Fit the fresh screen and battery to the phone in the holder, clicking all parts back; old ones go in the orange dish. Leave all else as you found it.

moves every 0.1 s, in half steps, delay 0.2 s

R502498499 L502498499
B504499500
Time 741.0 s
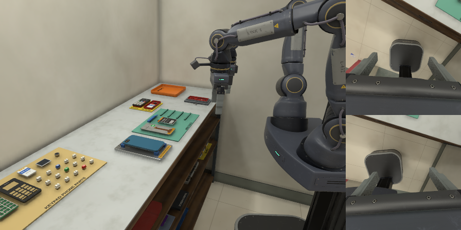C522 R568585541500600500504500600110e638493546 L539575452500600500505500600110e601494410

B515495500
B529489500
B542484500
B550481500
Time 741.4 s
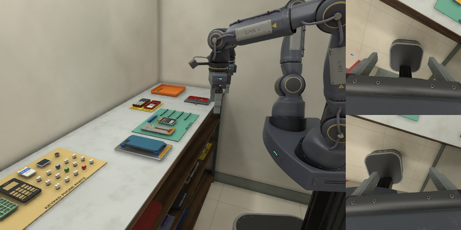C522 R563584543500600500504500600110e632493548 L534575454500600500505500600110e595494412

B554480500
B554481500
B550482500
B542485500
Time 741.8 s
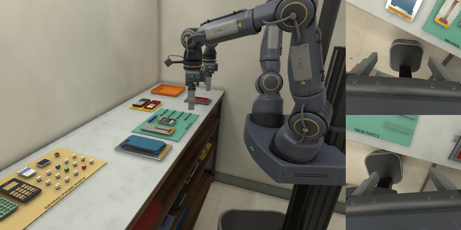C522 R540585553500600500504500600110e610493558 L511575464500600500505500600110e573494421

R506498498 L506498498 B530489500
B517494500
hold
hold
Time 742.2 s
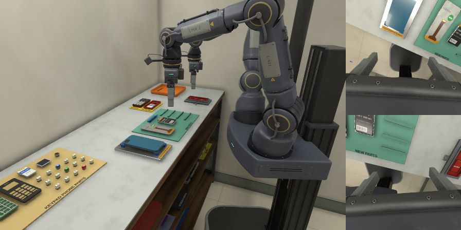C522 R527585559501600500504500600110e599493563 L498576470501600500505500600110e561494426

hold
hold
hold
hold
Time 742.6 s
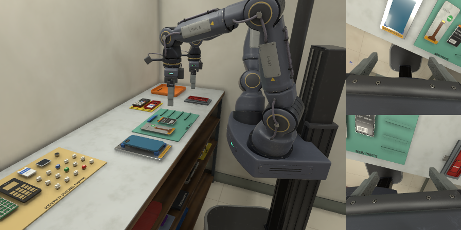C522 R527585558500600500504500600110e597493563 L498575469500600500505500600110e560494427

hold
R502500495501500502460 L501502497500502500480
R497506482499496509460 L494516496500508500500
R491512463498492516460 L487534490500514500500
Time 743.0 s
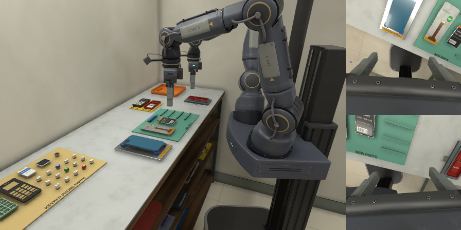C522 R526585558500600500504500600110e597493563 L498576469500600500505500600110e560494427

R486520439496492521500 L477558486500518500500
R482526419497492523460 L469574483501518502500
R478532405497490523460 L463588479501518502500
R476534400496490521460 L462592477500518500500
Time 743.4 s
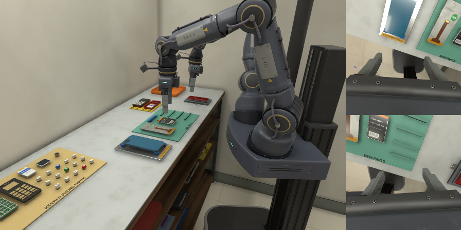C522 R523589546486599498498502600070e598493563 L493587467500600500517500599090e553497428

R475536398496492521460 L462592477500518500500
R473536399498492522460 L466586480501518502500
R475536398497490523460 L474568485501518502500
R477534397497490523500 L485548491501518502500
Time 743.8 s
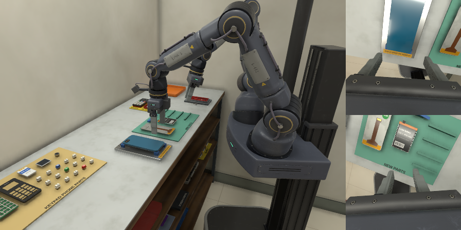C522 R518596528473596495492503600033e590493563 L485605463501600500528500596090e544502430

R478534399496492521500 L494530496
R476536400496492521500 L499520498
R474534400497492523500 L502510499
R472536397497490523500 L502504499500500500500
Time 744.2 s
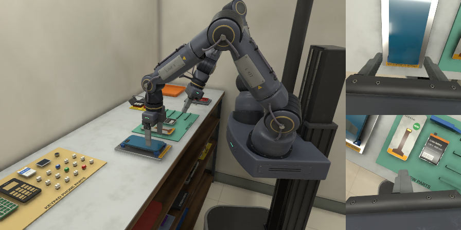C522 R512605504457590490484503599000e568494552 L482615461500600500538500593090e536508430

R472534397497492523500e419532410
R471532397497492523500 L502498499
R464528402495492524500
R458526405495492524500
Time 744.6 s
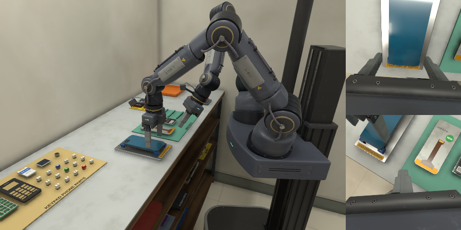C522 R506613481444582485477502597000e551500532 L482616461500600500538500593090e536508430

R453518413497492523500
R451514423498492520500
R460512445497496514500
R473512466
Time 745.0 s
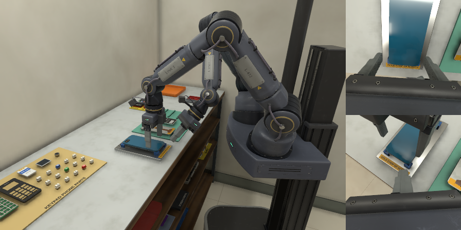C522 R497618462433572479470500595000e540511517 L482616461500600500538500593090e536508430

R486506486
R495500498
hold
hold
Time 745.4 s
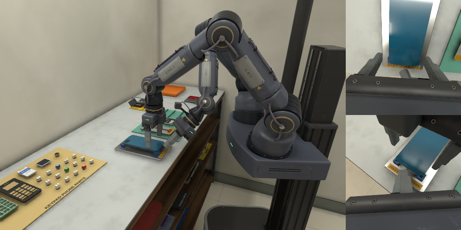C522 R493620457432570478470500595000e537514514 L482616461500600500538500593090e536508430

hold
hold
L503498501
R503496503 L503498503
hold
R503498501 L503498501
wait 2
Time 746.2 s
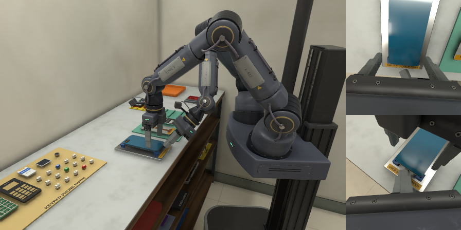C522 R493620458431569478470500595000e537514514 L482616461500600500538500593090e536508430

R502510504e496506491 L502514504500502500500
R502522504 L502528506
R502522504 L502530504
R501514502 L503522501
R503512501 L503512501
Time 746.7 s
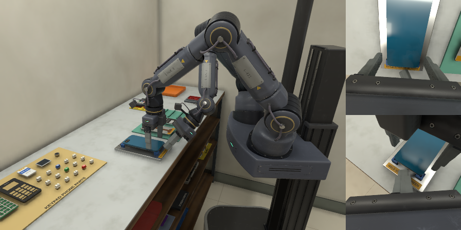C522 R493623458431569478470500595000e536516513 L483620462500600500539500592090e534510432

R503516503
hold
L500498500500500500479
hold
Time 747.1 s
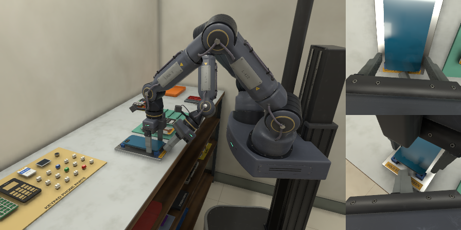C522 R493623458430568478470500595000e535517512 L483622462500600500538500592090e533511432

L501498502
hold
hold
hold
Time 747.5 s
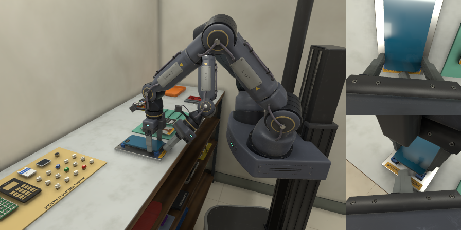C522 R493623458430568478470500595000e535517512 L483622462500600500538500592077e533511432

hold
L500492500
L500484500
L500478500
L503474501
L503480501
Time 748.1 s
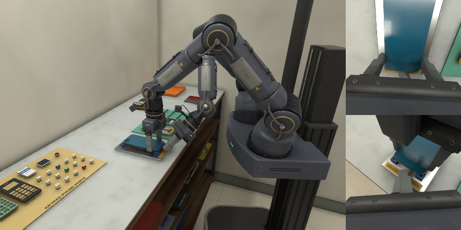C522 R493623458430568478470500595000e535517512 L482620462500600500538500592076e534510432

L502482499
hold
L501496502
L501498502
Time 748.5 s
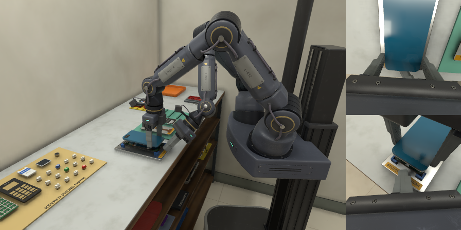C522 R493623458430568478470500595000e535517512 L483616462500600500538500592076e535509431

hold
L501498497
L498492486
R503514503 L493486468
R505496502 L486486445
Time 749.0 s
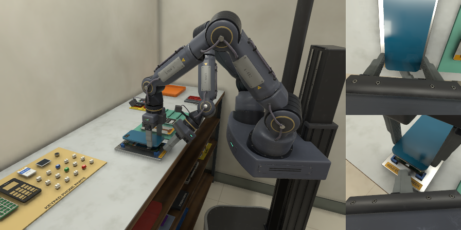C522 R493623458430568478470500595000e535517512 L483616461500600500539500592076e536508430

R503478503502502495540 L479490424
R495466504502510488540 L477494408
R492468506500518478540 L477496401498500501500
R482474509497522473540 L477498401
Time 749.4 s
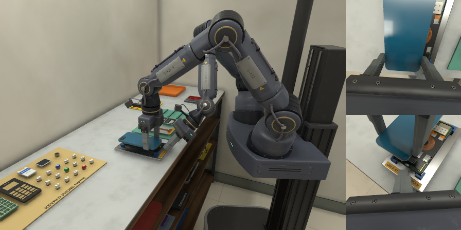C522 R493621458432570479471500596000e538514514 L479614448500600501538499592076e537508422

R470478512497522473540 L475498402
R459480517499522470535 L473500399
R454486519499522472500 L475504404
R449492523499522472500 L478514410
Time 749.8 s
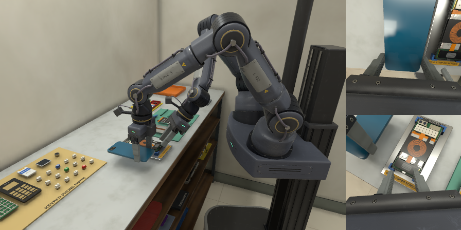C522 R487616460444582488487505599055e539511519 L473614427500600500539500592076e536511414

R450496525497520473500 L481526423
R448498526497522473500 L488534449
R447498524499522472500 L496536474
R450498521499522472500 L500530494
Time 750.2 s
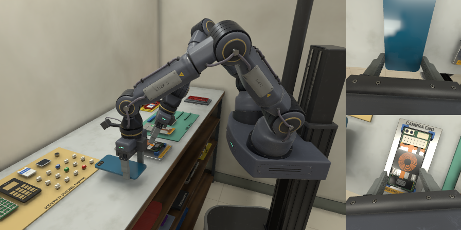C522 R476614465460592495504507600068e531518526 L468618409501600500538500592076e533516407

R453500522497522473500 L502522499
R460500519497522473500
R467502516500522474500 L503502503
R477502512500522474500
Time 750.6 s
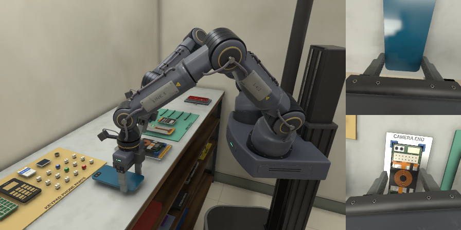C522 R465614469480598499522505597068e523529526 L468624407500600500539500592076e531519406

R484504509499520477500
R492510506498514486500
R499516503
R503512503
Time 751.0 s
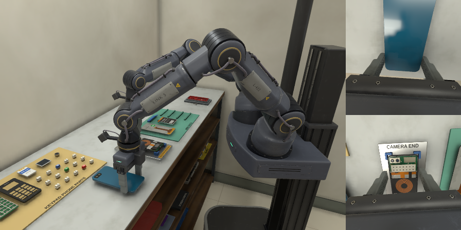C522 R460615471499600500537500593068e519539521 L468624407500600500539500592076e531519407

hold
R501498502500500500500
hold
hold
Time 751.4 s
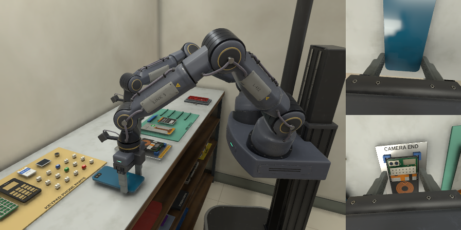C522 R460617471500600500538500592068e519540521 L468624407500600500539500592076e531519407

R503506501 L503508501499500498500
R503516501 L503518501
R503522501 L501520502
R503518501 L501514502
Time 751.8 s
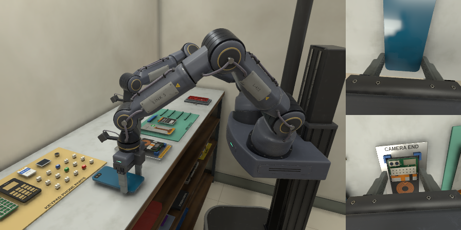C522 R460618471500600500538500592068e518541521 L468626407501600500539500592076e530520407

R503510503
L503500501
hold
R503500501500500500484 L503498501500500500511
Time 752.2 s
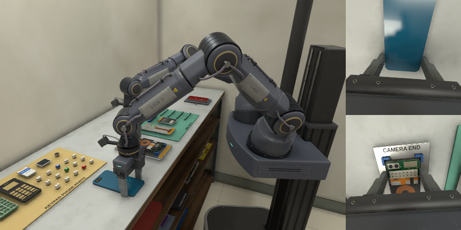C522 R460621471500600500538500592068e518542521 L468628407501600500538500592076e529521407

hold
hold
hold
hold
hold
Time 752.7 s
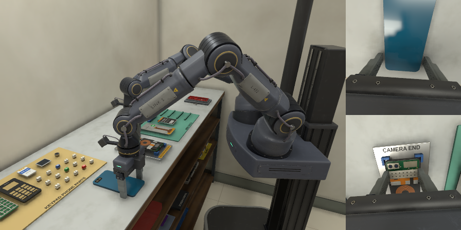C522 R460621471500600500538500592059e518542521 L468628407501600500538500592087e529521407

L501496502
R501494502500500500504 L501482502
R501490502 L501468502
R501480502 L503472501
R503478501
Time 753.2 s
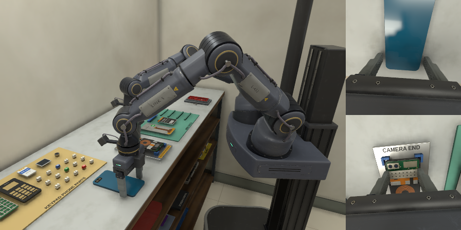C522 R460621471500600500538500592059e518542520 L467625407501600500538500592087e531520407

R503484501
hold
hold
hold
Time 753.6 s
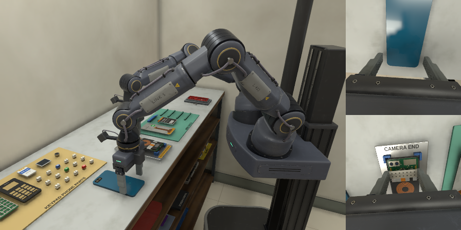C522 R460618471500600500538500592059e518540520 L468624407501600500538500592087e531519407

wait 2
R515488509 L503480507500500500489
R533478517e509470533 L502462516
R560476529 L505452543
R581484540 L508454570
R595492547 L510468591
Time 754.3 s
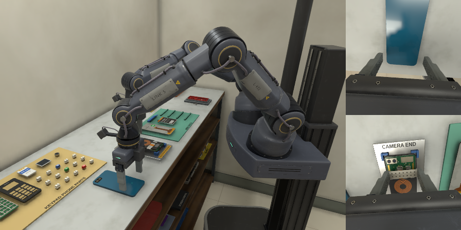C522 R465615473500600500538500592059e521534527 L468619409501600500538500592087e533516409

R603498550 L510484604
R607500549 L511494610
R603502546e541454552 L509498606
R599508546 L509500606
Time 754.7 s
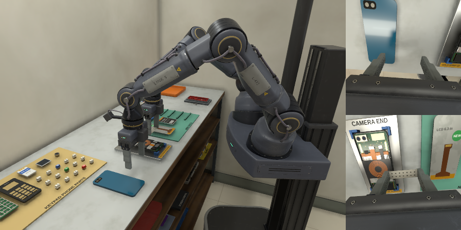C522 R482614481499600500538500592059e527522537 L469614426501600500539500592076e534513415

R589516543 L510500608
R565526532 L510498604501500502500
R539532516 L509500596
R518530506 L506504573
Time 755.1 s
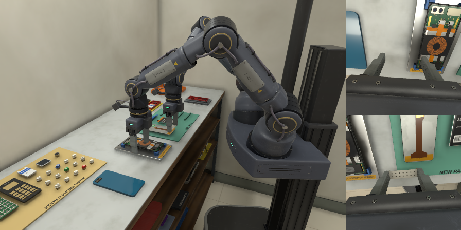C522 R502616491499600500538500592059e537513546 L471614449501600499538500592076e532512426

R507524501 L505508554
R502512499 L504512526
L504516509
hold
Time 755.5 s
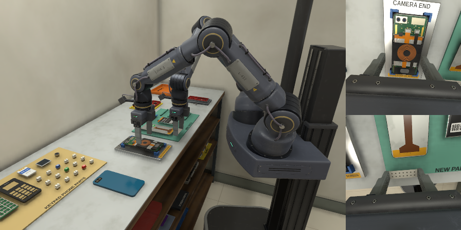C522 R507622493500600500539500592059e536513546 L472615465501600499538500592076e530513435

hold
hold
hold
hold
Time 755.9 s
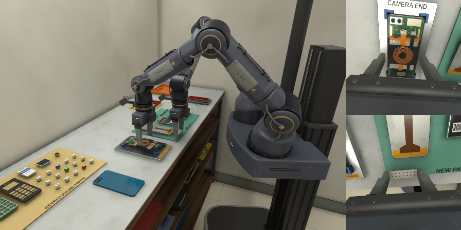C522 R507623493500600500538500592059e536513546 L472617466501600500538500592076e530514436

R500508500 L499508498
R500516500 L499518498501500502500
R502518499 L500522500
R502514499498500501500 L502518499
R502508499 L504510498
hold
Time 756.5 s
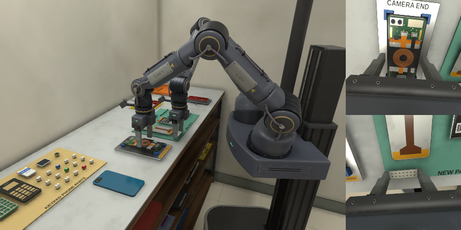C522 R507625493500600500538500592059e535515545 L472620466500600500538500592076e528516436

L503500501
R503498501500500500510 L501500502500500500485
R503498501500500500509
L502498499
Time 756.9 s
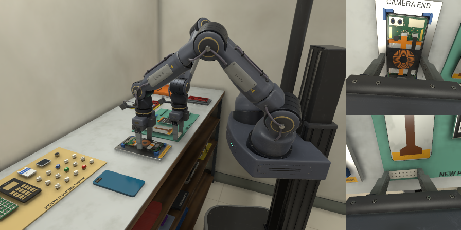C522 R507626493500600499538501592059e534515545 L472622466500600500538500592076e528516436

hold
R502498499
R502486499 L502494499
R502474499 L502488499
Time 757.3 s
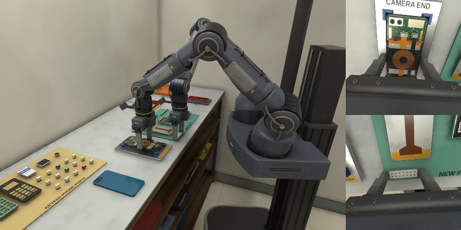C522 R507626493500600499538501592068e534515545 L472622466500600500538500592073e528516436

R502480499 L503482501
L503474501
L503474501
L502492499500500500504
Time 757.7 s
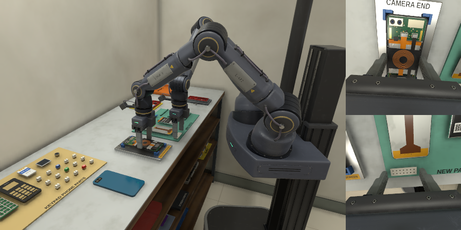C522 R507623493500600499538501592068e536513546 L472620466500600500538500592069e529515436

hold
R501498502
hold
hold
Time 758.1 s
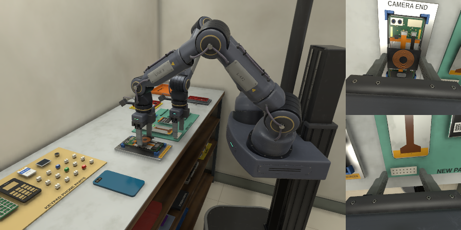C522 R507623493500600499538500592068e536513546 L472618466500600500538500592069e529514435

hold
hold
R502500499
R501500497
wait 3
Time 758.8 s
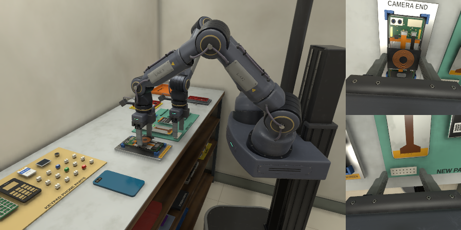C522 R507623493500600499538501592068e536514546 L472618466500600500538500592069e529514435

R500480494 L499486487
R492464486 L495476472
R475456461e495504487 L488474444
R459464437e475520467 L481482421
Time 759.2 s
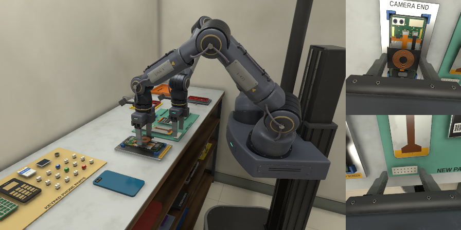C522 R506619491500600499538501592068e537512546 L471615463500600500538500592069e530513434

R444476417e464532445 L477490401
R442488412e461542432 L477496397
R442496412e461548427 L476498395
R445500419 L477498397
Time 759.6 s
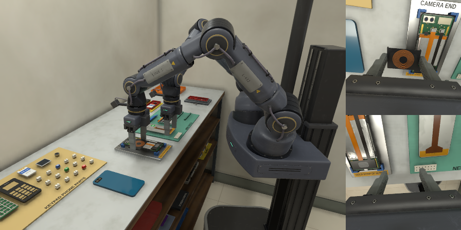C522 R495614476500600500538500592068e530518535 L467613444500600500538500592069e531514424

R455502434 L477498393
R472506458 L477498397
R487512479 L477498397
R496516495 L477498397
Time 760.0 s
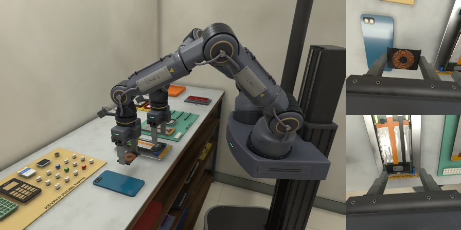C522 R486615461500600500538500592068e525527523 L461613422500600500538500592069e530517414

R500510500 L477500397
L475502398
L476514406
L481526417
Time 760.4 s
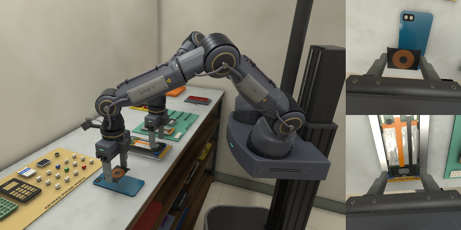C522 R485617460500600500538500592068e525528521 L455614399500600500539499592069e528524406

L488536444
L495536472
L499530492
L502520499
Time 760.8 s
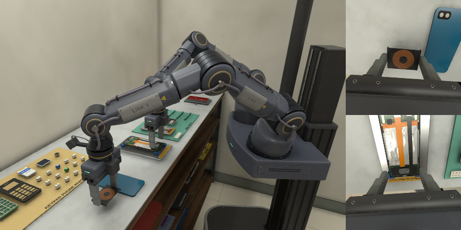C522 R485617460500600500538500592068e525528521 L452621386500600500539499592069e524533401

L503510503
hold
hold
hold
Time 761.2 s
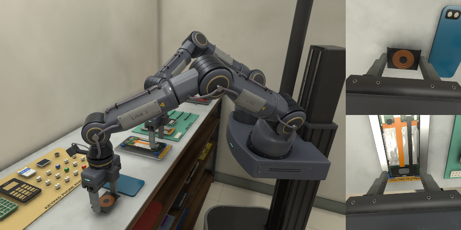C522 R485617460500600500538500592068e525528522 L452624386500600500538500592069e523534400

hold
hold
R502498504
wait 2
R503498503
hold
R503500501
R503508501 L502506504
R505516502 L502516504
R503520503 L503518503
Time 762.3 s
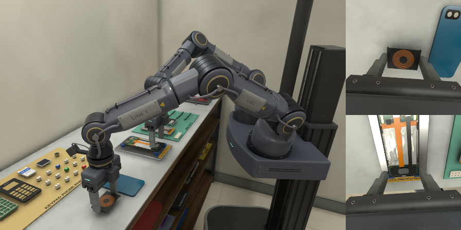C522 R485618460500600500538500592068e524528522 L452624386500600500538500592069e523534400

R503518501 L503512501
R503510501
L503500501
R501500502500500500484 L503498501500500500510
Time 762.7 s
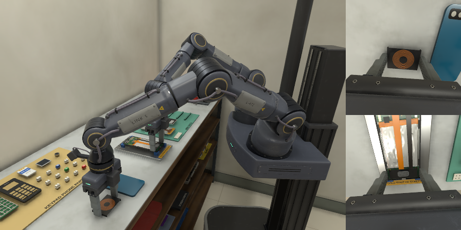C522 R485621460500600500538500592068e524530521 L452628386500600500538500592069e523536400

L503498501500500500509
hold
hold
hold
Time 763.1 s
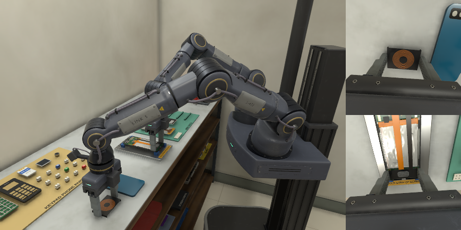C522 R485621461500600500538500592059e524530521 L452628386500600500538500592078e523536400

hold
R503498503500500500504 L501494502
R503494503 L501482502
R503490501 L503472503
R503480501 L503476503
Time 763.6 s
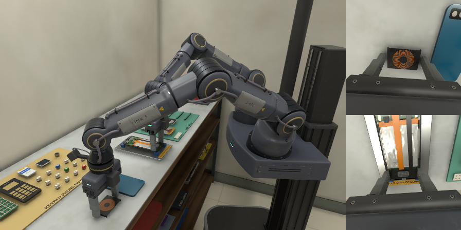C522 R485621461500600500538500592059e524530521 L452627386500600500538500592078e523536400

R503472501
R501484502
R501494502
hold
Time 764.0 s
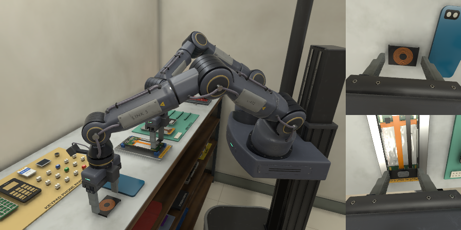C522 R485618461500600500538500592059e525528521 L452624386500600500538500592078e523534401

hold
R510488513 L504478505498500501460
R518478527 L508460514498500501460
R530476552e514468550 L519448540496500502460
R543484573e520462565 L529450566496500502500
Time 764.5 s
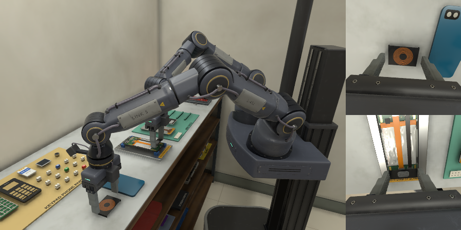C522 R486617461500600500538500592059e525527522 L452623386500600500538500592078e524533401

R551492587e528458573 L539464588496500502460
R555496592e534460572 L546482600496500502460
R556498594e540462570 L547494604496500502472
R556500594e545464568 L545496605
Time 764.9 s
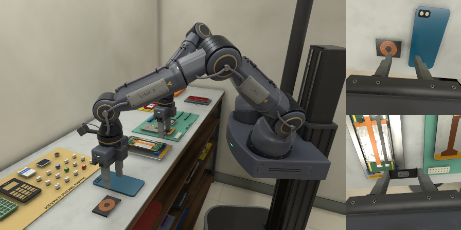C522 R495614478500600500538500592059e532516539 L459613401499600497538503592038e531518408

R556500594e548468564 L546498606498500501500
R555502596e552470563 L548498606496500502500
R551508587e546476554 L546498602496500502500
R547518576e537484543 L546498602
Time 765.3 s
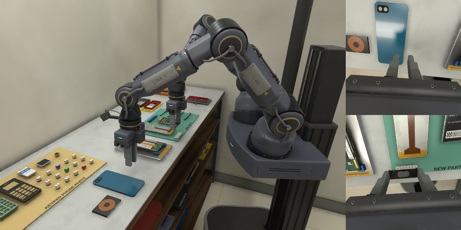C522 R507614498500600500538500592059e543509553 L469613424498600495538506592013e536510418

R534528555e517496525 L546498606498500501500
R519534531e498506510 L545498605496500502500
R509530511e487510499 L542502597
R503522503e486510497 L541506589498500501500
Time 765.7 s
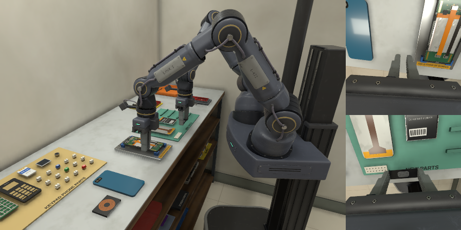C522 R515618512500600500538500592059e548507559 L478613446496600492538509592013e539506428

R502510499 L534508572496500502500
L524512548
L512516523
L505518507
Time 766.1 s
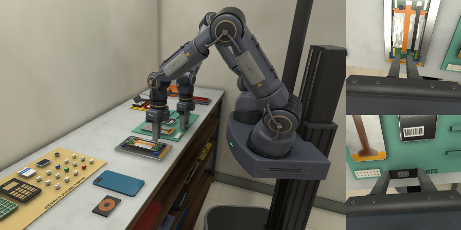C522 R515623513500600500538500592059e546508559 L486614463495599489538512592013e539506438

L501512497
L501504497
hold
hold
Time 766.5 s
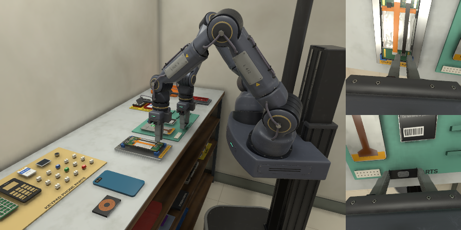C522 R515623513500600500538500592059e546508559 L486617465495599489538512592013e538507439

hold
hold
R501500497 L501500497
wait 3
R502506499501502502500 L504508498498502501500
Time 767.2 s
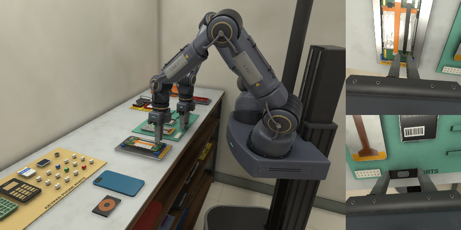C522 R515623512500600500538500592059e546509559 L486617465495599489538511592013e538507439

R502514499 L504516498
R502518499 L502518499
R501514497 L502514499
hold
hold
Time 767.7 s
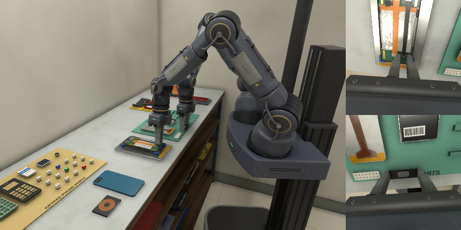C522 R515626512500600500539500592059e543510557 L486621465495599489539512591013e537508440

hold
R501498502500500500510 L502500499499500498496
R501500502500500500509
R502500499
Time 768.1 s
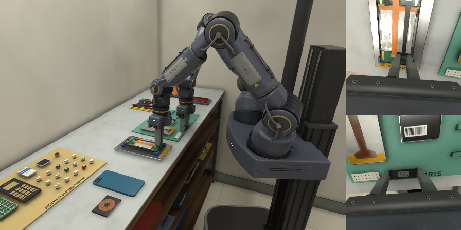C522 R515626512500600500539500592059e543510557 L486621465495599489539512591013e537508440

hold
R502490499 L503502501506500498500
R502476499 L503504501518500492500
R502474499 L503504501522500491495
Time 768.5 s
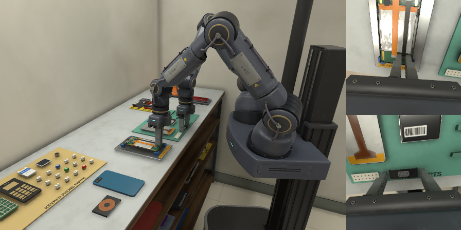C522 R515626512500600500539500592069e544510557 L486621465496599490539511592008e536508439

hold
hold
L503504501
L502500499
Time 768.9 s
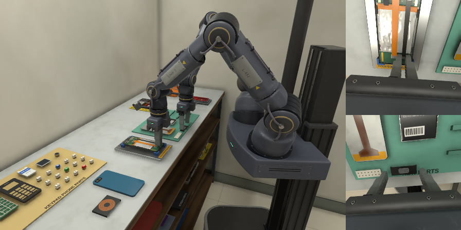C522 R515623512500600500539500592068e546508558 L486621465500600499539501592007e535509434

L502494499
L502484499
L502476499
L502478499
hold
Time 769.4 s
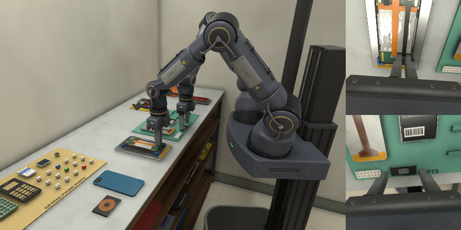C522 R515623512500600500539500592068e546508558 L486620465501600499539500592007e536508433

hold
hold
L496488484
L487480464
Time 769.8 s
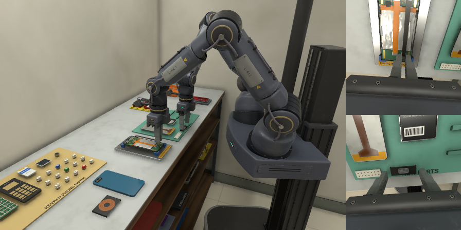C522 R515623512500600500539500592068e546508558 L486618465501600499539500592007e536508433

L475484435
L467494414
L463506405
L464516407
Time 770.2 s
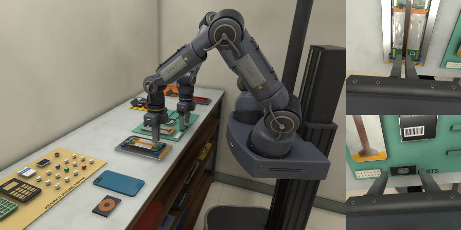C522 R515623512500600500539500592068e546508558 L482615455501600499539500592007e537508426

L474530433
L488538466
L497532488
L501522497
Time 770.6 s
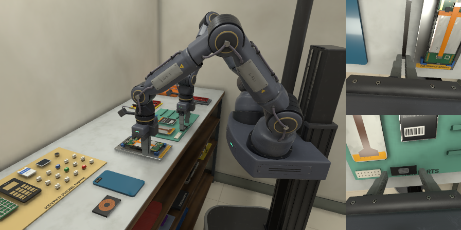C522 R515623512500600500539500592068e546508558 L476620439501600500539500592007e533512420

L502510499
L502504499
hold
hold
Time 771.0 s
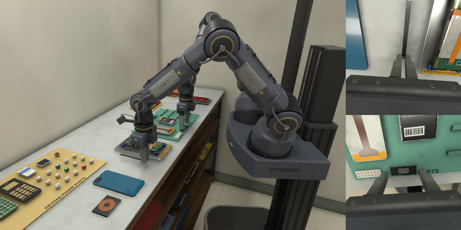C522 R515623512500600500539500592068e546508558 L475624437501600499539500592007e532514420

L503508501501498502500
L502520504
L503522501
L500514500503500501510
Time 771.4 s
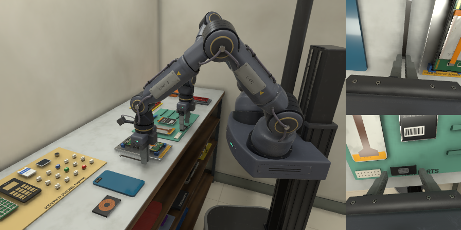C522 R515623512500600500539500592068e546508558 L475626438500600500538500592007e531515420

L502506499503500501507
L503502501500500500500
hold
hold
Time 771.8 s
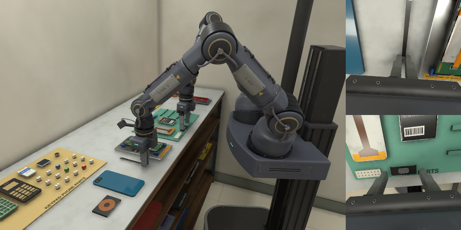C522 R515623512500600500539500592068e546508558 L475628438499600501538500592007e530515420

hold
L502498499
L502488499
L503476501
L504460505
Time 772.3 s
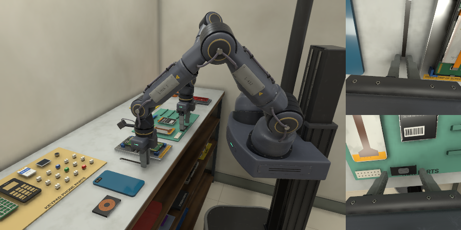C522 R515623512500600500539500592068e546508558 L475628438500600500538500592014e530516420

L506448515500500500507
L516442539
L527446565
L535466579
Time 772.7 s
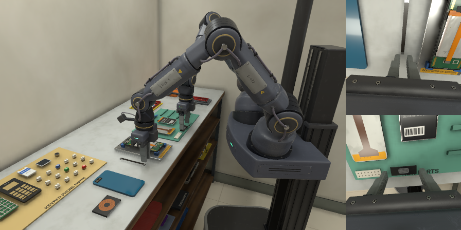C522 R515623512500600500539500592068e546508558 L476619440500600500538500592014e535510421

L535486579
L529498564
L521504545
L512510523
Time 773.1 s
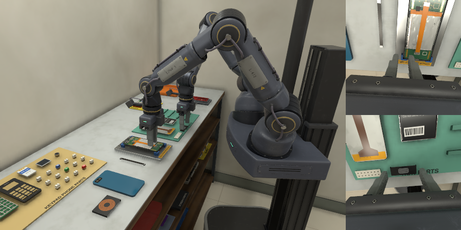C522 R515623512500600500539500592068e546508558 L483613456500600500538500592021e538507428

L506516508
L502512499
hold
hold
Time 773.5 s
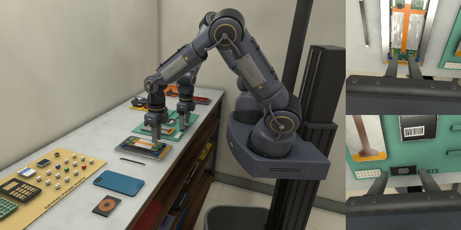C522 R515623512500600500539500592068e546508558 L485616460500600500538500592021e537507430

hold
L502512499
L502526499
L502528499
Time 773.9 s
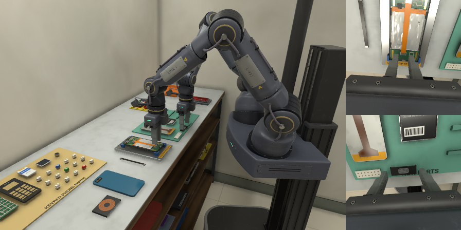C522 R515623512500600500539500592068e546508558 L484617460500600500538500592021e537508430

L502518499
L502508499
hold
L502502499500500500486
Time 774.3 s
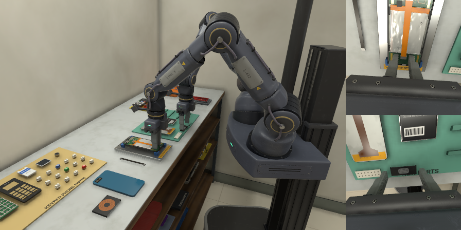C522 R515623512500600500539500592068e546508558 L485621460500600500538500592021e535509431

hold
hold
hold
hold
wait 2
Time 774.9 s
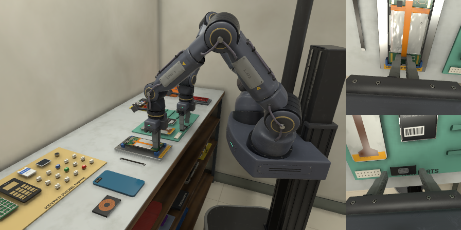C522 R515623512500600500539500592068e546508558 L484621460500600500538500592010e535510431

L502496499
L502488499
L502480499
L503474501
L504484500
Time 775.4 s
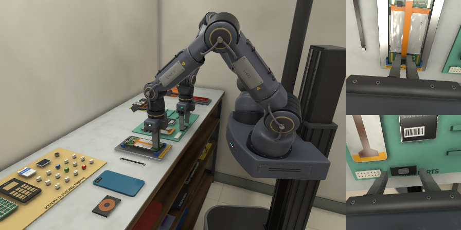C522 R515623512500600500539500592068e546508558 L484620460500600500538500592010e536509430

L502494499
hold
hold
R498480494 L496490486
R490462487500500500503 L491482467
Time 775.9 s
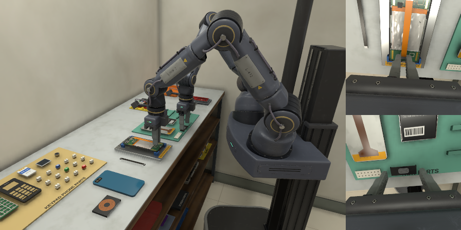C522 R515623512500600500539500592068e546508558 L485618460500600500538500592010e537508430

R471456467 L482482440
R451460444 L473488418
R435474427 L467494403
R429488421e442538453 L467500399
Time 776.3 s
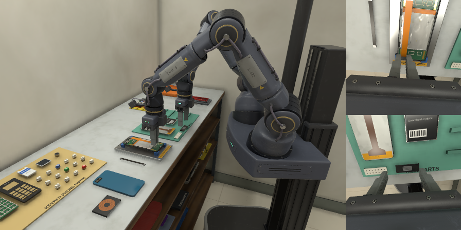C522 R511616507500600500539500592068e545508556 L482615451500600500538500592010e537508424

R424494417e437544446 L468510401
R425496418e442546439 L471522415
R424496417 L480532441
R427498418 L491536467
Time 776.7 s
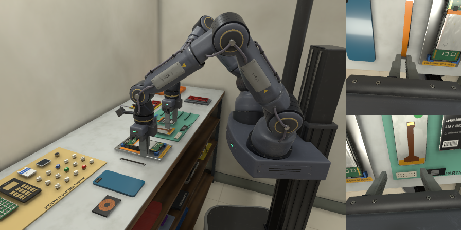C522 R497613493500600500539500592071e536514548 L475615433500600501538499592010e536510417

R429498421 L497530488
R433500428 L501522497
R446502442 L503512501
R463506459
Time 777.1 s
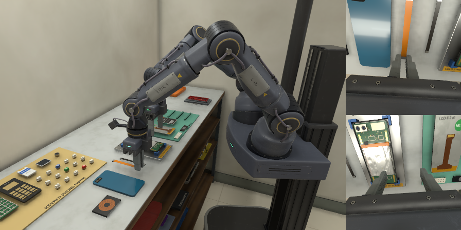C522 R481613475500600501539499592071e526524532 L472622424500600501538499592010e533515413

R482510482
R496514495
R501510502
hold
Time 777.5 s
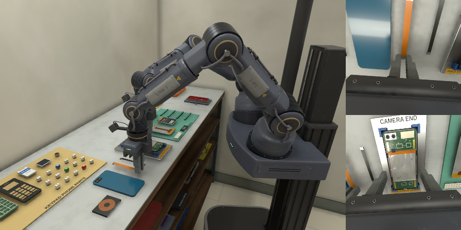C522 R472615465500600501539499592071e522533522 L472624424500600500538500592010e532515413

hold
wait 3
R503498503 L502498504
hold
R502498504 L503498503
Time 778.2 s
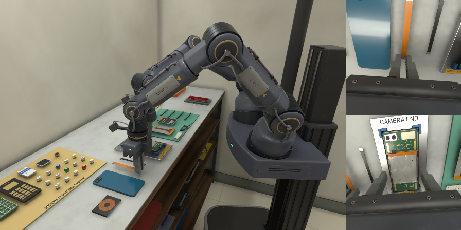C522 R472616466500600500539500592071e522533522 L472624424500600500538500592010e532515414

hold
hold
R503512501500498500500 L501508502
R503524501 L501518502
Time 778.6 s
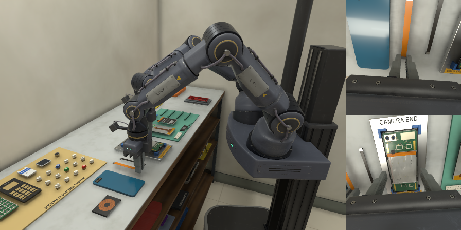C522 R472616466500600500539500592071e522533522 L472624424500600500538500592010e532515414

R501528502 L501522502
R501522502 L503514501
L503506501
hold
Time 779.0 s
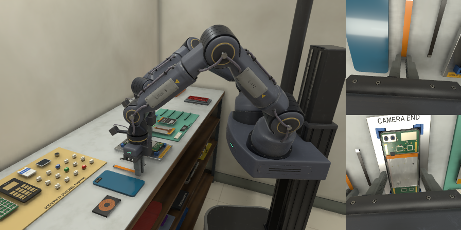C522 R472621466500600500538500592071e521535521 L472628424500600500538500592010e530517414

R503500501
R503500501498500501487 L503502501498502501510
L503502501498502501507
R503500501500500500500 L503502501500500500500
hold
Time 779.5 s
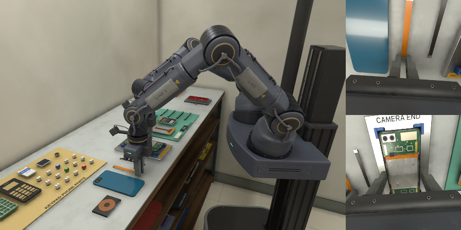C522 R472621466500600500538501592071e521535522 L472628424499600500539500592010e530517414

hold
hold
R501496502 L501496502
R501484502e499502507 L501484502
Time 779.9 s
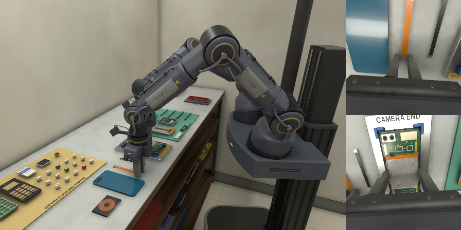C522 R472621466500600500538500592063e521535522 L472628424500600500539500592017e530517414

R501472502 L503472501
R503476501 L503476501
hold
R503496501
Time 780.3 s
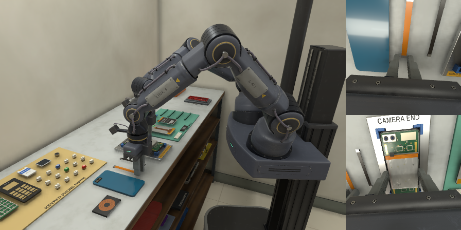C522 R472618466500600500538500592063e521534523 L472625424500600500539500592017e532516414

hold
R502494504 L503496501
R502482510 L503484501
R505466524 L503468501
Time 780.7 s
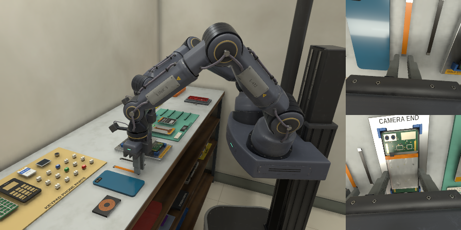C522 R472617466500600500538500592063e521534523 L472625424500600500539500592017e532516414

R511464552 L503450501
R515468583 L501440502
R517480603 L502446504
R517492610 L503462503
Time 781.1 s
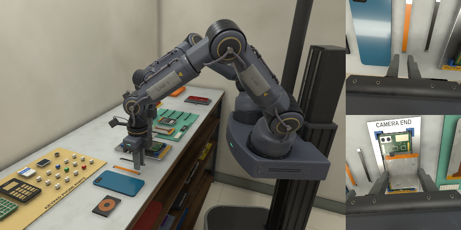C522 R473612473499600500538500592063e524527532 L472617424500600500539500592017e536512413

R519498613e524476583 L503480501
R519498613e528480584
R517498610 L501498502
R517498610
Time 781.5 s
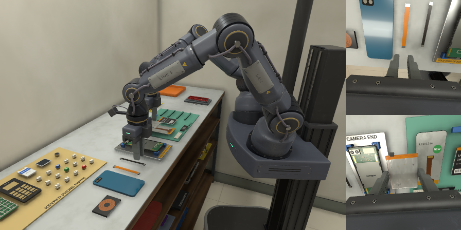C522 R477610497499600500538501592063e531520550 L472610424500600500539500592017e538510413

R519496613
R521498613
R520498611
R519498613e541494557
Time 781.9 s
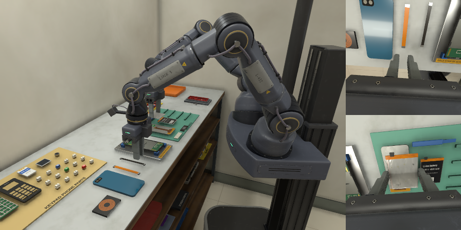C522 R480610518499600500538501592063e537517560 L472610424500600500539500592017e538510413

R517498610
R519498613
R517498610
R518498612
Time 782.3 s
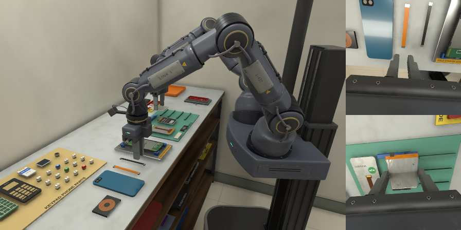C522 R484610545500600499538501592063e549514574 L472610424500600500539500592017e538510413

R518498612
R519498609
R517496610e527510534
R518498612502502499500e525514535
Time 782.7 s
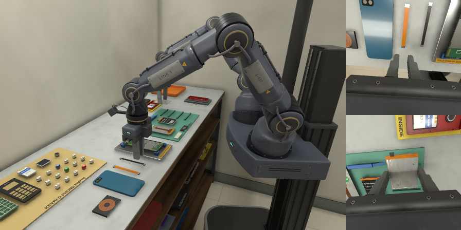C522 R488610569500600500538501592063e557513581 L472610424500600500539500592017e538510413

R518498612
R519498609
R520498611500500500500
R518498612
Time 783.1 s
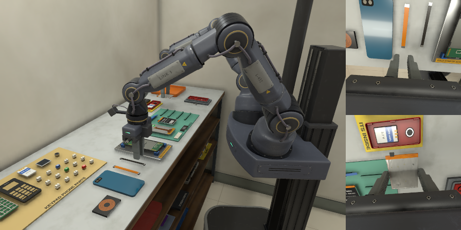C522 R491609593500600500539500592063e562516588 L472610424500600500539500592017e538510413

R518498612
R517498610
R519498609
R520498611e499546535
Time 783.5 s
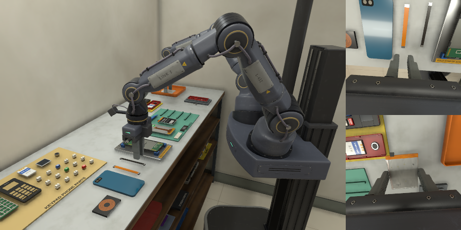C522 R495609617500600499539501592063e563522594 L472610425500600500539500592017e538510413

R518498605
R516500595
R512502571
R509504548
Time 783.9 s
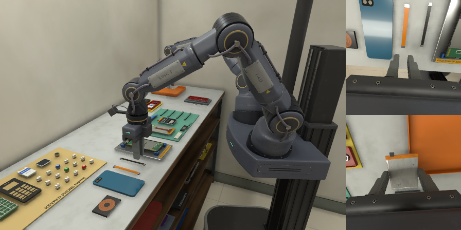C522 R498609640500600499539501592063e562531600 L472610425500600500539500592017e538510413

R505502522
hold
hold
hold
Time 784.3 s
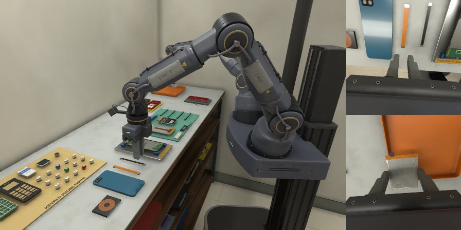C522 R499611649500600500539500592063e561536602 L472610425500600500539500592017e538510413

hold
hold
R501496493 L502500495
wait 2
R501498497
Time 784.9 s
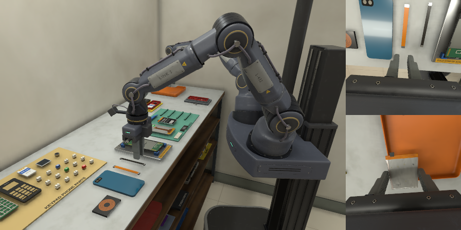C522 R499611648500600500539500592063e561535602 L472610424500600500539500592017e538510413

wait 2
B497492500
B492479501
B487464502
B484455502
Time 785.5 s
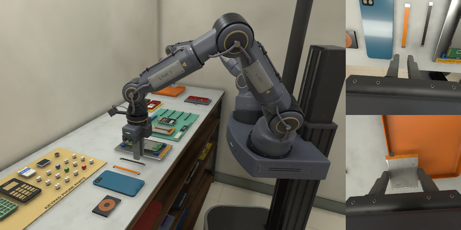C522 R500610649500600500539500592063e562535606 L472611425500600500539500592017e540510417

B483452501
B484456501
B488467501
B493483501
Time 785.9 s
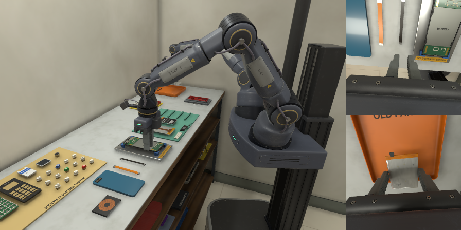C522 R507611669500600500539500592063e570535625 L481610445500600500538500592017e548510436

hold
hold
hold
hold
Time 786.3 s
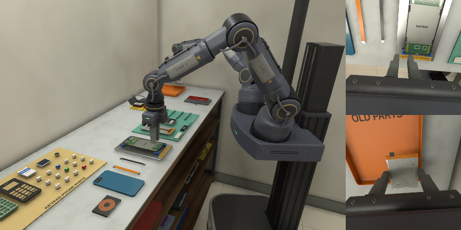C522 R509610674500600500538500592063e571535628 L483611450500600500538500593017e549510440

hold
hold
hold
R500518494
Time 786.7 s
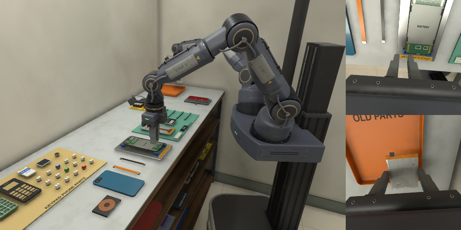C522 R509611674500600500538500592063e571535629 L483610450500600500538500592017e550510440

R499542492500502500500
R500562494
R501562497
R504550498
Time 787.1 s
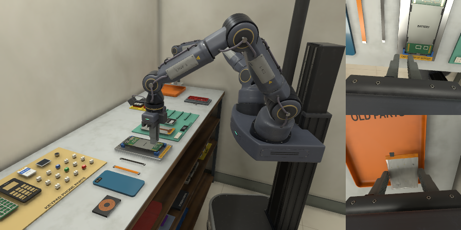C522 R509617673500600500539500592063e570538630 L483610450500600500538500593017e550510440

R502528499501500502510
R501510497501500502506
R501502497
hold
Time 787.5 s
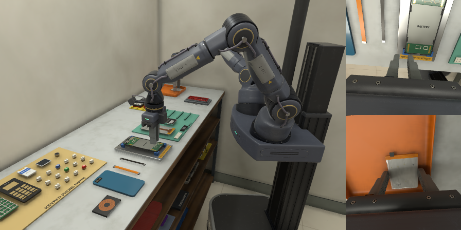C522 R509627673500600500539500592063e570541631 L483610450500600500538500593017e550510440

hold
hold
R501492497
R501474497
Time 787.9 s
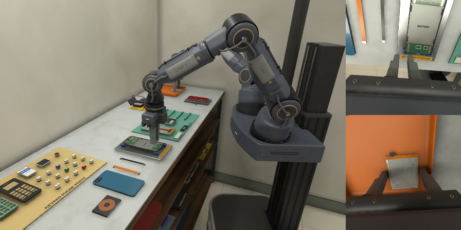C522 R509627673500600500539500592069e570541631 L483610450500600500538500593017e550510440

R502454499
R502442499
R504440498
R501446497
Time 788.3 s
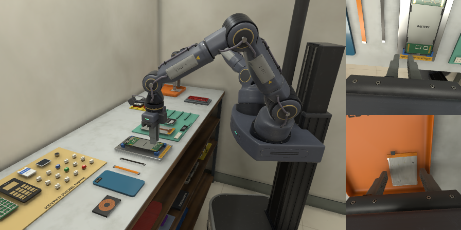C522 R509621674500600500539500592069e570538630 L483610450500600500538500593017e550510440

R501458497
R501476497
hold
hold
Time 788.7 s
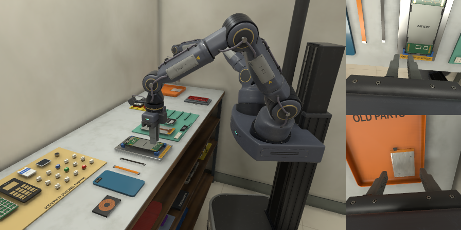C522 R509611673499600500539500592069e571534628 L483610450500600500538500593017e550510440

hold
hold
B500501500
B503509500
R503496497 B508523499
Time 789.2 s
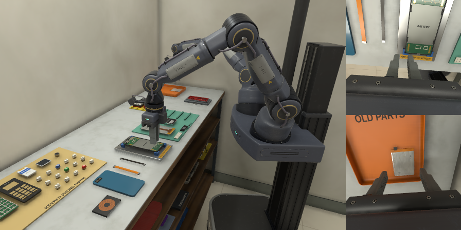C522 R509611673500600500539500592069e571535628 L483610450500600500538500593017e550510440

B513538499
R498492490502500499500 B515547499
B516549499
B515544499
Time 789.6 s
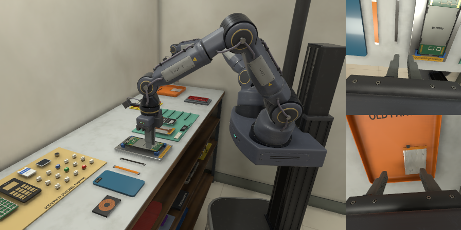C522 R504610659500600500539500592069e566534614 L478611436500600500538500592017e544510426

B511533499
B506519499
hold
hold
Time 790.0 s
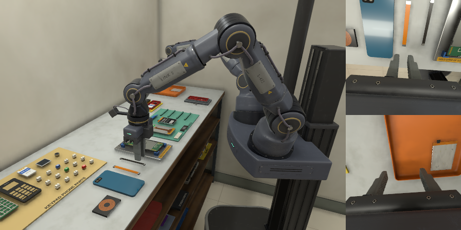C522 R499610645500600500540500592069e561534600 L472611422500600500539500592017e539510412

hold
hold
hold
hold
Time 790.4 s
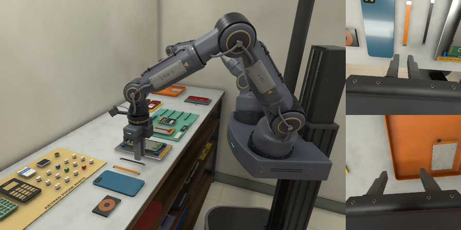C522 R500610646500600500540500592069e561534600 L473610423500600500539500592017e539510412

hold
R502498495501500502460 L503500501500500500540
R502496480500496506460 L506500515500500500540
R503494460500490511460 L512500534500500500540
R506496435501488513500 L518502560500500500540
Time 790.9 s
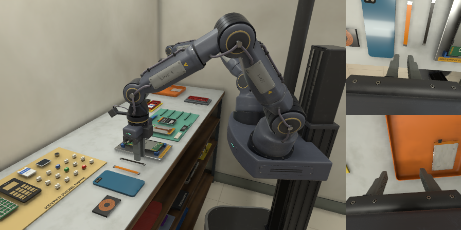C522 R499610645499600500539500592069e563532600 L473611423500600500538500592019e539510412

R507498413502488514460 L522504580500500500540
R507498397500488515460 L524506594500500500530
R508496393499490513471 L525506598
R509498390501490513500 L525506598
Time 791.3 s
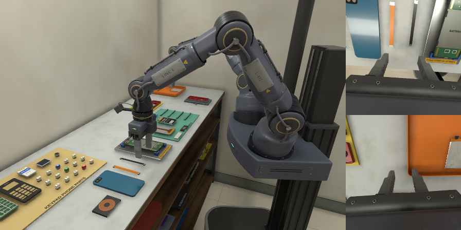C522 R500610633491600501532502595029e569523596 L476611435500600500538500592070e539509417

R508500388501488513500 L523506588
R508500388499488513500e525466472 L519508568
R505498387499488513500e523470473 L515510548
R507498391499488513500 L509514522
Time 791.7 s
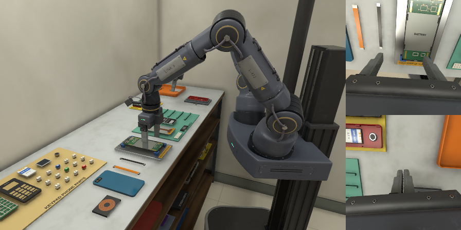C522 R501610607479598500523505597000e578510587 L481613457500600499538500592086e537508429

R507500391499488513500 L502516506
R508500388502488514500 L501510497
R509498390502488514500
R509498390499488513500
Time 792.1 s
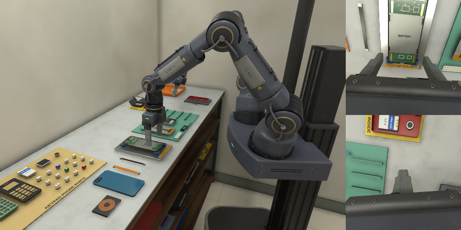C522 R502611584470595498514507599000e581504580 L482616462500600500538500592086e536509431

R507500391499490513500 L502500499
R506500389501490513500
R506500389501488513500
R506500400499490513500
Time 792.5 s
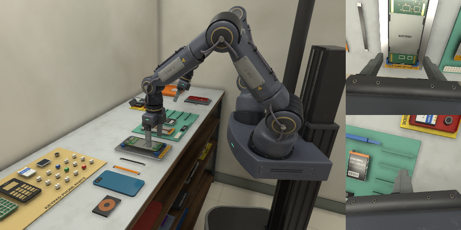C522 R504611560460592496505507600000e579499573 L482616462500600500538500592086e536509431

R507500406499490513500e474490468 L502498499
R506500404500490511500
R506500409500492511500
R507500406501492513500
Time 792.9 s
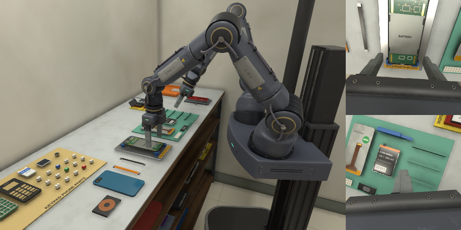C522 R505611539452588493496506600000e574497565 L482616462500600500538500592086e536509431

R506500398499490513500
R503500393499488513500
R502502389500488515500
R501504392500490515500
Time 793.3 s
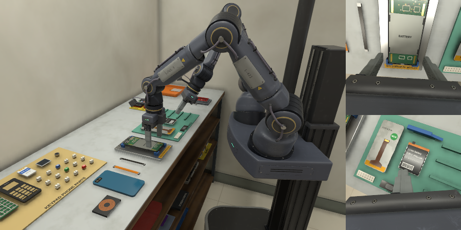C522 R506611518446583489489505599000e563500562 L482616462500600500538500592086e536509431

R500506390500490515500
R498508390499488513500
R492510393501488513500
R487512395502488514500e439538415
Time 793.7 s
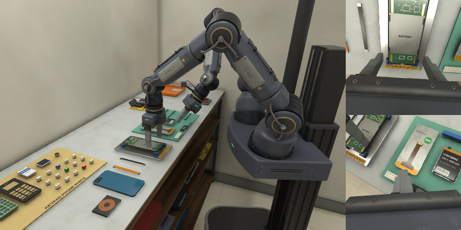C522 R506612498439578486481503598000e549505554 L482616462500600500538500592086e536509431

R480512394500488515500e449538413
R470512402499490513500
R460512413
R458514431
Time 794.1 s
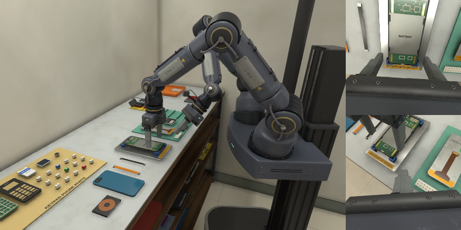C522 R502615472432571480472500596000e534515532 L482616462500600500538500592086e536509431

R468516453
R480518473
R493510488
hold
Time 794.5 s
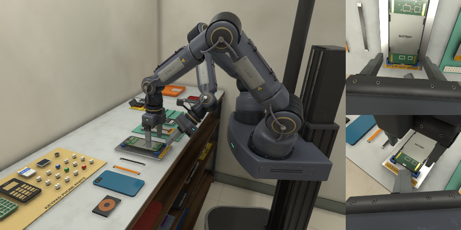C522 R494619459431569479471500596000e529521524 L482616462500600500538500592086e536509431

hold
hold
hold
hold
R502498504 L501498502
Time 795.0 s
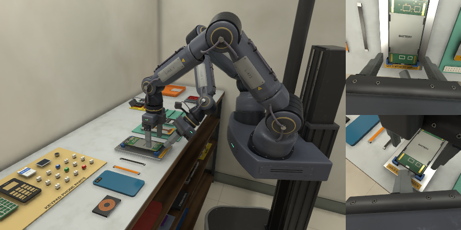C522 R493620458431569479470500596000e529522523 L482616462500600500538500592086e536509431

hold
R502500504
hold
L503498501
R502500499 L503504501
R502510499 L504522500
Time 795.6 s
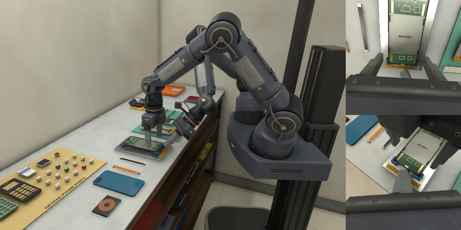C522 R493620458431569479470500596000e529522524 L482616462500600500538500592086e536509431

R502518499 L504536500
R500518500 L503532501
R501514502 L501520502
R503512501 L502508499
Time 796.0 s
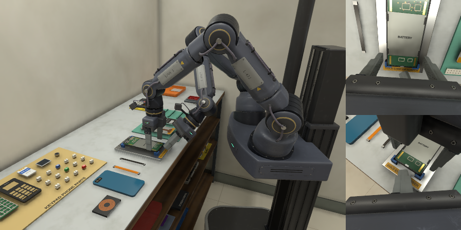C522 R493623458431569479470500595000e527524523 L483622462500600500539500592086e533511432

R503514501
R503516503
L500498500502500499478
hold
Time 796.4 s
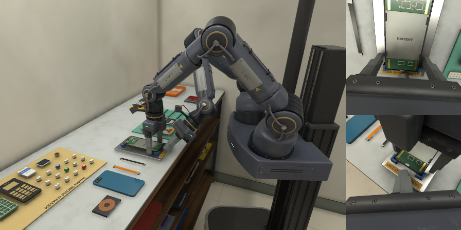C522 R493623458430568478470500595000e527525522 L483623462500600500539500592086e533512432

hold
hold
hold
hold
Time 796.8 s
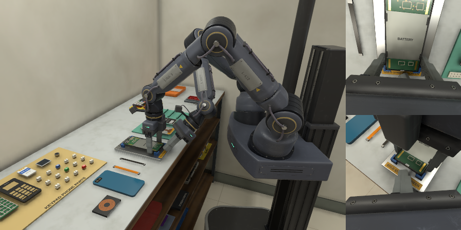C522 R493623458430568478470500596000e527525522 L483624462500600501538499592074e532512432

hold
L501494502
L501486502
L501480502
L501474502
L503472501
L502482499
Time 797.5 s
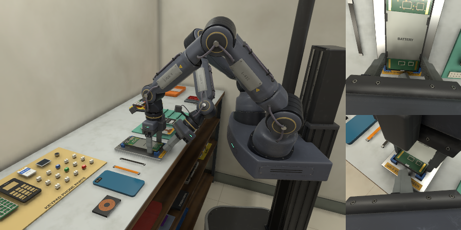C522 R493623458430568478470500596000e527525522 L482621462500600501538499592074e534511431

R503516503 L502486499
hold
hold
hold
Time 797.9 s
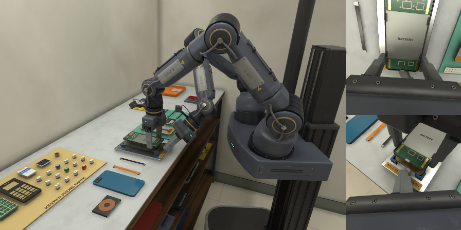C522 R493623458430568478470500596000e527525522 L483618462500600501538499592073e535510431

R505496502 L495490489
R503478503502500495540 L489480474
R501470502501508487540 L481478449
R501474502499518477540 L475484428
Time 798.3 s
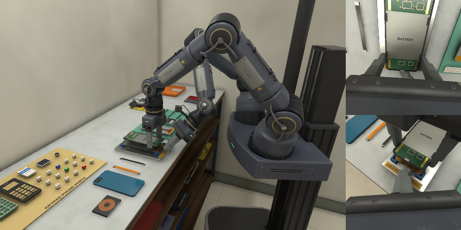C522 R493623458431569479470500596000e528524523 L482617460501600501539499592073e536509429

R498480501497522473540 L465490411
R493482503499522472540 L463496405498500501500
R488482507499522472540 L462498403
R483484507497522473540 L463500405
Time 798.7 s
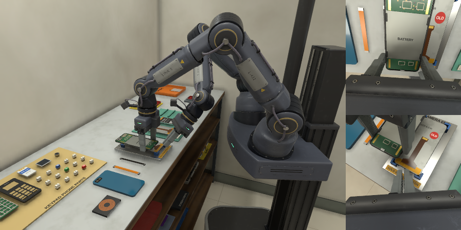C522 R492618459441579486483504598017e531519526 L475614444501600501539499592073e535511421

R478490509499522472540 L466504412
R474492511499522472530 L470506422
R475496513499524472500 L478510442
R477498512497522473500 L485512465
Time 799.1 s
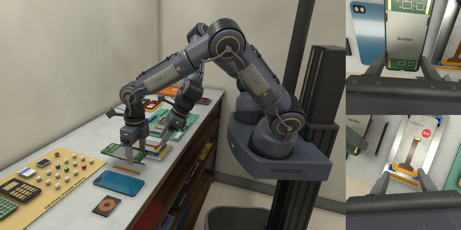C522 R488615460456590494500507600075e529522529 L467615425501600500539499592073e533515413

R479500511497522473500 L494508485
R480500510497522473500
R486500508499522472500 L503498501
R488502507499522472500
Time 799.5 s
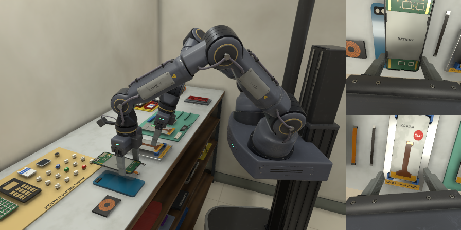C522 R482615462475597498518506598083e524528529 L464617418500600500539500592073e531517411

R492504506498522475500
R493506505499520477500
R497510503499514483500
R501516502
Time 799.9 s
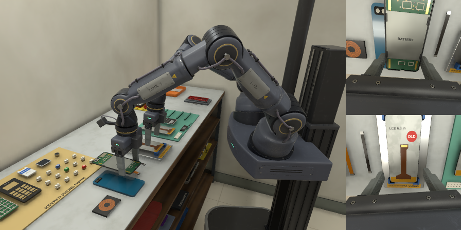C522 R480616463495600500535502594083e521535527 L464617418500600500539500592073e531517411

hold
hold
hold
R501512502
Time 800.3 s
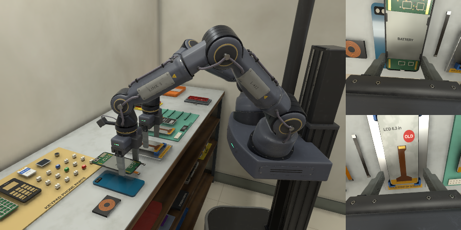C522 R479618463500600500538500592083e520537527 L464617418500600500539500592073e531517411

R501524502501500502500
R501528502
R500520500
R501510502
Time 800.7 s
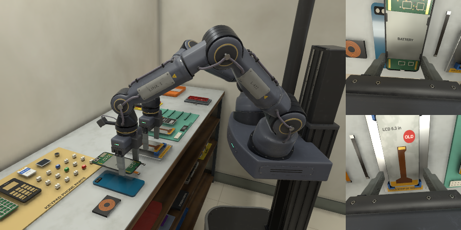C522 R479621463500600500539500592083e519538526 L464617418500600500539500592073e531517411

hold
hold
R503498501498500501484
hold
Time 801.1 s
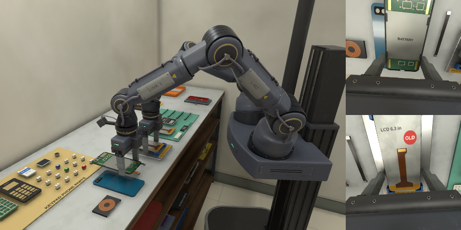C522 R479623463500600500538500592083e519539526 L464617418500600500539500592073e531517411

hold
hold
hold
hold
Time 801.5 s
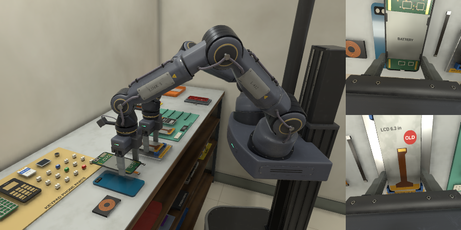C522 R479623463499600500539500592071e519539526 L464617418500600500539500592073e531517411

R503496501
R503484501e499502503
R503472501e502496504
R501476502e501496502
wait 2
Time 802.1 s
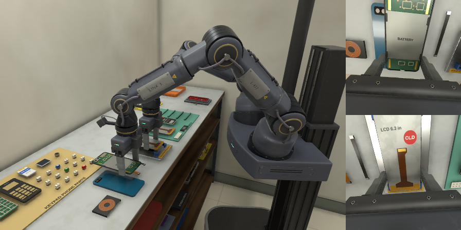C522 R479620463499600500539500592071e519538527 L464617418500600500539500592073e531517411

hold
R503480507
R504464516
R507456543 L503496503500500500500
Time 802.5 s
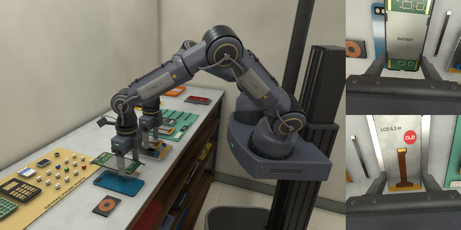C522 R479618463499600500538500592071e520537527 L464617418500600500539500592073e531517411

R509458570
R512468592
R514484602e524474583 L501498502
R515494609e524482585
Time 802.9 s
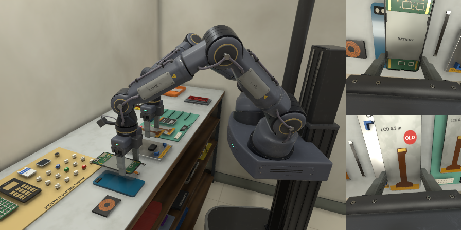C522 R480610476499600499538501592071e524529539 L464617418501600500539500592073e531517411

R515498609e529482581
R515498609e536482576
R514500607e537484569
R515500609e541486567
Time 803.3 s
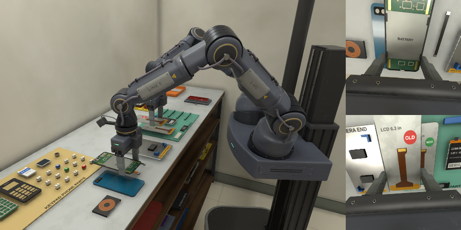C522 R483610499499600499538501592071e531525557 L464617418501600500539500592073e531517411

R514498607e543486562
R514498607e545488557
R514498607e546490554
R514498607e546492548
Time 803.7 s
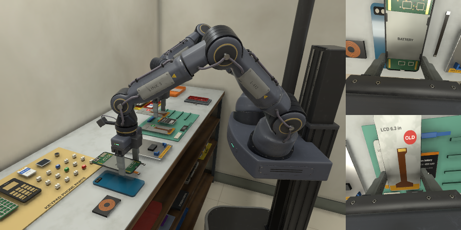C522 R486610523499600499538501592071e541521571 L464617418501600500539500592073e531517411

R516498606e546494544
R516498606e545496540
R513498605e542496534
R512498608e540498533
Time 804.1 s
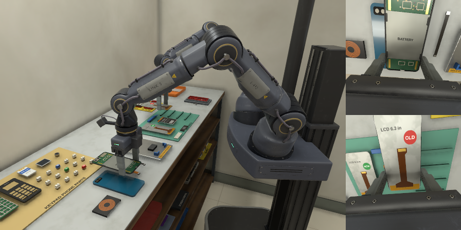C522 R488610546499600499538501592071e552519581 L464617418501600500539500592073e531517411

R514500607e538502530
R515500604e535504527
R515500609e533506527
R514496607e528508525 L502498499500500500500
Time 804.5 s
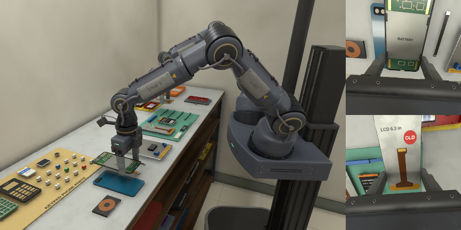C522 R491610569499600499538501592071e561519588 L464617418501600500539500592073e531518411

R513498605e525512524
R514498607e521514524
R515498609e516518524
R514498607e514522522
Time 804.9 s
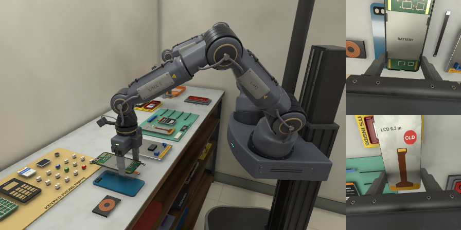C522 R493610589499600499538501592071e565520592 L464617418501600500539500592073e531518411

R516500606e509526522
R514498607e505528524
R514498607e501532523
R514498607e497538523
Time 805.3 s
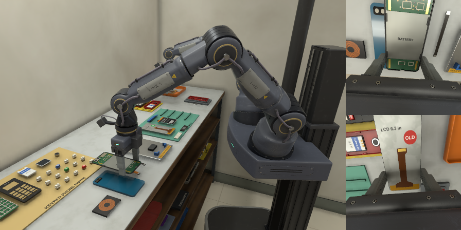C522 R496610615499600499538501592071e569526598 L464617418501600500539500592073e531518411

R516500606502502499500e491542521
R514500607e487550521
R513506600
R512522592
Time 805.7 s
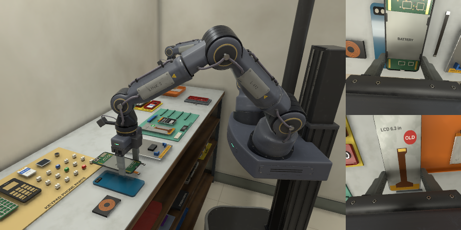C522 R499610638500600499539501592071e568535603 L464617418501600500539500592073e531517411

R510534576
R506538545503500501500
R504536520
R502524504
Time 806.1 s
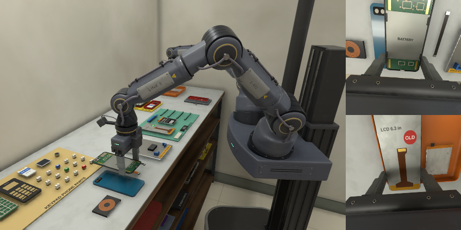C522 R501617654500600499539501592071e562547606 L464617418501600500539500592073e531518411

R502514499
R501506497
hold
hold
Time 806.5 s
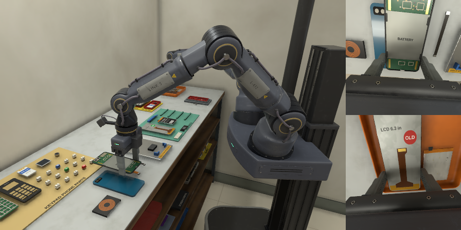C522 R501621655500600500539500592071e562549607 L464617418501600500539500592073e531517411

hold
hold
hold
R502496495
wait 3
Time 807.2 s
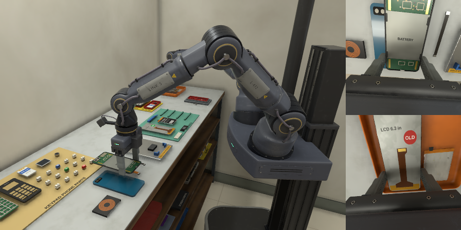C522 R501621655500600500539500592071e562549607 L464617418501600500539500592073e531518411

R503512497
R502524495
R502528495
R503522497500500500510
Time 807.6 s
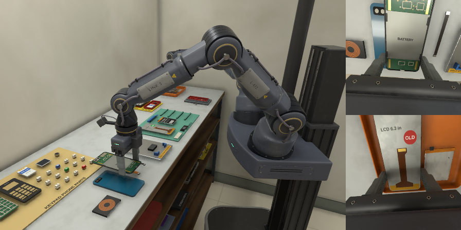C522 R501623654500600500539500592071e562550607 L464617418501600500539500592073e531518411

R504512498500500500505
R502502499
hold
R501492497
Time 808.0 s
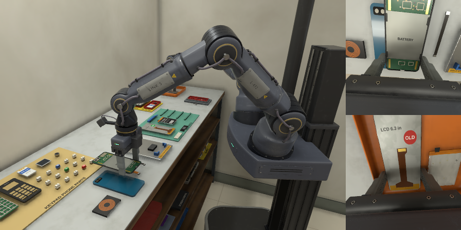C522 R501627654500600500539500592073e562551607 L464617418501600500539500592073e531518411

R501474497
R500452496500500500508
R501440487
R500440474
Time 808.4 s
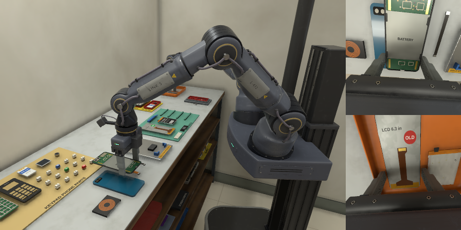C522 R501624654500600500539500592076e562549607 L464617418501600500539500592073e531518411

R496450443e522452491
R492460412
R489476394
R488488388
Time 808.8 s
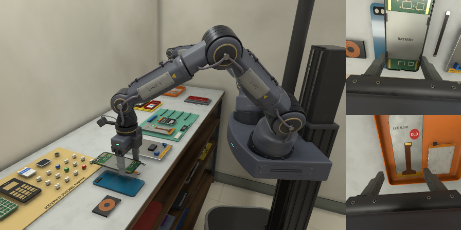C522 R500613645500600500539500592084e567538604 L464617418501600500539500592073e531518411

R488496386
R488498388
R489498385e498470479
R490498387e494476481
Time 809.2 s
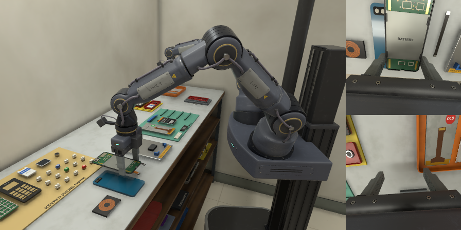C522 R497611622500600500539500592084e569527599 L464617418501600500539500592073e531518411

R488498388e487480479
R488498386e482482477
R488496386e477484477
R488498388e473488477
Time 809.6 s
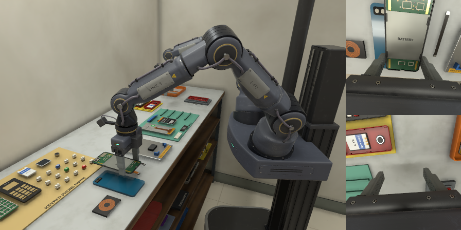C522 R494611599500600500539500592084e567522594 L464617418501600500539500592073e531518411

R488498388e469492476
R489498390e465496473
R487498391e463498472
R488498388e457502470
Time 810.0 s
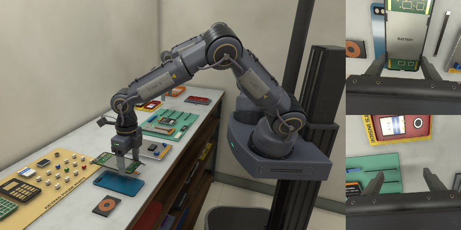C522 R492611578500600500539500592084e562520590 L464617418501600500539500592073e531517411

R489498390e455504469
R489498390e451506466
R488498388e447508461
R486500389e447510457
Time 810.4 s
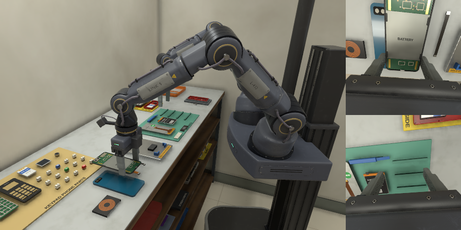C522 R489611551500600500539500592084e551520582 L464617418501600500539500592073e531517411

R488500388e445512451
R490500392e448514448
R490504396e449516445
R489510405e452520446
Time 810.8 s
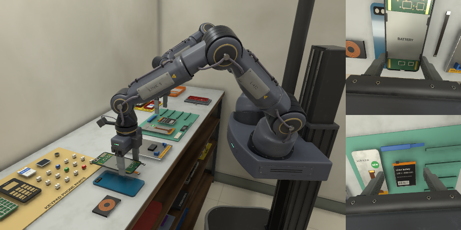C522 R486611527500600500539500592084e540522572 L464617418501600500539500592073e531517411

R492520430e461522458
R498526458e472520475
R501526480
R500520496
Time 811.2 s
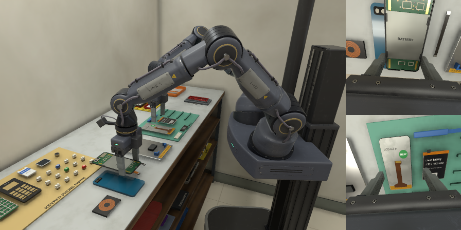C522 R483614509500600500539500592084e532526562 L464617418501600500539500592073e531518411

R503512501
R503502501500498500500
hold
hold
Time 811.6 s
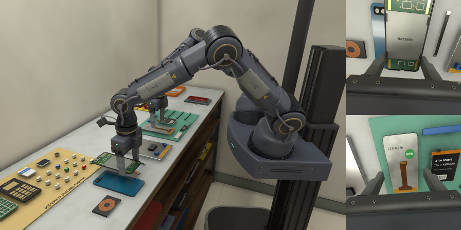C522 R483618508500600500539500592084e531527562 L464617418501600500539500592073e531517411

hold
hold
R502500504
hold
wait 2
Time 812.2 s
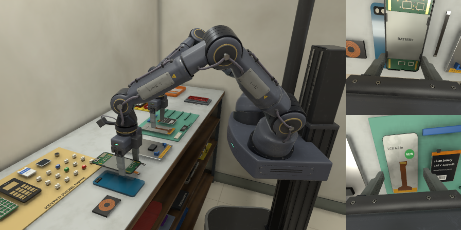C522 R483618508500600500538500592084e531527562 L464617418501600500539500592073e531517411

R502520499
R502540499
R502540499
R502524499
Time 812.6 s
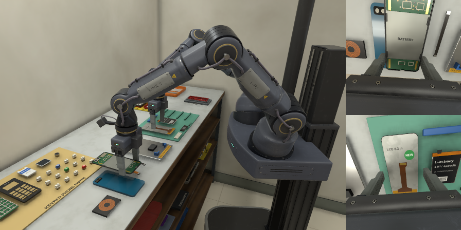C522 R483623508500600500539500592084e529529561 L464617418501600500539500592073e531517411

R504512498
hold
hold
R501498502499500503483
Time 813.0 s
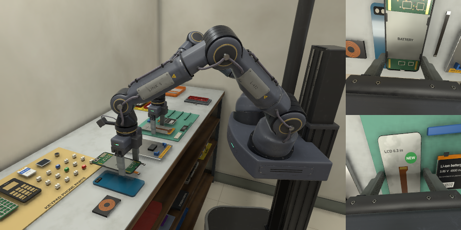C522 R483626508500600500538500592084e528531561 L464617418501600500539500592073e531517411

hold
R503498501500500500500
hold
R502500499
hold
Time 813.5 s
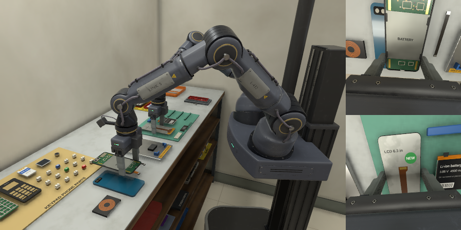C522 R483626508499600500538500592072e528530561 L464617418501600500539500592073e531517411

R502498499
R502484499
R501472502
R503476501
R503490501
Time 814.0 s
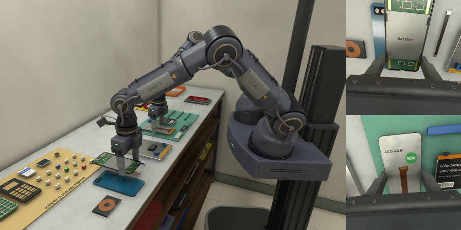C522 R483624508500600500538500592071e529529561 L464617418501600500539500592073e531517411

hold
hold
R500484494
R498468486e500498494
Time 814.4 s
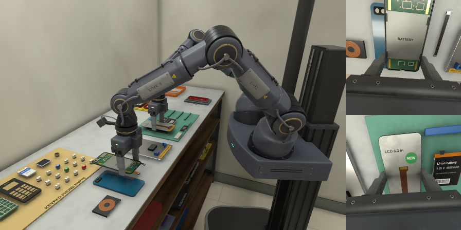C522 R483622508500600500538500592071e530528561 L464617418501600500539500592073e531517411

R491462463e491500478
R483466438e480508456
R476478417e470516437
R475490409e465524426
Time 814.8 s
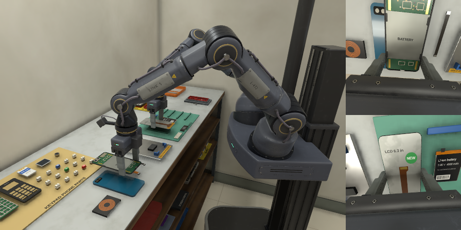C522 R482616503500600500538500592071e528528556 L464617418501600500539500592073e531517411

R473496403e466528419
R472500406e469534415
R474506411e475538419
R478512420e479538424
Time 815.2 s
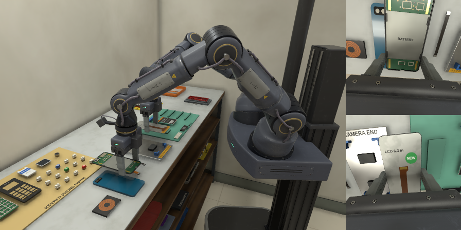C522 R476614483500600500538500592071e521534540 L464617418501600500539500592073e531517411

R484518441e485534443
R491522467
R496524486
R501520497
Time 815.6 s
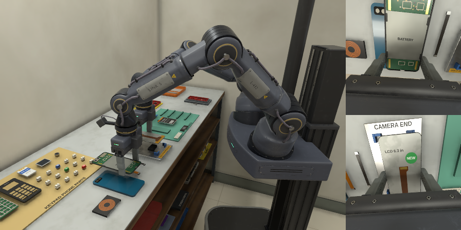C522 R471618468500600500538500592071e518540527 L464617418501600500539500592073e531517411

R503510501
hold
hold
R501506502
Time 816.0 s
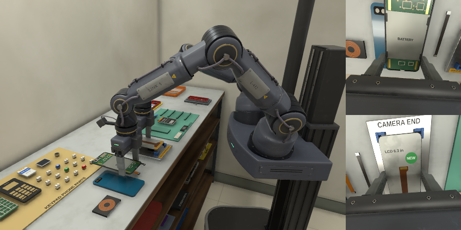C522 R471621466500600500538500592071e518542527 L464617418501600500539500592073e531517411

R501512502
R503512501
R503508503
R502504504
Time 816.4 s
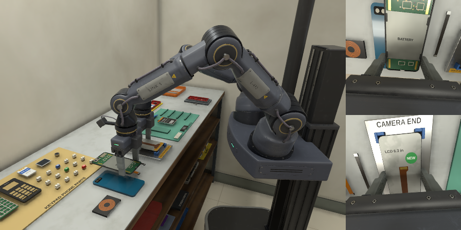C522 R471623466500600500538500592071e517543526 L464617418501600500539500592073e531517411

hold
R503500501
hold
R503500501500500500510
R503500501500500500507
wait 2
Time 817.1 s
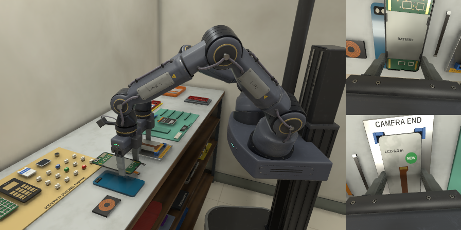C522 R471624467499600500539500592071e517543526 L464617418501600500539500592073e531517411

hold
hold
R501496502 L503496503
R501484502 L508488514
R504470505 L514482529
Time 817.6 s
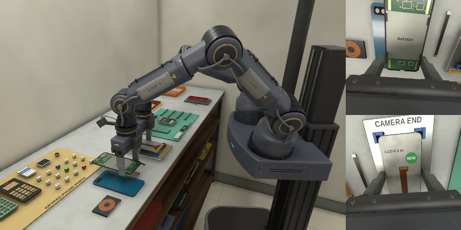C522 R471624467500600500539500592078e517543526 L464617418501600500539500592073e531517411

R509456516500500500497 L524484553
R515454535 L531490576
R525462565 L537492589
R534476592e521462589 L542494595
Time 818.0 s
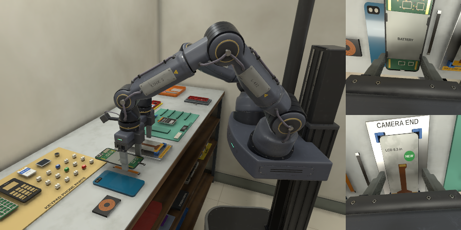C522 R472618468499600500538500592078e519538530 L468615426501600500539500592073e534513415

R539488605e527468597 L542498595
R541494609 L540500596
R542498608 L540504592499500498500
R542500608 L535510581
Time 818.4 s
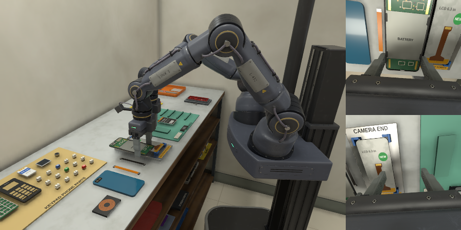C522 R477613485499600500539500592075e523531545 L475614443501600500538500592073e535510422

R542500606e548476580 L526518558
R540500607 L517522536
R538502603 L509524516
R537504595 L504520505
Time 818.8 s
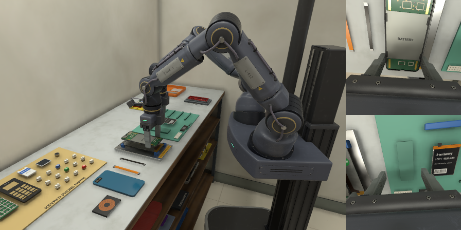C522 R486614508499600500539501592075e534524563 L482616460502600499538500592073e535509430

R530510572 L502510499
R520518548
R509522522e501514517
R504518505e492516508
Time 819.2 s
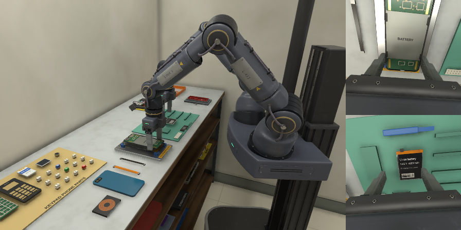C522 R493615529499600500539501592075e546519575 L483621462502600499538500592073e534511432

R502510499
hold
R502498499500498500500 L502498499
hold
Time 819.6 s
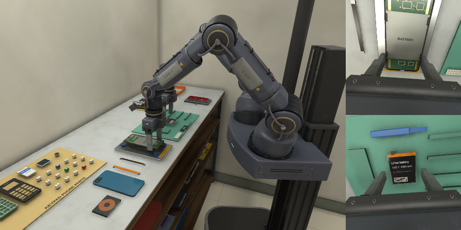C522 R494619531500600500538500592075e545521577 L483621462502600499538500592073e534511432

R501498497500500500500
hold
hold
hold
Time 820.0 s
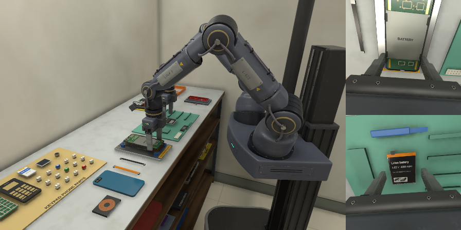C522 R494619531500600500538500593075e545521576 L483621462502600499538500592073e534511432

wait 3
R501510497 L502504499
R503522497 L499508498
R504526498
R503520501
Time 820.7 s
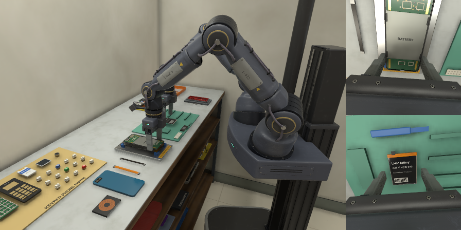C522 R494621530500600500538500593075e544522576 L483622462502600499538500592073e533512432

R502512499
hold
hold
R502498499500500500484
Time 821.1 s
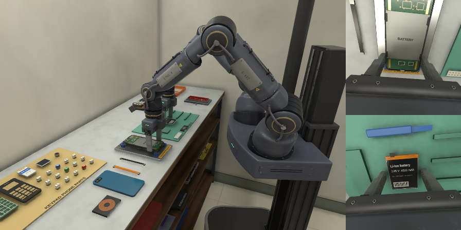C522 R494624530500600500538500593075e542524576 L482622462502600499538500592073e533512432

hold
hold
hold
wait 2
R502496499
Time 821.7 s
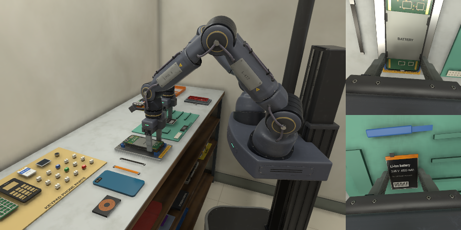C522 R494624530500600500538500593063e542524576 L482622462502600499538500592073e533512432

R502482499
R502470499
R502476499
hold
L502500499
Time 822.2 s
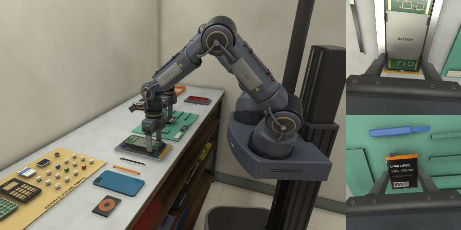C522 R494621530500600500538500592063e544522576 L482622462502600499538500592073e533512432

R502498499
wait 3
L503498497
hold
hold
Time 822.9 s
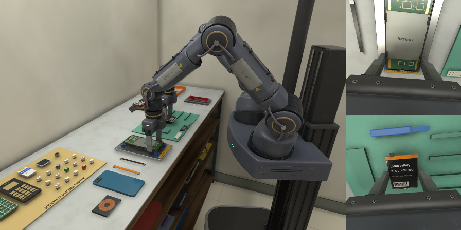C522 R494620530500600500538500593063e544522576 L483622462502600499538500592073e533512432

hold
L500502500
L501508502503500501510
L502506499503500501508
L502502499500500500500
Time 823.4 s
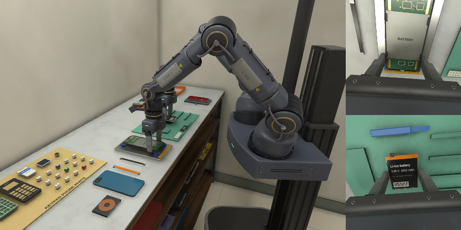C522 R494620530500600500538500593063e544522576 L482623462501600500538500592073e533512432

L502498499
L498498501
L480498508
L459498517501500502500
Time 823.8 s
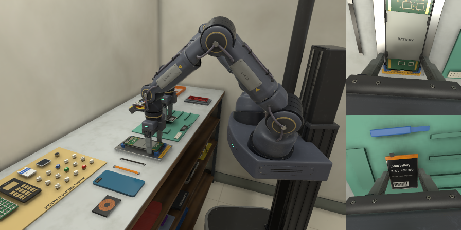C522 R494620530500600500538500593063e544522576 L482623462501600500538500592081e532512432

L450500521
L452500520502500504500
L469498515
hold
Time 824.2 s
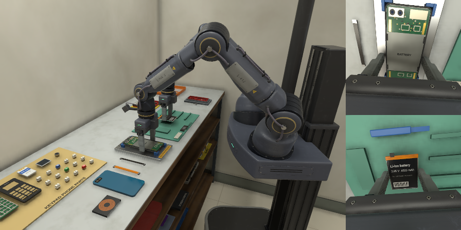C522 R494620530500600500538500593063e544522576 L472623466500600500538500592081e528518435

hold
L504498498500500500482
hold
hold
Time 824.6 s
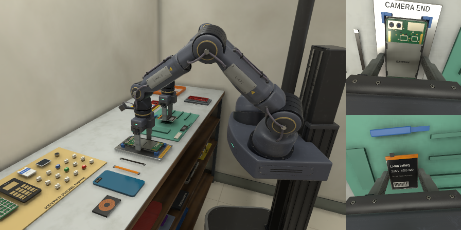C522 R494620530500600500538500593063e544521576 L471623467500600500539500592081e527518436

hold
hold
L502500499
hold
L502508499
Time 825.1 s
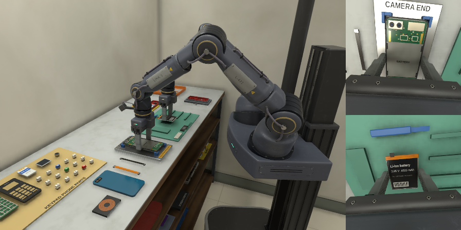C522 R494620530500600500538500593063e544522576 L471623467500600500539500592073e527518436

L502518499
L502526499
L502532499
L501534497
L502528499
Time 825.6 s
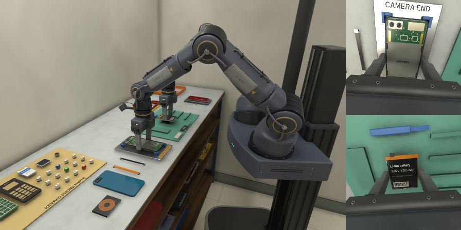C522 R495620530500600500538500593063e544522576 L471623467499600500538500592074e527519436

L502514499
L502498499
L502494499
hold
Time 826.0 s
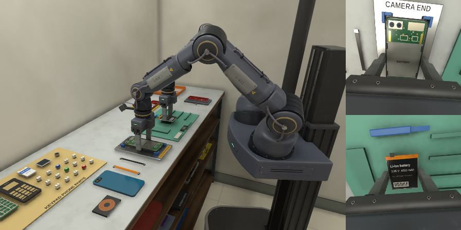C522 R494621530500600500538500593063e544522576 L471623467500600500538500592073e527518436

hold
hold
L500494500500500500510
L502494499500500500508
hold
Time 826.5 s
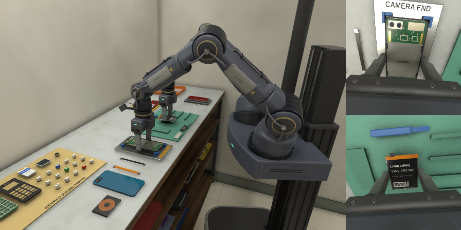C522 R494620530500600500538500592063e544522576 L471623467500600500538500592073e527518436

hold
hold
L502500499
R501496497 L502498499
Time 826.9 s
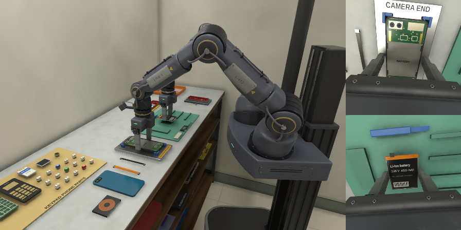C522 R494620530500600500538500593063e544521576 L471623467499600500538500592081e527518436

R499484492 L502486499
R495470483 L500470496500500500460
R487468458 L497464482500500500460
R480474430e464510465 L490466461500500500460
R472484412e450518452 L481476434500500500468
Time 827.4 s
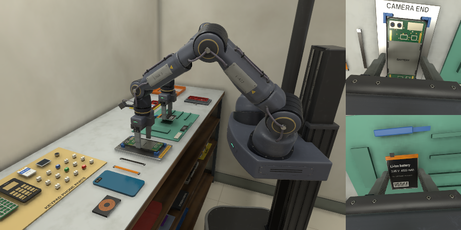C522 R493616528500600500538500592063e543520573 L471619466500600500539500592060e529516434

R469492405e446522442 L475486413
R468496401e446526433 L472494401
R469498400e449528430 L469498398
R469498405e453530428 L473508407
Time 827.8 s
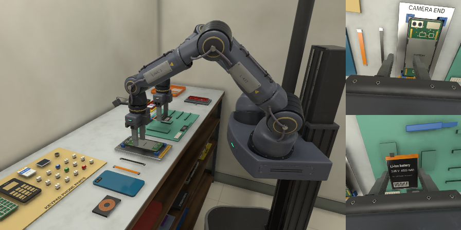C522 R487614509500600500538500593063e532525561 L466614451500600500539500592029e530516425

R468498403e457532423 L476516415
R469498405e462532418 L484524441500500500500
R468500403e467534414 L490528465
R471502408e471538415 L496528486
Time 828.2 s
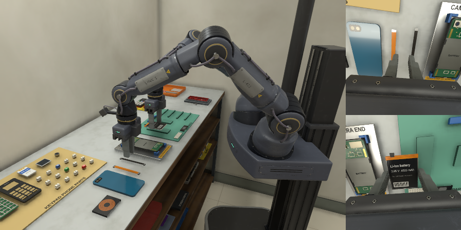C522 R480613488500600500538500592063e524531545 L460617432500600501539499592021e527520418

R473508418 L501524497
R481512439 L503510501
R488518462 L503502501
R495520483
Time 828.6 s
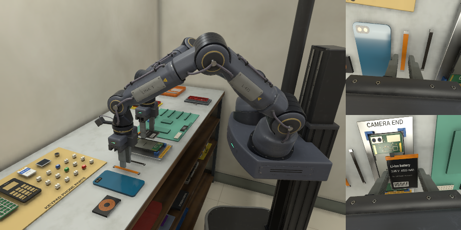C522 R474614471501600500538500592063e520537532 L459622429500600501539499592021e526522417

R498518496
hold
R503502503
hold
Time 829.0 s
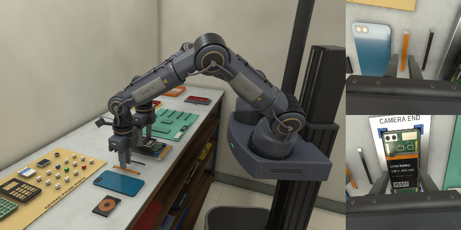C522 R472619465500600500538500593063e518540526 L459623429500600501539499592021e525522417

hold
R501498502
hold
L502498504
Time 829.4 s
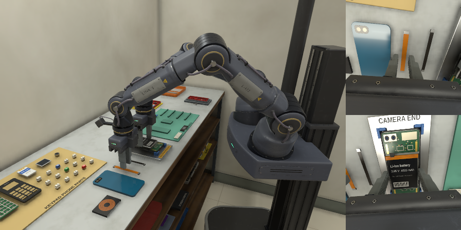C522 R472619466500600500538500592063e518541526 L459623429500600501539499592021e525522417

hold
hold
hold
R503502503 L503510503
R503506503500502500500 L503522503
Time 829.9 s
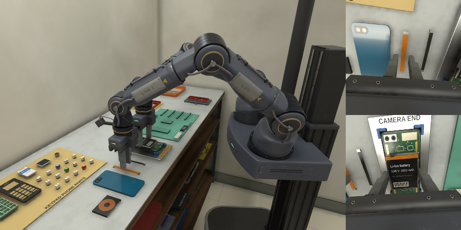C522 R472619466500600500538500593063e518541526 L459623429500600501539499592021e525523417

R502510504 L503526501497500499500
R501508502 L501520502
R503504501
L503502501
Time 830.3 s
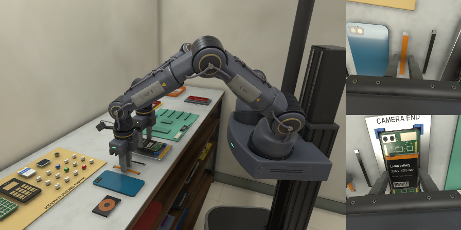C522 R472621466500600500539500592063e518541526 L459628430500600500539500592021e523525418

hold
L503498501500500500487
hold
hold
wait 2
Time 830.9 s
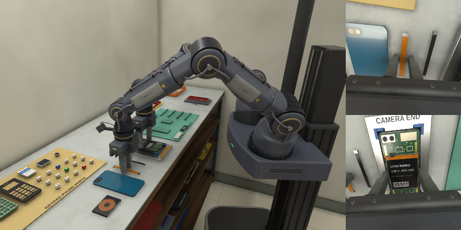C522 R472621466500600500539500592063e518541526 L459628430500600500539500592021e523525418

hold
L502496499
L502482499
L503470501
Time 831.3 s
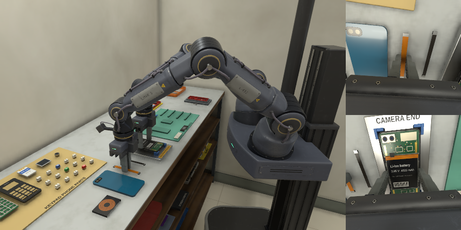C522 R472621466500600500539500592063e518541526 L459628430500600500539500592010e523525418

L502476504
hold
hold
hold
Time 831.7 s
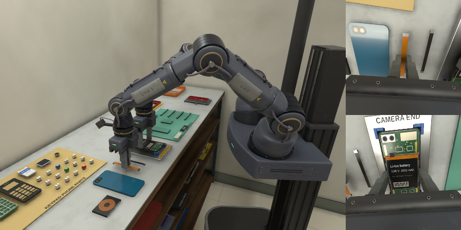C522 R472621466500600500539500592063e518541526 L459624430500600500539500592010e525523418

R501500502500500500510
R501500502500500500507
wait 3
R502500499
R503494501
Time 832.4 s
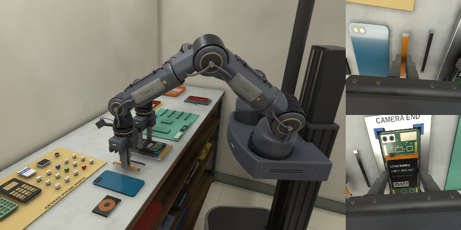C522 R472621466500600500539500592070e518541526 L459624430500600500539500592010e525523418

R503484501
R509472507 L503488503
R521464519 L506470508
R539466542501500502497e514464550 L511456528
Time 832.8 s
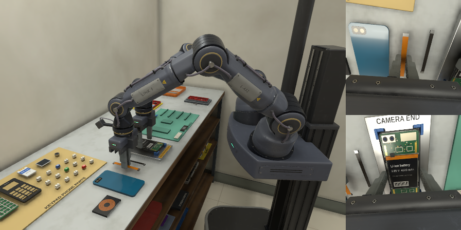C522 R472620466500600500539500592070e519540527 L459624430501600500539500592010e525523418

R556476563 L522454558
R569486578 L531462585
R577492581 L537478599
R576498579 L537492599
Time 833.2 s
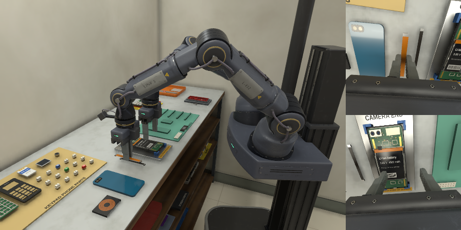C522 R481614476499600500539500592067e524530541 L462616438500600500539500592010e529517423

R577500581e544462575 L537500599
R575500582e548466573 L533506584
R577500581e554466568 L526512563
R573504576 L515516535
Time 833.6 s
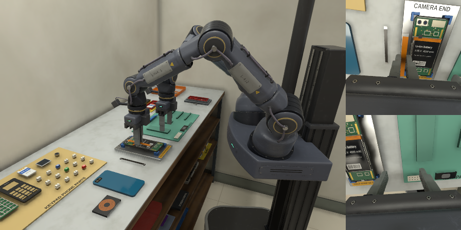C522 R495613491499600500539500592067e531522553 L469614456500600499539500592010e530515430

R571512572 L507518517
R557522559 L503514503
R537530537
R518530518 L501502497
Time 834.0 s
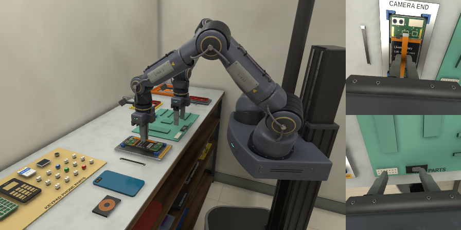C522 R512615509499600500539500592067e545514567 L472618466500600499539500592010e529516435

R507526506
R503516501
hold
hold
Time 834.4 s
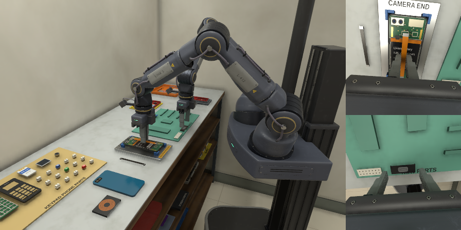C522 R515622513500600500539500592067e544515568 L472619466500600500539500592010e529516435

hold
hold
R502500499
L501498497
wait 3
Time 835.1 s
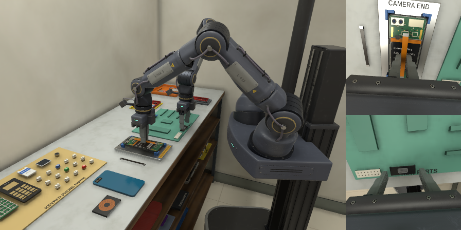C522 R515622513500600500539500592067e544515568 L472619465500600500539500592010e529516435

L502504499501500502500
L502508499
L502510499
L502510499502500499505
L502506499
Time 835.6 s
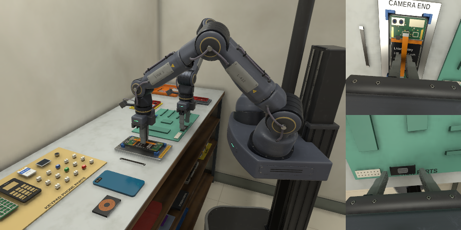C522 R515622513500600500539500592067e544515568 L472620465500600500539500592010e529516435

hold
hold
hold
hold
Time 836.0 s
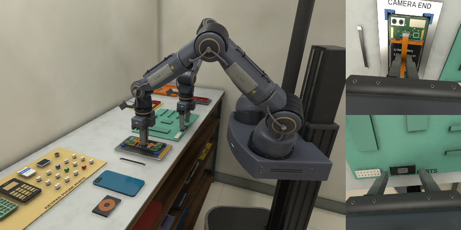C522 R515622513500600500539500592067e544515568 L472621465500600501539499592014e528517435

hold
L502492499
L502486499500500500485
L502486499
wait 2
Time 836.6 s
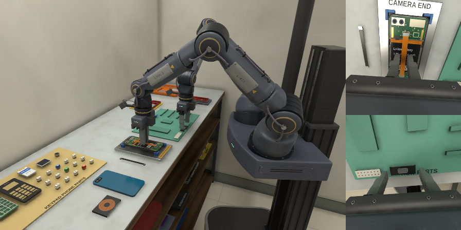C522 R515622513500600500539500592067e544515568 L472619465500600501539499592015e529516434

hold
hold
L502500499
L502506499
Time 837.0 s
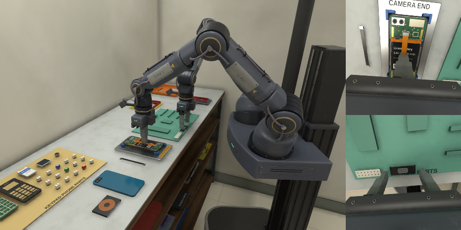C522 R515622513500600500539500592067e544515568 L472619465500600501539499592000e529516434

L502512499
L502514499
L502512499
L502512499
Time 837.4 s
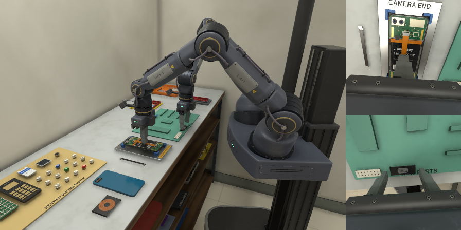C522 R515622513500600500539500592067e544515568 L472621465500600501539499592000e528517435

L502516499
hold
hold
L502500499
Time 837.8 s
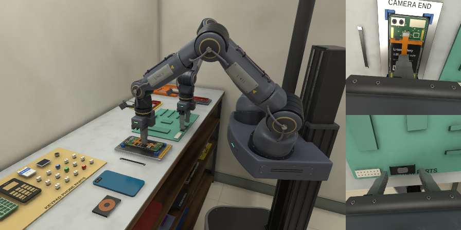C522 R516622513500600500539500592067e544516568 L472621465500600501539500592000e528517435

L501484497500500500518
L496472484
L491466469
L481476443
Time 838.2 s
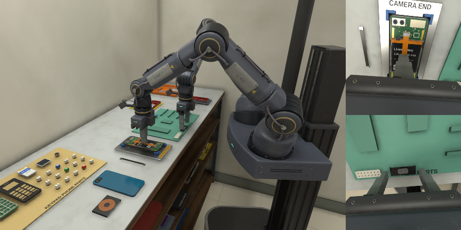C522 R515622513500600500539500592067e544516568 L471618464500600500539499592000e529516434

L471488425
L469502420
L472512427
L481522449
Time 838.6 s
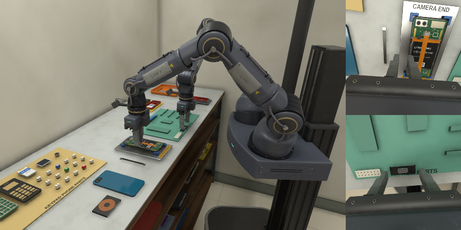C522 R515622513500600500539500592067e544515568 L466615450500600501539499592018e529516427

L491528473
L498528490
L501520497
L502512499
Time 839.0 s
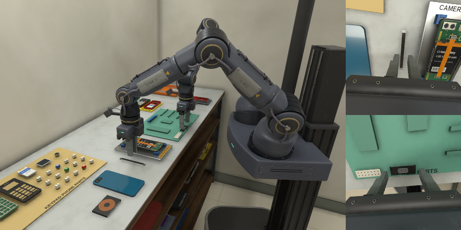C522 R515622513500600500539500592067e544515568 L463621443500600501539499592018e526520424

hold
hold
hold
L500510500499498503500
L500522500498496501500
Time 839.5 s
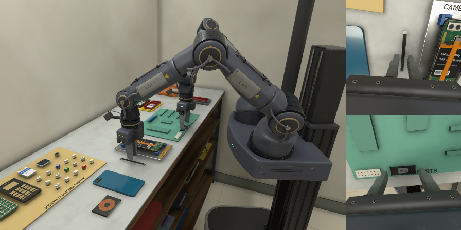C522 R515622513500600500539500592067e544515568 L463623443500600501539499592018e526521424

L502526499
L502520499
L502510499
hold
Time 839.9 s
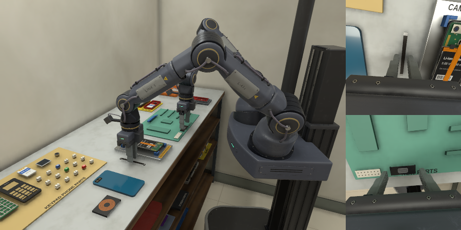C522 R515622513500600500539500592067e544515568 L462627443500600500537500593018e524523425

hold
L503498501501500502489
hold
L502498499500500500500
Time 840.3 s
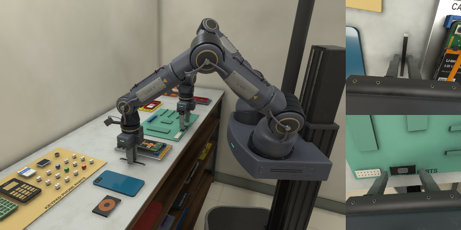C522 R515622513500600500539500592067e544515568 L462628443500600500537500593018e524523425

hold
hold
hold
L502496499
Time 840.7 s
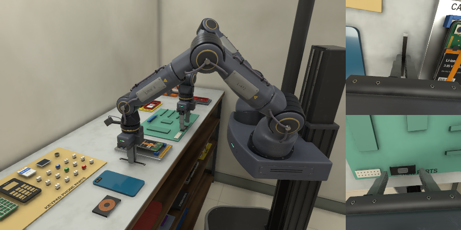C522 R515622513500600500539500592067e544515568 L462628443500600500537500593007e524523425

L502484499500500500497
L503472501
R502498499 L503478501
hold
hold
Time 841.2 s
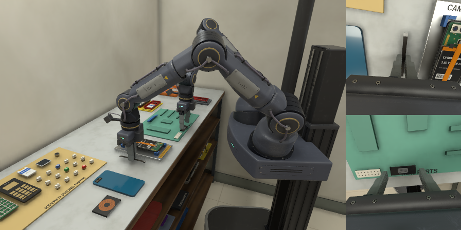C522 R515622513500600500539500592067e544515568 L463624443500600500537500593007e525521424

L502498499
L503494501
L504478505
L509460516
L521454545
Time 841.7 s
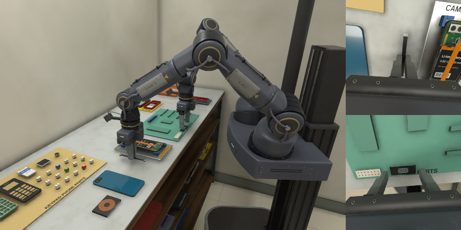C522 R515622513500600500539500592067e544515568 L463623443500600500537500593007e526520424

L534460577500502500500
L542476597
L542494595
L534506577
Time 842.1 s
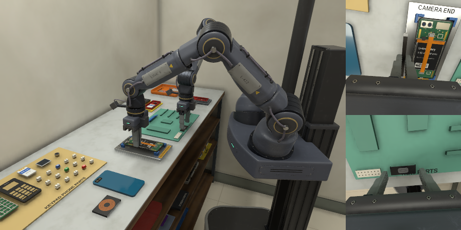C522 R515622513500600500539500592067e544515568 L468615455500600500538500593007e529516428

L525512555
L514518529
L506518508
L502510499
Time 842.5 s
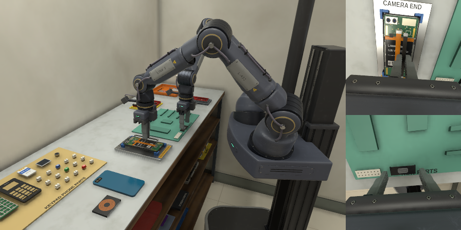C522 R515622513500600500539500592067e544515568 L474617470500600500538500593007e530514437

hold
hold
hold
R501508497499500498500 L501502497500502500500
R499518498 L499506498
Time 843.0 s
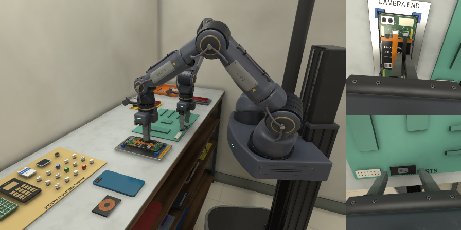C522 R515622513500600500539500592067e544515568 L474619470500600500538500593007e530515438

R499522498 L500510500502502499500
R502518499 L502510499
R502512499 L504506498
hold
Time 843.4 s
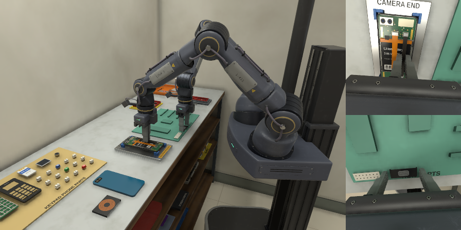C522 R515626512501600500539500592067e541518567 L474621470500600501539499592007e529516437

hold
R502498499500500500485 L502500499500500500505
hold
hold
hold
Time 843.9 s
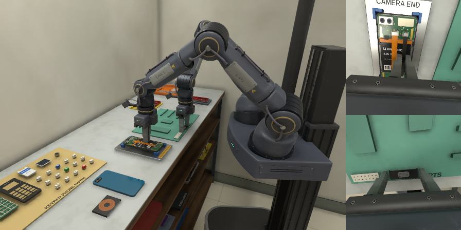C522 R515627512501600500539500592067e541518567 L474621470500600501539499592011e529516437

R502500499
hold
R502496499 L501498497
R502484499500500500504 L501492497
R502472499e514492507 L501484497
R502478499e509496507 L501486497
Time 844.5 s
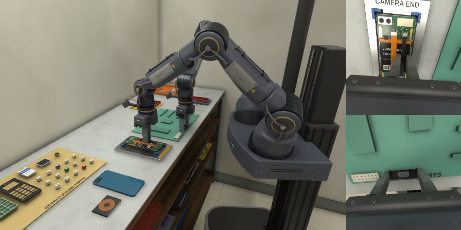C522 R515626513501600500539500592059e542517567 L474621470500600501539499592011e529516437

Re502500504
hold
L502500499500500500488
R502498499 L502498499
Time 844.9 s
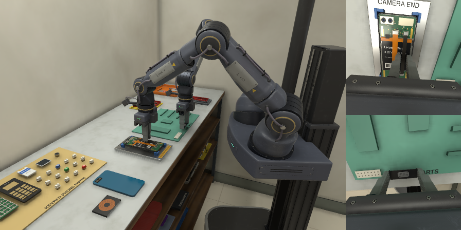C522 R515623512501600500539500592059e543517568 L474619470500600501539499592012e530515437

hold
hold
hold
hold
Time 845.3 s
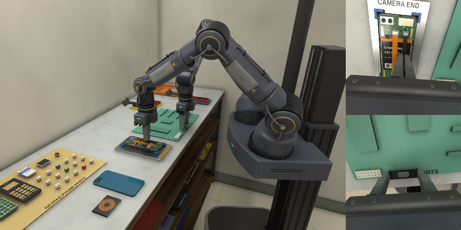C522 R515623512501600500539500592059e543517568 L474619470500600501539499592000e530515437

L502500499
L502506499
L502512499
L502514499
L502512499
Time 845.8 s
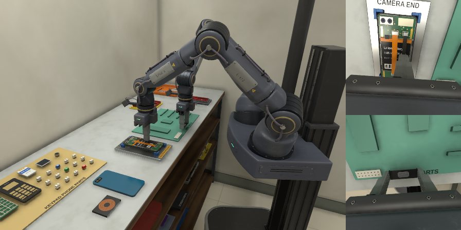C522 R515623512501600500539500592059e543517568 L474620470500600501539499592000e529516437

L502512499
L502514499
L502516499
hold
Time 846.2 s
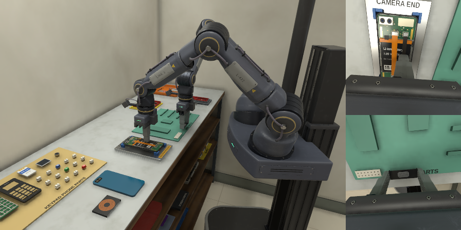C522 R515623512501600500539500592059e543517568 L474621470500600501539499592000e529516437

hold
R498482494 L502500499
R492464486 L503484497500500500540
R480456463 L499466481501500502540
R470460437 L493458462501500502540
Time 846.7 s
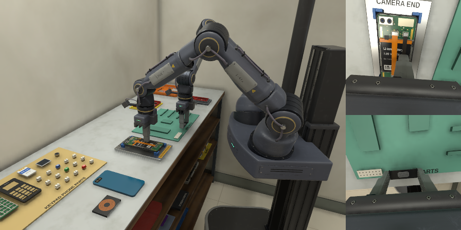C522 R514619511501600500539500592059e544515568 L474620470501600500539499592000e529516437

R457474416e451522449 L485468433500500500540
R448488407e440534438 L478480410500500500540
R446496406e441536431 L474490396500500500540
R448498407e447536424 L475496393500500500535
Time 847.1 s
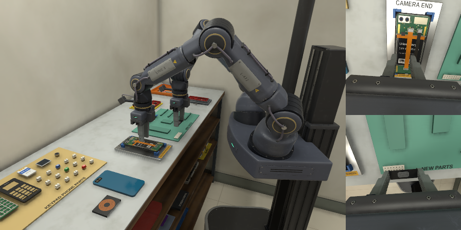C522 R505614495501600500539500592059e535519557 L470613457500600501539499592042e532513429

R448500405e452538420 L476498391
R448500407e457542418 L475498391
R449502408e464544418 L475498391
R454506420e472542423 L476500395
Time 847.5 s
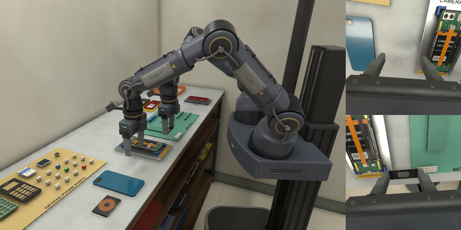C522 R493614475501600500539499592059e525527541 L465613434500600501539499592077e531515418

R466512438e481536439 L476500395
R477518460e486530456 L475498393
R488520481e491522478 L474498396
R496518495e494514492 L474502396
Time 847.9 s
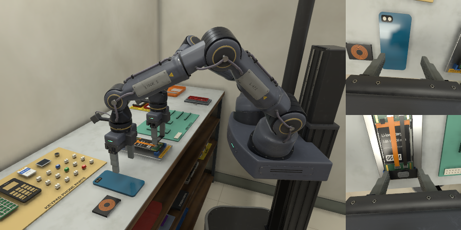C522 R485616461501600500539500592059e521534527 L459613411500600501539499592077e530520409

R503510501e497508499 L478514405498500501500
L481524413
L487534443
L493536473
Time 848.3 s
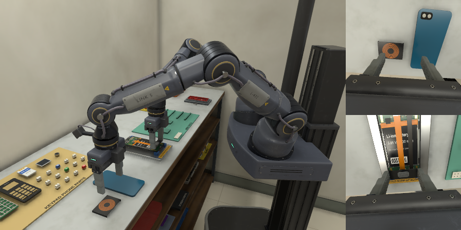C522 R485619460501600500539500592059e520536526 L454616390500600501539499592077e526529401

L498532490
L502522499
hold
L503502501
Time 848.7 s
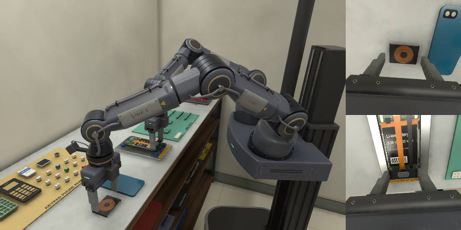C522 R485619460501600500539500592059e520536526 L452623386500600501539499592077e524534400

L501498502
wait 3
R502498504 L502496504
hold
hold
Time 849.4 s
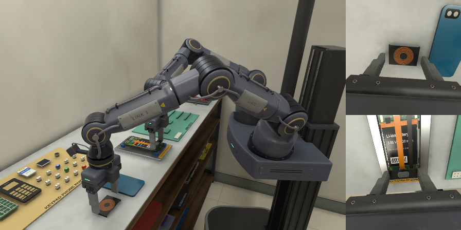C522 R485619460501600500539500592059e520536526 L452624386500600500539500592077e524534400

R503500503 L503496503
hold
hold
R502500504501500502500 L503508501
R502504504 L503518501500498500500
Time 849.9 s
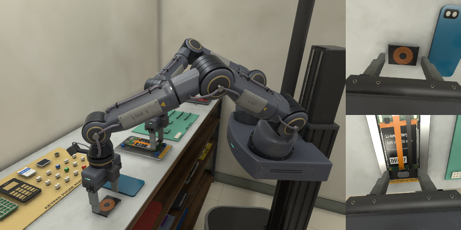C522 R485619461501600500539500592059e520536527 L452623386500600500539500592077e524534400

R503508501 L504520500
R503510501 L503516501
L503510503
hold
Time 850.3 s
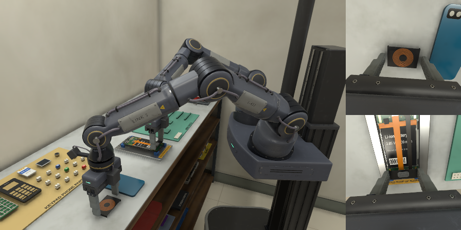C522 R485621461500600500539500592059e520536526 L453627386500600501538499592077e523536399

L503498501
R503498501500500500510 L503498501498500501485
R503498501500500500507 L503498501
hold
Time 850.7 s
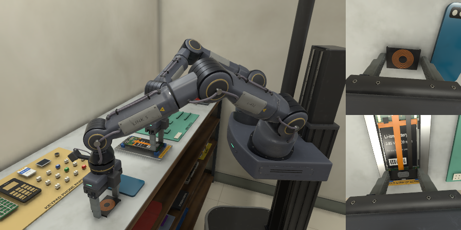C522 R485621461500600500539500592059e520537526 L453628386500600500538500592077e523536400

hold
hold
hold
L501494502
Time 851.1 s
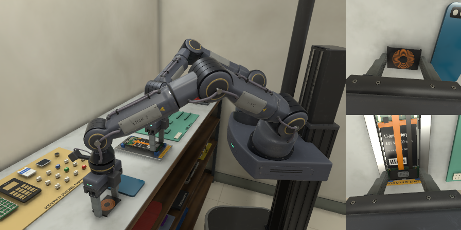C522 R485621461500600500539500592066e520537526 L453628386500600500538500592069e523536400

R502490504 L501482502
R502482504 L502470504
R503484501 L503476503500500500500
R503492501 L503488501
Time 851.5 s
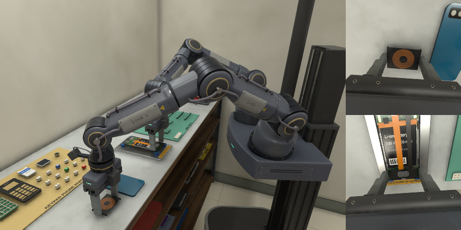C522 R485619461500600500539500592066e520536526 L453625386500600500538500592069e524535400

hold
R501498502500500500470
hold
hold
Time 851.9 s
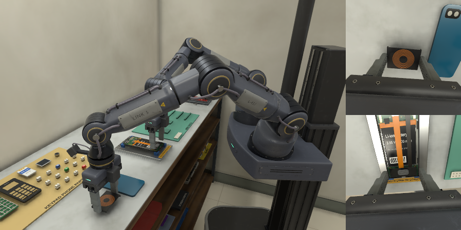C522 R485619461500600500539500592066e521535526 L453624386500600500538500592069e524534400

hold
hold
hold
hold
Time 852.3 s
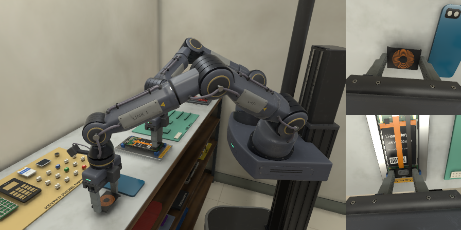C522 R485619461500600500539500592036e521535526 L453624386500600500538500592069e524534400

R503506503
R503512501
R501514502
R501514502
R502518504
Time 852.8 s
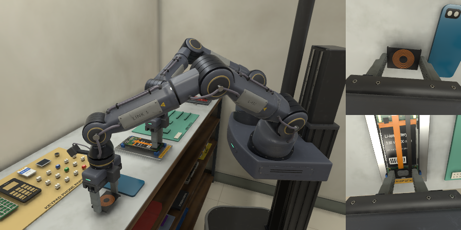C522 R485620461500600500539500592036e520536526 L453624386500600500538500592069e524534400

R501520502
R501520502500500500500
hold
hold
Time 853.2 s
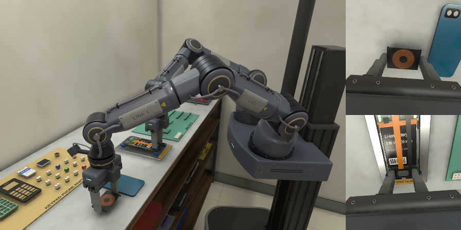C522 R485620461500600500539500592036e520536526 L453624386500600500538500592069e524534400

hold
hold
L500498500
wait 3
R501502502 L502480506
R504484505500500500532 L504462514
R512470519 L512450538
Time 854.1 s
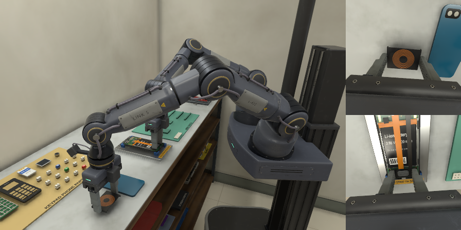C522 R485620461500600500539500592036e520536526 L453624386500600500538500592069e524535400

R526466537e511472541 L520448565
R542474560e517464562 L527462591
R553486576e524460574 L528482603
R559494586e532460578 L528494610
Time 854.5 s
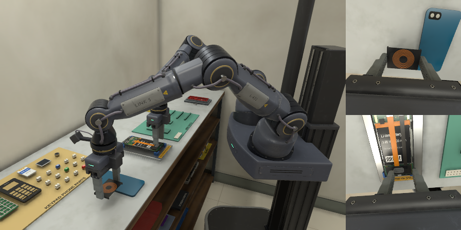C522 R488615466500600500539500592053e523530534 L455614396500600500538500592069e528524405

R560500588e536464576 L528496610
R559508584e535470570 L530498609
R550514573e529478555 L528498605
R537524554e518490538 L527500608
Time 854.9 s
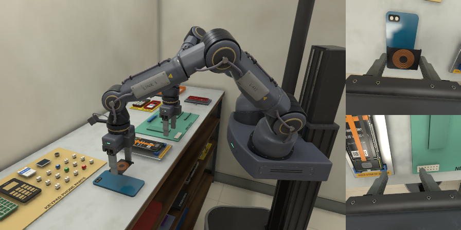C522 R500615484499600500539500592068e531522550 L461613419500600500538500592069e531517414

R524530531e505502517 L528500610
R510528513e495510504 L527500608
R504520505e491512499 L528500605
R503512501 L528504599
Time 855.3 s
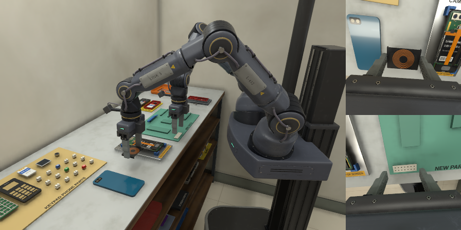C522 R507620493500600500539500592068e533521555 L466613442500600499538500592069e531514424

R502504499 L526508593
L519516572
L512522545
L507522521
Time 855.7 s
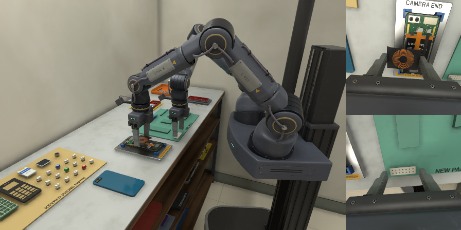C522 R507622494500600500539500592068e532522555 L471614462500600499538501592069e531514434

L504518505
L502510499
hold
hold
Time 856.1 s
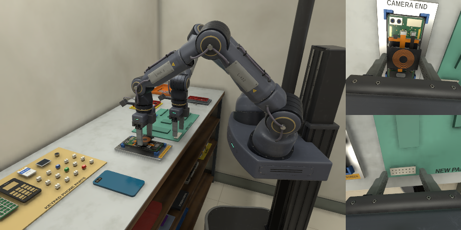C522 R507622494500600500539500592068e532522555 L473619466500600500538500592069e529515436

L502498499
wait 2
L502500499
R501500497 L503500497
hold
L502498499
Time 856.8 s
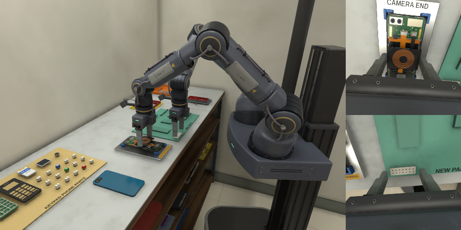C522 R507622493500600500539500592068e532522555 L472619466500600500538500592069e529516436

hold
hold
R503506501 L500502500
R503516501 L500506500
R503520501 L500508500
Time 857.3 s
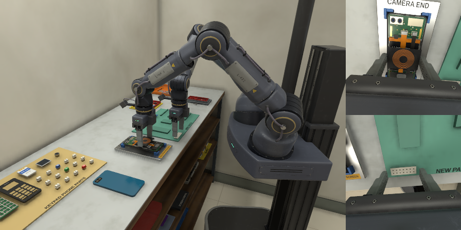C522 R507623493500600500539500592068e532522555 L472619466500600500538500592069e529516436

R502518499 L502508499
R502512499 L502506499
hold
hold
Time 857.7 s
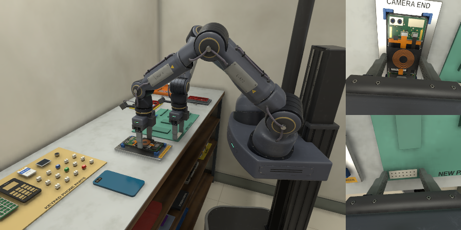C522 R507627493500600500539500592068e530524554 L472621466500600500538500592069e529517436

R502498499500500500484 L502498499502500499510
L502498499502500499507
hold
hold
hold
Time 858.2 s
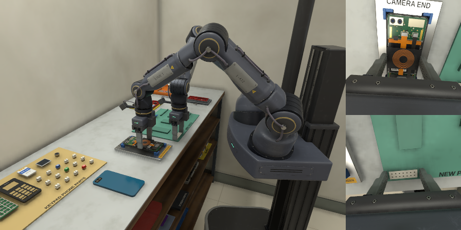C522 R507627493500600500539500592067e530524554 L472621466501600501538499592069e528517435

hold
R503496501 L503498501
R503484501501500502504 L503488501
R502472499 L503480501
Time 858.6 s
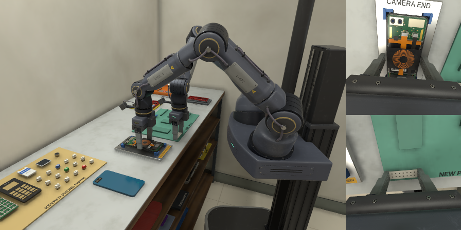C522 R507626493500600500539500592059e530524554 L472621466501600501538499592076e528517435

R502476499 L502482499
L502494499
hold
L503500501500500500468
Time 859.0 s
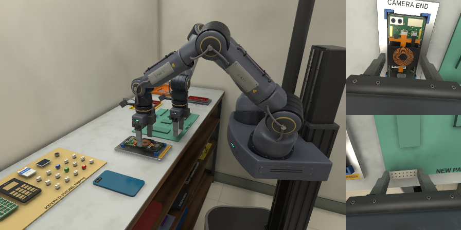C522 R507623493499600500539500592059e532521554 L472619466500600501538499592076e529515435

hold
hold
hold
hold
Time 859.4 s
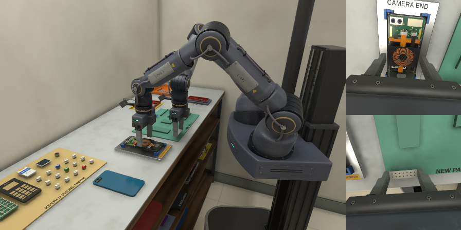C522 R507623493499600500539500592059e532521554 L472619466501600501538499592059e529515435

hold
hold
L500504500
L500512500
L502518499
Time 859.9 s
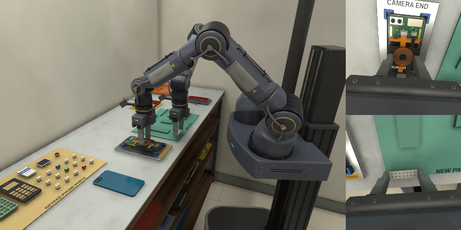C522 R507623493499600500539500592059e532521554 L472619466501600501538499592044e529516435

L502518499
L504522498
L504526498
L504528498
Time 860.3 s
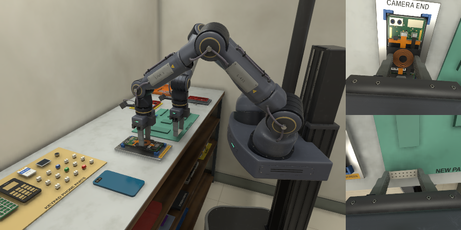C522 R507623493499600500539500592059e532521554 L472620466500600500538500592044e529516436

hold
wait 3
R497498499
hold
R500498500
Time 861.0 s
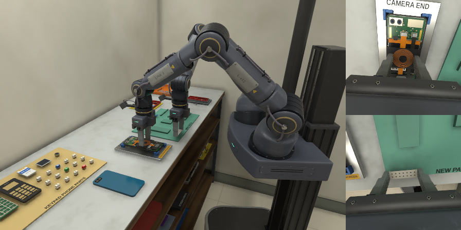C522 R507623493499600500539500592059e532522554 L472621466500600500538500592044e528517436

hold
hold
L502504499
R499496498 L502484495500500500540
R497480497 L495468478501500502540
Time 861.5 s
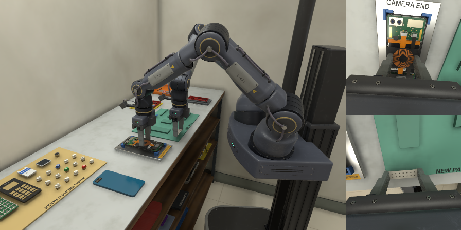C522 R507623493499600500539500592059e532522554 L472620466501600500538500592044e528517436

R488462492 L491462456501500502540
R459456478e491506493 L481472428500500500540
R429464464 L470486406500500500540
R408480456 L465494393500500500535
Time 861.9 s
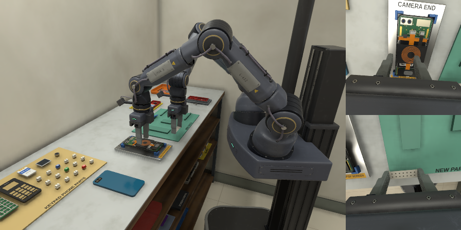C522 R503616491499600500539500592059e532521554 L470614458500600500538500592055e531514430

R404492451 L466498393
R400496451 L468498390
R402500452e459560437 L467500395
R406502455 L469502400
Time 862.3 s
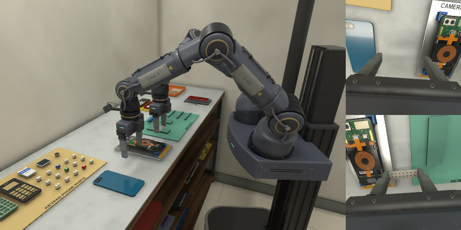C522 R482614481500600500539499592059e524530542 L462614434500600501538499592090e529517419

R406506457 L469508405
R431512468 L478516431
R455518480 L486522456
R477520492 L497522482
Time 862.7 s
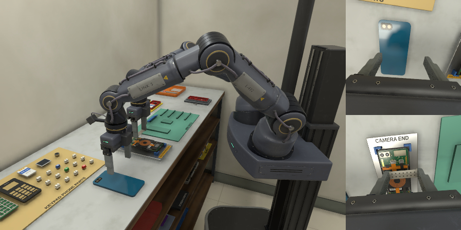C522 R463615472500600501539499592059e517542527 L455616415500600501538499592090e526523412

R495518498 L500518496
R501510502 L503510501
hold
hold
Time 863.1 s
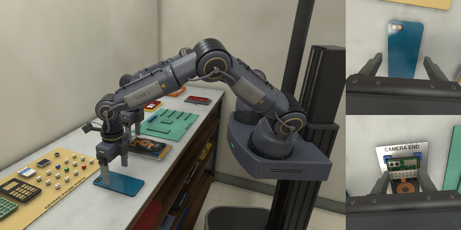C522 R460619471499600501539500592059e516546524 L454620412500600501538499592090e525525411

L502498504
hold
hold
R503500503 L502498504
hold
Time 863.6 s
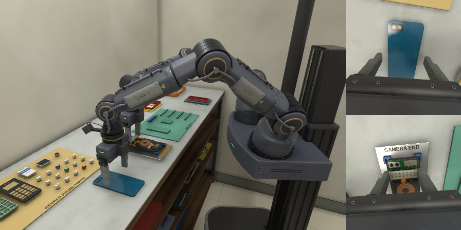C522 R460619471499600500539500592059e516546524 L454620412500600500538500592090e525526411

R503498503 L502498504
hold
hold
hold
R503502503497500499500 L510506498
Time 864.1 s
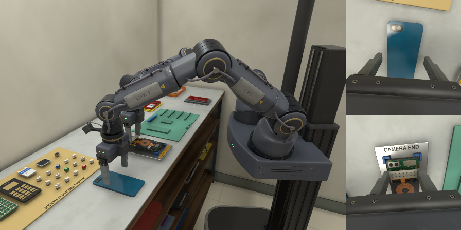C522 R460619471499600500539500592059e516546524 L454620413500600500538500592090e525526411

R503506503 L516516496500502500500
R503510501 L511524495
R503510501 L504528498
R501506502 L503526501
L503520501
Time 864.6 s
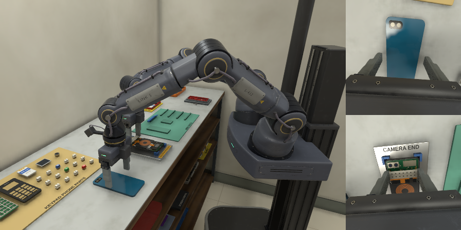C522 R460621471500600499539501592059e516547525 L456624412500600501539499592090e524527410

L503512501
L503504501
hold
R503498503500500500510 L503496501498500501479
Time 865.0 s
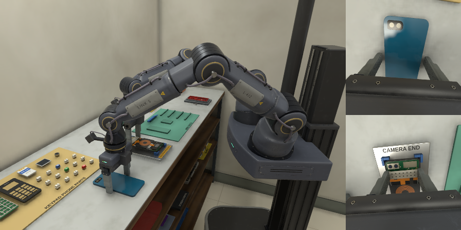C522 R460621471500600499539501592059e516547525 L456628412500600500539499592090e523528410

R503498503500500500507
hold
hold
hold
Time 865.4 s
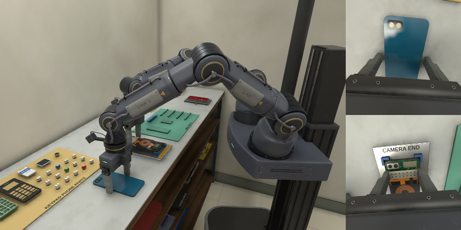C522 R460621471500600499539501592059e516547525 L456628412500600500539500592090e523528410

hold
L501496502
R503490501 L501484502
R503482501 L503472503
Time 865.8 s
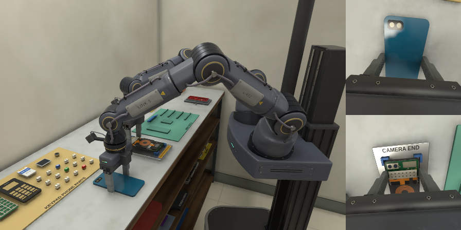C522 R460621471500600499539500592066e516547525 L456628412500600500539500592076e523528410

R503484501 L503474503
R501492502
hold
R503498501500500500470
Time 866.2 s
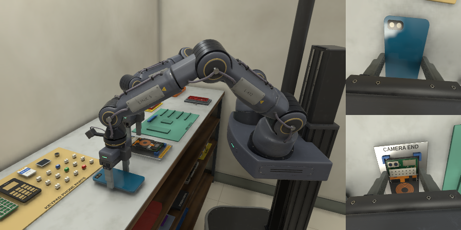C522 R460619471500600499539500592066e516546525 L456624412500600500539500592076e525526410

hold
R503498501
hold
hold
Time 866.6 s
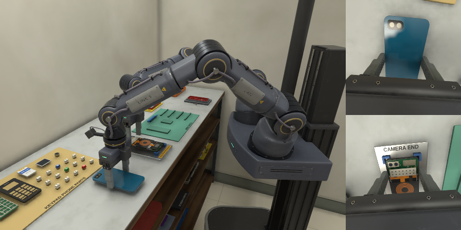C522 R460619471500600500539500592062e516546525 L456624412500600500539500592076e525526410

hold
R503500501
R503506501
R503512501
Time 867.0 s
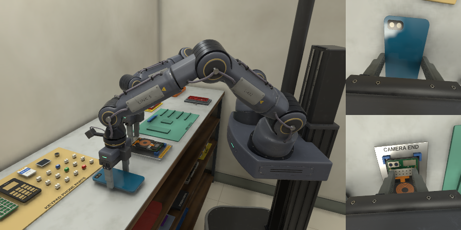C522 R460619471500600500539500592036e516546525 L456624412500600500539500592076e525526410

R502516504
R502516504
R502520504
R502524504
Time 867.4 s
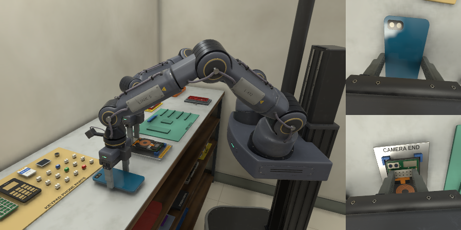C522 R460620471500600499539501592036e516546524 L456624412500600500539500592076e525526410

hold
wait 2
L500498500
hold
L500498500
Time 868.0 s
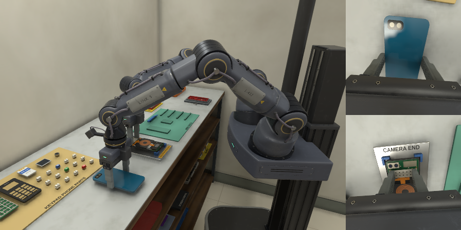C522 R460620471500600499539501592036e516547524 L456624412500600500539500592076e524526410

L500498500
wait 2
R503504503 L502480506
R504484505500500500540 L504464514
R512466514500500500540e504482520 L511452537
R528454525498500501540 L522452563
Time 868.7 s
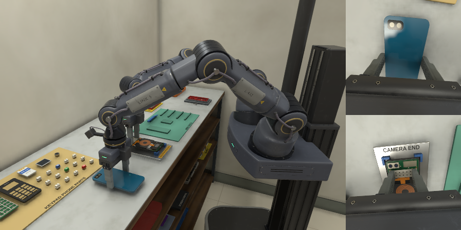C522 R460620471500600500539500592036e516546524 L456622412500600500539500592076e526525411

R544456544498500501540 L527464586
R559462558500500500540 L530482598
R567466568500500500540 L529494603e504486535
R570470570500500500535 L529498603
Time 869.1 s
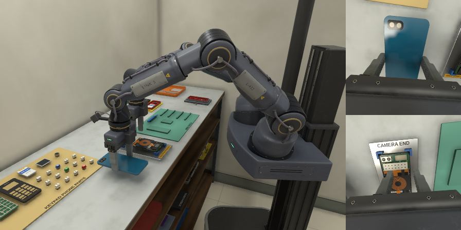C522 R467612478500600499539501592057e520536537 L460614426500600500539500592076e529517418

R573472572 L529498603
R573472572e548456575 L530500604
R573472572 L528502599503500501500
R570474570 L524506590
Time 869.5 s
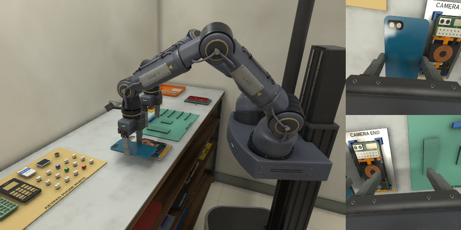C522 R481606493499600499539501592099e530523554 L466613448500600499539501592076e530515427

R566476566 L519510568
R560480557 L515516546
R545488542 L508518520
R532496530 L504518505
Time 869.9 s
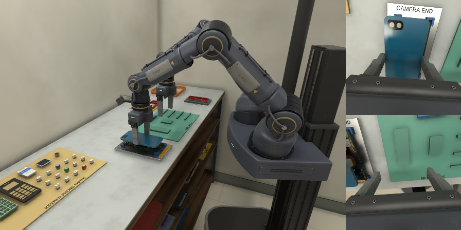C522 R496601507499600499539501592099e544514566 L470615465500600500539500592076e530515434

R517500515 L501512497
hold
R502498499
L502498499
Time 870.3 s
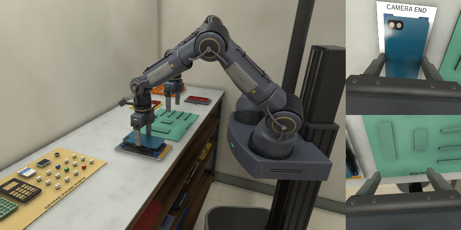C522 R501600513500600499539501592099e549512568 L471619467500600500539500592076e529516435

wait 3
R501500497
L504498498
hold
R502498499
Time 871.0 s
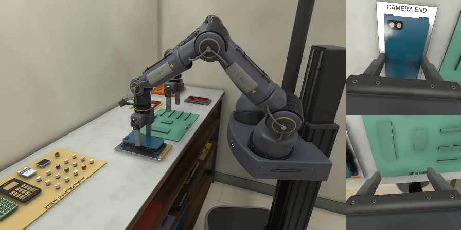C522 R501600512500600499539501592099e548512568 L471619467500600500539500592076e529516435

hold
L502502499
L500508500
L499512498
L501512497
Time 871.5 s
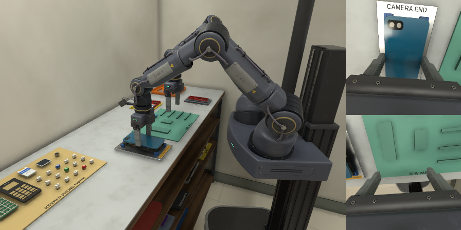C522 R501600512500600499539501592099e548512568 L471619467500600501539500592076e528517435

L502512499
L502514499
L502518499
L502526499
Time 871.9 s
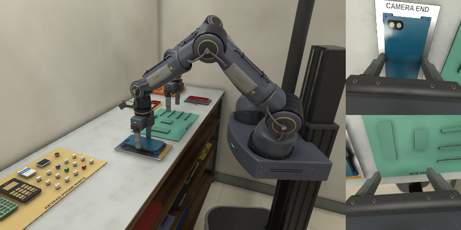C522 R501600512500600499539501592099e548512568 L471621467500600500539500592076e527518435

L502528499
L500528500
L500518500
L502502499
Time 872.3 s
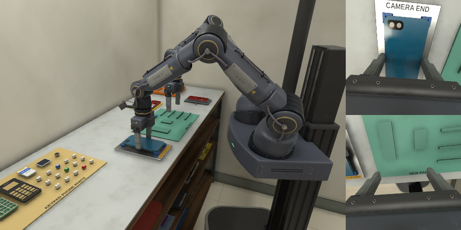C522 R501600512500600499539501592099e548512568 L471622467500600500539500592076e527518435

L502494499
L502492499
hold
hold
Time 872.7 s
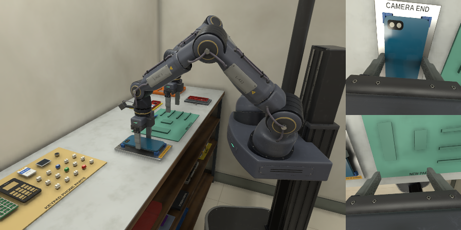C522 R501600512500600499539501592099e548512568 L471622467500600500539500592076e528518435

hold
L500492500500502500510
hold
hold
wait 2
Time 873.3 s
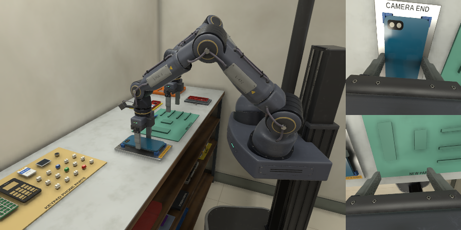C522 R501600512500600499539501592099e548512568 L471621467499600500539500592080e528517435

hold
L504496498
L504486498
L502472490500500500513
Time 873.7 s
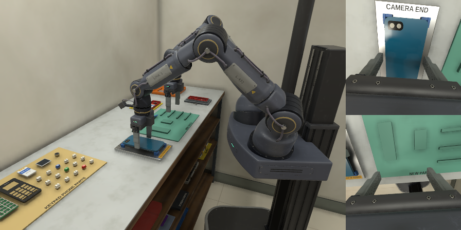C522 R501600512500600499539501592099e548512568 L471621467500600500540500592086e528517435

L500458474
L500448448
L499440420
L498440406
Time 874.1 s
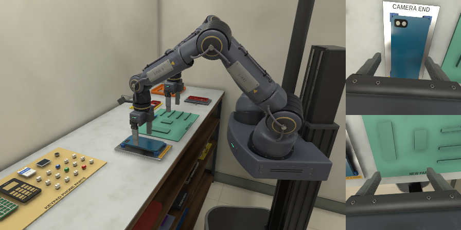C522 R501600512500600499539501592099e548512568 L471613461500600500540500592099e531513431

L498448406
L499460420
L499472440
L501486465
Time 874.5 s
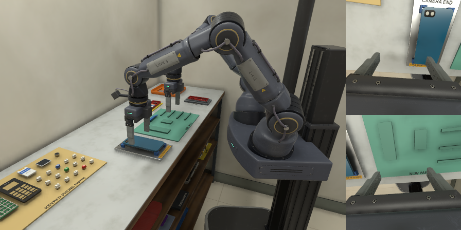C522 R501600512500600499539501592099e548512568 L470602442500600500540500592099e538509420

L502494484
hold
hold
hold
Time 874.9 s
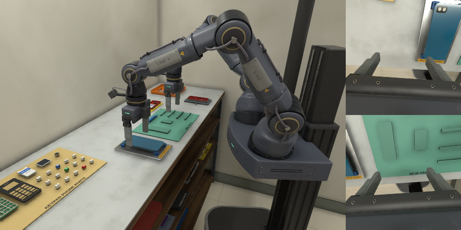C522 R501600512500600499539501592099e548512568 L470600437500600500540500592099e539508418

hold
hold
hold
hold
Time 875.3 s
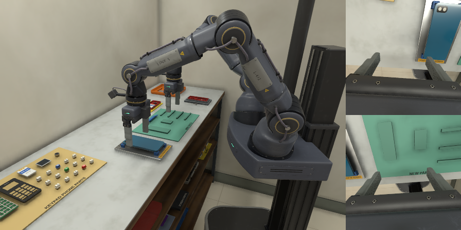C522 R501600512500600499539501592099e548512568 L470600437500600500540500592099e539508418

hold
hold
hold
hold
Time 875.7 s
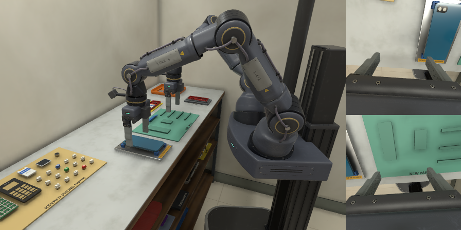C522 R501600512500600499539501592099e548512568 L470600437500600500540500592099e539508418

done
